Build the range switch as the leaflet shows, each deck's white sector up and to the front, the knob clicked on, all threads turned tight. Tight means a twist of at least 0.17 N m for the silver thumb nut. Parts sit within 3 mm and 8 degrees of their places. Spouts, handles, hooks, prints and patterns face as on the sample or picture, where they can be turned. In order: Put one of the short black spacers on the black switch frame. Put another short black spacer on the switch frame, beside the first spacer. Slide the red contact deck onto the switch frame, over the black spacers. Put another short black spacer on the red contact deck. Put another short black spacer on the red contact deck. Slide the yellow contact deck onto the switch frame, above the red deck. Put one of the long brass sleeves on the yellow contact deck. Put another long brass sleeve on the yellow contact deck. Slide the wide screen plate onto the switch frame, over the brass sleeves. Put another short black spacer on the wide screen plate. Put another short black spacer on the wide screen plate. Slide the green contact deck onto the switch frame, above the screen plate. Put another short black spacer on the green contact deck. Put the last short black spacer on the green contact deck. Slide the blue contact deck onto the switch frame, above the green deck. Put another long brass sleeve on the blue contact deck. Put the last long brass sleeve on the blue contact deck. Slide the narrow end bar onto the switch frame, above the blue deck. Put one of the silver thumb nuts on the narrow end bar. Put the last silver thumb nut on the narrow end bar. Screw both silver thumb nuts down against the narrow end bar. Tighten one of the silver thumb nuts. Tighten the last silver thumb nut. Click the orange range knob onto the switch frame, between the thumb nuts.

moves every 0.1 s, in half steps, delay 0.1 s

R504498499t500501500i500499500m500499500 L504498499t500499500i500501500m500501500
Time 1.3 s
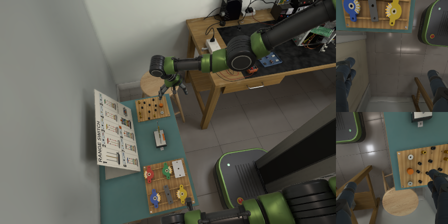C559 R502711406500600500401500484126t500425646i512574647m488574647e566627391 L518711251500600500599500516126t500575645i512426647m488426647e581625261

R504498497500502500500t500509500i500491500m500491500 L502498502499498504500t500491500i500509500m500509500
R502498498500504502500t500512500i500488500m500488500 L501500506495494509500t500488500i500512500m500512500
R497498492501512506500t500511500i500489500m500489500 L498500514492488515500t500489500i500511500m500511500
R490498485504524512500t500510499i500490499m500490499 L495498519489480524500i500502500m500502500
R482496474504540516500t500511500i500489500m500489500 L488494516495468531500t500491501i500507501m500507501
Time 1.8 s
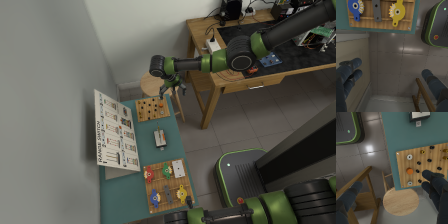C559 R502711405499600500401499488106t500438646i512561647m488561647e567627391 L517711253495600497598506520107t500563646i512438647m488438647e584628262

R475492465505554517500t500511500i500489500m500489500 L483488505505458536500t500497500i500504500m500504500
R474486460503564518500t500512500i500488500m500488500 L475480484522450537500t500498499
R473482458503570518500t500511500i500489500m500489500 L468472460534450537500t500497500i500501500m500501500
R475474455502572516500t500511500i500489500m500489500 L462462437542450538500t500483501i500511501m500511501
R479468453500574512500t500511500i500488500m500488500 L455452420546450539500t500499500i500499500m500499500
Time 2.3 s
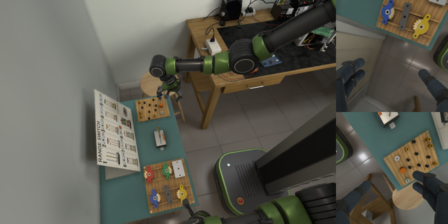C559 R496709398488599507405486528072t500455646i512544647m488544647e569630389 L512708251471596501583524550097t500557646i512443647m488443647e596637261

R482460450498576510500t500512500i500488500m500488500 L450444412543448542500t500505499i500499499m500499499
R486454449495576507500t500512500i500488500m500488500 L447434415535446543500t500509499
R490444449495576505500t500512500i500488500m500488500 L450428449522442541500
R494436446492576501500t500513500i500487500m500487500 L458422500511438535500
R498426444492576499500t500506499i500496499m500496499 L477420560502438528500
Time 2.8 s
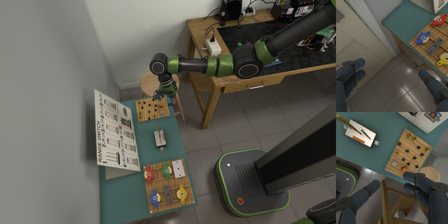C559 R492700388487598512434482573038t500472646i512527647m488527647e573633386 L500696236443582507549527583097t500558646i512444647m488444647e602639252

R499418441490574498500t500516494i500488496m500488496 L500418609497444523500
R503408439489572496500t500504499i500497499m500497499 L527418638497452519500
R503398437490570498500t500512496i500490498m500490498 L548418644501460518500
R506388434490570498500t500495503i500501502m500501502 L563416638505466517500
R508380434491570497500t500504499i500496499m500496499 L576414630509470517500
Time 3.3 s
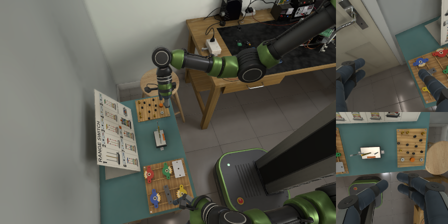C559 R491682376495599511480488597012t500486643i512515645m488515645e576636383 L502679258433573483512532594097t500558646i512443647m488443647e619648266

R508376432492572499500t500493503i500504502m500504502 L585412621511474519500
R508372432492574501500i500503501 L594410613515476518500
R508378432492574501500t500495502 L598410602517480518500
R508386434490572503500 L601408592519482517500
R507402438490566503500 L597414576521486517500
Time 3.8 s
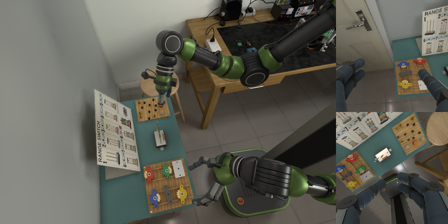C559 R492657362499600507531494595021t500480646i512518646m488519647e577636379 L520661282428566476490524597097t500558646i512443647m488443647e640652272

R504420445488556502500 L586424562520488515500
R503442453490546502500 L572440546518492511500
R501460464492534501500 L553454532513494508500
R501476478494522501500 L536470521
R500486488
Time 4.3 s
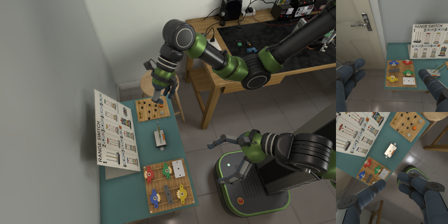C559 R493643351499600500562500578022t500480646i512518646m488519647e576635374 L535647293424562479481511598097t500558646i512443647m488443647e654652270

R501494496
hold
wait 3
R506498501 L504498499
L506498499
hold
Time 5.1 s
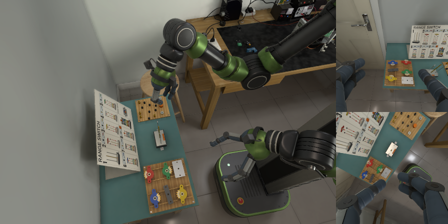C559 R492642350499600499564501577022t500480646i512518646m488519647e576635374 L536646294424562479481510598097t500558646i512443647m488443647e655652270

L504498499
hold
hold
B501499500
B507492498
B516481495
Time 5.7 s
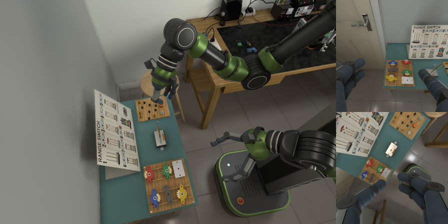C559 R493642351499600499564501577022t500480646i512518646m488519647e576635374 L537646294424562479481510598097t500558646i512443647m488443647e655652270

L497500505500500500500 B526469491
B532461489
B535458489
B532461490
R506496497 B526468492
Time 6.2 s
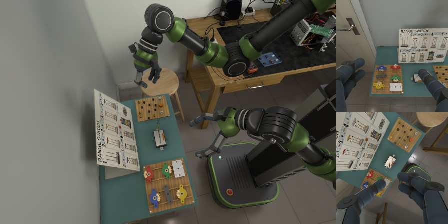C559 R475643373499600499567501574022t500480646i512519646m488519647e561635390 L517646315424562482485510598097t500558646i512443647m488443647e637652284

B516480494
L520494486
hold
hold
hold
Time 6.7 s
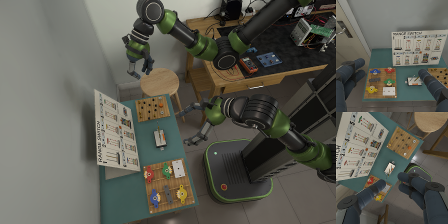C559 R471642380499600499568502573022t500480646i512519646m488519647e554635400 L512645322423562483486509599097t500558646i512443647m488443647e629652292

hold
hold
hold
hold
hold
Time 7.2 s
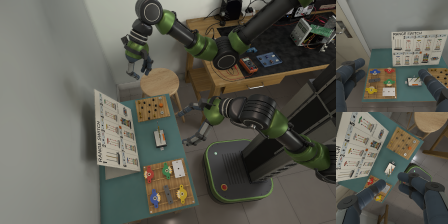C559 R469643381499600499568501573022t500480646i512519646m488519647e554635400 L510646323423562483486510599097t500558646i512443647m488443647e628652292

hold
hold
hold
hold
R500502502 L500500502
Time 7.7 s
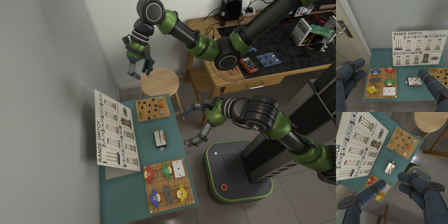C559 R470642380499600499568501573022t500480646i512519646m488519647e554635400 L511646322423562483486510599097t500558646i512443647m488443647e628652292

R502506502e500508500 L504506501e498508500
R506516499e500518500 L506518499e498520500
R506530499e498532500 L504532499e498534500
R504544499e500544500 L502544500e498544500
R502558500e502552500 L500558500e502550500
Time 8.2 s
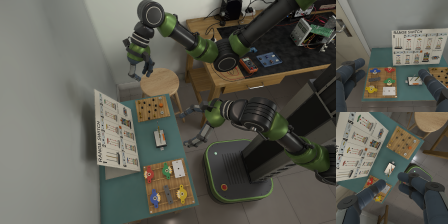C559 R470646381499600499568501573022t500480646i512519646m488519647e554638400 L511649322423562483486510599097t500558646i512443647m488443647e628654292

R500564500e502556500 L500564500e504552499
R502560500e502556500 L502560500e502554500
R502554500e500554500 L504556499e500554500
R504552499e498554500 L504552499e498554500
R504552499e498554500 L504554499e498554500
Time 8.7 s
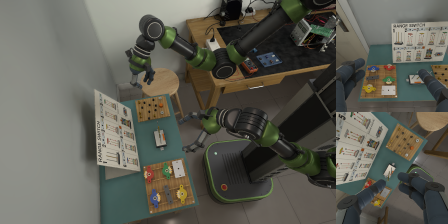C559 R470658381499600499568501573022t500480646i512519646m488519647e555649400 L511662322423562483486510599097t500558646i512443647m488443647e629665291

R502554500e498554500 L502554500e498554500
R502552502e498552500 L502552500e496554501
R502552502e498552500 L502552500e496554501
R502552502e498552500 L502552500e496554501
R502552500e498554500 L502552502e498554500
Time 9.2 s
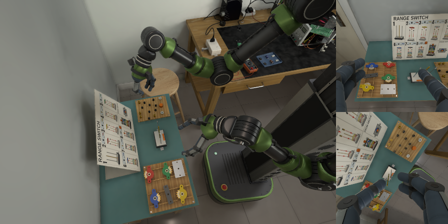C559 R470669381499600499568501573022t500480646i512519646m488519647e555660400 L511673322423562483486510599097t500558646i512443647m488443647e629676291

R502550500e498552500 L502550502e496554501
R502550500e498552500 L502552500e498554500
R502550500e498552500 L502550500e496554501
R502550500e498552500 L502552500e498554500
R504550499e498552500 L502550500e498554500
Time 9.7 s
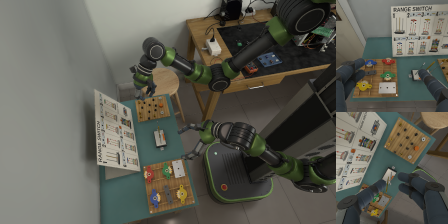C559 R470680381499600499568501573022t500480646i512519646m488519647e555671400 L511684322423562483486510599097t500558646i512443647m488443647e629687291

R504546499e496550499 L502546500e494554501
R504536499e494546499 L502536500e491552504
R502522500e494532499 L502524500e491538504
L502510500
hold
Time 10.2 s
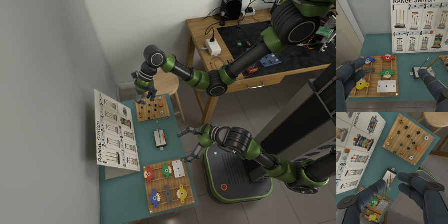C559 R470688381499600499568501573022t500480646i512519646m488519647e554681400 L511692322423562483486510599097t500558646i512443647m488443647e628698292

hold
hold
R501516506500504500500t500502500i500499500m500498500 L500506498490504502500t500499500i500501500m500501500
R498532513500510500500t500505498i500497499m500496498 L493512497478508504500t500495500i500504500m500504500
R497558523500520500500t500502500i500499500m500498500 L487522495458516506500t500499500i500501500m500501500
R494580532500528500500t500504499i500497499m500497499 L480532494445522509500t500496500i500504500m500504500
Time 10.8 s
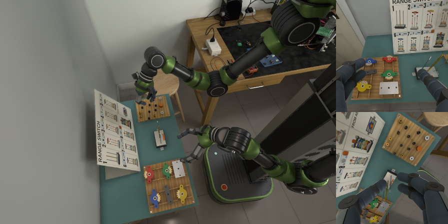C559 R470691382499600499570501571017t500483645i512517646m488516646e555682400 L510693322422559481488516598093t500555646i512445646m488445646e628699292

R494598540500534500500t500499500i500500501m500501500 L474538491431532510500t500501500i500501500m500501500
R493610544500538500500t500503499i500497499m500497499 L471542489422538508500t500496500i500503500m500503500
R491614547502538500500t500499501i500500501m500501501 L469544488419542504500t500500499i500500501m500500501
R491616547502540500500t500499501 L469546486419546502500t500500499i500500501m500500501
R491616547502540500500m500501501 L467544486422550497500t500501500i500499500m500499500
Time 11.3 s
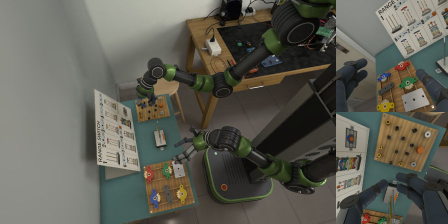C559 R468712390500600499586501552015t500484645i512516646m488516646e563687402 L504701320413543474508562578089t500553645i512447647m488447647e626699292

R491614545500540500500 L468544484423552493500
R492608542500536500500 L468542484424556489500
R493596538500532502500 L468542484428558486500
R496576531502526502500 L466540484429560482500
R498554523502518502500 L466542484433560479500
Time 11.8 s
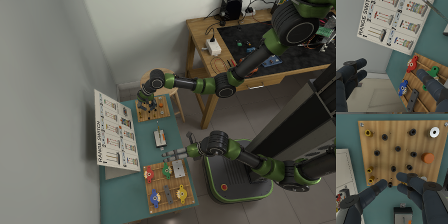C559 R465735399500600499596500528016t500483645i512516647m488516647e568690404 L497710317408537488534591526090t500554645i512447647m488447647e622699294

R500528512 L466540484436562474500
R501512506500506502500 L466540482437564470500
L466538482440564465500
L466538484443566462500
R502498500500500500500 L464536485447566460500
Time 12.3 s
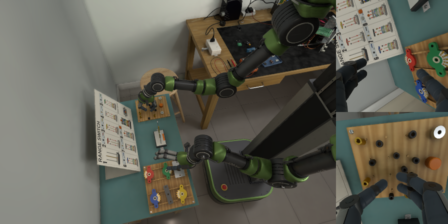C559 R465741401500600500598500521016t500483645i512516647m488516647e569691404 L489719314416554508549580466090t500554645i512447647m488447647e610699297

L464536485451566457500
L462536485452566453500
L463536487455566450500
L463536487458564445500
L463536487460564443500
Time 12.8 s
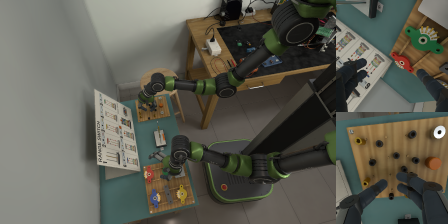C559 R465740401500600500598500521016t500483645i512516647m488516647e569691404 L482728311446582518541545421090t500554645i512447647m488447647e590694300

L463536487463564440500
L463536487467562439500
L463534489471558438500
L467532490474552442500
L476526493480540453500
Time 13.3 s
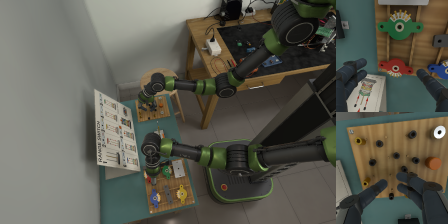C559 R465740401500600500598500521016t500483645i512516647m488516647e569691404 L474736308493599510513510401090t500554646i512447647m488447647e565680304

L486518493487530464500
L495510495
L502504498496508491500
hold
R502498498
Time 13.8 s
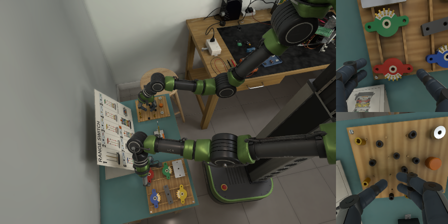C559 R465741401500600500598500521016t500483645i512516647m488516647e569691404 L472739307514599501497502400090t500554645i512447647m488447647e548664308

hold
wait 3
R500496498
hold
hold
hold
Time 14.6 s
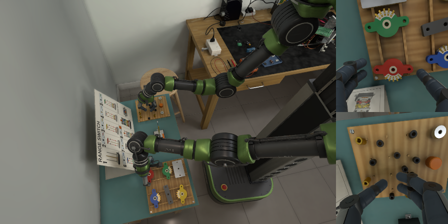C559 R465740401500600500598500521016t500483645i512516647m488516647e569691404 L472740307514599501497501400090t500554645i512447647m488447647e548664309

R502498500500494500500
R504498499500486500500
R504498501500474500500
R505498503500464500500
R507498505500456500500
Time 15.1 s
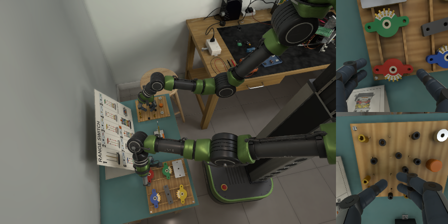C559 R465740401500600500595500530016t500483645i512516647m488516647e569690405 L472740307514599501497501400090t500554645i512447647m488447647e548664309

R507498505500454500500
R507498505500452500500
R507498505500452500500
R507498503500450500500
R507498505500450500500
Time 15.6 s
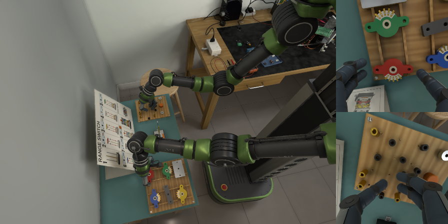C559 R466740402500600500580500560016t500483645i512516647m488516647e567690407 L472740307514599501497501400090t500554646i512447647m488447647e548664309

R507496505498450500500
R509498504498452500500
R509498502500452500500
R507498505500452500500
R507498505500452500500
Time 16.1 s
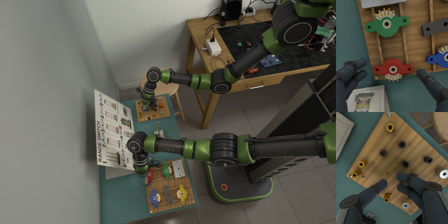C559 R467740403500600500555500584016t500483645i512516647m488516647e564688409 L472740307514599501497501400090t500554646i512447647m488447647e548664309

R507498505500452500500
R509498504500450500500
R507496505500450500500
R509498504500450500500
R509498504500452500500
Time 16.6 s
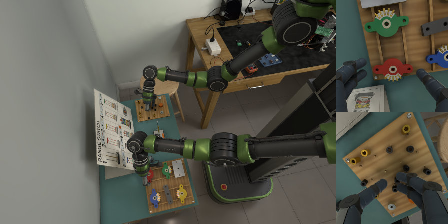C559 R468740405500600500522500598016t500483645i512516647m488516647e559685410 L472740307514599501497501400090t500554645i512447647m488447647e548664309

R509498504500452500500
R509498506500452498500
R507496505500454498500
R507496505500458500500
R507498503500466500500
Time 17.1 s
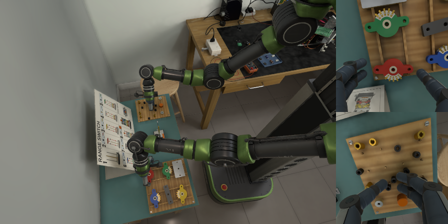C559 R470740406500600500488500599016t500483645i512516647m488516647e554682412 L472740307514599501497501400090t500554645i512447647m488447647e548664309

R506498501500474500500
R504498501
hold
hold
hold
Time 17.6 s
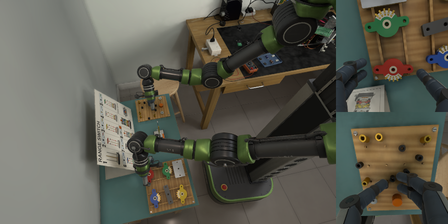C559 R470740407500600500474500597016t500483645i512516647m488516647e552680412 L472740307514599501497501400090t500554646i512447647m488447647e548664309

R502498498500498500500
R505500497500496500500
R507504494500492500500
R509508494500492500500
R509508494500492500500
R505510497
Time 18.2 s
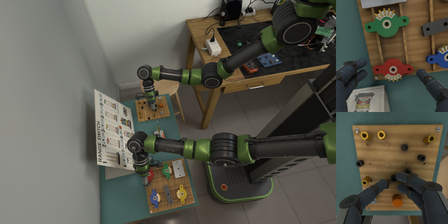C559 R471741406500600500470500595016t500483645i512516647m488516647e552680412 L472740307514599501497501400090t500554645i512447647m488447647e548664309

R504510497
R502512498
R504512497
R504514499
R502514500
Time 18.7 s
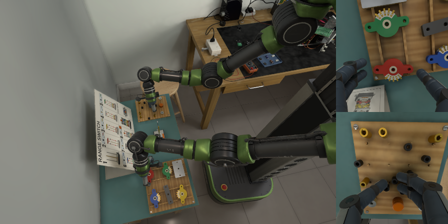C559 R471744406500600500469500595016t500483645i512516647m488516647e551680411 L472740307514599501497501400090t500554645i512447647m488447647e548664309

R502514500
R502512500
R504498499
hold
Rt500499500
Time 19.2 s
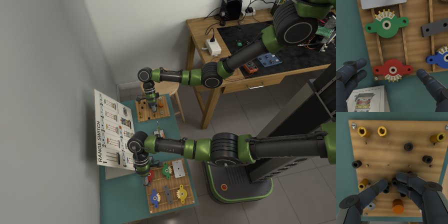C559 R471745406500600500469500595016t500483645i512516647m488516647e551679412 L472740307514599501497501400090t500554646i512447647m488447647e548663309

hold
Rm500501500
Ri500501500
R502498498t500505500i500495500m500495500 L505498493
Rm500495500 L508498480
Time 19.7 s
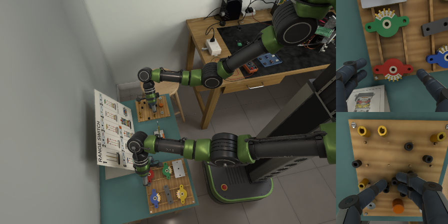C559 R471745406500600500469500595017t500482645i512516647m488516647e552680411 L472740307514599501497501400090t500554645i512447647m488447647e548664309

R502496498i500495500m500495500 L510498469
Rt500505500i500495500m500495500 L511498465
R502496500502500502500t500505500i500495500m500495500 L511498471
R502498500t500505500i500495500m500495500 L507498482
R502490500t500500499i500495500m500497500
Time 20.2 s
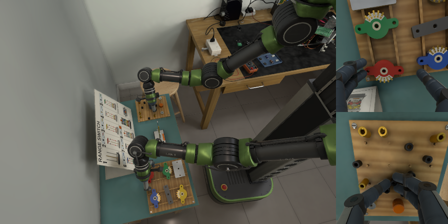C559 R471745406500600500469500595003t500489646i512509647m488509647e552680411 L473740302514599501497502400090t500554645i512447647m488447647e550667306

R502476500500500500500t500502499i500499499m500498499
R503454495500504500500
R505432485500510500500
R510418467500520500500m500499499
R514414448502530500500
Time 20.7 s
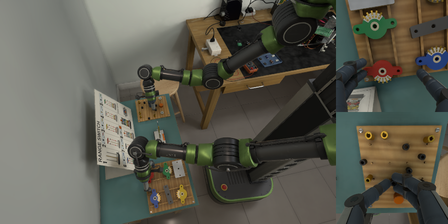C559 R471738405500600501472499596002t500489646i512508647m488509647e553681411 L473740302514599501497501400090t500554645i512447647m488447647e550667306

R518414435502538500500
R520416429502544500500
R520418427502546500500
R520418427502546498500
R519420425502546498500
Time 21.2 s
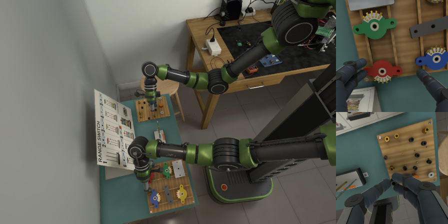C559 R475720391500600502500498600002t500490646i512508647m488509647e558685406 L473740302514599501497501400090t500554645i512447647m488447647e550667306

R519422425502546500500
R519430423502546500500
R521438420500546500500
R522450416500546500500
R523462410502546500500
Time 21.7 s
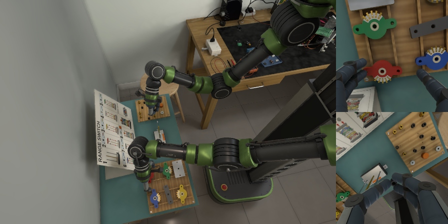C559 R478706376502600503532496595002t500490646i512508647m488509647e561686400 L473740302514599501497501400090t500554645i512447647m488447647e550667306

R521474404502546500500
R523486400502546500500
R523498400502544500500
R523504410502542500500
R518512427500534502500
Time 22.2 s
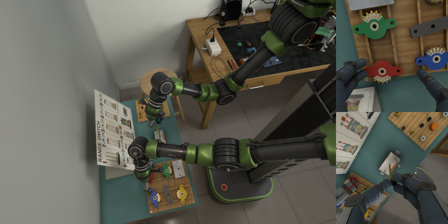C559 R482702356504600504561494579002t500490646i512508647m488509647e563687391 L473740302514599501497501400090t500554646i512447647m488447647e550667306

R512520451500522502500
R509522472
hold
hold
hold
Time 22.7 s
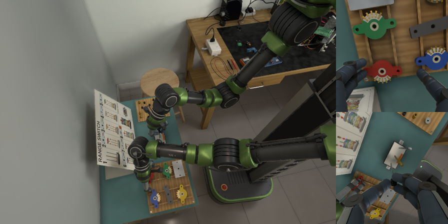C559 R484706347504600504570494571002t500490646i512508647m488509647e566688387 L473740302514599501497501400090t500554646i512447647m488447647e550667306

hold
R502506502 L507498482
R502516502 L510498467
R504524501 L512498457
R504528499502500500500 L512498457
R504538499509500504500 L510498469
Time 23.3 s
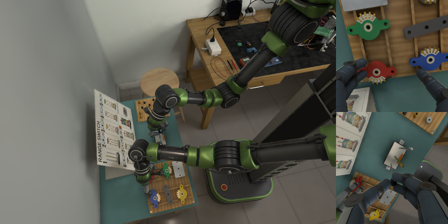C559 R484708348504600504570495571002t500490646i512508647m488509647e567688387 L474740298514599501497501400090t500554645i512447647m488447647e552669304

R504552497518500511500
R505568495530498516500
R505580493537498519500
R507586493541498522500
R507590494541498520500
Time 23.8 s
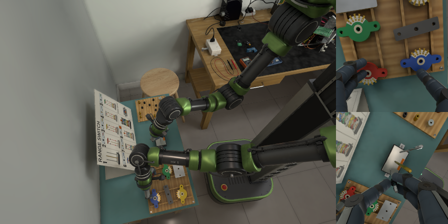C559 R485719347497598518571489570002t500490646i512509647m488509647e572690386 L475740294514599501497501400090t500554645i512447647m488447647e553671302

R505588495530498516500
R504584497518500511500
R504568499
R502550502
R502528500
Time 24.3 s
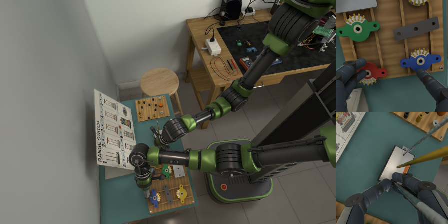C559 R485737347487592537572483568002t500490645i512509647m488509647e577692384 L475740294514599501497501400090t500554646i512447647m488447647e553671302

hold
R502504500t500501500i500499500m500499500
Rt500499500i500501500m500501500
Rt500498500i500502500m500502500
Rt500496500i500504500m500504500
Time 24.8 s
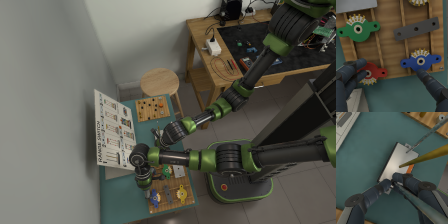C559 R485740347487592537572483568003t500490646i512509647m488509647e578692384 L475740294514599501497501400090t500554645i512447647m488447647e553671302

Rt500495500i500505500m500505500
R502500502t500490500i500509499m500510500
Rt500489500m500507500
Rt500490501i500504500
hold
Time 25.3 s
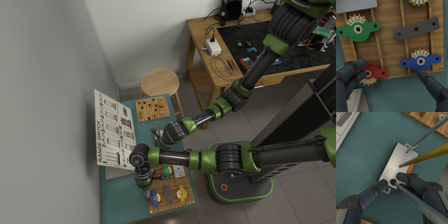C559 R485741347487592537572483568019t500482645i512517646m488517646e578692385 L475740294514599501497501400090t500554645i512447647m488447647e553671302

R500490500
R502474502
R500448500t500500501
R502418500498500498500t500503500
R500400502489500496500t500504500
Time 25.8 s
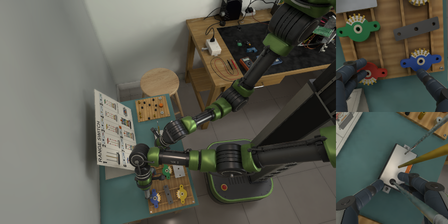C559 R485737347487592537572483568026t500476646i512519647m488519646e578692384 L475740294514599501497501400090t500554646i512447647m488447647e553671302

R501392504476500491500
R500394508465500487500
R500396508458500484500
R497400515458500484500 L500498508
R496404521460500486500 L498496521
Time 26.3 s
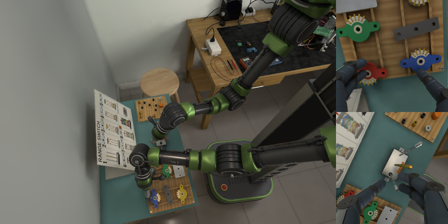C559 R485717347493598521571490570022t500480646i512519647m488519646e573691386 L475740294514599501497501400090t500554645i512447647m488447647e553671302

R491422545467500488500 L494494540
R483450579 L491492559
R477476609 L490492563500502500500
R472496626 L493492556
R468510627 L495494538
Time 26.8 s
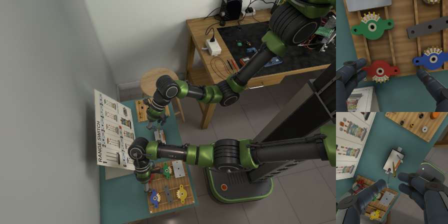C559 R482703357500600500570500571022t500480646i512519647m488519646e567689392 L473739302514599501497501400090t500554646i512447647m488447647e550667306

R463526622 L498496521
R455544611t500503499i500499500m500499500
R449564600
R444576589500500500500 L504498499
R443586583i500499500
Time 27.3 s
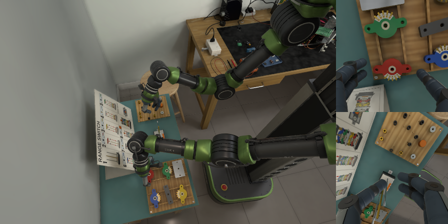C559 R474709382500600500570500571019t500482645i512518647m488518646e565688401 L472738307514599501496501400090t500554646i512447647m488447647e549665308

R444588579
R444588579i500499500m500499500
R446586576
R447582572
R455570560i500499500
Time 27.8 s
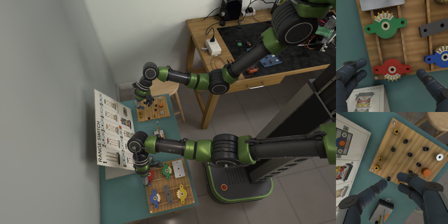C559 R461727399501600500570500571017t500483645i512517647m488517646e559685407 L472738307514599501496501400090t500554646i512447647m488447647e549665308

R466552546
R481530528t500501500
R493514514t500499500
Rm500499500
hold
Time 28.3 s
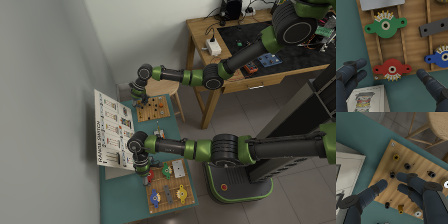C559 R454738408501600500570500571017t500483645i512516647m488517646e553681411 L472739307514599501496501400090t500554645i512447647m488447647e549665308

hold
R502502498500506500500 L502508498
R500506498500512500500t500501500 L504520497
R500512498500520500500 L504526497
R500516498500524502500 L505528497
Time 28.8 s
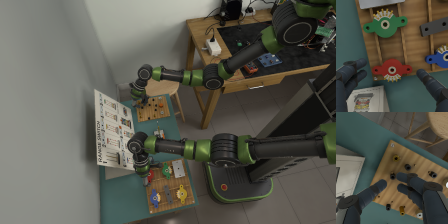C559 R454739408500600500573500568017t500482645i512516647m488516646e553681411 L472740307514599501496501400090t500554645i512447647m488447647e548664308

R502518500500520502500 L504524497
R502520500500514502500 L504518499
R502522500 L504510499
R502522500 Lt500496500i500504500m500504500
L504502499t500495500i500510500m500510500
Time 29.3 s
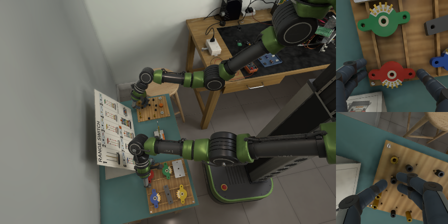C559 R454744408500600500580500560016t500483645i512516647m488516646e554682410 L472745307514599501496501400090t500554646i512447647m488447647e546661309

R502506500t500503500i500496500m500497500 Lt500495500i500505500m500505500
Ri500495500m500496500 Lt500495500i500505500m500505500
R502500498t500504500i500495500m500496500 Lt500499500i500501500m500501500
R502500498t500504500i500495500m500496500 Lt500496500i500503500m500504500
Ri500495500m500496500 L504496497t500495500i500503500m500505500
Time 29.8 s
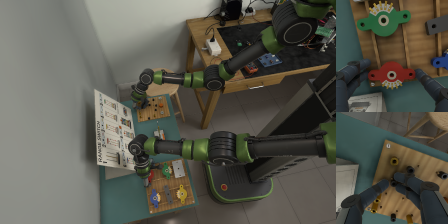C559 R454745408500600500580500559009t500486645i512512647m488513646e554682410 L472746307514599501496501400079t500549645i512454647m488452647e546661309

Rt500504500i500495500m500496500 L504486497t500494500i500504500m500506500
R504496499t500504500i500495500m500495500 L504474497t500494500i500504500m500507500
R504480499t500501500i500499500m500499500 L504458499m500508500
R505460497i500500499 L504448499t500494500
R511434484 L504448499
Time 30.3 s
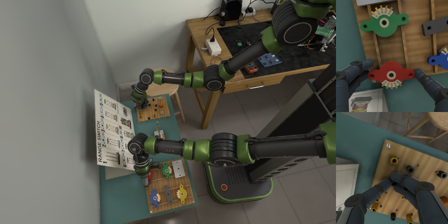C559 R454744408500600500580500559002t500489646i512507647m488510647e555682410 L472741307514599501496501400075t500548645i512459647m488452647e547663308

R523414465502496498500t500502500i500499500m500497499 L506458499
R540406443502494498500i500498500 L506474499
R550404425504492497500t500502499
R558406413502492498500
R559408410501490496500 L502498498
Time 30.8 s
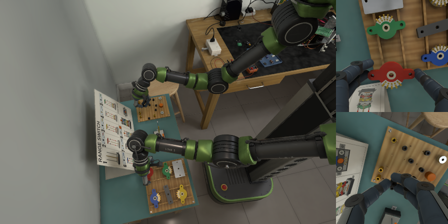C559 R460727399500600501578499562002t500490646i512506647m488510647e559685407 L472735307514599501496501400075t500547645i512459647m488452647e550666308

R559408410501490496500
R559408410503490495500
R561410406503490495500
R562420404503490495500
R560442402502490498500
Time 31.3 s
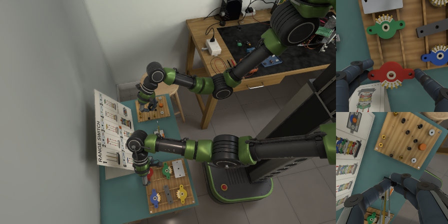C559 R472708380502600503574496567002t500490645i512506647m488510647e562687400 L472735307514599501496501400075t500547645i512459647m488452647e549666308

R552470406502490498500
R540498427
R525516452
R512518477
hold
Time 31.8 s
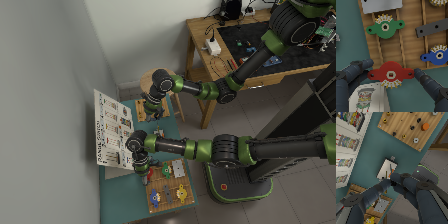C559 R480705365503600504570495571002t500490645i512506647m488510647e565688394 L472735307514599501496501400075t500547645i512459647m488452647e549666308

hold
hold
hold
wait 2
R504506501 L508496498504490507500
R505512503 L512494500509480516500
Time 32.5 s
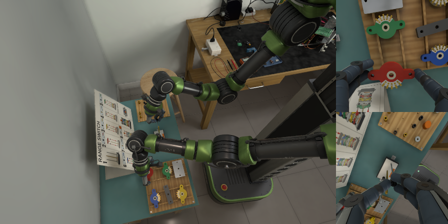C559 R481706364504600504570495571002t500490645i512506647m488510647e566688393 L472735307514599501496502400075t500547645i512459647m488452647e549666308

R504520501 L520490498516462527500
R502522502500500498500 L526488497520448537500
R502530500495500495500 L530486496523434542500
R500538502490500490500 L534486497528426545500
R498552502484500481500 L535484499529420545500
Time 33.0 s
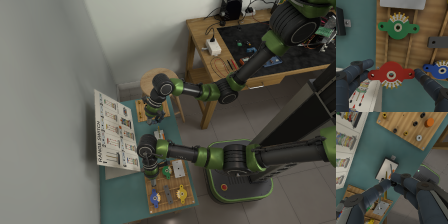C559 R481711364505600503570494571002t500490645i512506647m488510647e567689394 L475733307489598513526516405075t500547645i512459647m488452647e561678304

R497562505478502474500 L535484499531416543500
R495570505473502469500 L533484502530414539500
R497574505471502467500 L533484502531414534500
R497574505473502469500 L533484502533412530500
R497572505476500472500 L533484502534410526500
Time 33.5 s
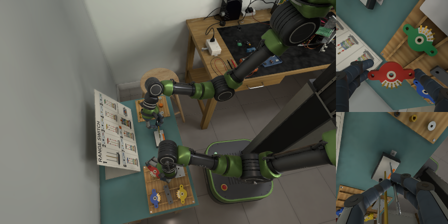C559 R480724365525596486569492572001t500490645i512506646m488510647e563687397 L481730307451586515565547441075t500547645i512459647m488452647e580690299

R498570502484500481500 L533484502535410522500
R500568502 L533484502537410519500
R502558502 L531484502538408515500
R502542502 L531482502539408511500
R502524500 L529482502540408504500
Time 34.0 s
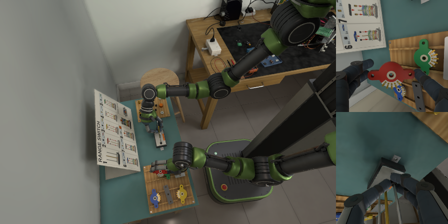C559 R480738365536591478568491572001t500490645i512506646m488510647e559685399 L487726307435576497576565503075t500547645i512459647m488452647e592695298

Rt500501500i500501500 L529482502541410500500
R502504500i500501500m500499500 L529480502544410493500
Rt500499500m500501500 L529480502545412489500
Rt500498500i500502500m500502500 L529480502546414485500
R502502500t500496500i500504501m500504500 L529480500547416480500
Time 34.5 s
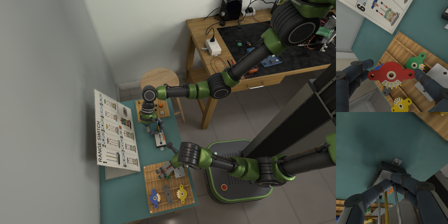C559 R480740365535591478568491572003t500489645i512506646m488511648e559685399 L493723307444581480554553565075t500547645i512459647m488452647e596696297

Rt500495500i500506501m500505500 L529480500548416474500
Rt500493500i500514501m500508499 L528478498549420470500
Ri500515501m500505499 L528478498546426466500
Ri500511500 L526480499544434467500
Rt500496501i500503500 L522484498537446470500
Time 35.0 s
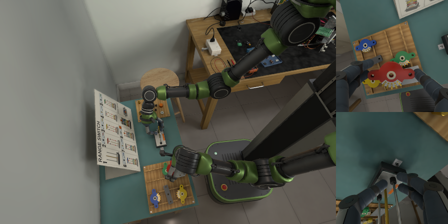C559 R480741365535591478568491572019t500483645i512519647m488518647e559685399 L499719307472595486512518598075t500547645i512459647m488452647e593695296

Rt500496501i500499500 L516488499528460476500
L510492498517478484500
Rt500496501i500498500
L504498499
hold
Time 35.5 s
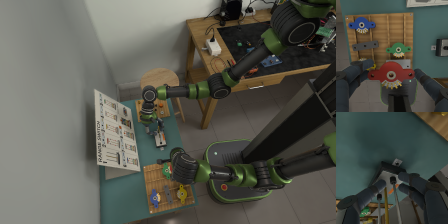C559 R480741365535591478569491572021t500481645i512519646m488519646e559685399 L502717307488599497492502600075t500547645i512459647m488452647e590694294

hold
R490494512 L499490516
R477488527 L495480534
R466482552501500504500t500498501 L486464564
R466480572504500507500t500504500i500498500m500497500 L483452587
R475484597509498514500t500503499i500499500m500499500 L479446608500500502500
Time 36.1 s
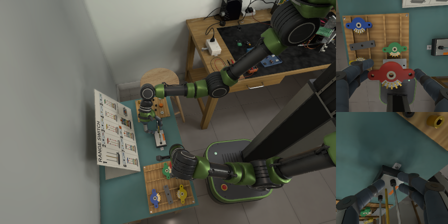C559 R477739368535591478569491572024t500478646i512518646m488519646e556683400 L501715312488599497492502600075t500547645i512459647m488452647e588694295

R485490617513498522500t500504499i500498500m500498500 L477448619
R494496630515496525500 L475458628
R499498635518496527500 L475470629
R499500635518496527500m500499500 L477484627
R499500635518496527500t500499500m500501500 L477496617
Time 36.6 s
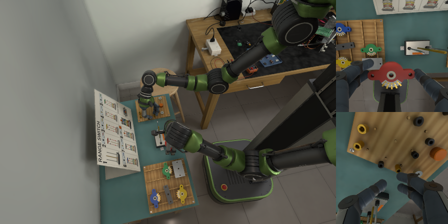C559 R473738392522597486568495573018t500482645i512516646m488517646e559685407 L495706336487599497491502600075t500547645i512459647m488452647e579689304

R499502629518496527500t500501500i500499500m500499500 L482502593
R499500618517496525500i500500501m500500501 L487502568
R501500594514498520500t500501500i500500501m500499500 L495500538
R499498567509498514500i500501500
R501498536i500500499
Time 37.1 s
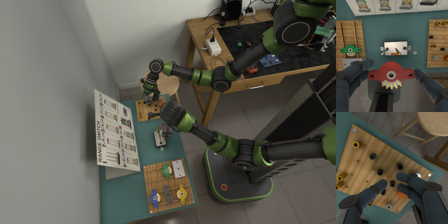C559 R472738418504600498567499574017t500483645i512516647m488516647e566689414 L491706355488599497491502600075t500547645i512459647m488452647e574685311

L502500498500500502500
R503498504502500502500
hold
hold
hold
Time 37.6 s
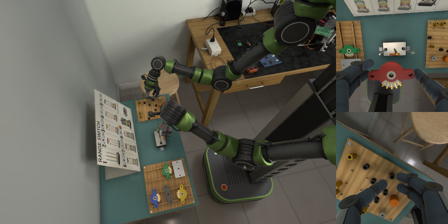C559 R471738423500600500567500575016t500483645i512516646m488516647e567689415 L491706355487599497491502600075t500547645i512459647m488452647e574685312

L492498500
L480498500
L466498503
L458500504
L460500504
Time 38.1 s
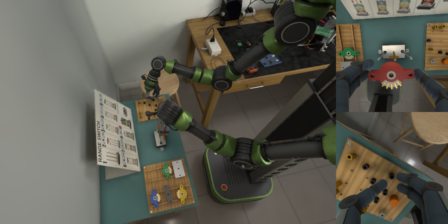C559 R472738423500600500567500575016t500483645i512516646m488516647e567689415 L487706356487599497491502600075t500547645i512459647m488452647e572684312

R502500498 L468500502
R500508498 L482506500
R499518496 L494514499
R499526496 L500520498
R501528496 L502526498
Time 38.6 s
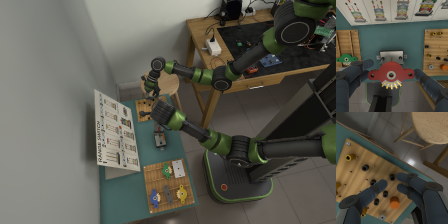C559 R471740423500600500567500574016t500483645i512516646m488516647e567689415 L482707357487599497491502600075t500547645i512459647m488452647e568681313

R502524498 L502530498501500504500
R502520498 L504536497501500506500
L506536499499500516500
Rt500503500i500497500m500496500 L508538500495500526500
R502500500t500504500i500496500m500495500 L508538500491500536500
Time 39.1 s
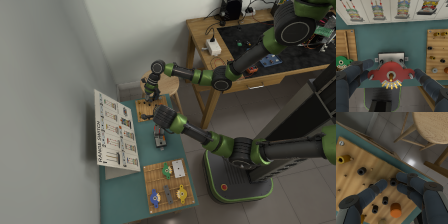C559 R471745423500600500567500575016t500483645i512516646m488516647e567689415 L482715356482598497491502600075t500547645i512459647m488452647e571683312

R502500500t500504500m500495500 L510540500490500543500
R502500500t500504500i500496500m500495500 L510542500491500547500
Rt500504500i500496500m500495500 L510544500489500549500
Rt500504500i500496500m500495500 L510544500489500549500
R502496498t500499500i500496500m500499500 L510544500489500549500
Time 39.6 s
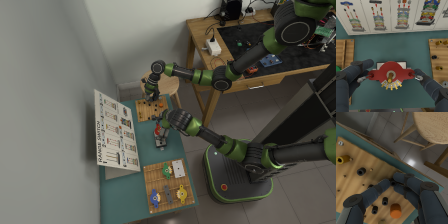C559 R471745423500600500567500575005t500489645i512511646m488509647e567689415 L483723357453588490490506599074t500547645i512459647m488452647e586691310

R502482498i500496500 L508546500491500549500
R503462495i500496500 L508546500491500547500
R506436478t500502499i500500499m500497499 L508550500491500538500
R510418457 L508550498493500528500
R512410428 L506546499497500517500
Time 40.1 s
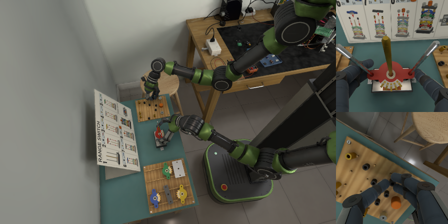C559 R471739421500600500567500575003t500487645i512507646m488508647e567689414 L483732357428568485487509599074t500547645i512459647m488452647e600696306

R516412407502502498500t500502500 L504540497t500497500m500506500
R519414392 L502526498t500499500m500502500
R520416388502504498500 L502514498t500501500i500499500m500499500
R520418386 Lt500502500i500497500m500498500
R520418386502502498500 Lt500503500i500496500m500496500
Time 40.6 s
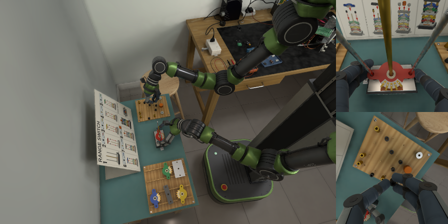C559 R474721402501600501568499574003t500488646i512508646m488508647e568690408 L483739357425564484487509599076t500548645i512459647m488451647e603697305

R522418385502502498500 Lt500504500i500495500m500495500
R522422385502502498500 L504496499t500505500i500490500m500495500
R523432381502502498500 L519490502m500499500
R524442375502502498500 L540482506
R525460371 L566470505
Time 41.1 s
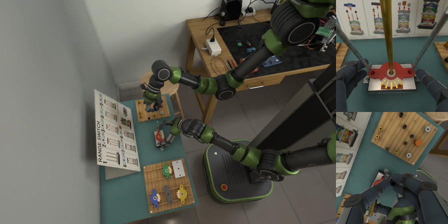C559 R478706378502600503569496573003t500488646i512508646m488508647e566689400 L485738357425564484487509599089t500554645i512448647m488446647e603697304

R528478366502504498500 L585462495500500498500
R527494372 L583460459503500485500
R525504383 L570464421507500472500
R519516414 L551472388509500462500
R514524446 L539476372508500460500
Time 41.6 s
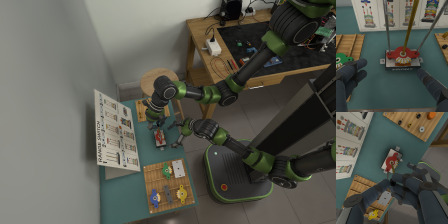C559 R483703352504600504570495571003t500488646i512508646m488508647e565687389 L500732350431571486488508599090t500554645i512447647m488447647e614699298

R507520474 L534478363508498458500
L533480361508498458500
L532480365508498460500
R502500502 L530482374509500462500
L522484398506500470500
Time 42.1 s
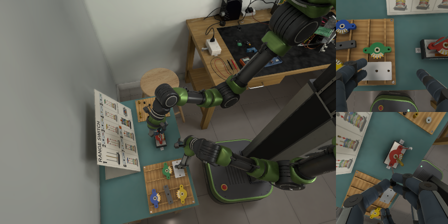C559 R484706347504600504570495571003t500488646i512508646m488508647e566688387 L507728322455589491489505599090t500554645i512447647m488447647e617699295

L515490423503500477500
L509494455
hold
hold
hold
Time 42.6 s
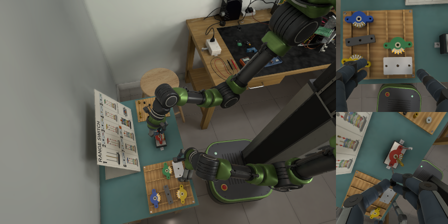C559 R484706347504600503570495571003t500488646i512508646m488508647e566688387 L510727310466594493490504599090t500554645i512447647m488447647e614699295

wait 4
R502500502 L500498502
hold
hold
hold
R503500504 L502500498493506504500
R505504503 L503498495486514509500
R505512503 L506498491471528518500
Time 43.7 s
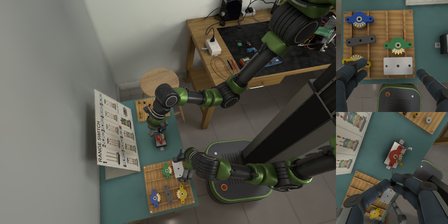C559 R484706348504600503570495571003t500488646i512508646m488508647e567688387 L510727310466594492490505599090t500554645i512447647m488447647e613699295

R504518501 L508498488460542524500
R502528502504500501500 L507498484451554528500
R502536500509500504500 L509500482445562530500
R504552497518500509500 L508500480442566526500
R505566495527500515500 L508502478442570524500
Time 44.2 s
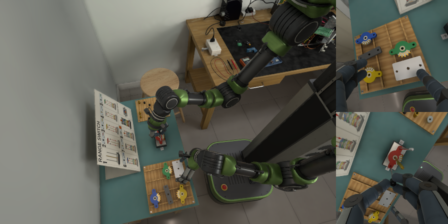C559 R485710348503600505570494571003t500488646i512508646m488508647e568689388 L510726307447583480516533593090t500554645i512447647m488447647e620699294

R505580495537500519500 L506500478443572520500
R507586494541498522500 L507502476444574515500
R507586494539498521500 L507504476445576509500
R505578495532498518500 L505506476444576505500
R504564497521500512500 L503506477445578501500
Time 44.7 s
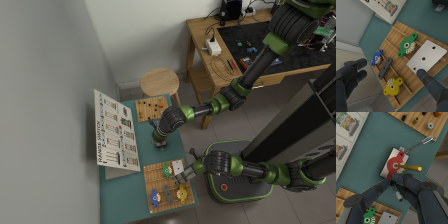C559 R485726347491595529571486569003t500488646i512508646m488508647e575691385 L511727302427566483549568555090t500554645i512447647m488447647e627699294

R502548500 L503506477447578499500
L505508474449580492500
R502512502m500499499 L505508474451580488500
Rt500501500m500499500 L503508475452580483500
R502502502t500499500i500501500m500501500 L502508477453580479500
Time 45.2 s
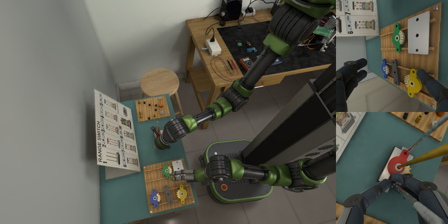C559 R485736347487592538572483567003t500488646i512508646m488508647e578692384 L511728297424564502564576493090t500554645i512447647m488447647e627699294

Rt500498500i500503500m500502500 L501508475454578475500
Rt500496500i500504500m500504500 L502510477457578470500
Rt500495500i500505500m500505500 L502512477458578466500
Rt500494500i500507501m500509500 L500512478460578461500
Ri500506501 L500514478461576457500
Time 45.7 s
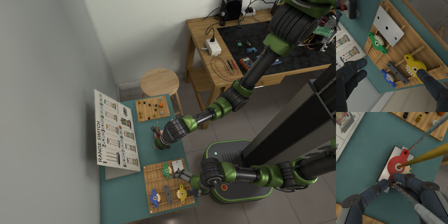C559 R485736347486592537572483567010t500485646i512512646m488511647e578692385 L512731292443580518555554436090t500554645i512447647m488447647e617699294

L500516478464574454500
Rm500502500 L498518478465572450500
Ri500502500 L498518478469570445500
L498518480470564445500
Ri500501500 L499518484475558446500
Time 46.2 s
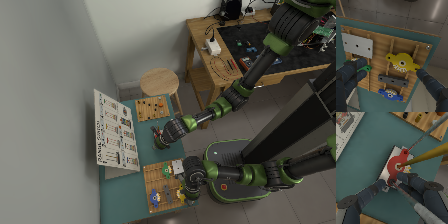C559 R485736347486592537572483567021t500480646i512518646m488518647e578692385 L512735287483597515524519405090t500554645i512447647m488447647e601697295

L500514488479546455500
L500510490485532466500
L501506494492518481500
R502498500 L502502498496508491500
hold
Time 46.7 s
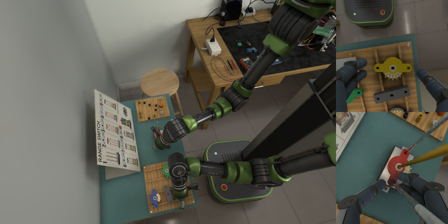C559 R485736347486592537572483567021t500480646i512518646m488518647e578692385 L512738284516599502496503400090t500554645i512447647m488447647e590694296

hold
hold
R500482502 L504510499
R500462502498500498500 L506520499500502502500
R500434502491500498500 L506528499
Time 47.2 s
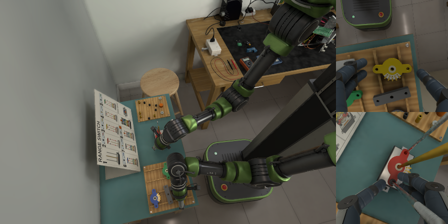C559 R485735347486592537572483567021t500480646i512518646m488518647e578692385 L512739284518598501495502400090t500554645i512447647m488447647e589694296

R501414504482500493500 L504528501
R501402506471500489500 L504526501
R500398508465500487500 L502520502
R500398508460500486500 L502512502
R498400513458498484500 Lt500495500i500504500m500504500
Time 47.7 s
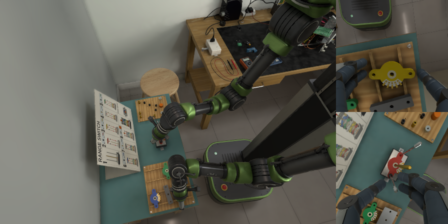C559 R485717347492597522571490570021t500480646i512518646m488518647e575691386 L513745284517598501494502400090t500554645i512447647m488447647e591694296

R493414534465498487500 L502502500i500510500m500510500
R488434562473498489500 Lt500495500i500505500m500505500
R480460592484498493500 Lt500495500i500505500m500505500
R476480613491496498500 Lt500498500i500501500m500501500
R470498624498496498500 Lt500495500i500503500m500504500
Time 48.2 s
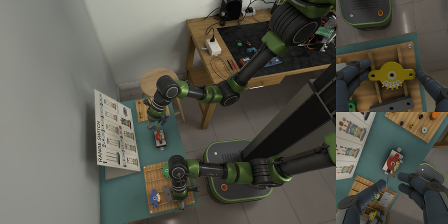C559 R482703358500600501570500572021t500480646i512518646m488518647e568689391 L513745284517599501494502400079t500549645i512454647m488452647e591695296

R468514627500496500500t500502500i500498500m500498500 Lt500494500i500504500m500506500
R464530624500496500500t500502499i500499500m500498499 L502488502m500507500
R460548616500494500500t500502500i500498500m500498500 L502476500t500494500i500504500m500508500
R456562607t500502500i500499500m500498500 L502458500
R455574601500496500500t500499500i500501500m500501500 L502448500i500502500
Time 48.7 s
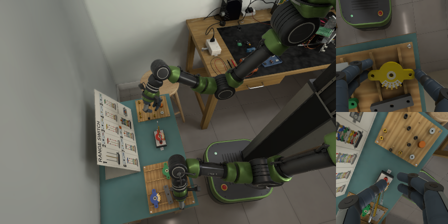C559 R475708383500600500567500574018t500482645i512517646m488517647e565689400 L513743284517599501494502400075t500547645i512458647m488452646e591695296

R454580597500496500500t500501500i500499500m500499500 L500450500
R454582595500496502500t500499500 L502460500
R453582593502494502500t500501500i500499500 L502476500
R455580593
R457576588500496502500
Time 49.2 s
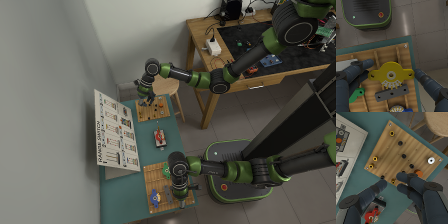C559 R465725403500600500565500576016t500483645i512516646m488516647e561687408 L513735284517599501494502400075t500547645i512459647m488452646e590694296

R461570581500496502500m500501500 L502498500
R470556563
R480538545t500499500
R491520524
R496508511
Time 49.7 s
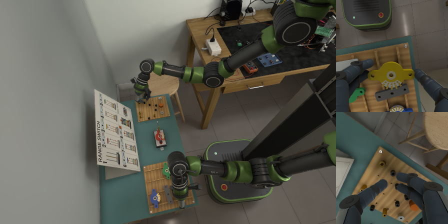C559 R458738417500600500563500578017t500483645i512516646m488516647e554682414 L513735284517599501494502400075t500547645i512459647m488452646e590694296

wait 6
R504496497
hold
hold
hold
R502510498 L500496502504492507500
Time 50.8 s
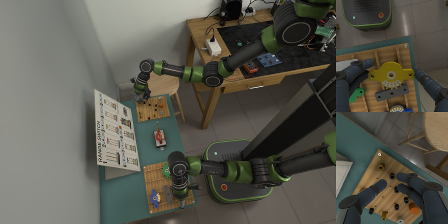C559 R457738418500600500563500578017t500482645i512516646m488517647e554681415 L513735284517599501494502400075t500547645i512459647m488452646e590694296

R499520496 L501494504507484517500
R499526496 L502490508512468530500
R500526498 L500488510518456539500
R502524498 L501486514524444546500
R504520499 L499486516526434550500
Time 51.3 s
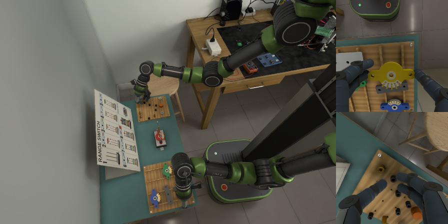C559 R457742417500600500563500578017t500482645i512516646m488517647e553681415 L512734285503600508508508401075t500547645i512459647m488452646e594696295

R502512500 L500484518531428551500
Rt500504500i500496500m500496500 L498484519532426549500
R502502500t500505500m500495500 L498484521533424544500
Ri500495500m500495500 L498484521535422540500
Rt500505500i500495500m500495500 L498484521536420536500
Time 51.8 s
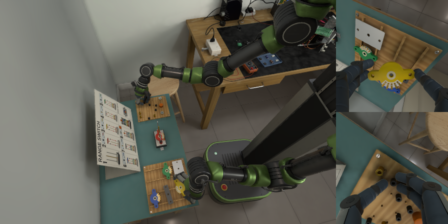C559 R457745417500600500563500578012t500485645i512514646m488514647e553680415 L511731289461590519546537419075t500547645i512459647m488452646e607698294

Rt500505500i500495500m500495500 L496484521537418531500
Rt500505500i500495500m500495500 L496486521540416527500
R502496500t500500499i500495500m500497500 L494486522541416522500
R502482500t500501499i500499499m500498499 L494484522542416518500
R503464495t500502499i500500499 L494484522542416514500
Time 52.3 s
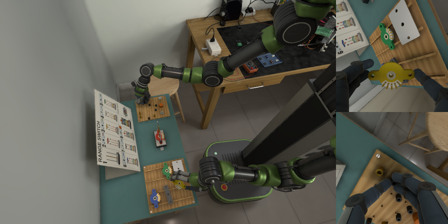C559 R457745417500600500563500578002t500490646i512508647m488509647e553680415 L509728294433574509569566469075t500547645i512459647m488452646e617699294

R509440484m500498499 L492482522542416508500
R516422468500502498500 L492482522544416503500
R527416443 L492482522547418499500
R538416423502504498500 L492482522548418494500
R545420409502504498500 L492482522547418491500
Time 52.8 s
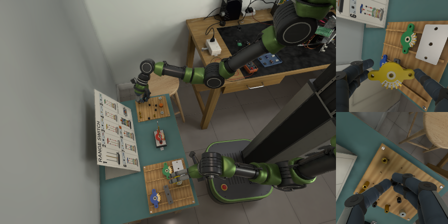C559 R459734413500600500563500577002t500490645i512509646m488509647e555682413 L507724298430570489565570531075t500547645i512459647m488452646e617699295

R548420405504506497500 L490482522548420484500
R548420403502506498500 L490480522549420480500
R546420403502506498500 L488480521550422476500
R546422403502506498500 L488480521549424470500
R546422403502506498500 L487480519548428466500
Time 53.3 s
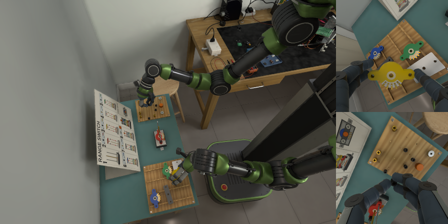C559 R468717394501600502566498575002t500490645i512509646m488509647e561687405 L505721303448583479537544582075t500547645i512459647m488452646e608698295

R549426400502506498500 L489480516548434464500
R549434398502506498500 L491482516544442465500
R545456401502506498500 L492486512536454468500
R541482408502504498500 L496488509526466476500
R529506431 L497492505515480485500
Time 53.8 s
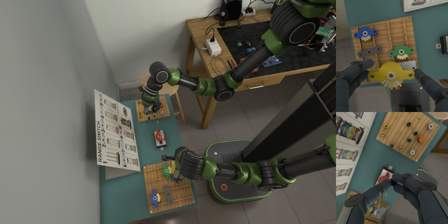C559 R477703373502600503569496572002t500490645i512509646m488509647e563687397 L503718307478597491500509600075t500547645i512459647m488452646e594696294

R518520458
R509518482
R505510493 L502498502
hold
hold
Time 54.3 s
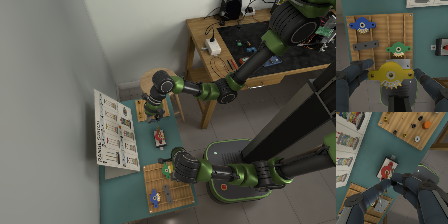C559 R481706364503600504570495571002t500490645i512509646m488509647e566688393 L502717307486599496492503600075t500547645i512459647m488452646e591695294

hold
R502506502
R502514502
R502522502
R502526502500500498500
R500534502494502493500
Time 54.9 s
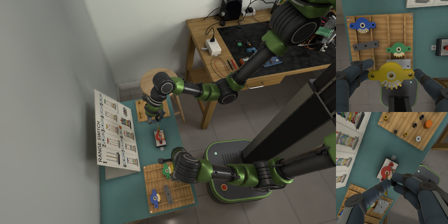C559 R481708364503600504570495571002t500490645i512509646m488509647e567689394 L502717307486599496492503600075t500547645i512459647m488452646e592695294

R498542502489502486500
R497556505481502477500
R497568505476500470500
R497576507471500467500
R497578507471502465500
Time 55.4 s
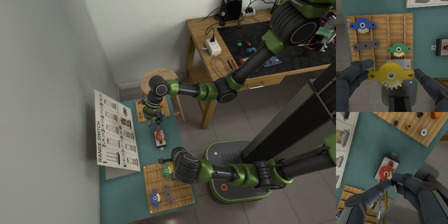C559 R480717364515599495570493571002t500490645i512509646m488509647e565688396 L502717307486599496492503600075t500547645i512459647m488452646e592695294

R497574505474502471500
R499568504479502476500
R498556502
R500542502
R502524502498500498500
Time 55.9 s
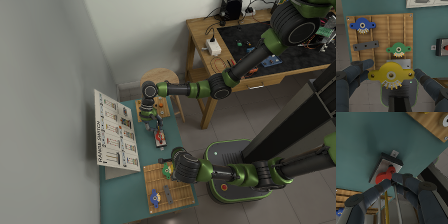C559 R480732365535591478569491572002t500490645i512508646m488510647e559685399 L502717307486599496492503600075t500547645i512459647m488452646e592695294

hold
R502504500t500501500m500499500
Rt500499500i500501500m500501500
Rt500498500i500503500m500502500
Rt500496500i500504500m500504500
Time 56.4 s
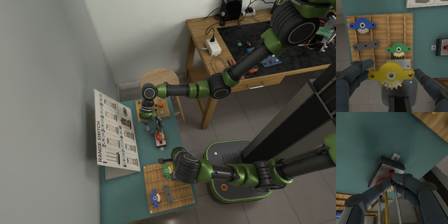C559 R480736365535591477569491572003t500490646i512508646m488510648e559685399 L502717307486599496492503600075t500547645i512459647m488452646e592695294

Rt500495500i500505500m500505500
Rt500493500i500509500m500509499
Rt500494500i500507501m500506499
hold
Rm500501500
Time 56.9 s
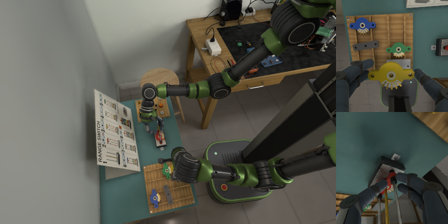C559 R480736365535591477569491572018t500482645i512517646m488518647e559685399 L502717308486599496492503600075t500547645i512459647m488452646e592695294

R495496507 L500494508
R485490517 L497486523
R470486533500500502500 L489474547
R458482545503500504500 L482460575
R445488562506500511500t500502499i500498499m500498499 L477452597
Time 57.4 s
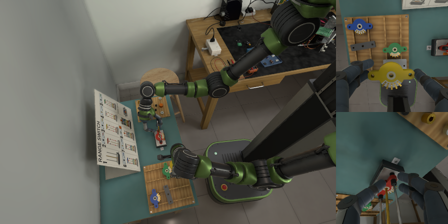C559 R477735368535591478569491572021t500480646i512518647m488519647e557684400 L501714312486599496492503600075t500547645i512459647m488452646e590694295

R435494574515500522500 L474448613500500502500
R430504586520500531500m500499500 L474454624
R426508590524500536500 L473462628
R428510590524500536500 L475476628
R431510585524500536500 L476490623
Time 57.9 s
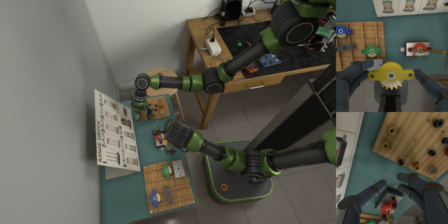C559 R463735384519597488570495571018t500482645i512517646m488518646e551680403 L495706336485599496492503600075t500547645i512459647m488452646e581690303

R441508571520500531500 L481500606
R458508553515500524500 L486504580
R474504534509500516500 L492502551
L497500525
R497498505
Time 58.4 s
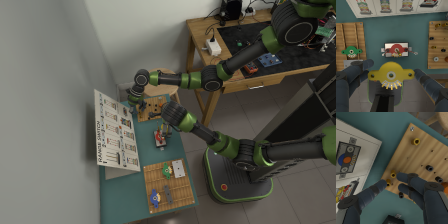C559 R452737397501600499570500571018t500482645i512517646m488518647e550679406 L491706354485599496492503600075t500547645i512459647m488452646e575686311

hold
L502500498500498502500
hold
hold
L492498500
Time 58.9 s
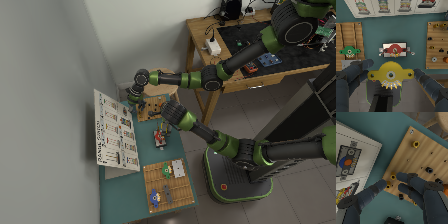C559 R451737397500600500570500571018t500482645i512517646m488518647e550679406 L491706355484599496491503600075t500547645i512459647m488452646e575686312

L480498502
L466498503
L458498504
L460498504
R502500500 L470500504
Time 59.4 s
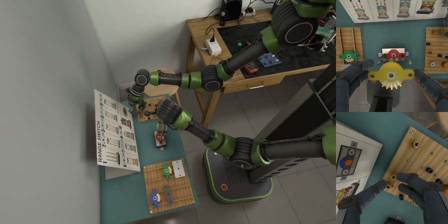C559 R451737397500600500570500571018t500482645i512517646m488518647e550679406 L485706356484599496491503600075t500547645i512459647m488452646e572684313

R502508500 L482506502
R504518499 L494514501500500502500
R504524499 L500520500
R504526499 L502526500
R502524500 L502532498501500504500
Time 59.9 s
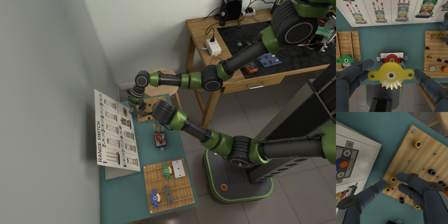C559 R451740398500600500570500571018t500482645i512517646m488518647e550679407 L482708356484599496491503600075t500547645i512459647m488452646e569682313

R502520500 L504536497499500506500
R502514500 L506540499497500517500
Rt500501501i500498501m500497500 L506540501494500530500
Rt500503501i500497501m500495500 L508542500492500540500
R504500497t500503501i500496501m500495500 L510542500491500545500
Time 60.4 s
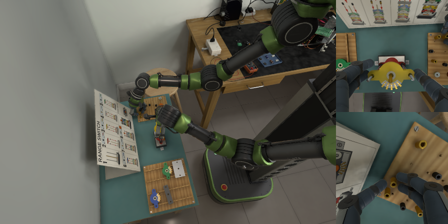C559 R451744398500600500570500571017t500483645i512516646m488517647e550679407 L482716357474596494491504599074t500547645i512459647m488452646e574685312

Rt500505500i500495500m500495500 L510544500489500547500
Rt500505500i500494500m500495500 L510546500489500549500
Rt500505500i500494500m500495500 L510548500489500549500
R502494500t500505500i500494500m500495500 L510548500489500549500
R502480500t500503500i500495500m500495500 L508546500491500547500
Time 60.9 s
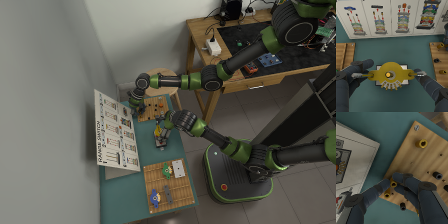C559 R451744397500600500570500571004t500489646i512509647m488510647e550679407 L483726357444582487489508599074t500547645i512459647m488452646e591693309

R504460497t500502499i500498499m500499499 L508544498490502543500
R512434487502500500500 L506536499494502532500
R525412474i500500499 L506528499496500519500t500496500m500507500
R542400457 L504518499498500511500t500499500m500502500
R558398443502500498500 Lt500501500i500499500m500499500
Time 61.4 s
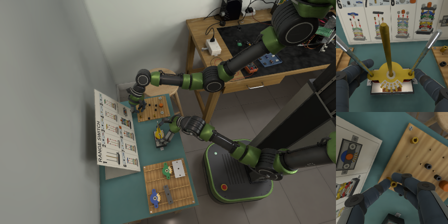C559 R453733395500600500570500571003t500490646i512508647m488510647e552680406 L483733357426565484487510599074t500547645i512459647m488452646e602697305

R566400434 Lt500502500i500497500m500498500
R570400431 Lt500503500i500496500m500497500
R571400427502500498500 Lt500504500i500495500m500496500
R570404425 L504498499t500505500i500490500m500495500
R569412417501500496500 L519492502m500498500
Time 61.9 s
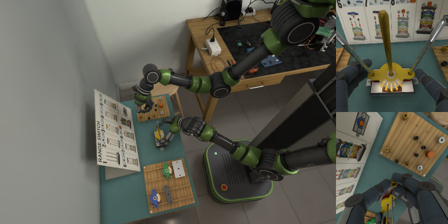C559 R467713382501600501570499571003t500490646i512508647m488510647e559686401 L483734357425564483487510599083t500551645i512455647m488448646e602697305

R567426407501500496500 L538482505
R564448391 L566470505
R558470382502500498500 L585464495502500498500
R552490381 L583466459503500485500
R543504389502500498500 L570474421507498472500
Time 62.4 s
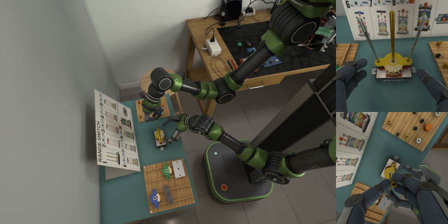C559 R479701361502600502570497571003t500490646i512508647m488510647e563687393 L494730357425565484487510599090t500554645i512447647m488446646e609698302

R530516418 L551482388509498462500
R518524447 L541488369510498459500
R509520476 L535492362510500457500
L533492361510500459500
L532494365508500460500
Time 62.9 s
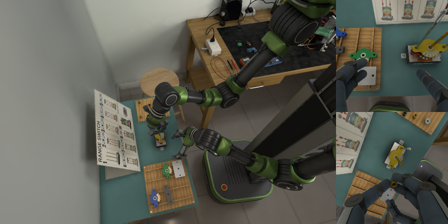C559 R484704347503600503570495571003t500490646i512508647m488510647e566687387 L504727333445583488489507599090t500554645i512447647m488446646e617699296

L530494374509498462500
L522496398506498468500
L516496425503498477500
L510498457502500487500
hold
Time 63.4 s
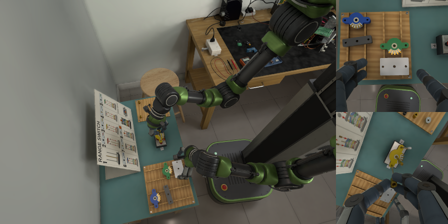C559 R484704347503600503570495571003t500490646i512508647m488510647e566687387 L510727312465593493489504599090t500554645i512447647m488446646e614699295

hold
L502498498
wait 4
R502500502
hold
hold
R501506504 L501508504501498494500t500501500i500499500
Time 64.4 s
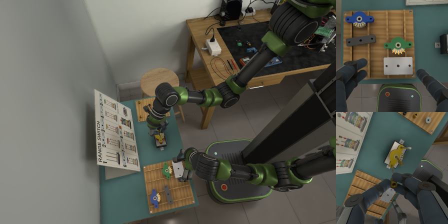C559 R484705347503600503570496571003t500490646i512508647m488510647e566688387 L510727310466594493490504599090t500554645i512447647m488446646e613699295

R501512504 L497516507504496487500
R501520504 L494532509505492474500
R502524502 L490542512507488466500i500499500
R502538502 L489548515509486462500
R502554500 L489548515511486461500
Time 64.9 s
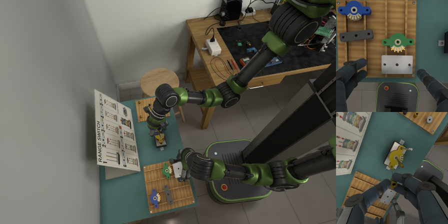C559 R484707348503600503570496571003t500490646i512508647m488510647e567688388 L509731311478597494486503599091t500555645i512447647m488446646e608698295

R502570500 L490538512508488468500
R502578502 L494528509505492476500
R502580502 L499514506504496487500
R502576502i500499499
R502560502 L502500502
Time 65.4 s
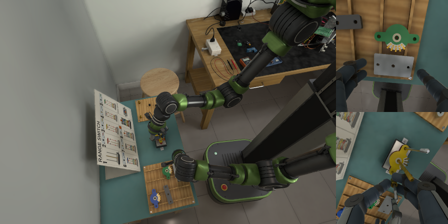C559 R484721348504600503570495571002t500490645i512508647m488510647e571690389 L508739314500600498479502598091t500555645i512446647m488446646e597696295

R502542502
R502524502
Rt500501500
Rt500501500m500499500
R502502500t500499500i500501500m500501500
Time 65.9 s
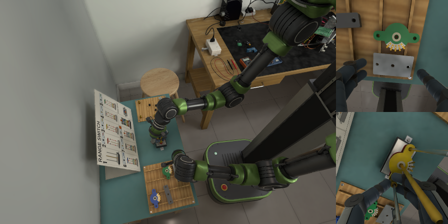C559 R484730348504600503570495571002t500490645i512508646m488510647e573691390 L508739314500600499479501598091t500555645i512446647m488446646e597696295

Rt500498500i500503500m500503500
Rt500496500i500504500m500504500
Rt500495500i500505500m500505500
Rt500493500i500508500m500506500
Ri500507500
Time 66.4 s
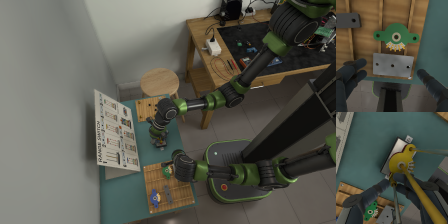C559 R484731348503600503570496571009t500486646i512511646m488514647e574691390 L508739314500600499479501598091t500555645i512446647m488446646e597696295

hold
hold
R500482502t500499500 L502510502
R500460502 L502522502
R500428502498500502500 L502528502
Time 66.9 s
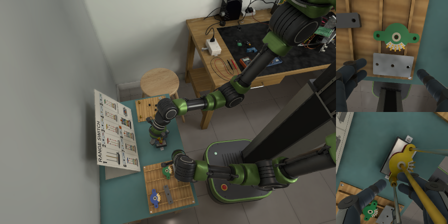C559 R484730348503600503570495571020t500481646i512518646m488518647e574691390 L508740314500600499479501598091t500555645i512446647m488446646e597696295

R502402502499500504500 L502528502
R502382502497500505500 L502524502
R502378510497500505500 L502520502
R494400542496500503500 L502512502
R485434578 L502506500
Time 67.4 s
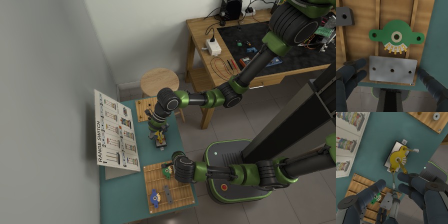C559 R484711348501600501570499571021t500480646i512518646m488518647e570690389 L508745314500600499479501598091t500555645i512446647m488446646e598696295

R477466611
R474488624 Lt500495500i500503500m500505500
R468506627 L502500502t500494500i500504500
R464520624t500502500i500498500m500498500 Lt500494500i500504500m500505500
R454538617t500502499i500499500m500499500 Lt500496500i500505500m500504500
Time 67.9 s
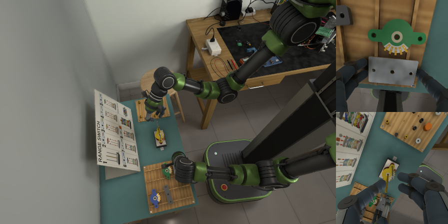C559 R479703368500600500570500571021t500480646i512518646m488518647e566689396 L508746314500600499479501598085t500551645i512448647m488450646e598697295

R448552608t500502500i500498500m500498500 L502502500t500499500i500505500m500501500
R442564599t500502500i500499500 Li500501500
R439570592t500499500i500501500m500499500 L502498500t500495500i500502500m500504500
R437572590t500501500i500500501 L502488500t500492500i500503500m500505500
R436574588t500500501 L502472500
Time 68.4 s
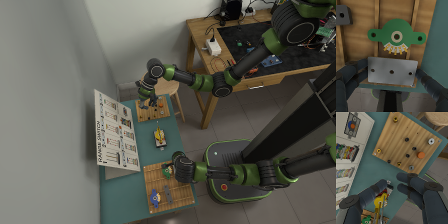C559 R468714391501600500570499571017t500483645i512517646m488516647e562687404 L508746314500600499479501598083t500550645i512450646m488450646e598697295

R438574588t500501500i500499500 L500448498i500505500m500506500
R440574588 L499428496500500500500
R444570585 L497410486
R446564578 L496402478
R457550560t500499500 L494402473
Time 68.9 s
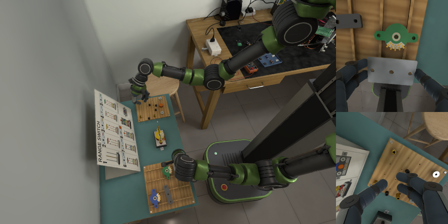C559 R455730409501600500570499571016t500483645i512516647m488516647e553681411 L508736313500600499479501598081t500548645i512450646m488450646e597696295

R470534543 L494410473
R484518524 L495428476
L498450482
L500472490
hold
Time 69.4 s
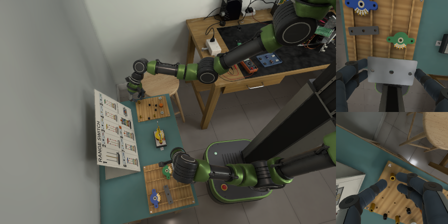C559 R449737418501600500570499571017t500482646i512516646m488516647e546675415 L506719309500600499479501598081t500548645i512450646m488450646e591695294

L502494498
hold
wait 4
R504496497
hold
hold
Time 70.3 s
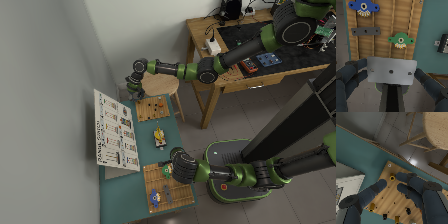C559 R448737418500600500570499571017t500482646i512516646m488516647e546675415 L506718308500600499479501598081t500548645i512450646m488450646e590694294

hold
R504508497
R503520495
R503528495
R502528498
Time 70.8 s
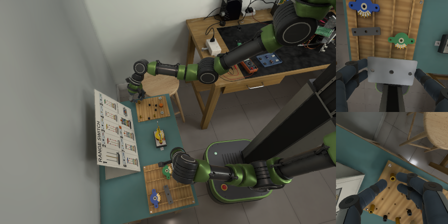C559 R449739417500600500570499571017t500482646i512516646m488516647e546675415 L506718308500600499479501598081t500548645i512450646m488450646e590694294

R502524498
R502520500
hold
Rt500504500i500496500m500496500
R502500500t500505500i500495500m500495500
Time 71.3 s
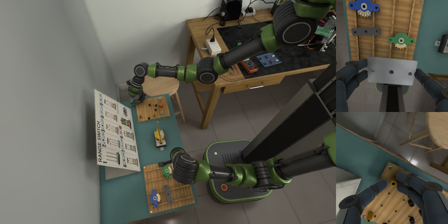C559 R449744417500600500570499571017t500482646i512516646m488516647e546674415 L506718308500600499479501598081t500548645i512450646m488450646e590694294

R502500500t500505500m500495500
Rt500505500i500495500m500495500
Rt500505500i500495500m500495500
Rt500505500i500495500m500495500
R502494500t500500499i500495500m500499500
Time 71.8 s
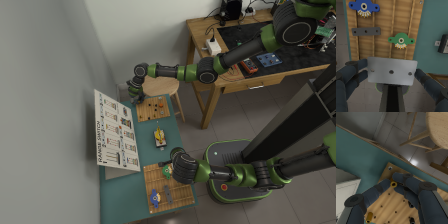C559 R449744417500600500570499571003t500490646i512509647m488510647e545674415 L506718308500600499479501598081t500548645i512450646m488450646e590694294

R502480500t500502499i500499500m500498499
R504462497
R513438483i500502499
R525422464i500501499
R541414439
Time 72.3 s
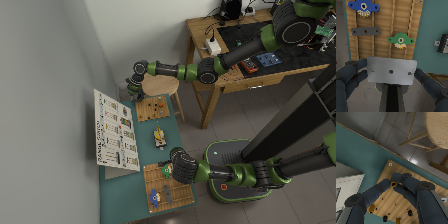C559 R449738416500600500570500571002t500490646i512508647m488510647e547675415 L506718308500600499479501598081t500548645i512450646m488450646e590694294

R552416422
R559420409502500498500
R561422406
R562422404
R563422406502500498500
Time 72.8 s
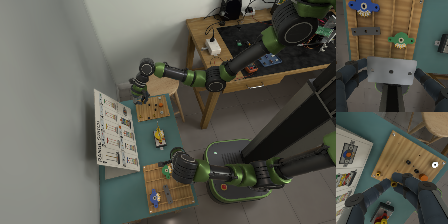C559 R460721400500600501570499571002t500490646i512509646m488510647e556683408 L506718308500600499479501598081t500548645i512450646m488450646e590694294

R563422406
R562424404501500496500
R564428401
R563434399501500496500
R559454400
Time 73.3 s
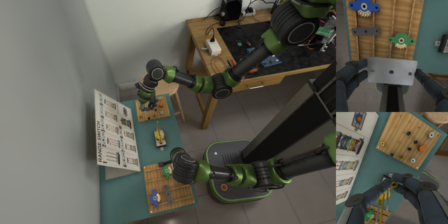C559 R472706380502600502570497571002t500490646i512509646m488510647e561686400 L506718308500600499479501598081t500548645i512450646m488450646e590694294

R551478408502500498500
R537504431
R524520456
R512520479
hold
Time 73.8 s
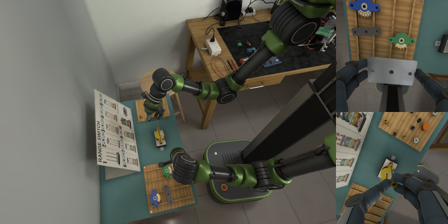C559 R481704364503600503570495571002t500490646i512509646m488510647e565688394 L506718308500600499479501598081t500548645i512450646m488450646e590694294

hold
hold
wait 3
R503498504
hold
hold
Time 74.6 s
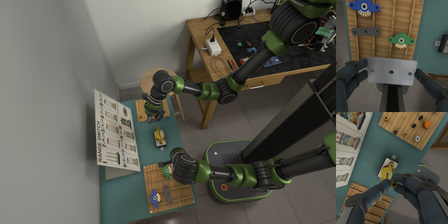C559 R481705364503600503570496571002t500490646i512509646m488510647e566688393 L506718308500600499479501598081t500548645i512450646m488450646e590694294

hold
hold
R500506500
R500514500
R500522500
R502526502
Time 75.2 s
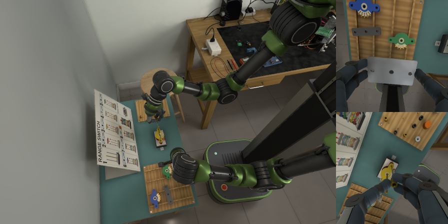C559 R481706364503600503570496571002t500490646i512509646m488510647e566689394 L506718308500600499479501598081t500548645i512450646m488450646e590694294

R502538502
R502552502
R502568500
R502578500
R502580500
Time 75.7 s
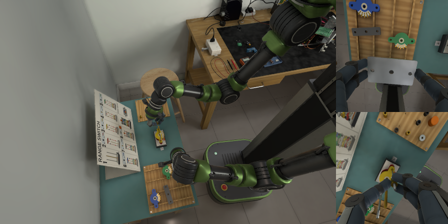C559 R481716364503600503570495571002t500490646i512509646m488510647e569690394 L506718308500600499479501598081t500548645i512450646m488450646e590694294

R502576502
R502560502
R502544502
hold
R502510500t500501500i500499500
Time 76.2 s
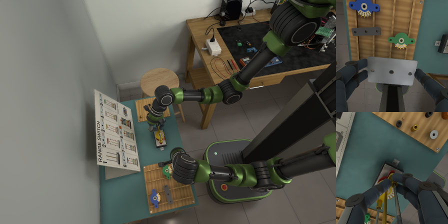C559 R481729364503600503570495571002t500490646i512509646m488510647e573692395 L506718308500600499479501598081t500548645i512450646m488450646e590694294

Rm500499500
R502502500t500499500i500501500m500501500
Rt500498500i500503500m500502500
Rt500496500i500504500m500504500
Rt500495500i500505500m500505500
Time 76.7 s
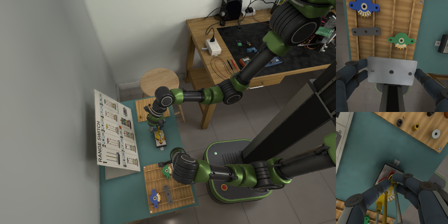C559 R481731364503600503570496571005t500489646i512510646m488511647e574692395 L506718308500600499479501598081t500548645i512450646m488450646e590694294

Rt500492499i500509500m500509499
Ri500507500m500506499
Rt500496500
Rm500501500
R497496507 L500496508
R487490517 L497488523
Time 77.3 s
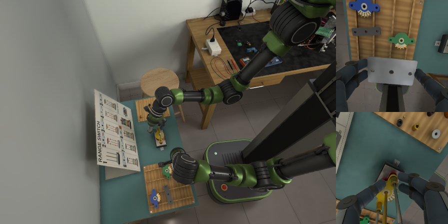C559 R481731364503600503570496571022t500480645i512518646m488519646e574692395 L506718308500600499479501598081t500548645i512450646m488450646e590694294

R476486533 L491474549
R468486551500502500500 L485460577
R470496571498506500500t500502499i500499500m500499500 L479450598
R480512592498510502500 L476448615
R493524607497514505500t500501500 L474456624500498500500
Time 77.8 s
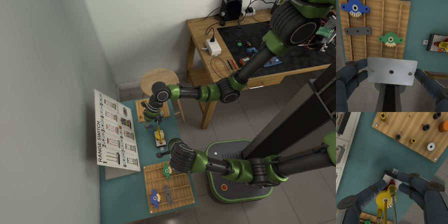C559 R476729371503600503571496570021t500480645i512519646m488519646e570691397 L504712318500600499479501598081t500548645i512450646m488450646e586693297

R501534616497516505500t500501500 L475466629
R505536615497516505500 L475478629
R505534607498514502500t500501500 L476490625502500500500
R506530589498512502500m500499500 L479500606
R505522566500510502500 L486504580
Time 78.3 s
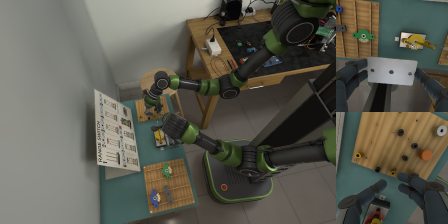C559 R475735394501600500578499563019t500482645i512518646m488518646e574693404 L498706345501600498478502598081t500548645i512450646m488450646e576687307

R504514542i500499500 L491504549
L497500525
Rt500501500
R502498500m500499500
hold
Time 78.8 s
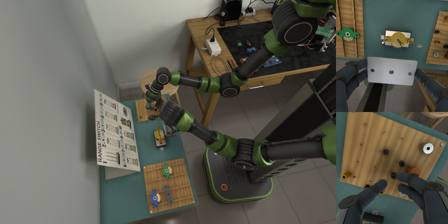C559 R475739403500600500581500559018t500483645i512517646m488517646e575693407 L496707356501600499478502598081t500548645i512450646m488450646e573685312

hold
Rt500499500i500499500
hold
R502496498 L503498495
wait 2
R502498498
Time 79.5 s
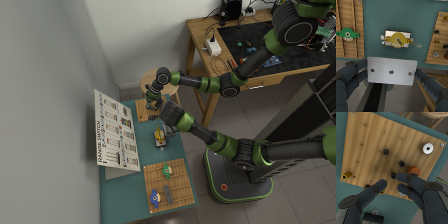C559 R475738403500600500581500559017t500482645i512516646m488516646e575693407 L496707356501600499478501598081t500548645i512450646m488450646e574685312

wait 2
L488498500
L472498502
L454498503
L445500503
L447498502
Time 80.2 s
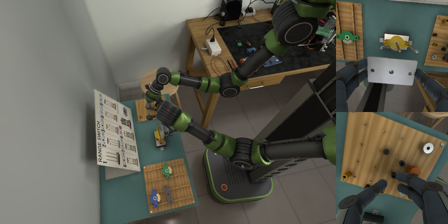C559 R475738403500600500581500559017t500482645i512516646m488516646e575693407 L492707356501600499478501598081t500548645i512450646m488450646e571683312

L457500500
L473506499
L487514498
R502508500 L498520498
R502520502 L502522500
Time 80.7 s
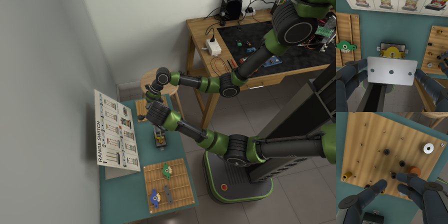C559 R475738403500600500581500559017t500482645i512516646m488516646e575693407 L483708356501600499479501598081t500548645i512450646m488450646e565679313

R502528502 L504526499500500502500
R502528502 L504532499499500504500
R502524500 L504532499499500515500
R502520500 L506532499495500524500
L508532500493500534500
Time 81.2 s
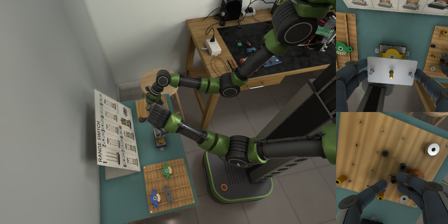C559 R475743404500600500581500559017t500482645i512516646m488516646e575693407 L483714357499600498478501598081t500548645i512450646m488450646e567680313

Rt500503500i500497500m500497500 L508534500492500540500
R502500498t500504500i500496500m500496500 L508534500491500545500
R502500498m500496500 L508536498491500545500
R502500498t500504500i500496500m500496500 L508536498491500538500
Rt500504500i500496500m500496500 L506536499494500530500
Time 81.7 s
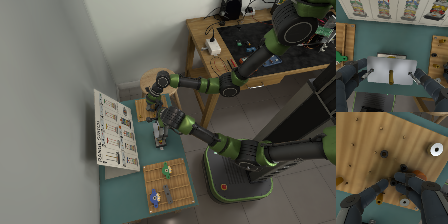C559 R475745404500600500581500559011t500486645i512513646m488513646e576693407 L484721357472596493478501598081t500548645i512450646m488450646e581689311

Rt500504500i500496500m500496500 L504532499496500519500
R502496500t500504500i500496500m500495500 L504528499t500495500i500504500m500505500
R502482500t500499500i500496500m500495500 L504520499t500498500i500501500m500502500
R502462498i500495500m500501500 Lt500501500i500499500m500499500
R503434485t500502499i500499499m500498499 L502504498t500502500i500498500m500498500
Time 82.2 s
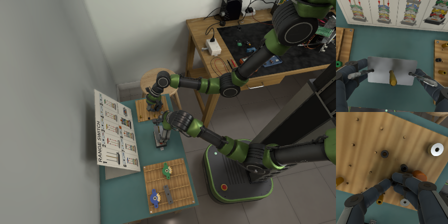C559 R475745404500600500581500559003t500489646i512508647m488509647e576693407 L484728357459591490478501598081t500549645i512450646m488450646e588692309

R506414470500498500500t500504499i500501500 Lt500503500i500496500m500496500
R510400447500494500500 Lt500504500i500495500m500496500
R510396431502492498500i500499499 L506496499t500505500i500497500
R512396418502492498500t500502500 L519490502i500499500
R511396414502492498500 L540482506
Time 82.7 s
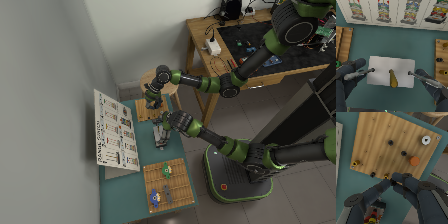C559 R476729397500600500579500561002t500490645i512509647m488509647e574693405 L484728357459591490478501598090t500553645i512445646m488446646e588692309

R515398411502492498500 L566472505
R516400407502492498500 L587468495500502502500
R518412398502492498500 L588476460496504513500
R521428390502492498500 L578490421491506524500
R523452379501490496500 L563504387488506533500
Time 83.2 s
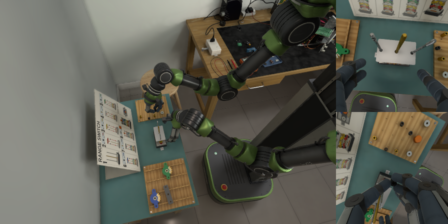C559 R478708378501600502576498565002t500489646i512508646m488509647e568690399 L496724356457590490479501598093t500555645i512445646m488446646e598696306

R525472372501490496500 L552510371487508535500
R526492376502492498500 L544514363487508535500
R523504389502492498500 L542516363485508536500
R517516421 L541518367487506535500
R512522451 L539516378486506533500
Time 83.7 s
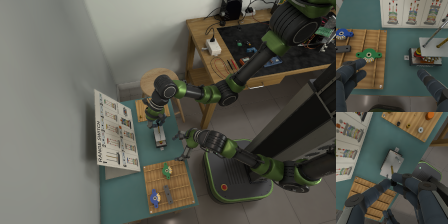C559 R483702354503600504571495570002t500489646i512508646m488509647e565687389 L506725330436576486484505599093t500555645i512445646m488446646e625699293

R508520478 L532512404489504527500
L523508430492502520500
L512504461
hold
L503500495498500502500
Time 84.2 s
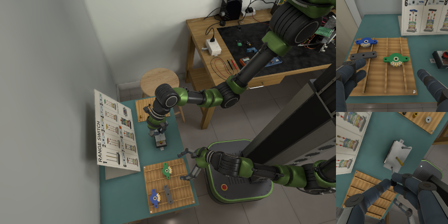C559 R484706347504600504570495571002t500489646i512508646m488509647e566687387 L512728311423562483486509599093t500555645i512445646m488445646e643696291

hold
hold
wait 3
R500500502 L500500502
L501500504
hold
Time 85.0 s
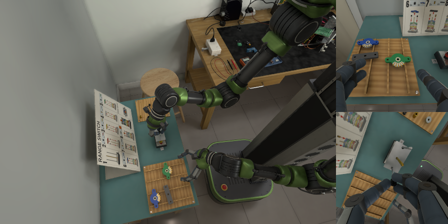C559 R484706347504600504570495571002t500489646i512508646m488509647e566688387 L512728311423561483486509599093t500555645i512445646m488445646e643696291

hold
R502498502
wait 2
R504506501 L490504500t500499500i500502500m500502500
R505514503 L476512501
R505522503 L453524501
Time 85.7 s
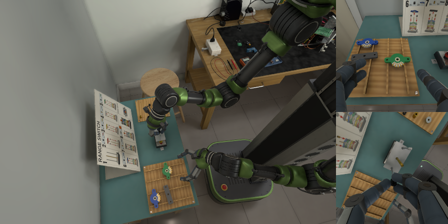C559 R484706348504600504570495571002t500489646i512508646m488509647e566688387 L511728311423561483486509599092t500555645i512446646m488446646e643696291

R502528502 L437536502500498498500
R502542502 L427540502
R502560500 L427538502
R502572502 L442530504498498500500
R502576502 L458522502
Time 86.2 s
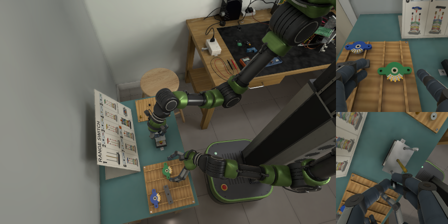C559 R484715348504600504570494571002t500489646i512508646m488509647e569689388 L498736311424562482485509598090t500555645i512447646m488447646e631699293

R502562502 L478512502
R504546501
R502526500
Ri500500501
Rt500501500i500500501m500499500
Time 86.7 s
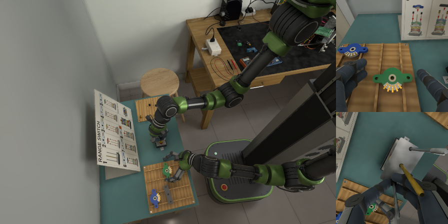C559 R485726348504600504570495571002t500490646i512508646m488509647e572691390 L494738311424562481484510598090t500555645i512447646m488447646e625699294

Rt500499500i500501500m500501500
R502500502t500497500i500502499m500502500
Rt500496500i500503499m500504500
Rt500495500i500505500m500505500
Rt500491500i500509501m500509500
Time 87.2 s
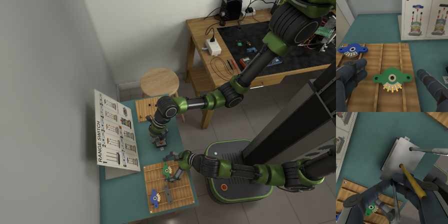C559 R485726348504600504570495571007t500487646i512510646m488512647e573691390 L494738311424562481484510598090t500555645i512447646m488447646e625699294

Rt500491500m500506500
Rt500493499i500505500
hold
hold
Rt500502501
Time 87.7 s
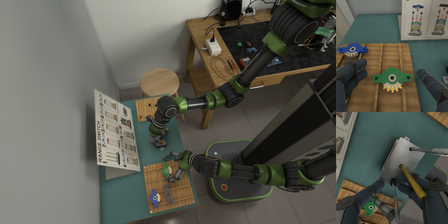C559 R485726348504600504570495571024t500477645i512518647m488518647e573691390 L494738311424562481484510598090t500555645i512447646m488447646e625699294

R502492500t500503501 L500502500
R502478500498500502500 L500512500
R502454500 L500522500
R502424502497500505500 L502528500
R501400504495500505500 L502528502
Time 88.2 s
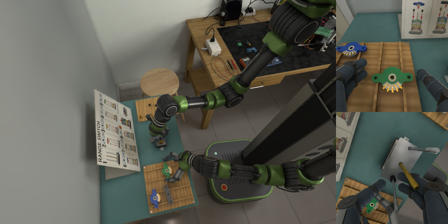C559 R485722348503600503570496571021t500480646i512518646m488518647e572691390 L493740311423562481484510598090t500555645i512447646m488447646e625699294

R500388512495496505500 L502524502
R496398531495490505500 L502518502
R487432568498478502500
R479466600500468500500 Lt500494500i500506500m500506500
R475490619500460500500 L500502500
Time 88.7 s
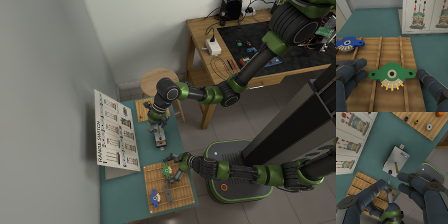C559 R483703354499600500565500576021t500480646i512518646m488518647e568689390 L494745311423562481484510598090t500554645i512447646m488447646e624699294

R473508620500458500500 Lt500494500i500506500m500506500
R471526610500456500500 Lt500494500i500506500m500506500
R468548594500456500500t500502499i500499500m500498499 Lt500497500i500502500m500503500
R464574575500456500500t500503499 Lt500494500i500503500m500505500
R463596559500456500500t500502500 L502494500
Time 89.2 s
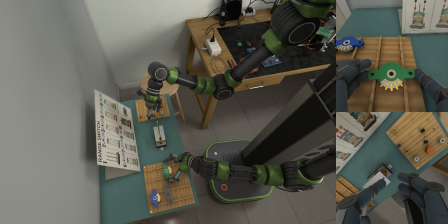C559 R477708377500600500539500592020t500481645i512518646m488517647e563687399 L493745311424562481484510598078t500548645i512455646m488452646e624699294

R462610546500456500500t500501500 L502480500t500493500i500504500m500508500
R463612540500458500500m500499500 L504460499
R466606533500460502500i500499500 L508438500
R471594528500466502500t500501500 L518420496m500509500
R480570520500474502500 L535408493502502500500
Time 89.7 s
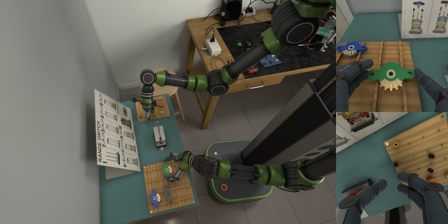C559 R469730386500600500510500600017t500483645i512517646m488516646e557684404 L494738311424562481484510598075t500547645i512458646m488452646e625699294

R487546515500482502500t500500501i500499500 L551406488
R496524509t500499500 L558408486500504502500
L557422489
L545440491
R502498500500500500500 L531460494500502500500
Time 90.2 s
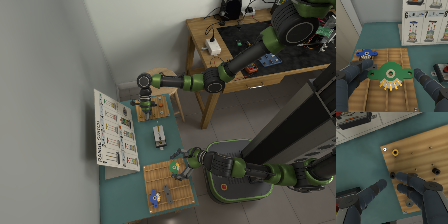C559 R466738389500600500499500600017t500482645i512516646m488516646e553681405 L504720309423561483486510599074t500547645i512459646m488452646e634698293

hold
L508490498
hold
L502498500
R502498500
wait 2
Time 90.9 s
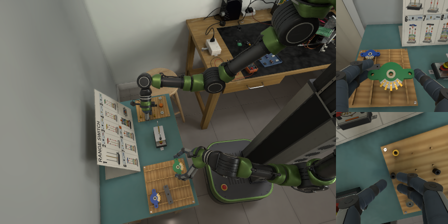C559 R466738389500600500499500600017t500482645i512516646m488516646e553681405 L506717309423562484487509599074t500547645i512459646m488452646e636698293

hold
L502500498
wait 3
R502508500500496500500 L502498500
R502518500500492500500
R500526500500490500500
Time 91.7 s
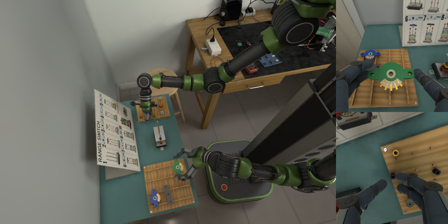C559 R466739389500600500499500600017t500482645i512516646m488516646e553681405 L506717308423562484487509599074t500547645i512459646m488452646e636698293

R500528500
R500526500500496500500
R502522500
hold
R502506500t500504500i500496500m500497500
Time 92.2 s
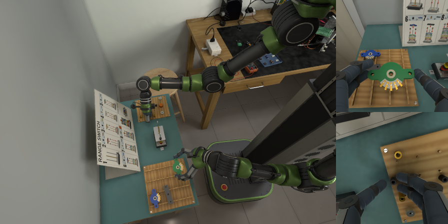C559 R466744389500600500494500600017t500482645i512516646m488516646e551680405 L506717308423562484487509599074t500547645i512459646m488452646e636698293

Rm500496500
Rt500505500i500495500
R502500500t500505500i500495500m500496500
Rt500505500i500495500m500496500
Rt500505500i500495500m500496500
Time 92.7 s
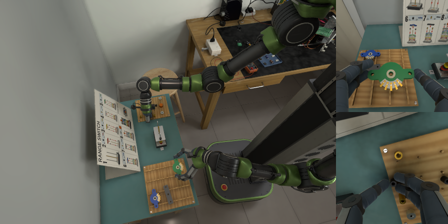C559 R466745389500600500494500600007t500487645i512511646m488512646e551680405 L506717308423562484487509599074t500547645i512459646m488452646e636698293

R502496500t500499500i500495500m500501500
R502482500t500501500i500499500m500499500
R502464500t500502499m500498499
R505438495500506500500
R510420488500514500500i500499499
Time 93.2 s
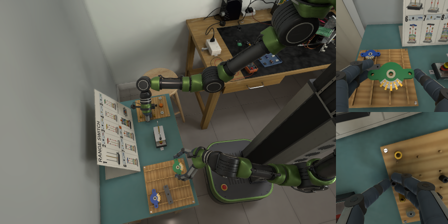C559 R466743388500600500494500600003t500489646i512508647m488511647e551680405 L506717308423562484487509599074t500547645i512459646m488452646e636698293

R518412478502526500500
R524412469502538500500t500502499
R527412464504544499500
R527412462502546498500
R527412462502546498500
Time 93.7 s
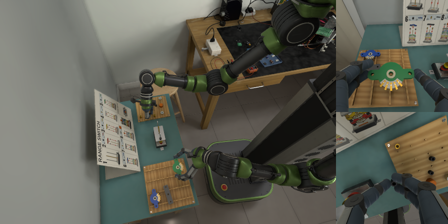C559 R469727384500600501513499599003t500490645i512508646m488511646e557684403 L506717308423562484487509599074t500547645i512459646m488452646e636698293

R527416464502546498500
R525420464504546499500
R525426462504546499500
R528434456504546499500
R532442449502546500500
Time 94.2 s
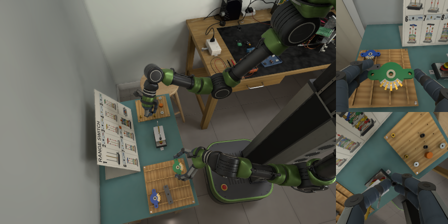C559 R474710377502600503545497589003t500490645i512508646m488511646e561686399 L506717308423562484487509599074t500547645i512459646m488452646e636698293

R532464445502544500500
R530488445502538500500
R522510457502526500500
R516522470
R509520486500506500500
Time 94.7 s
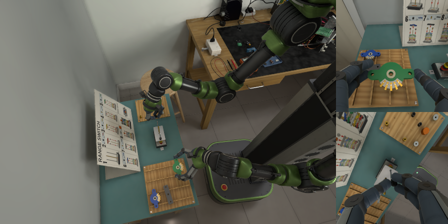C559 R480703366503600504568495573003t500490645i512508646m488511646e564688394 L506717308423562484487509599074t500547645i512459646m488452646e636698293

hold
hold
hold
hold
R502506500
R502514500
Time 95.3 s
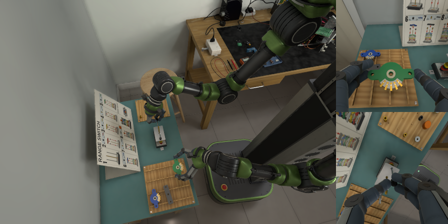C559 R481706364503600504570495571003t500490645i512508646m488511646e566688393 L506717308423562484487509599074t500547645i512459646m488452646e636698293

R502522500
R502528500
R502542502
R502558502
R502572502
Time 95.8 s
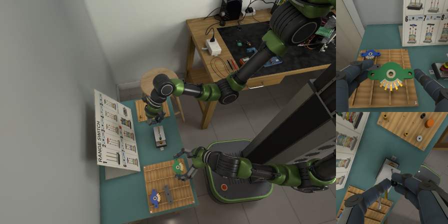C559 R481711364503600504570495571003t500490645i512508646m488511646e568689394 L506717308423562484487509599074t500547645i512459646m488452646e636698293

R502574500
R502564500
R502544500
R502526500
hold
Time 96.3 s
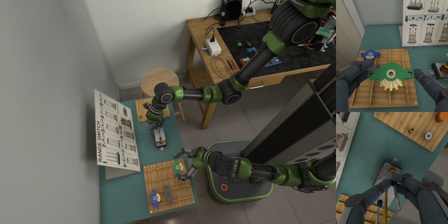C559 R481724364504600504570495571003t500490645i512508646m488511646e572691395 L506717308423562484487509599074t500547645i512459646m488452646e636698293

Rt500499500i500502500m500501500
R502500502t500494500i500507500m500505500
R502500502t500491500i500510500m500507500
hold
Rm500504500
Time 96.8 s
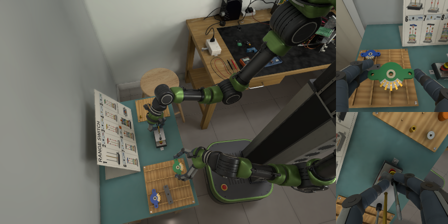C559 R481726364503600504570495571012t500485645i512513646m488514646e572692395 L506717308423562484487509599074t500547645i512459646m488452646e636698293

hold
hold
hold
R488492513 L497490515
R477486527 L490480533
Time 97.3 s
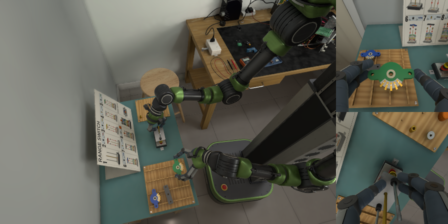C559 R481726364503600504570495571021t500481645i512518646m488518646e572692395 L506717308423562484487509599074t500547645i512459646m488452646e636698293

R464486546500494500500 L480464561
R461492561500486500500 L472454585
R466504574498474500500t500501500i500499500m500499500 L466448605
R474516585496464501500t500502500i500498500m500498500 L464448617502500500500
R479524590496456501500t500501500i500499500m500499500 L464456626
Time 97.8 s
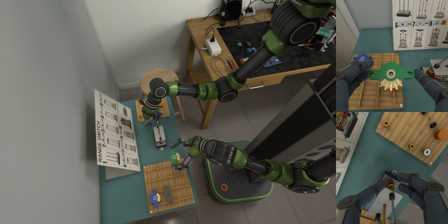C559 R474725373503600504566495575020t500481645i512518646m488518646e567689398 L502710321423562484487510599074t500547645i512459646m488452646e628699292

R482528591496452501500t500501500i500499500m500499500 L467468629
R484530591496450503500t500501500m500499500 L470484626
R484532591496450503500 L475496617
R484532593496452503500i500499500 L482502593
R486530591498452500500 L489502566
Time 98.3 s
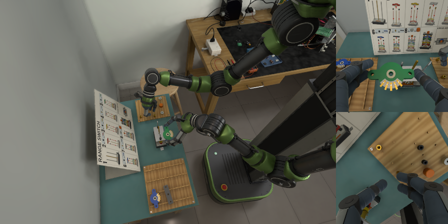C559 R470731392501600502537498593017t500483645i512516646m488517646e561687405 L495705346423562484486509599074t500547645i512459646m488452646e611699299

R485528589498454500500 L495500536
R486526580498456500500 L499500516
R490520563498464500500
R495514546498474500500
R499506525
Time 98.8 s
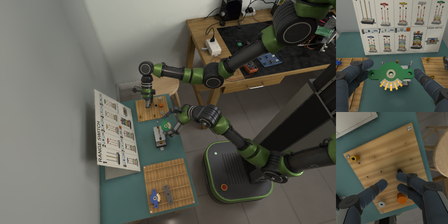C559 R466737410501600500506500600016t500483645i512516646m488516646e553681413 L493705355423562484487509599074t500547645i512459646m488452646e607698303

R500502512500494502500
hold
R502498500
hold
hold
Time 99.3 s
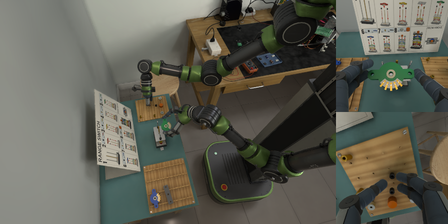C559 R466738413500600500500500600016t500483645i512516646m488516646e551679415 L493705355423562484487509599074t500547645i512459646m488452646e607698303

hold
hold
R501498496 L504496497
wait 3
R502508498 L490500500500500498500
R502520498 L478500502
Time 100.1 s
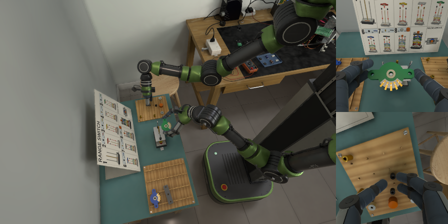C559 R466738413500600500500500600016t500483645i512516646m488516646e551679415 L493705355423562484487509599074t500547645i512459646m488452646e607698303

R501528496 L464500505
R502528498 L458500506498500498500
R502524498 L460498506
R502518498 L468500504
R502510498 L482506502
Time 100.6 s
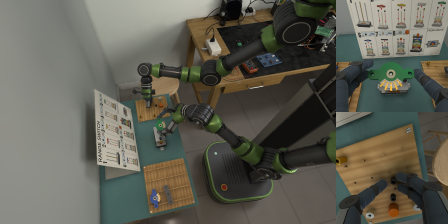C559 R466744413500600500500500600016t500483645i512516646m488516646e550679415 L485705356424563483487510599074t500547645i512459646m488452646e601697306

R504504497t500504500i500497500m500496500 L494514499
Ri500496500 L500520498
R504500499t500504500i500496500m500495500 L502526498
R502500500t500504500i500496500m500495500 L502534498
Rt500504500i500496500m500495500 L502546500
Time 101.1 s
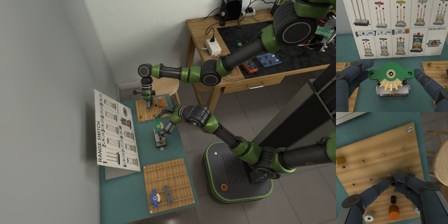C559 R466745412500600500500500600008t500487645i512512646m488512646e550679415 L483709357424563483487510599074t500547645i512459646m488452646e600696306

Rt500504500i500496500m500495500 L502560500
R502496498t500505500i500495500m500495500 L504568499
R502482498t500499500i500498500m500500499 L504562497
R503464495t500501499i500499499m500499499 L504546497500498500500t500495500m500507500
R507438484500504500500 L502526498t500498500m500502500
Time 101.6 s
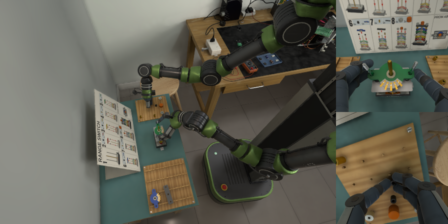C559 R466744412500600500500500600003t500489646i512509647m488509647e550679415 L483722357424563483487510599074t500547645i512459646m488452646e602697305

R512420469502512500500t500503499 L502512500t500501500i500499500m500499500
R521410445502520500500 Lt500502500i500497500m500498500
R525408423502528500500 Lt500504500i500496500m500497500
R531412410502534498500 Lt500505500i500495500m500496500
R532412406502536498500 L506496499t500506500i500490500m500495500
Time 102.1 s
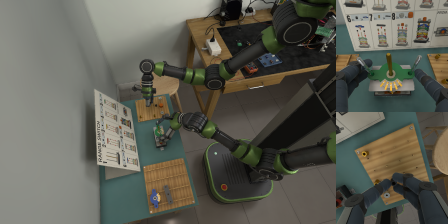C559 R468728403500600501511499599003t500490645i512509646m488509647e555683411 L483724357424563482486510598080t500550645i512456646m488449646e602697305

R534412403502536498500 L521490502t500504500m500498500
R534414403502536500500 L540482504
R533416401502538500500 L566474503
R534420397502538500500 L586468493
R533432391502538498500 L587478458
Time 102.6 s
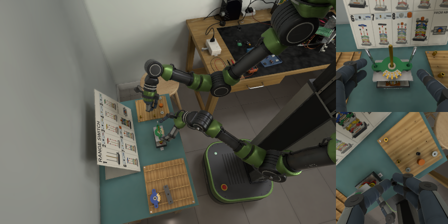C559 R475711384501600502537497593003t500490645i512509646m488509647e561686403 L490721357424563483486510598091t500555645i512447646m488446646e606698304

R534446385502538498500 L575494418
R533466379502538498500 L556510385500500502500
R532482377502538500500 L545518369
R530498384502536500500 L540522363
R526506397502532500500 L540524363500500502500
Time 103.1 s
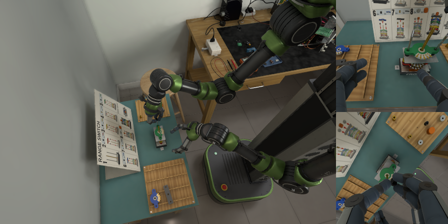C559 R481702360503600504561495579003t500490645i512509646m488509647e563687393 L504721339424562483486510599091t500555645i512447646m488446646e623699293

R520516427500522500500 L537524368
R513522454 L535522379500498502500
R508520480 L527516403
L521512431
L512506461
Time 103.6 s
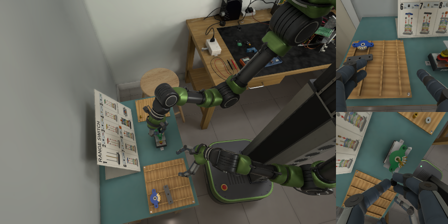C559 R484705347504600504570495571003t500490645i512509646m488509647e566687387 L510726314423562484486509599091t500555645i512447646m488446646e640697290

hold
L503500495500500500500
hold
hold
hold
hold
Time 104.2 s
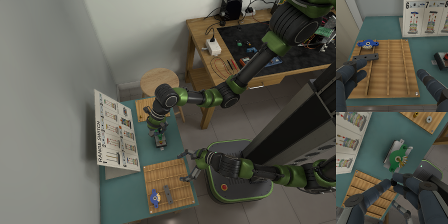C559 R484706347504600503570495571003t500490645i512509646m488509647e566688387 L511727310423562483486509599091t500555645i512447646m488446646e642696292

hold
R501498504
L500500502
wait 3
R502506500 L492502491
R504512499 L479506478
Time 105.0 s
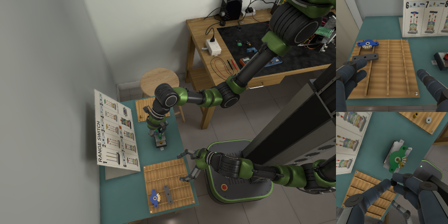C559 R484706348504600503570495571003t500490645i512509646m488509647e566688387 L511727310423562483486509599091t500555645i512447646m488446646e642696292

R504518501 L459514457
R502522502 L441520440
R502530502 L426526427
R502542500 L419528421
R502552500 L416528417
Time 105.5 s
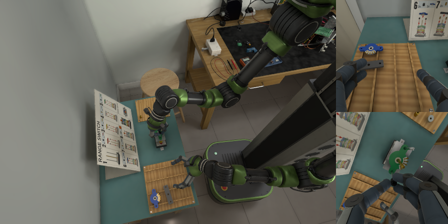C559 R484710348504600503570495571003t500490645i512509646m488509647e568688388 L502730302423562484486509599091t500555645i512447646m488446646e634698295

R502558502 L418528417498500500500
R502550502 L423526420
R502536502 L430524426
R502520502 L446518444
Rt500501500i500499500 L461512461
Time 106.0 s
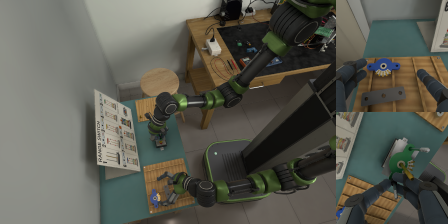C559 R484720348504600503570495571003t500490645i512509646m488509647e571690389 L485736285423562484486509599091t500555645i512447646m488446646e616699293

R502502500m500499500 L479506478
R502500500t500499500i500501500m500501500
Rt500498500i500502500m500502500
Rt500496500i500504500m500504500
Rt500495500i500505500m500505500
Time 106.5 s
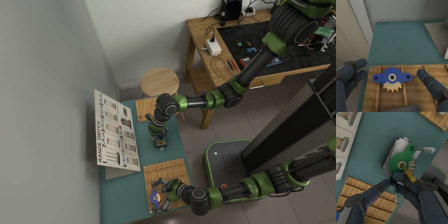C559 R484721347504600503570495571005t500489646i512510647m488510647e571690389 L480738279423562483486510599091t500555645i512447646m488446646e609698292

Rt500493500i500507500m500508500
Rm500506500
hold
hold
R502482502 L500510502
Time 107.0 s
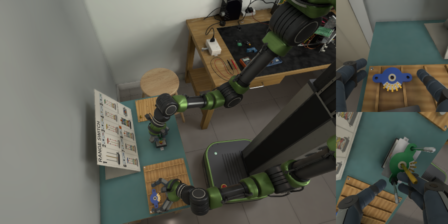C559 R484721347504600503570495571020t500481646i512518647m488518647e571690389 L480738279423562483486510599091t500555645i512447646m488446646e609698292

R502460502498500502500 L500520500
R502426502497502505500 L500528500
R502404508495500507500 L500528500
R495408536495494505500 L500524500
R488428570496488503500 L500520502
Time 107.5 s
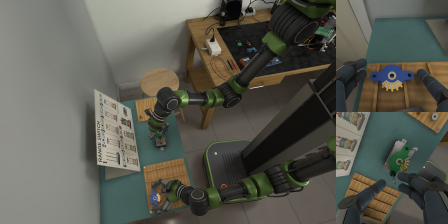C559 R484710348501600502570498571021t500481646i512518647m488518647e570690389 L480743279423562483486510599091t500555645i512447646m488446646e609698292

R480456604498482502500
R478480623498476500500 L502506502t500495500i500505500m500506500
R477504631500474500500 Lt500494500
R477522631500472500500t500501500i500499500m500499500 Lt500494500i500505500m500506500
R482544622500474500500t500502499m500498499 L502500500t500494500i500505500m500506500
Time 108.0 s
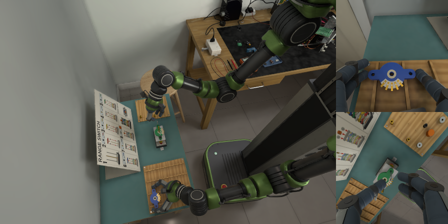C559 R480703370500600500559500581021t500481646i512518647m488518647e566689396 L480745279423562483486510599082t500550645i512451646m488451646e609698292

R486564613500474500500t500501500m500499500 Lt500495500i500505500m500506500
R491580606500474500500t500502499i500499499m500498499 Lt500497500i500502500m500503500
R493590599500474500500m500499500 L502496502t500494500i500503500m500506500
R495594595500474500500i500499500 L502480502
R494596593500474500500 L505460503t500493500i500503500m500508500
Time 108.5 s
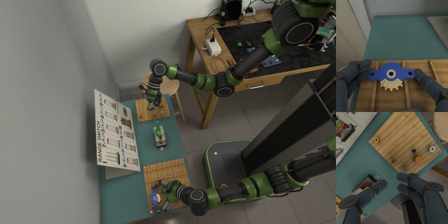C559 R477718392500600500543500590017t500483645i512517646m488517646e566689405 L480745279423562483486510599077t500547645i512456646m488452646e608698292

R495592589500476502500 L513436514t500493500i500503500
R496584582500478502500 L528422529
R497568566500482502500 L552420555
R499548547500486500500 L572428575
R501526526 L585434589
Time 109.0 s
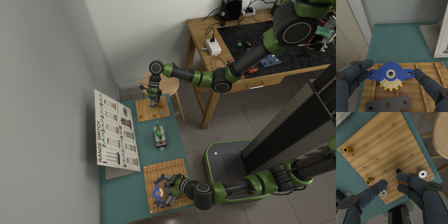C559 R475736409500600499528501596016t500483645i512516646m488516646e566689411 L485732285423562483486510599074t500547645i512459646m488452646e614699293

R502510512 L588438594
R501502504502500502500 L586442593
L581446586
L565458569
R502498498500500500500 L548468547
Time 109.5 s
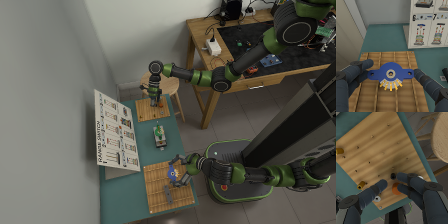C559 R475738412500600500526500597016t500483645i512516646m488516646e565688412 L502720304423562483486510599074t500547645i512459646m488452646e631698294

L528482527
hold
R502498500
hold
hold
R502506502500496500500
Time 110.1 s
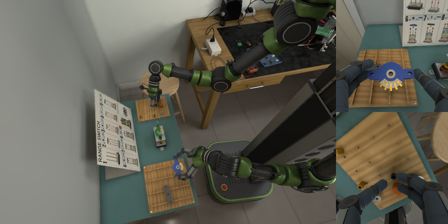C559 R475738412500600500525500597016t500483645i512516646m488516646e565688412 L506717309423562483486510599074t500547645i512459646m488452646e636698293

R505516503500492500500
R503524504500490500500
R503528504
R502526502
R502522502
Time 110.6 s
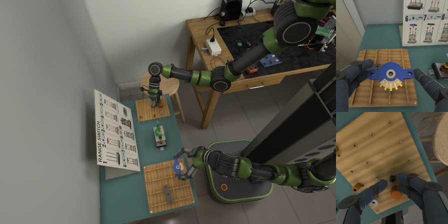C559 R476742412500600500521500598016t500483645i512516646m488516646e564688413 L506717309423562483486510599074t500547645i512459646m488452646e636698293

R504514499
Rt500501501i500497500m500497500
R502502500t500503501i500495500m500496500
R502502500t500503501m500495500
Rt500505500i500495500m500495500
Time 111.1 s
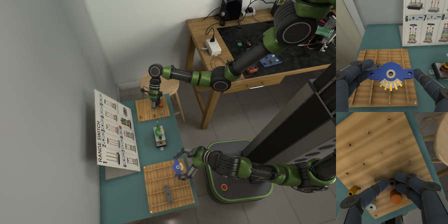C559 R476745412500600500521500598012t500485646i512513647m488514646e564688413 L506717309423562483486510599074t500547645i512459646m488452646e636698293

Rt500505500i500495500m500495500
Rt500506500i500495500m500495500
R502496500t500505500i500495500m500495500
R502482500t500501500i500499500m500499500
R502462498t500502499i500499499m500499499
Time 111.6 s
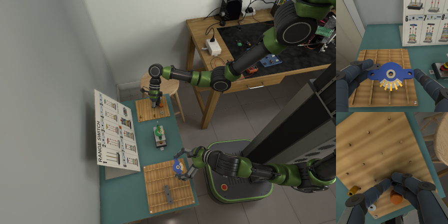C559 R476745412500600500521500598002t500490646i512508647m488509647e564688413 L506717309423562483486510599074t500547645i512459646m488452646e636698293

R503434483500506500500
R505414464502512500500m500498499
R508404437502522500500
R510404416504528499500
R511406404502534498500
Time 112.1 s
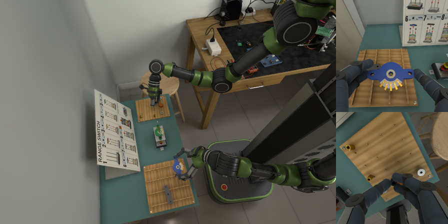C559 R476731406500600501528499596003t500490646i512509647m488510647e565689411 L506717309423562483486510599074t500547645i512459646m488452646e636698293

R510406400502536498500
R510404398502536498500
R510406398504536499500
R512410398504538499500
R514420395502540500500
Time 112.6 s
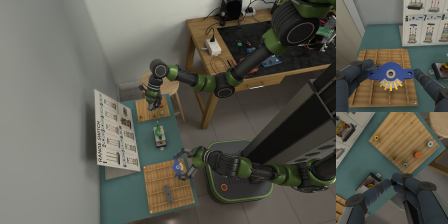C559 R478711385502600503551496586003t500490646i512509647m488510647e566689403 L506717309423562483486510599074t500547645i512459646m488452646e636698293

R516444395502538500500
R514472399502532498500
R513500424502522498500
R509516451
R506518478
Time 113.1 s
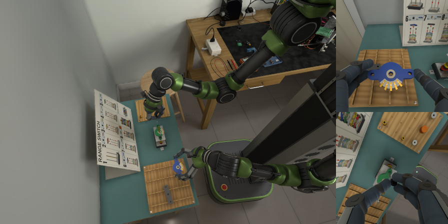C559 R480704366504600504570494572003t500490646i512509647m488510647e564688394 L506717309423562483486510599074t500547645i512459646m488452646e636698293

hold
hold
hold
hold
R502506500
R502512500
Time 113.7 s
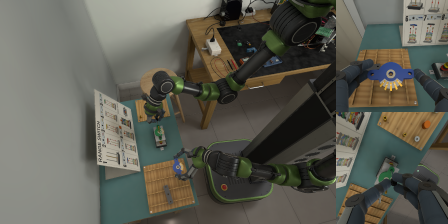C559 R481706364504600504570494571003t500490646i512509647m488510647e565688393 L506717309423562483486510599074t500547645i512459646m488452646e636698293

R502518500
R502522500
R502532502
R502542502
R502552502
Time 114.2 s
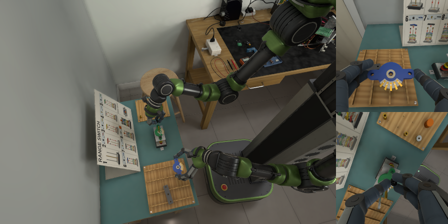C559 R481710364504600504570494571003t500490646i512509647m488510647e567689394 L506717309423562483486510599074t500547645i512459646m488452646e636698293

R502556500
R502550500
R502538500
R502520500
Ri500499500
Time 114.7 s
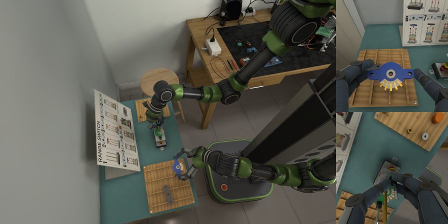C559 R481721364504600504570494571003t500490646i512509647m488510647e570691394 L506717309423562483486510599074t500547645i512459646m488452646e636698293

R502502502t500501500i500499500m500499500
R502502502t500499500i500501500m500501500
Rt500498500i500502500m500502500
Rt500496500i500504500m500504500
Rt500495500i500505500m500505500
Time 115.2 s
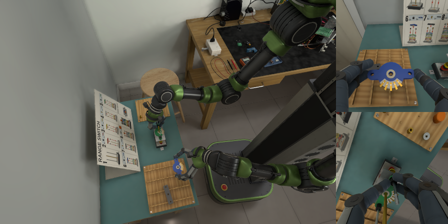C559 R481722364504600504570494571005t500488646i512510647m488511647e571691395 L506717309423562483486510599074t500547645i512459646m488452646e636698293

Rt500492500i500508500m500508500
Rm500505500
hold
R502498500
R495494507 L500494508
R485490517 L495486524
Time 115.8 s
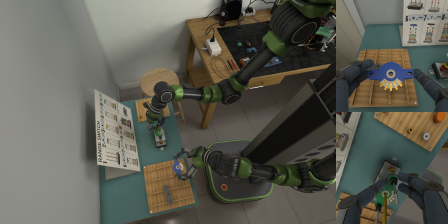C559 R481722364504600504570494571021t500480646i512518647m488518647e571691395 L506717309423562483486510599074t500547645i512459646m488452646e636698293

R473490536 L485472548
R464498556498500502500 L476458572
R468520576496500503500t500504499i500498499m500497499 L468450594
R480548592497500505500 L463446611
R491566598495500505500t500503499 L463452622500500498500
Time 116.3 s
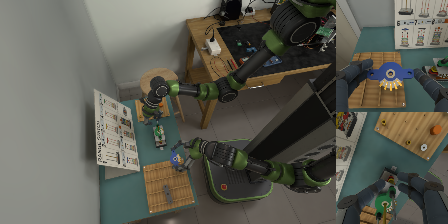C559 R475721372503600503570495571021t500480646i512518647m488518647e568690397 L503711319423562483486510599074t500547645i512459646m488452646e629699292

R499574596495500505500i500499500m500499500 L465462628
R501566584m500501500 L468476627
R502552563497500505500t500499500m500501500 L472490624
R502534540 L479500606
L486502580500502500500
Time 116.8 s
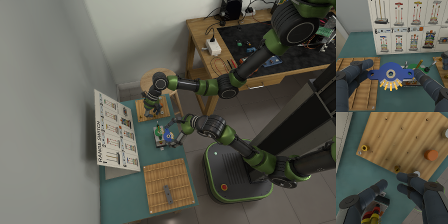C559 R474735390501600500570499571016t500483645i512516646m488516646e572692404 L495705344424562482486511598074t500547645i512459646m488452646e612699299

L492502551
L497500525
hold
hold
hold
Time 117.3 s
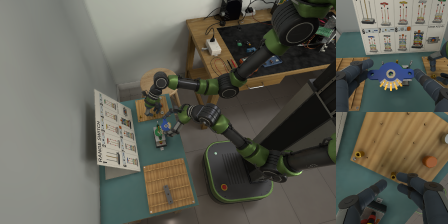C559 R474737393500600500570500571017t500482645i512516646m488516646e572692405 L493705355424562483486511598074t500547645i512459646m488452646e606698303

hold
hold
L502498498
R502498498
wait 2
L492498500
R502500500 L480498502
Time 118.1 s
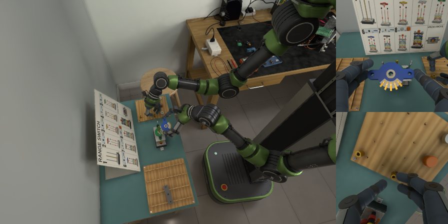C559 R474737393500600500570500571017t500482645i512516646m488516646e572692404 L493705355424562483487511599074t500547645i512459646m488452646e606698303

R502508500 L466498505500498500500
R502518500 L458500506
R502526500 L460500506
R502528500 L468500504
R502524500 L482506502
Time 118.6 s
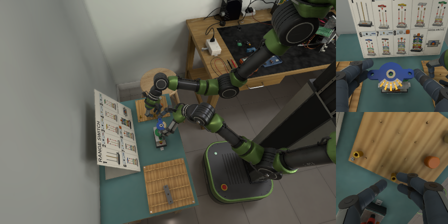C559 R474740393500600500570500571017t500482645i512516646m488516646e573692404 L486705356424562482486511598074t500547645i512459646m488452646e601696306

R502520500 L494512499
R502512500 L500520498
Rt500503500i500497500m500496500 L502522498
R502502500t500504500i500496500 L502524500
Rt500504500m500496500 L504530499
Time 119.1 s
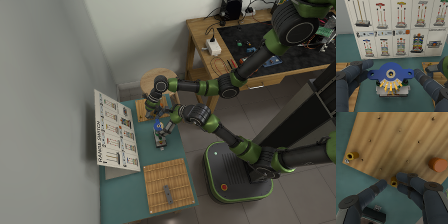C559 R474744393500600500570500571016t500483645i512516646m488516646e573692404 L483708357424562482486511598074t500547645i512459646m488452646e600696307

Rt500504500i500496500m500495500 L504540499
Rt500504500i500496500 L502548500
Rt500504500i500496500m500495500 L502544500
R502496500t500504500i500496500m500495500 L502534500t500495500m500506500
R502480500t500499500i500496500m500495500 L504522499t500498500m500502500
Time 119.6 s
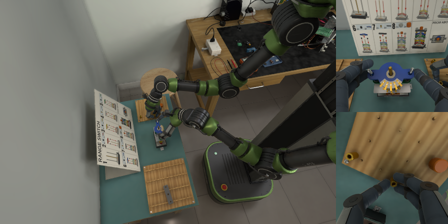C559 R474744393500600500570500571004t500489645i512510646m488510647e573692405 L483717357424562482486511598074t500547645i512459646m488452646e601697306

R504460497t500499500i500495500m500500499 Lt500501500i500499500m500499500
R505428487502500500500t500502500i500499500m500498499 Lt500502500i500497500m500498500
R507404474t500504499m500498499 L502500498t500504500i500496500m500497500
R512386457502500498500 Lt500505500i500495500m500496500
R513378444 L504498497t500506500i500490500m500495500
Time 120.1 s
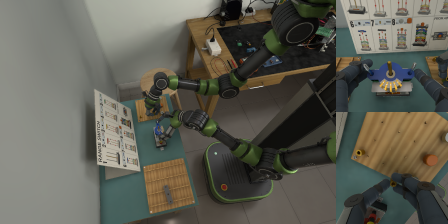C559 R474735391500600500570500571002t500489646i512508647m488508647e572692404 L484720357424562482486511598079t500549645i512457646m488449646e602697305

R518376435502500498500i500499499 L516492501m500498500
R519376431 L532486506498500500500i500494500m500500501
R522386418502500498500 L556476507
R524400405502500498500 L574470503
R528430388502500498500 L581476478m500501500
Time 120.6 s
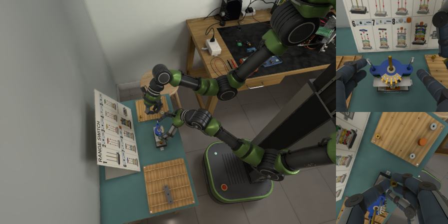C559 R477710379501600501570499571002t500490646i512509647m488508647e568690399 L487718358424562482486511598091t500554645i512447647m488446647e604697305

R530456376504500497500 L577488446
R530484374 L562504412502500500500
R527500382502500498500 L548516392
R521514412 L537524382502500502500
R513522444 L533526381
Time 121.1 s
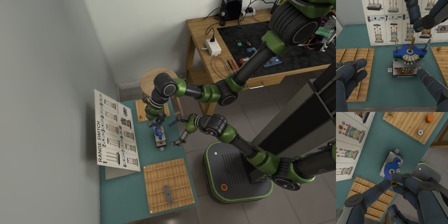C559 R483701354503600503570496571002t500490646i512509647m488508647e565687389 L502716346424563483486511598090t500554645i512447647m488447647e619699295

R507520474 L533526381
L534526383500498502500
R504504499 L531524390
L528522398
L523518420500500502500
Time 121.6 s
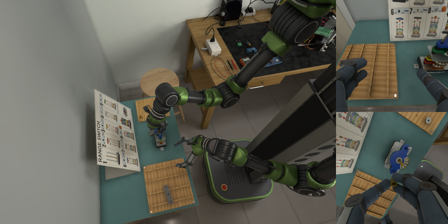C559 R484705347503600503570496571002t500490646i512509647m488508647e566687387 L508722322423562483486509599090t500554645i512447647m488447647e636698290

L517512443
L510506469
hold
hold
hold
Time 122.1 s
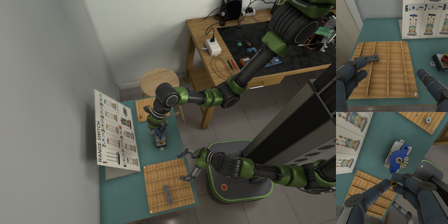C559 R484705347503600503570496571002t500490646i512509647m488508647e566688387 L511725310423562484486509599090t500554645i512447647m488447647e642696292

hold
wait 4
R502506502 L494506491500498500500t500502500i500498500m500498500
R503512504 L485512476500496500500
R503520504 L472522455500492500500
R502524502 L461532437500490500500
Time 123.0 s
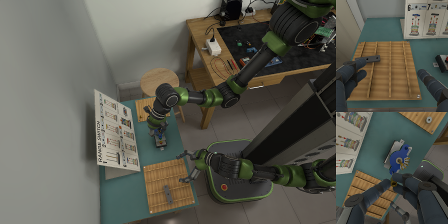C559 R484706347503600503570496571002t500490646i512509647m488508647e567688387 L510726308423562482485509598093t500556645i512446647m488446647e642697292

R502534502 L451540420500488500500
R502542500 L447544411500488500500
R502542500 L448542413500488500500
R502534500 L453540420498488500500
L463532438
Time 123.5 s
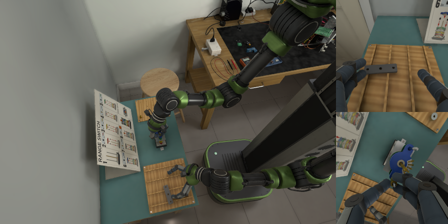C559 R484713347503600503570496571002t500490646i512509647m488508647e569689388 L499734291425562477477509597094t500556645i512445647m488445647e633698295

R502508502 L475522456498494500500
R502502502t500499500i500502500m500501500 L487510474500496500500
Rt500494500i500506500m500506500 L496504489
R502500502t500491500i500509500m500510500
Ri500509500m500509500
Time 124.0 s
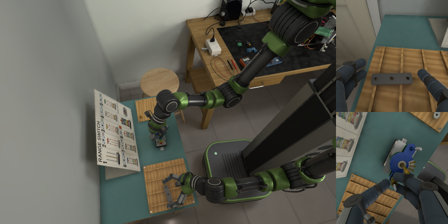C559 R484715347503600503570496571008t500487646i512512646m488511647e570690389 L495738284426562474473509596094t500556645i512445647m488445647e627699295

Ri500506500
Ri500502500
hold
hold
hold
hold
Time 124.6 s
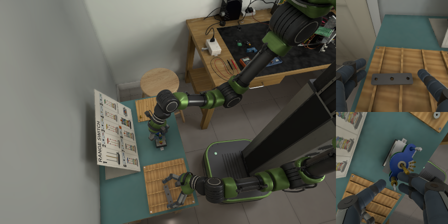C559 R484715348503600503570496571021t500481646i512518646m488519647e570690389 L495738284426562473473509596094t500556645i512445647m488445647e626699295

hold
hold
R502482502 L502510502
R501462506498500502500 L502520502
R499434516495502505500 L504528501
R496422531495506505500 L502526500
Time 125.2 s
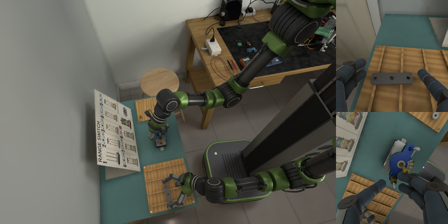C559 R484713348503600503570496571021t500481646i512518646m488519647e570690389 L495740284426562473473509596094t500556645i512445647m488445647e626699295

R489436566495514505500 L502524500
R479462600498520502500 L502520500
R472490622500526500500
R465506629500528500500 L502506502t500495500i500504500m500504500
R455528619500530500500 Lt500494500i500505500m500505500
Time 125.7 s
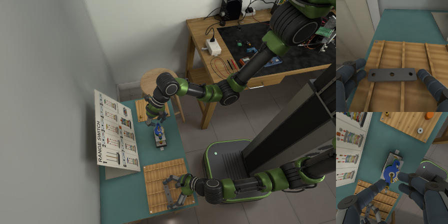C559 R481703362500600500577500564021t500481646i512518646m488519647e568689393 L495745283426562473473509596094t500556645i512445647m488445647e626699295

R446550605500530500500t500501500m500499500 L500500502t500494500i500505500
R437574580502530500500t500502499i500499500m500498499 Lt500494500i500505500m500505500
R431590561502528502500t500502500i500498500 L500500500i500505500m500505500
R428600547500528502500t500502500i500499500 L502500500t500497500i500501500m500502500
R427602543500528502500t500501500m500499500 L502498500t500494500i500502500m500505500
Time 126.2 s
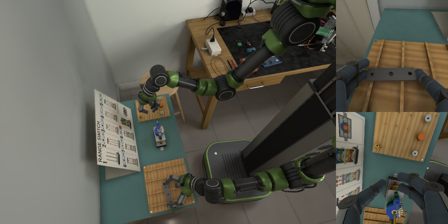C559 R469714382501600500589499546019t500482645i512518646m488517646e565689399 L495745284426562473473509596082t500550645i512452647m488449647e626699295

R430598539500526502500m500501500 L502484500i500502500
R436590535500524502500i500499500m500499500 L502468502t500493500i500504500m500507500
R448572527500518502500 L505444505m500508500
R465552517500514502500 L509430516500502500500i500503500m500509500
R480528510 L520422539500506500500
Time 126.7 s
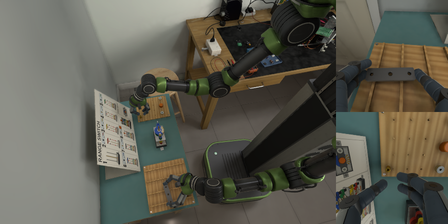C559 R455733390501600500596499530017t500483645i512517646m488516646e558684401 L495741284426562473473509596078t500548645i512456647m488449646e627699295

L531424561500510500500
L541428580500512500500
R502498500 L542430587500514502500m500507500
L542436585500514502500
L536442578500512502500
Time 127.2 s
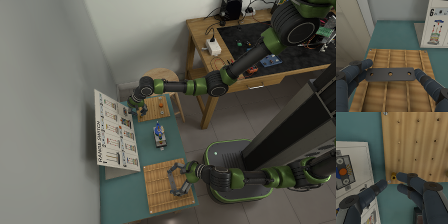C559 R452737392500600500597500526016t500483645i512516646m488516646e556683401 L501726296425562478479510597078t500548645i512457647m488449646e633698295

L530456559500510500500
L521468543t500495500i500499500
L513482524500504500500
Lt500496500
hold
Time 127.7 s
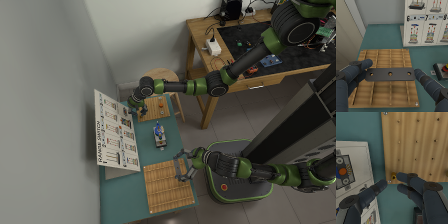C559 R452737391500600500596500526016t500483645i512516646m488516646e556683401 L506717308423561483486510598078t500548645i512457647m488448646e636698293

Lt500495500m500509500
Li500501500
hold
R502504500 Lm500508500
R504514499
R504522501
R504528501 Lt500496500i500499500m500507500
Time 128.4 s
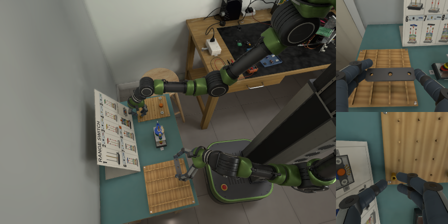C559 R453739391500600500596500526016t500483645i512516646m488516646e556683401 L506717309423561483486510599077t500548645i512457647m488449646e637698293

R502526502
R502524500
R502516500
R502508500
Rt500504500i500495500m500496500
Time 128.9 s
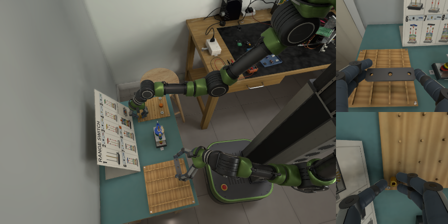C559 R453744391500600500596500526016t500483645i512516646m488516646e556683401 L506717309423561483486510599078t500548645i512457647m488449646e637698293

R502502500 Lt500495500m500508500
Rt500504500i500495500m500496500
Rt500504500i500495500m500496500
Rt500504500i500495500m500496500 Lm500507501
Rt500504500i500495500m500496500
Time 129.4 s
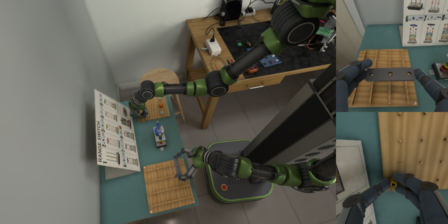C559 R453744391500600500596500526005t500488645i512510647m488511646e556683401 L506717309423561483486510599078t500548645i512457647m488449646e637698293

R502490500t500502500i500495500m500496500 Lt500496500
R502474500i500499499m500499499 Lt500495500m500510500
R505452497500498500500t500501499i500501499 Li500501500
R514428491500494500500i500502500
R526412478502486500500 Lm500508500
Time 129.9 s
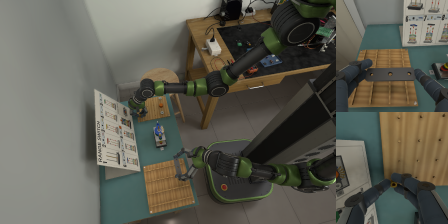C559 R453740391500600500596500527002t500490645i512507646m488510646e556684401 L506717309423561483486510599078t500548645i512457647m488449646e637698293

R542402465502476498500m500499500
R556400454502470498500
R561400449502466498500i500499500 Li500499500m500507500
R565400446501466496500m500498499 L502498500t500496500
R565402446501466496500
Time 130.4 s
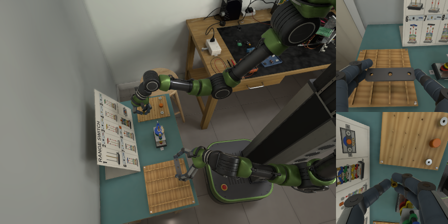C559 R462720383500600501590499543003t500490645i512508647m488511647e561686399 L506717309423561483486510599078t500548645i512457647m488448646e637698293

R566404444501464496500
R566412442501464496500 Lt500495500m500509500
R565432436501464496500
R562460432501466496500
R551490439501474496500 Lm500507500
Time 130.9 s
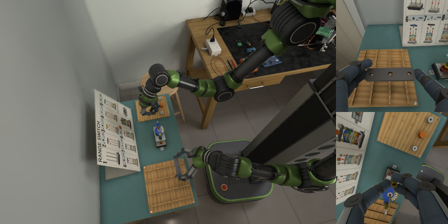C559 R475703371502600503576497564002t500490645i512507647m488510646e562687396 L506717309423561483486510599078t500548645i512457647m488449646e637698293

R534512456
R518520476
R508514490
R504506497
hold
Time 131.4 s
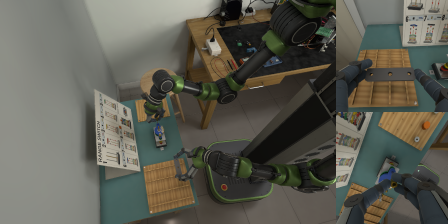C559 R481704364503600504570495571002t500490645i512507647m488510646e565688393 L506717309423561483486510599078t500548645i512457647m488448646e637698293

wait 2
R502506502
R500514502
R500520502
R502524502
R502532500
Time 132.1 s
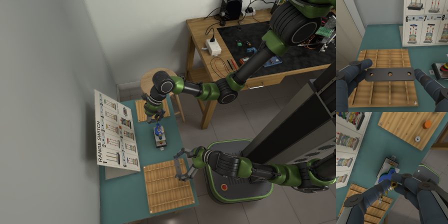C559 R481706364504600503570495571002t500490645i512507647m488510646e566688394 L506717309423561483486510599078t500548645i512457647m488448646e637698293

R502542500
R502540500
R502534502m500499500
R502520502
hold
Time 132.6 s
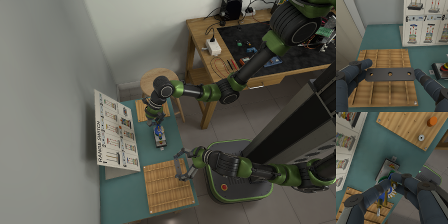C559 R481714364504600503570495571002t500490645i512507647m488510646e569690394 L506717309423561483486510599078t500548645i512457647m488448646e637698293

R502504500m500499500
Rt500499500i500501500m500501500
Rt500497500i500503500m500502500
Rt500496500i500504500m500504500
Rt500495500i500505500m500505500
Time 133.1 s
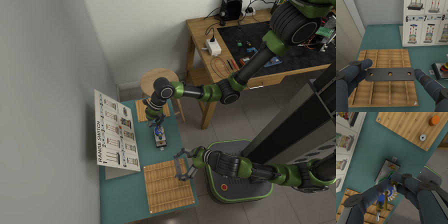C559 R481716364504600503570495571004t500489645i512508647m488511647e569690394 L506717309423561483486510599078t500548645i512457647m488448646e637698293

Rt500494500i500509500m500508500
Rt500495500m500504500
hold
hold
hold
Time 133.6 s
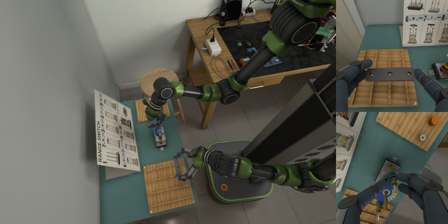C559 R481716364504600503570495571020t500481645i512518647m488518647e569690394 L506717309423561483486510599078t500548645i512457647m488448646e637698293

R489492515 L497490515
R477488529500498502500 L491480535
R473494550498492502500 L478464564
R478510564498484500500t500497500i500503500m500503500 L470454586
R497534578496472501500 L464448605500500498500
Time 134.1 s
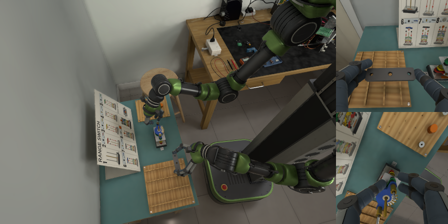C559 R477715369503600503569496572021t500481645i512518647m488518647e567689395 L504713315423561483486510599078t500548645i512457647m488448646e634698292

R517558584496460503500 L465450617
R534576589496454503500 L464458626
R540582588496452503500 L467468629502500500500
R540580586496452503500 L470484626
R536574578496456503500 L475494617
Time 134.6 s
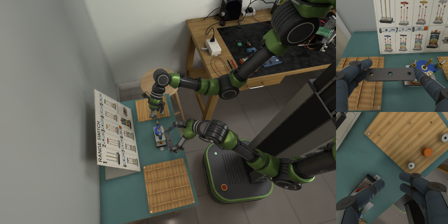C559 R481728387501600501546498589026t500478645i512521647m488521647e572692403 L496705339424562482485510598078t500548645i512457647m488448646e616699296

R529560563496464503500 L480502594
R521542545498474500500 L487502566
R513522526 L495502536
R508508511 L499500515
hold
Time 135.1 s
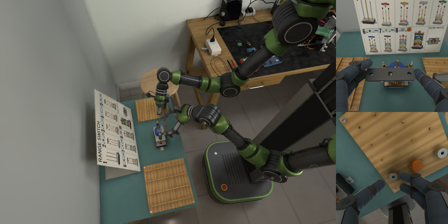C559 R486738398500600499526501597026t500478645i512521647m488521647e576693407 L493705355424562483485510598078t500548645i512457647m488448646e606698303

hold
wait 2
L502498500500500498500
R502498498
hold
hold
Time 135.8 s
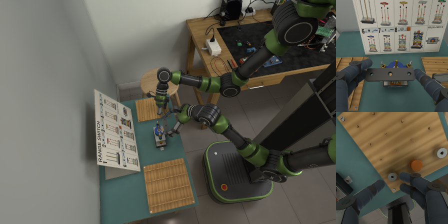C559 R486738398500600500526500597026t500478645i512521647m488521647e576693407 L493705356424563483486510599078t500548645i512457647m488448646e606698304

hold
L492498500
L480500502
L466500505
L458500506
L460500506
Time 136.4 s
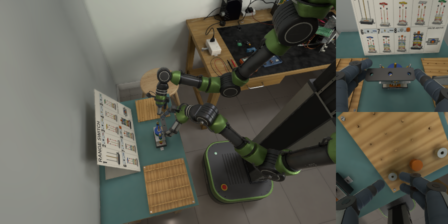C559 R486738398500600500526500597026t500478645i512521647m488521647e576693407 L490706356424563483486510599078t500548645i512457647m488448646e604697305

R502500498 L468500504
R502510498 L482506502
R501520496 L494510499
R500526498 L500516498
R500526498 L502518500
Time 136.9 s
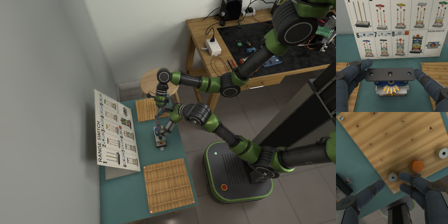C559 R486740398500600500526500597026t500478645i512521647m488521647e576693407 L483707357424563483486510598078t500548645i512457647m488448646e599696307

R500524498 L502520500
R502520498 L504522499
R502514498 L504522499
Rt500503500i500496500m500496500 L504520499t500497500m500506501
Rt500504500i500495500m500495500 L502514500t500499500m500502500
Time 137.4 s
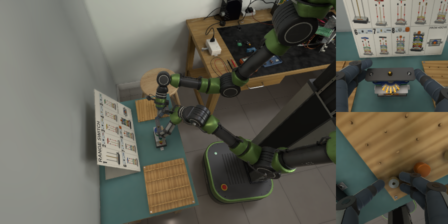C559 R485745397500600500526500597026t500478645i512521647m488521647e576693407 L483711357424563483486510598078t500548645i512457647m488448646e600696306

R502500500t500504500i500495500m500495500 Lt500501500i500499500m500499500
Rt500504500i500495500m500495500 Lt500502500i500497500m500498500
Rt500504500i500495500m500495500 Lt500503500i500496500m500497500
Rt500504500i500495500m500495500 Lt500505500i500495500m500496500
R502496498t500499500i500495500m500499500 L504498499t500507500i500490500m500495500
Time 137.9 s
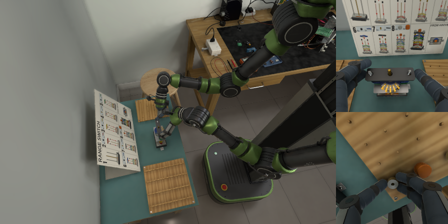C559 R485745398500600500526500597014t500484645i512515647m488515647e576693407 L483713357424563483486510599082t500550645i512454647m488446646e600696306

R502480498t500501500i500499500m500498500 L516492501m500498500
R501458496500498502500t500504498i500497498m500496498 L533484503m500501500
R499426484500494502500t500509497i500496498m500494498 L558474507i500498500
R498402468502488500500t500509496i500494497m500493497 L580466502
R494386448502482500500t500508497 L591468477
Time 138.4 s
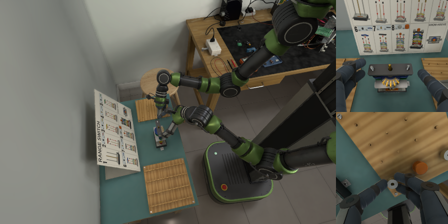C559 R485740397500600500525500597011t500484645i512512646m488513647e576693407 L488711358424563483486510599095t500556645i512445647m488444646e603697305

R490380433502476500500 L589474447
R489378423502474500500 L581486416500500502500
R490380418502472500500 L571492396
R492388410502470500500 L567498387
R497402396502468500500 L564498383
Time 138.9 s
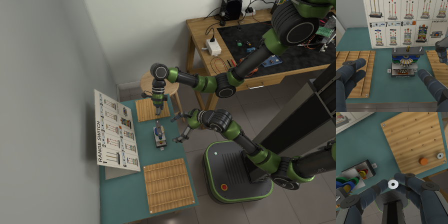C559 R483716384499600501509499600010t500486644i512512646m488513647e566689403 L505707347424562483486509599095t500556645i512445647m488444646e618699295

R505428381500468500500 L564500383
R511454371500470500500 L562498383
R517482370502472498500 L561500390500500502500
R516498378502474500500 L556498401
R514514407500482500500 L545500421
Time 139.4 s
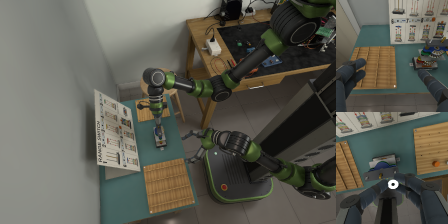C559 R483702360499600502487498599010t500486644i512512646m488513647e558684393 L517707323423562484486509599095t500556645i512445647m488444646e640697287

R509522441 L532498445
R507522474498496500500 L518498468
hold
R502504500
hold
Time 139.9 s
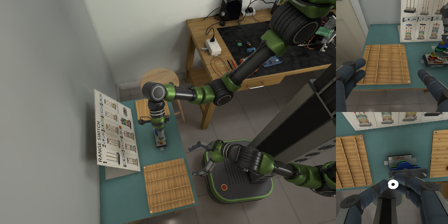C559 R485706347499600502479497598010t500486644i512512646m488513647e558683388 L524707312423562484486509599095t500556645i512445647m488444646e651694289

hold
R502504502
R503510504
R503514504
R500516502
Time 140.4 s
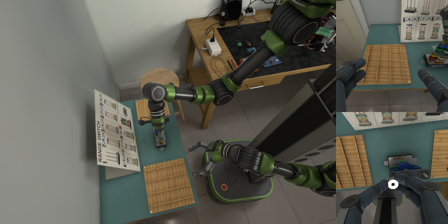C559 R485707347499600502479498598010t500486644i512512646m488513647e558683388 L524707312423562484486509599095t500556645i512445647m488444646e651694289

R500514502
R500514502500504500500
R500508500500526500500
R500504500500554500500
R500500500500582500500
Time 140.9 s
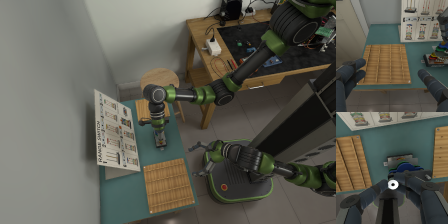C559 R485710348500600502486498599010t500485644i512512646m488513647e559684388 L524707312423562484486509599095t500556645i512445647m488444646e651694289

R500500502500598500500
R500500502500606502500
R500500500500606502500
R500500502500600502500
R500500500498590502500t500505499i500496499m500494498
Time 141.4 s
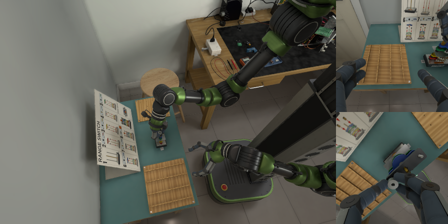C559 R485710348502600503553497585010t500486644i512512646m488513646e567688389 L524707312423562484486509599095t500556645i512445647m488444646e651694289

R500500500498562502500t500502500i500499500m500498500
Rt500499500i500501500m500501500
Rt500498500i500502500m500502500
Rt500496500i500503500m500503500
Rt500495500i500504500m500504500
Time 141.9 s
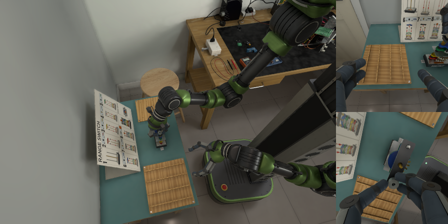C559 R484710348501600501578498562014t500484645i512514646m488516647e570690388 L524707312423562484486509599095t500556645i512445647m488444646e651694289

Rt500495500i500508500m500506500
R502498502
Ri500504500
Rt500499500
hold
hold
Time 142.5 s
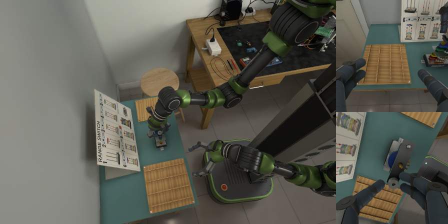C559 R484710348501600502578498562027t500478645i512522646m488522647e570690388 L524707312423562484486509599095t500556645i512445647m488444646e651694289

hold
hold
R502498502
hold
R503500504
hold
R502500502
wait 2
R502480502
R501464506
R495456534500492500500
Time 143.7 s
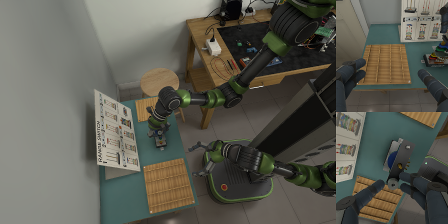C559 R485710348502600502578498562027t500478645i512522646m488522647e570690388 L524707312423562484486509599095t500556645i512445647m488444646e651694289

R487462568500484500500
R479474600500476500500
R475486619500470500500
R477502629500468500500
R481516630498466500500m500498499
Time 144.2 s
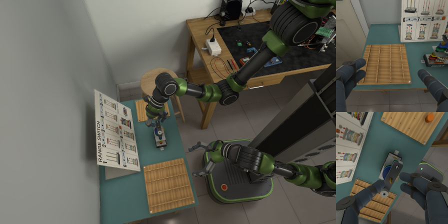C559 R482703362501600502571498571027t500478645i512522646m488522647e566689393 L524707312423562484486509599095t500556645i512445647m488444646e651694289

R489536627498466500500m500499499
R496552621498466500500
R503564616500468500500
R508572611500468500500
R512576608500468500500
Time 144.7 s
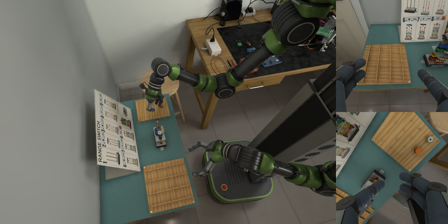C559 R479711388501600501552499586026t500478645i512522646m488521646e567689404 L524707312423562484486509599095t500556645i512445647m488444646e651694289

R511580606500468500500
R511580606498468500500
R511578606498468502500
R510574602500468502500
R511568594500472502500
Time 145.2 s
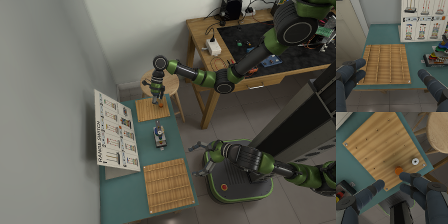C559 R481727410501600500531500595026t500478645i512522646m488521646e569690411 L524707312423562484486509599095t500556645i512445647m488444646e651694289

R509554574500478500500
R508538551500484500500 L502500500
R504520530
hold
hold
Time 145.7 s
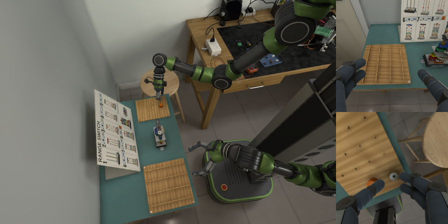C559 R482738425500600500516500599026t500478645i512522646m488521646e567689417 L524707312423562484486509599095t500556645i512445647m488444646e651694289

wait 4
R502498498
hold
hold
R501506496500504500500
R501514496500508500500
R501524496500510500500
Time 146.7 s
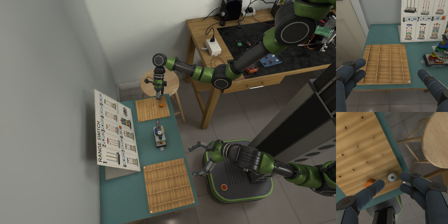C559 R482739425500600500516500599026t500478645i512522646m488521646e567689417 L524707312423562484486509599095t500556645i512445647m488444646e651694289

R501526496
R502526498
R502524498
R502516500
Rt500503500i500496500m500497500
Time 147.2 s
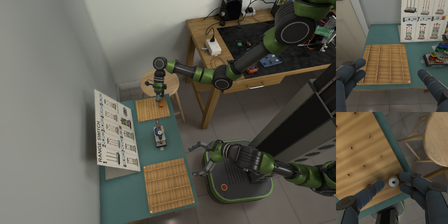C559 R482744424500600500520500598026t500478645i512522646m488521646e568689416 L524707312423562484486509599095t500556645i512445647m488444646e651694289

Rt500504500i500495500
R502500500m500496500
Rt500504500i500495500m500496500
Rt500504500i500495500
Ri500495500m500496500
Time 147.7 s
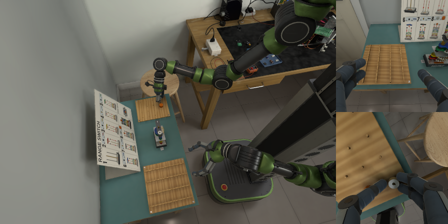C559 R482745424500600500520500598017t500483645i512516647m488516646e568689416 L524707312423562484486509599095t500556645i512445647m488444646e651694289

R502496500t500504501i500495500m500496501
R502482500t500499501i500499500
R502462498t500501500i500499500m500500499
R500438482t500505497i500496498m500498498
R500422461500498500500t500509496i500494498m500496498
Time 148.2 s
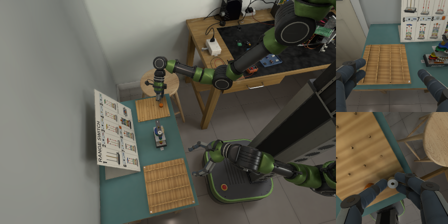C559 R482742424500600500520500598013t500484646i512513647m488514647e568689416 L524707312423562484486509599095t500556645i512445647m488444646e651694289

R501416433t500506497i500495498m500497499
R500416410502496500500i500495498m500495498
R499418396502496500500t500504499
R499420392502494500500
R498422390t500505499m500495499
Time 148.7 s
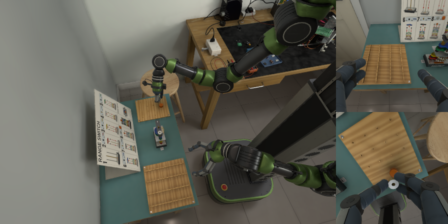C559 R481725409500600501518499598011t500485645i512512646m488514646e568690412 L524707312423562484486509599095t500556645i512445647m488444646e651694289

R500422390500496500500t500506498
R500422390500496500500i500495498
R500422390500494500500
R500426388m500495498
R501434385500494500500t500506498
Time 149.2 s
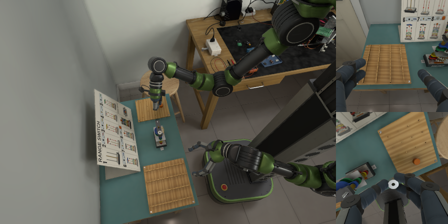C559 R481709386500600502514498599011t500486645i512512646m488514646e563688404 L524707312423562484486509599095t500556645i512445647m488444646e651694289

R504456389
R506480397502496500500
R505504424t500507497i500494498m500494498
R505518452500498500500
R504518479
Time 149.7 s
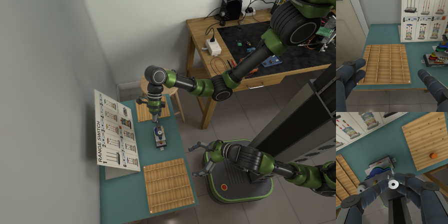C559 R481704366500600503512497599010t500486645i512512646m488514646e559685396 L524707312423562484486509599095t500556645i512445647m488444646e651694289

R503512493
hold
hold
hold
R502504502
R502510502
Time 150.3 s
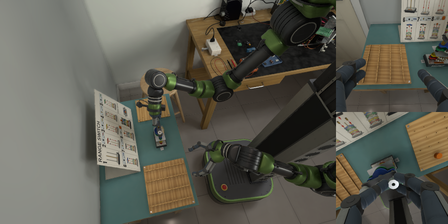C559 R481706364500600503511497599010t500486645i512512646m488514646e560685395 L524707312423562484486509599095t500556645i512445647m488444646e651694289

R502514502
R502516502
R502516502
R502514502500504500500
R500510500500522500500
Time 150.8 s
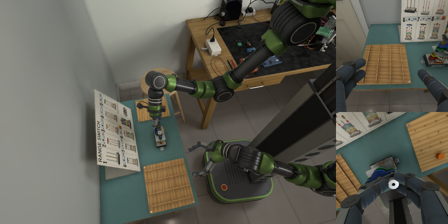C559 R481709364500600503511497599010t500486644i512512646m488514646e561686395 L524707312423562484486509599095t500556645i512445647m488444646e651694289

R500504500500546500500
R500500500500568500500
R500500500500580502500
R500500500500588502500
R500500502500588502500
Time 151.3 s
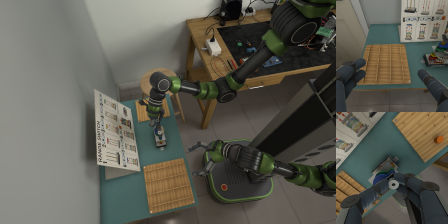C559 R481710364502600503548497588010t500486644i512512646m488514646e565688395 L524707312423562484486509599095t500556645i512445647m488444646e651694289

R500500502500584502500t500506498m500493497
R500500502500574500500t500504499i500496499m500494498
R500500500500552500500t500502500i500499500m500498500
Rt500499500i500501500m500501500
R500500500500510502500t500498500i500502500m500502500
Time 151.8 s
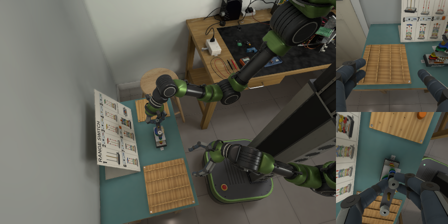C559 R481710364503600502585497553011t500486645i512513647m488515647e569690394 L524707312423562484486509599095t500556645i512445647m488444646e651694289

Rt500497500i500503500m500503500
R502500500t500496500i500504500m500504500
Rt500495500i500508500m500506500
Rt500495501i500508500m500504500
Ri500505500
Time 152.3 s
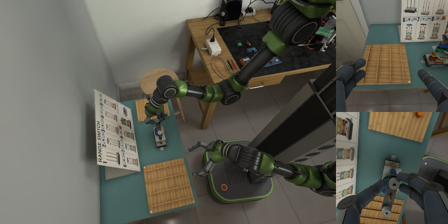C559 R481710364502600502586497551022t500481645i512519647m488520647e570690393 L524707312423562484486509599095t500556645i512445647m488444646e651694289

Ri500501500
Rt500499500
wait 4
R502498502
hold
hold
R503482504 L495500515499500504500
R501466506500498500500 L484500532498500509500
R500458510500490500500 L469500557497500517500
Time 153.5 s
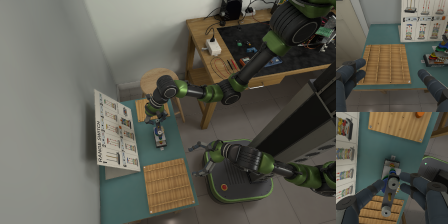C559 R481710365502600502586497551027t500478646i512521647m488522647e570690394 L523707312423561484486509599095t500556645i512445647m488444646e651694289

R499462516498478500500t500501500m500499500 L457502578494500522500
R498474521498466500500t500504499i500497499m500497499 L446502597495500527500
R498480523498458500500t500501500i500499500m500499500 L442502608494500530500
R497486525498456500500i500499500 L439502612494500532500
R499490525498454500500 L439502614494500532500
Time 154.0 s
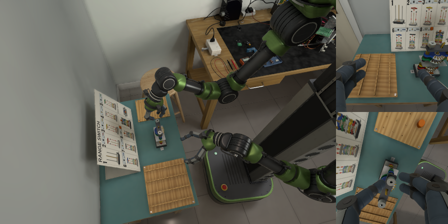C559 R480703368502600501577498564023t500480645i512520646m488520646e566689395 L514707327415549481484510598095t500556645i512445647m488444646e641696285

R497492527498454500500 L439502614494500532500
R497494527498454500500 L439502612494502532500
R498494529500454502500 L439502602494502532500
R497494527500454502500 L438504586495502527500
R499492527498454500500 L439506559498502519500
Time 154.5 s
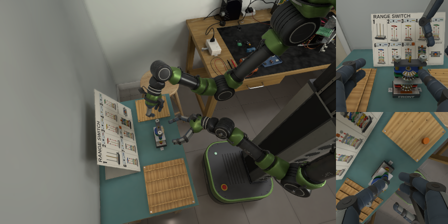C559 R479701373501600501552499585024t500479645i512520646m488520647e563687398 L500707350406527479481511598095t500556645i512445647m488444646e624699292

R497492527498454500500 L442506534
R499492525498456500500 L449506512
R498494523500460500500 L459506500500500502500
R500496518500468500500 L474504495
R500494512500476500500
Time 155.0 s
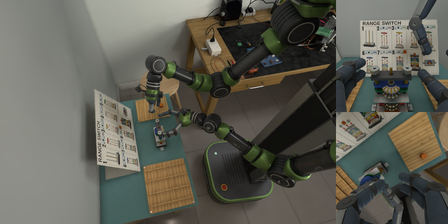C559 R479700379500600500522500597024t500479645i512520646m488520647e559685401 L488709358404519479481510598095t500556645i512445647m488444646e614699299

hold
hold
hold
hold
hold
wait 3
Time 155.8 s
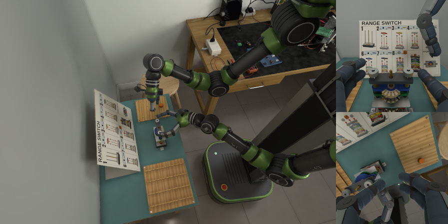C559 R478700380500600500512500599024t500479645i512520646m488520647e557684402 L486709358404519479481510598095t500556645i512445647m488444646e613699300

L492500520
L478502535
L461504530
L447508513m500505501
R500500500 L437510500500502500500m500512503
L435512493m500517504
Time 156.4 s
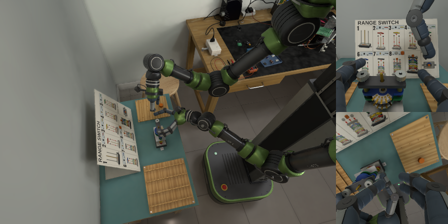C559 R479700380500600500512500599024t500479645i512520646m488520647e557684401 L482710361404519478480510597100t500556645i512445647m488432644e608698304

L449510480m500518504
L468506462m500521504
L494502448m500523504
L519498441m500518503
L542492457m500508501
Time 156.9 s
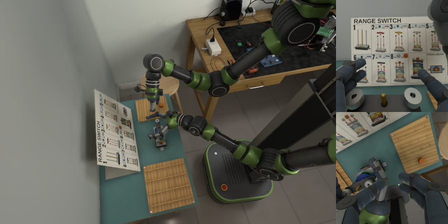C559 R478700380500600500512500599024t500479645i512520646m488520647e557684402 L473712356404519479481511598092t500556645i512445647m488448647e603697305

L559488480m500494500
L567486497t500497501m500490499
L572484504t500492502m500490499
L561486518t500489503
L540490537t500487503
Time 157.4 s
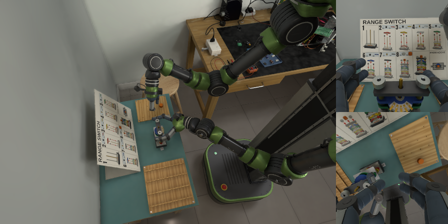C559 R478700381500600500512500599024t500479645i512520646m488520647e557684402 L482710352404519478480511597102t500565644i512445647m488448647e612699300

L509494555t500485503
L482500561t500487502
L460506545t500495500
L447510519t500503499
L437510502t500506499m500510502
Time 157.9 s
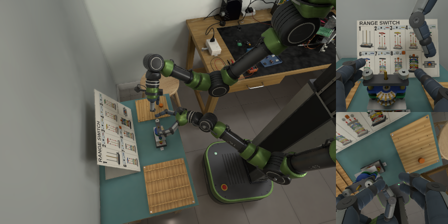C559 R478700380500600500512500599024t500479645i512520646m488520647e557684401 L484709360404519478480511597092t500550647i512445647m488436645e609698303

L435510493m500515502
L449510478m500517503
L468508462m500520504
L494504448m500521504
L519500441m500516503
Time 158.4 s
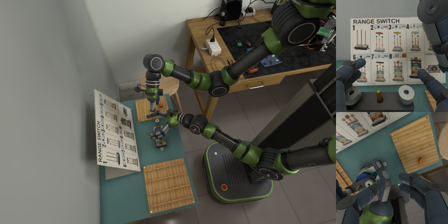C559 R478700380500600500512500599024t500479645i512520646m488520647e557684401 L473711358404519479481511598096t500556646i512445647m488440645e603697306

L542492457m500508501
L559488480m500495500
L569484496m500491499
L572484504t500493501m500491499
L561486518t500490502
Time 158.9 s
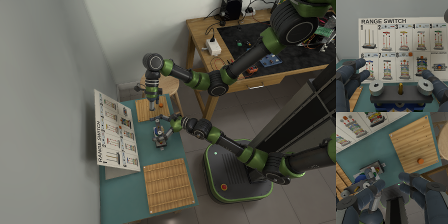C559 R478700381500600500512500599024t500479645i512520646m488520647e557684402 L479711352404519478480511597100t500564644i512445647m488450648e610698301

L540490537t500487502
L509494553t500485502
L482500561t500488502
L458506545t500496501
L445510519t500503500
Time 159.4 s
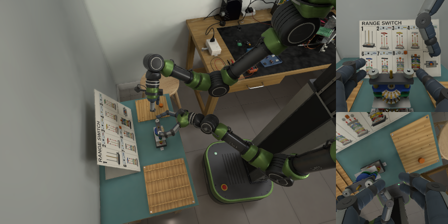C559 R478700380500600500512500599024t500479645i512520646m488520647e557684401 L486709359404519479480510598090t500552646i512445647m488444647e611698301

L437510502t500505499m500510502
L437510492t500505499m500515503
L451508477m500517503
L468506462m500521504
L494504448m500521504
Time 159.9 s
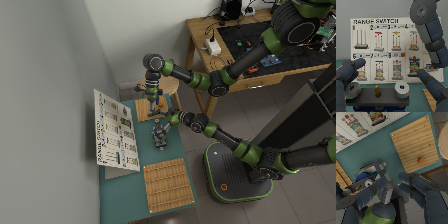C559 R478700380500600500512500599024t500479645i512520646m488520647e557684401 L474711359404519479480511597099t500556646i512445647m488434644e603697306

L519500441m500516503
L542492457
L559488480m500496500
L569486496m500491499
L570484504t500492502m500491499
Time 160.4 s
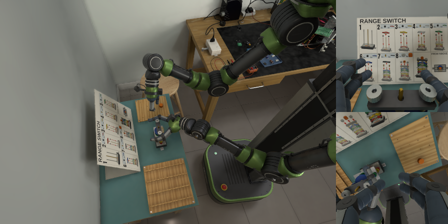C559 R478700381500600500512500599024t500479645i512520646m488520647e557684402 L477711352404519479481511598096t500563644i512445647m488455648e608698301

L555486521t500489502m500494499
L535490540t500487502
L518494537t500485502
Lt500489502
Lt500494501
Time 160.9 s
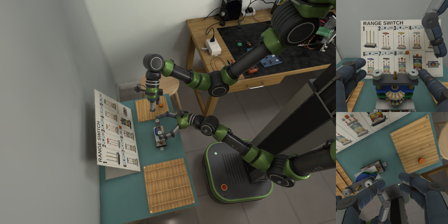C559 R478700380500600500512500599024t500479645i512520646m488520647e557684401 L486709356404519479480511597093t500555646i512445647m488445647e613699300

Lt500501500
L502498502t500505499
Lt500506499
L496498511
L485500527
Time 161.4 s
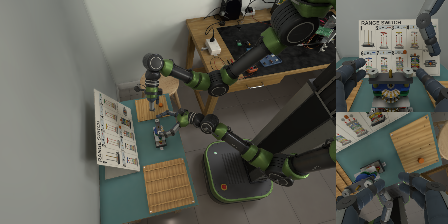C559 R478700380500600500512500599024t500479645i512520646m488520647e557684402 L486709358404519479481510598092t500554646i512445647m488445647e613699300

L472504532
L455506521
L442508506m500509502
L434510497m500515503
L442512485m500518503
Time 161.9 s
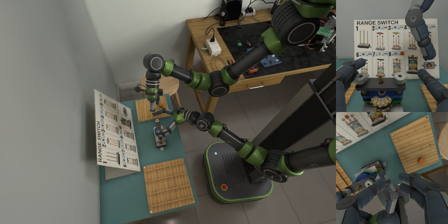C559 R478700380500600500512500599024t500479645i512520646m488520647e557684401 L480710361404519479480511597100t500556645i512445647m488432644e607698304

L457510470m500519503
L481508455m500522504
L506506440m500520503
L532498447m500513502
L552488467m500500501
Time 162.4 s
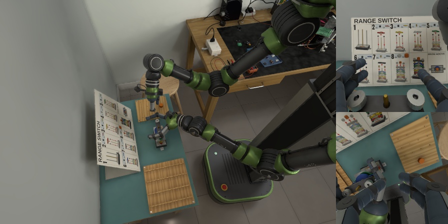C559 R478700380500600500512500599024t500479645i512520646m488520647e557684402 L473712355404520479481511598091t500556645i512445647m488452647e604697304

L564484491m500491500
L571484500t500494501m500490499
L568484511t500490502m500493499
L550486527t500488502m500496499
L524492546t500486503
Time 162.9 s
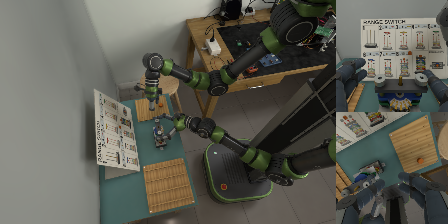C559 R478700381500600500512500599024t500479645i512520646m488520647e557684402 L483710353404519478480511597102t500565644i512445647m488447647e613699299

L496498560t500486502
L470504555t500490501
L451508532t500501500
L441508510t500505500m500505501
L434510497m500513503
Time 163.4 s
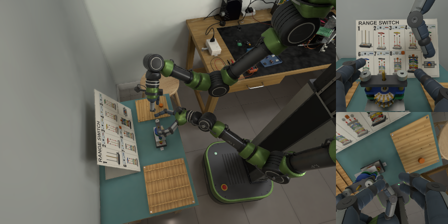C559 R478700380500600500512500599024t500479645i512520646m488520647e557684401 L483710361404519478480511597094t500550646i512445647m488434644e608698303

L442510485t500503499m500517503
L459510469t500502499m500519504
L482508453m500521504
L508506439m500518503
L532498447m500512502
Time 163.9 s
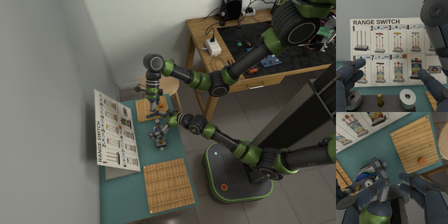C559 R478700380500600500512500599024t500479645i512520646m488520647e557684402 L473711357404519479481511598094t500556645i512445647m488445646e603697305

L551490467m500500501
L564486491m500493499
L571484500t500494502m500491499
R505496495 L568484511t500490502m500493499
L550486527t500488503
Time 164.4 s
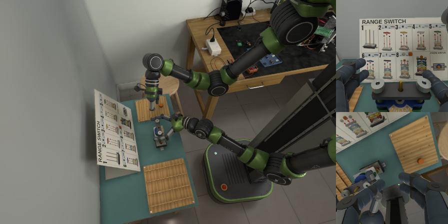C559 R478700381500600500512500599024t500479645i512520646m488520647e557684402 L481711352404519478480511597101t500565644i512445647m488449647e611699300

L524492546t500486503
L496498560t500486502
L470504555t500490501
L451508532t500500499
L441508510t500505499
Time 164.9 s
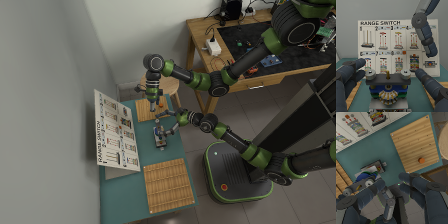C559 R478700380500600500512500599024t500479645i512520646m488520647e557684401 L485709360404519479480511597091t500551646i512445647m488440646e610698302

L434510497t500506499m500513502
L442510485m500517503
L459510467m500518503
L482510453m500520504
L508508437m500517503
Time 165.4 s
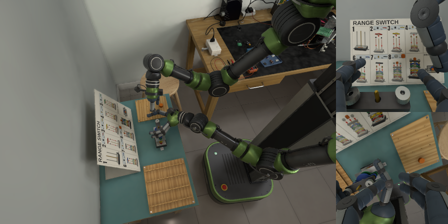C559 R478700380500600500512500599024t500479645i512520646m488520647e557684401 L473710359404519479481511597097t500556645i512445647m488438645e602697306

L532500445m500511502
L551488467m500500501
L564484491m500493499
L571484500m500491499
L566484513t500491502
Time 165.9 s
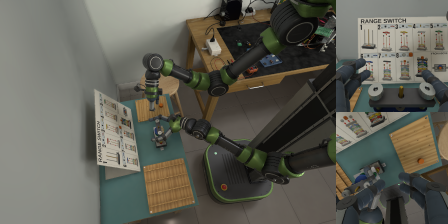C559 R478700381500600500512500599024t500479645i512520646m488520647e557684402 L478711352404519478480511597098t500564644i512445647m488452648e609698301

L547488531t500488503
L526492540t500486503
L511496533t500486502
hold
hold
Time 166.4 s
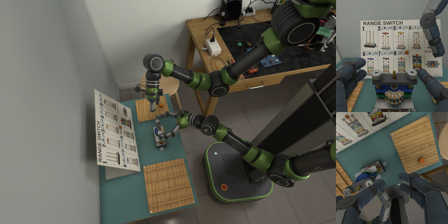C559 R478700380500600500512500599024t500479645i512520646m488520647e557684401 L486709356404519479480511598091t500554646i512445647m488445647e613699300

L502498502t500501500
Lt500505499
L502498502t500506499
L493500518
L480502535
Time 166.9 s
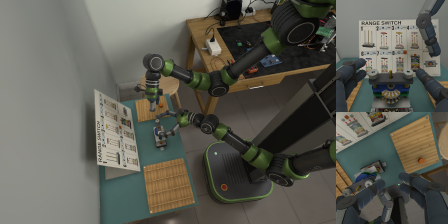C559 R478700380500600500512500599024t500479645i512520646m488520647e557684401 L486709358404519479481510598091t500554646i512445647m488445647e612699300

L463504530
L448508515t500501500
L437510500m500512502
L433512491m500517503
L449510478m500519503
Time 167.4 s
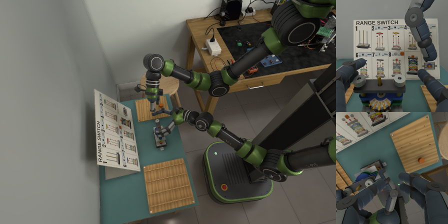C559 R478700380500600500512500599024t500479645i512520646m488520647e557684401 L479710361404519478480511597100t500556646i512445647m488433644e606697305

L465508460m500522504
L493508446m500522504
L518504439m500517503
L542494457
L559486480m500495500
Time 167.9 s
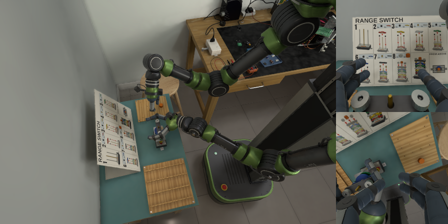C559 R478700380500600500512500599024t500479645i512520646m488520647e557684402 L473712353404519479481511598090t500556646i512445647m488454647e605697304

L569484496m500489499
L572484504t500492502
L557488521t500489502
L539492539t500487502
L520496539t500485502
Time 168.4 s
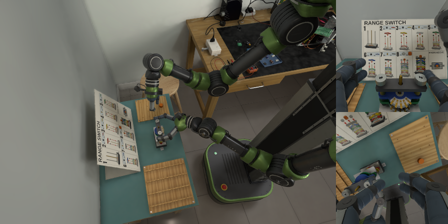C559 R478700381500600500512500599024t500479645i512520646m488520647e557684402 L484709353404519478480511597102t500565644i512445647m488446647e613699299

Lt500488501m500499500
Lt500493501
Lt500502500
Lt500505500
Lt500506499
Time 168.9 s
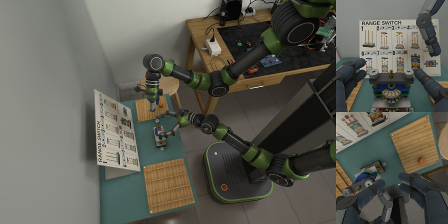C559 R478700380500600500512500599024t500479645i512520646m488520647e557684401 L486709358404519479481510598088t500550646i512445647m488445647e613699300

L513496502
L527492505500500498500
R505500493 L556488505501500496500
R506504480 L586482501500500492500
R512508459 L604480479502500489500
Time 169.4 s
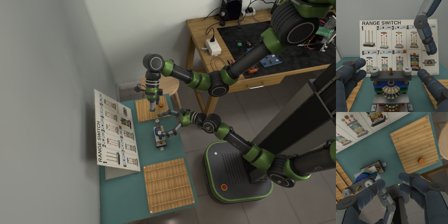C559 R478700380500600500512500599024t500479645i512520646m488520647e557684401 L490708358404520479481511598094t500556645i512445647m488445647e615699299

R516514436 L605480446502500489500
R519518425 L599484417502500489500
R516522429 L594486399502500489500
R514526446 L589488396502500489500
R509530465 L584490399502498489500
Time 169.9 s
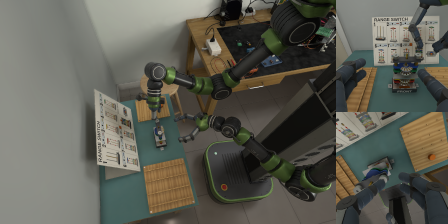C559 R481703369500600500512500599024t500479645i512520646m488520647e560685397 L510705348406528480482511598094t500556645i512445647m488445647e631698285

R507532482 L572490414500498492500
R505532493 L554492434501498494500
R502526500 L536494458499500496500
L518496478
hold
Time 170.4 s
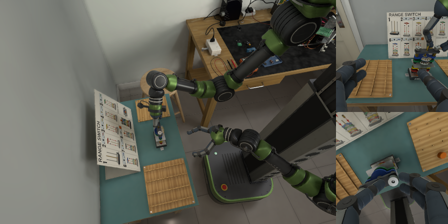C559 R482709364500600500512500599024t500479645i512520646m488520647e562687396 L524704331408534480483511598094t500556645i512445647m488445647e648693274

hold
hold
hold
hold
hold
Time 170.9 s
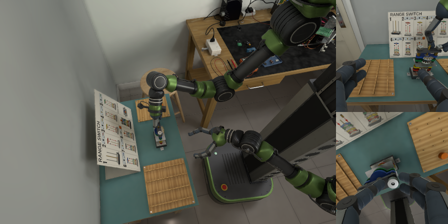C559 R482710364500600500512500599024t500479645i512520646m488520647e563687396 L525704330408534480483511598094t500556645i512445647m488445647e649692273

hold
hold
Rt500504500i500496500m500496500
Rt500505500m500495500
Rt500505500i500495500m500495500
Rt500505500i500495500m500495500
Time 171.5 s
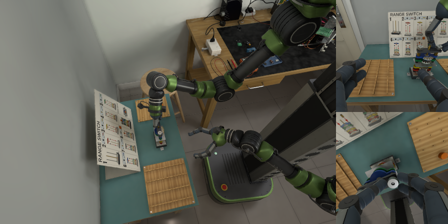C559 R482710364500600500512500599018t500483645i512517646m488517647e563687396 L525704330408534480483511598094t500556645i512445647m488445647e649692273

Rt500505500i500495500m500495500
Rt500500499i500495500m500495500
Rt500499500i500500499m500495500
Rt500510496i500493497m500494497
Rt500520491i500486494m500488494
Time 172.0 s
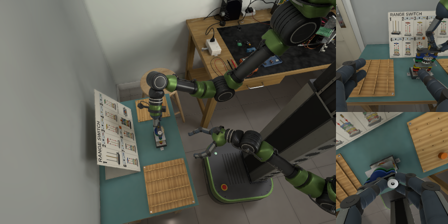C559 R482710364500600500512500599013t500484646i512514647m488512647e563687396 L525704330408534480483511598094t500556645i512445647m488445647e649692273

Rt500524488i500483493m500485492
Rt500518492i500487495m500489495
R502498502500510500500i500486495
R500498502500520500500
R500498502500530500500
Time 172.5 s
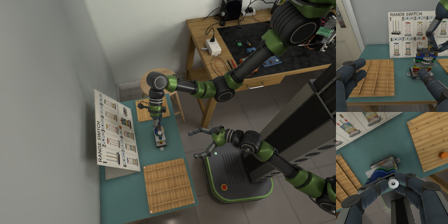C559 R482711364500600500514500599008t500487645i512513646m488511646e563687396 L525704330408534480483511598094t500556645i512445647m488445647e649692273

R500498500500536500500t500518492i500486494m500488495
R500498500500540500500t500521490i500484493m500486494
R500498500498542502500t500523489i500482492m500484493
R502498502498544502500t500524487i500481491m500483492
R502498502500544502500t500523488
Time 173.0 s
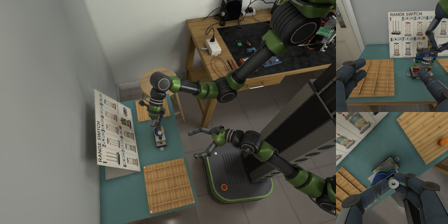C559 R481711364500600500540500592008t500487645i512513646m488512646e566689396 L525704330408534480483511598094t500556645i512445647m488445647e649692273

R502498502500536500500i500482492
R502498500500528500500
R502496500500520500500
R504496499500518500500
R504498499500516500500i500484493m500481491
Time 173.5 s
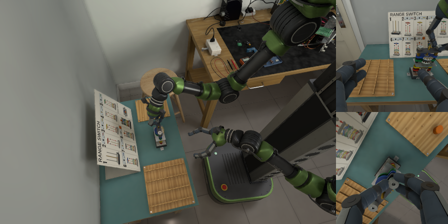C559 R481711364500600500559500581008t500487644i512511646m488512646e569690395 L525704330408534480483511598094t500556645i512445647m488445647e649692273

R504498499500516500500
R504498499500516500500
R504498499500516500500
R504498499500516500500
R504496499500516500500
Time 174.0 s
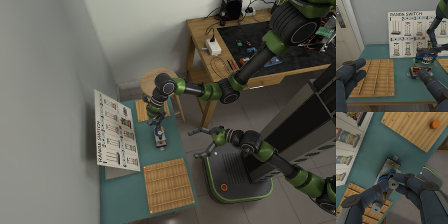C559 R481711364500600500567500574008t500487644i512511646m488512646e570690395 L525704330408534480483511598094t500556645i512445647m488445647e649692273

R504496499500516500500
R504498499500514500500
R502498500500500500500
hold
hold
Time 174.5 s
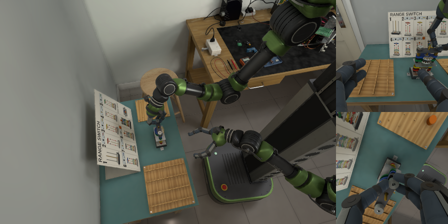C559 R481711364500600500572500569007t500487644i512511646m488512646e570691395 L525704330408534480483511598094t500556645i512445647m488445647e649692273

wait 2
Rt500521490i500486494m500482492
Rt500510496i500493498m500492497
Rt500499500i500501500m500501500
Rt500498500i500502500m500501500
Rt500497500i500503500m500502500
Rt500497500i500504500m500503500
Rt500495500i500507500m500505499
Ri500507500m500505499
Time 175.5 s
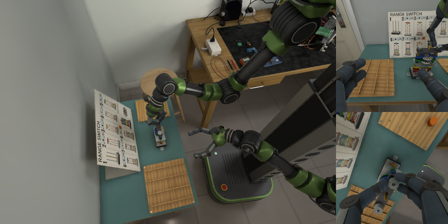C559 R481710364500600500571500570014t500484645i512514646m488516647e570690395 L525704330408534480483511598094t500556645i512445647m488445647e649692273

Rm500503500
Rt500498501i500502501
R502498502
R502486502
R504468499
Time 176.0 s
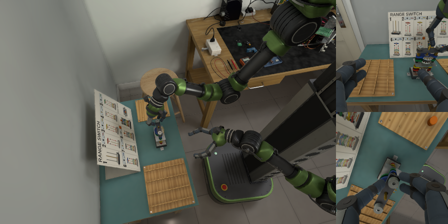C559 R481710364500600500571500570025t500479646i512521647m488521646e570691395 L525704330408534480483511598094t500556645i512445647m488445647e649692273

R505458493502488500500
R505462483504472499500
R509474474506452499500
R511486465508438498500
R512492459507430496500
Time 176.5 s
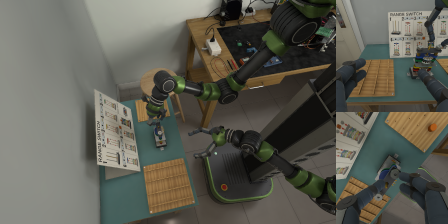C559 R482704361500600503558497581025t500479646i512520647m488520646e566689393 L525704330408534480483511598094t500556645i512445647m488445647e649692273

R514496456509426496500
R514498456509426496500
R514498456509426496500
R512500461507428496500
R511502465505434497500
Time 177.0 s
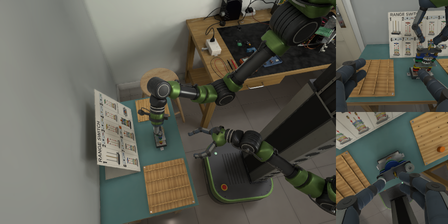C559 R484704353499599510510490599025t500479646i512520647m488520646e561685389 L525704330408534480483511598094t500556645i512445647m488445647e649692273

R509512474505450497500
R508520480504468499500
R506528489
R505532495500494500500
R504528499
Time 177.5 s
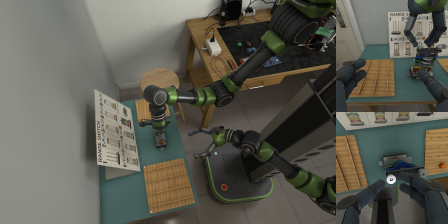C559 R486707348497599513481487597025t500479646i512520647m488520646e558683386 L525704330408534480483511598094t500556645i512445647m488445647e649692273

R502516502
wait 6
R500498502
hold
hold
hold
Rt500506500i500494500m500495500
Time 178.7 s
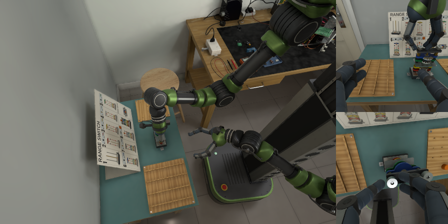C559 R486710348498599513481487597025t500479646i512520647m488520646e559683386 L525704330408534480483511598094t500556645i512445647m488445647e649692273

hold
Rt500506500i500494500m500495500
Rt500501499i500494499m500495500
Rt500500499i500494499m500495500
Ri500499499m500495500
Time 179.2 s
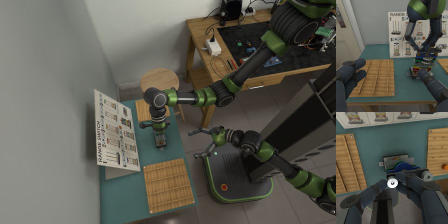C559 R486710348498599513481487597014t500483646i512514647m488514647e559683386 L525704330408534480483511598094t500556645i512445647m488445647e649692273

Rm500495500
Rm500495500
Rt500502499i500498499m500499499
Rt500512495i500490497m500492496
Rt500519492i500485495m500487494
Rm500487494
R502498502500504500500i500487495m500487494
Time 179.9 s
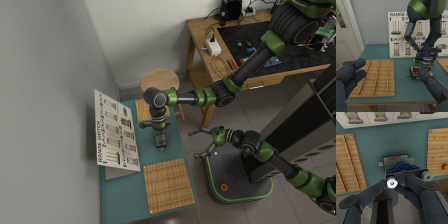C559 R486710348498599513481487597009t500485644i512512646m488510646e559683386 L525704330408534480483511598094t500556645i512445647m488445647e649692273

R502498502500512500500i500486494m500487494
R502498502500524500500
R500498502500532500500t500517493m500486494
R500498502500538500500t500518492i500485493
R502498502500540502500t500519491i500485493m500485493
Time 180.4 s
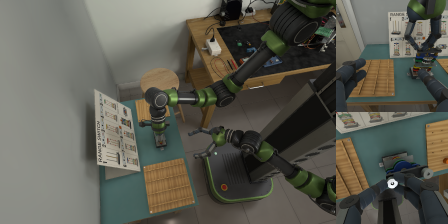C559 R485710348500599513494487599009t500485644i512511646m488509646e560684386 L525704330408534480483511598094t500556645i512445647m488445647e649692273

R502498500500544502500t500518492i500486494
R502498500500546502500t500520490i500484492m500484492
R500496500500548500500t500522489i500482491m500483491
R500498502500548500500m500483492
R500496502500546500500
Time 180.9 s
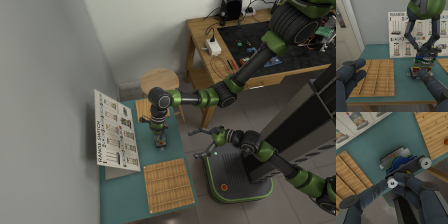C559 R485710348503599513525487596008t500485644i512511646m488508646e562685386 L525704330408534480483511598094t500556645i512445647m488445647e649692273

R500496502500538502500
R500496502500528502500
R500498502498520502500
R500498502498518500500
R502498502500498500500
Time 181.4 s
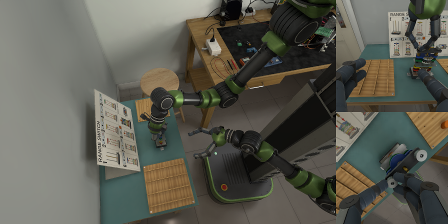C559 R485710348506599511546487588008t500485644i512511646m488509646e564686386 L525704330408534480483511598094t500556645i512445647m488445647e649692273

hold
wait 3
Rt500517492i500485493m500486493
Rt500507498i500494498m500495498
Rt500499500i500501500m500501500
Rt500498500i500502500m500502500
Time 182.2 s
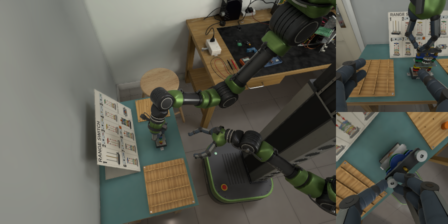C559 R485710348506599512544487589010t500484644i512512646m488510646e564686386 L525704330408534480483511598094t500556645i512445647m488445647e649692273

Rt500497500i500503500m500503500
Rt500497500i500504500m500503500
Rt500497500i500504500m500503500
Rt500499500
Ri500504500m500506500
Rm500506500
Rt500499500
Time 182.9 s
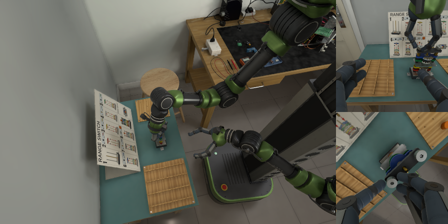C559 R485710348506599512544487589020t500480644i512518646m488516646e564686386 L525704330408534480483511598094t500556645i512445647m488445647e649692273

R502484502t500499501
R501466506m500502500
R494456530498498500500
R486458562
R479470596496496501500
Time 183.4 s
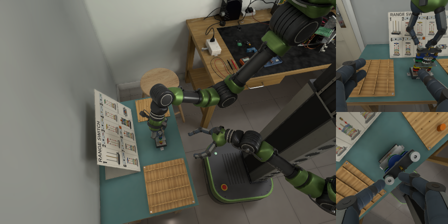C559 R485705350505599511544487589024t500479645i512520646m488520646e563685386 L525704330408534480483511598094t500556645i512445647m488445647e649692273

R475484619495494503500
R475502629495492503500
R479520631495492503500t500496500i500504500m500503500
R490540624495492503500m500504500
R499560616495492503500
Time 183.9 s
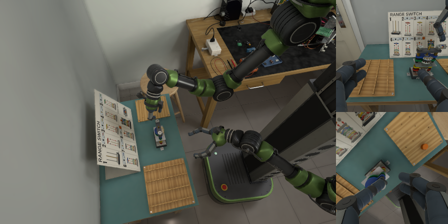C559 R480705374503600508540492591027t500477645i512521646m488522646e561686396 L525704330408534480483511598094t500556645i512445647m488445647e649692273

R510576608495492503500
R514588601494494501500
R517592596494494501500
R517592595495494503500i500501500
R518590590495492503500
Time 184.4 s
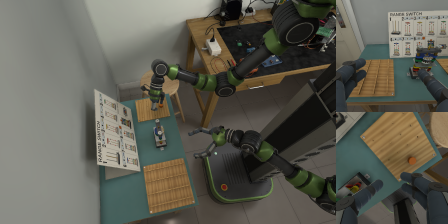C559 R481721396502600503535496594032t500475645i512523646m488524646e568690406 L525704330408534480483511598094t500556645i512445647m488445647e649692273

R517584584495494503500
R513568567496494503500
R510548549
R507526527
hold
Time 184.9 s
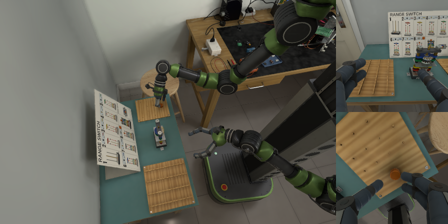C559 R484736411500600500531500595032t500475645i512524646m488524646e573692411 L525704330408534480483511598094t500556645i512445647m488445647e649692273

R503502504500500500500
hold
hold
R502508500
R500520498
R500528498
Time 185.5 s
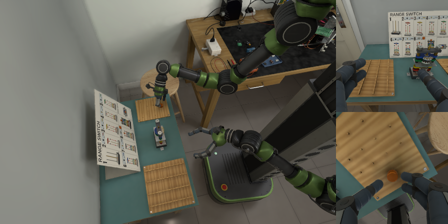C559 R484737412500600500531500595032t500475645i512524646m488524646e573692411 L525704330408534480483511598094t500556645i512445647m488445647e649692273

R500528498
R502524500
R502520500
R502514500
Rt500504500i500496500m500497500
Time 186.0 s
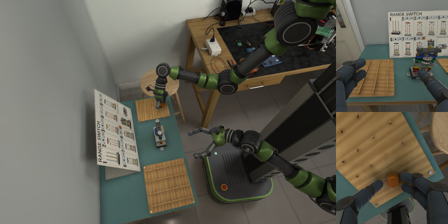C559 R484743411500600500531500595032t500475645i512524646m488524646e574692411 L525704330408534480483511598094t500556645i512445647m488445647e649692273

R502502500t500505500m500496500
R502500500t500505500i500496500m500496500
Rt500505500i500496500m500496500
Rt500505500i500496500m500496500
Rt500505500i500496500m500496500
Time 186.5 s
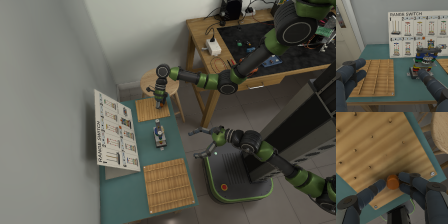C559 R484744411500600500531500595023t500481645i512520646m488520646e574692411 L525704330408534480483511598094t500556645i512445647m488445647e649692273

R502496500t500505500i500496500m500496500
R502482500t500499500i500496500m500501500
R502464498t500502499i500499500m500499500
R501440485500504500500t500506498i500498499m500496499
R500420469500508500500t500510496i500496498m500493498
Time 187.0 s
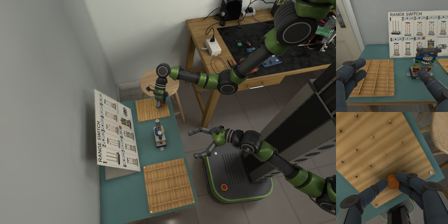C559 R484742411500600500531500595018t500483646i512516647m488519647e574692411 L525704330408534480483511598094t500556645i512445647m488445647e649692273

R498410447500516500500t500506498i500497499m500496499
R496406427500522500500i500496498m500495498
R495408413500528500500i500495498
R493408405500528500500t500505498m500494498
R495408403498530500500t500506498
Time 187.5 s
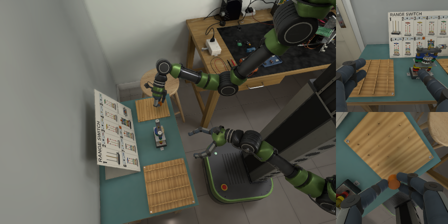C559 R483725401500600501542500591015t500485645i512516646m488518647e573692408 L525704330408534480483511598094t500556645i512445647m488445647e649692273

R495408405498530500500
R497412403498530500500
R496418401500530500500
R501432392500530500500
R503446385500530500500m500494498
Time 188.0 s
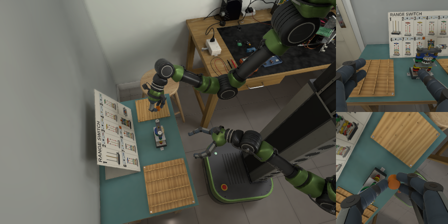C559 R481707381500600500560500580015t500485645i512516646m488518646e569690401 L525704330408534480483511598094t500556645i512445647m488445647e649692273

R510470386498528500500t500507497
R512490396498526500500
R511508424i500495498
R509520455500510500500i500494498m500493498
R506518480
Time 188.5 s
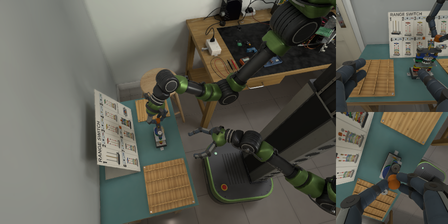C559 R482701359500600500574500567015t500485645i512516646m488518646e567689392 L525704330408534480483511598094t500556645i512445647m488445647e649692273

hold
Rt500507498
hold
hold
R500504500t500515494i500488496m500487496
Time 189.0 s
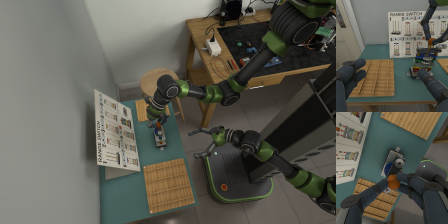C559 R483703356500600500575500566015t500485645i512516646m488518646e568689391 L525704330408534480483511598094t500556645i512445647m488445647e649692273

R498510498t500524487i500481492m500479491
R498516500t500528484i500478490m500476489
R500520500t500528484i500478490m500475489
R500522500t500526485
R502522500
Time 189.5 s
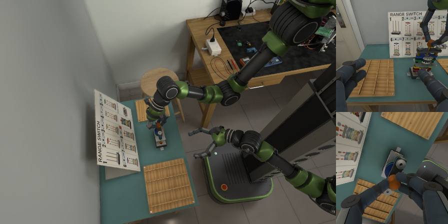C559 R482706356500600500575500566012t500487644i512515646m488518646e569689391 L525704330408534480483511598094t500556645i512445647m488445647e649692273

R502520502
R502520502
R502526502
R502530502
R502530502
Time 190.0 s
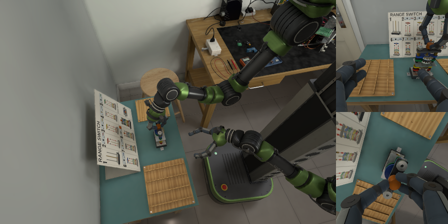C559 R482708356500600500575500566012t500488644i512515645m488518646e569690392 L525704330408534480483511598094t500556645i512445647m488445647e649692273

hold
hold
hold
R502518502
R502508502
R502500502
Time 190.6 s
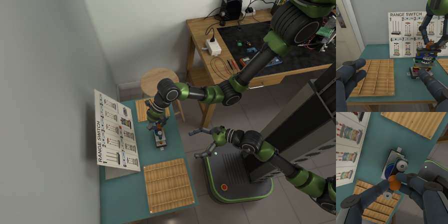C559 R482708356499600500576500565012t500488643i512515645m488518646e569690392 L525703330408534480483511598094t500556645i512445647m488445647e649692274

R502492502
R502492502
hold
hold
Rt500527485m500476490
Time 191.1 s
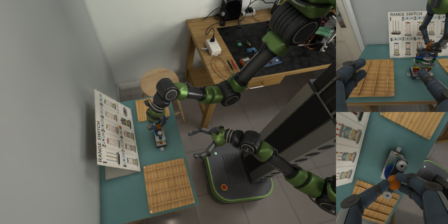C559 R482708356501600500575499566012t500487643i512514645m488518646e569690391 L525704330408534480483511598094t500556645i512445647m488445647e649692273

hold
hold
R502498502500500500500
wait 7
Rt500520490i500485494m500483493
Rt500506498i500496499m500495499
Rt500499500i500501500m500501500
Rt500498500i500502500m500502500
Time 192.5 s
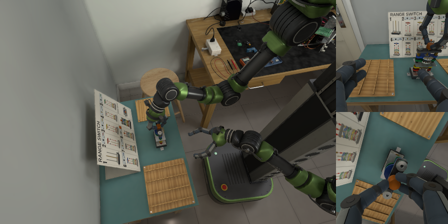C559 R482708356501600500575499566013t500487644i512515646m488518646e569690391 L525704330408534480483511598094t500556645i512445647m488445647e649692273

Rt500498500i500503500m500503500
Rt500496500i500504500m500505500
Rt500493500i500506500m500505500
R502500500i500504500m500503500
Rt500496501m500500501
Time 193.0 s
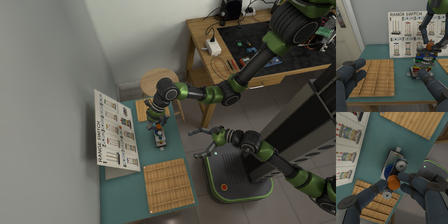C559 R482708356501600500575499566024t500481645i512520646m488523646e569690392 L525704330408534480483511598094t500556645i512445647m488445647e649692273

Rt500498501i500501500m500499500
R502494500
R502478502500500502500
R503460504
R504442518
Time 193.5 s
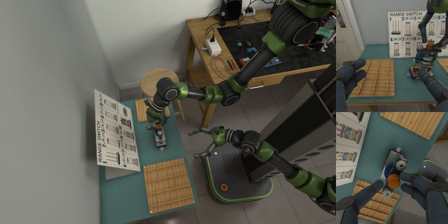C559 R482706356500600500575499566030t500476645i512522646m488523647e569690391 L525704330408534480483511598094t500556645i512445647m488445647e649692273

R503434536
R508438568
R511446594
R512452612
R513454616
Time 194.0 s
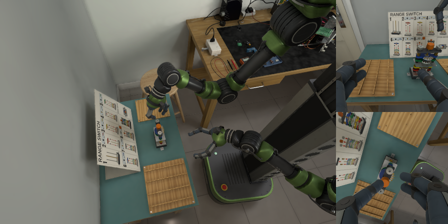C559 R483694367500600500575500566030t500476645i512522646m488523646e566688394 L525704330408534480483511598094t500556645i512445647m488445647e649692273

R512458612
R512462600
R510470578500500500500
R507480554
R504488530
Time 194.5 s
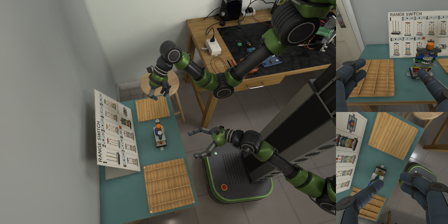C559 R485687388500600500575500566030t500476645i512522646m488523646e564688402 L525704330408534480483511598094t500556645i512445647m488445647e649692273

hold
hold
hold
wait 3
R504500497
hold
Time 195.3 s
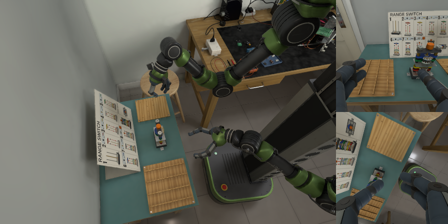C559 R485686391500600500575500566030t500476645i512522646m488523646e563688403 L525704330408534480483511598094t500556645i512445647m488445647e649692273

hold
R502498500
hold
hold
hold
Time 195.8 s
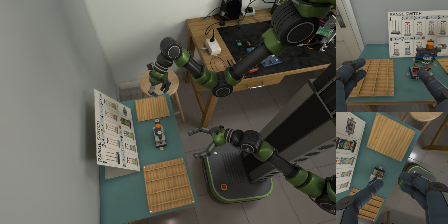C559 R486686390500600500575500566030t500476645i512522646m488523646e563688403 L525704330408534480483511598094t500556645i512445647m488445647e649692273

hold
hold
hold
hold
hold
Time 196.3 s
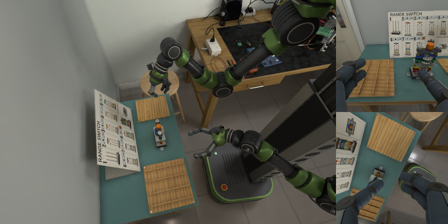C559 R486686390500600500575500566030t500476645i512522646m488523646e563688403 L525704330408534480483511598094t500556645i512445647m488445647e649692273

done
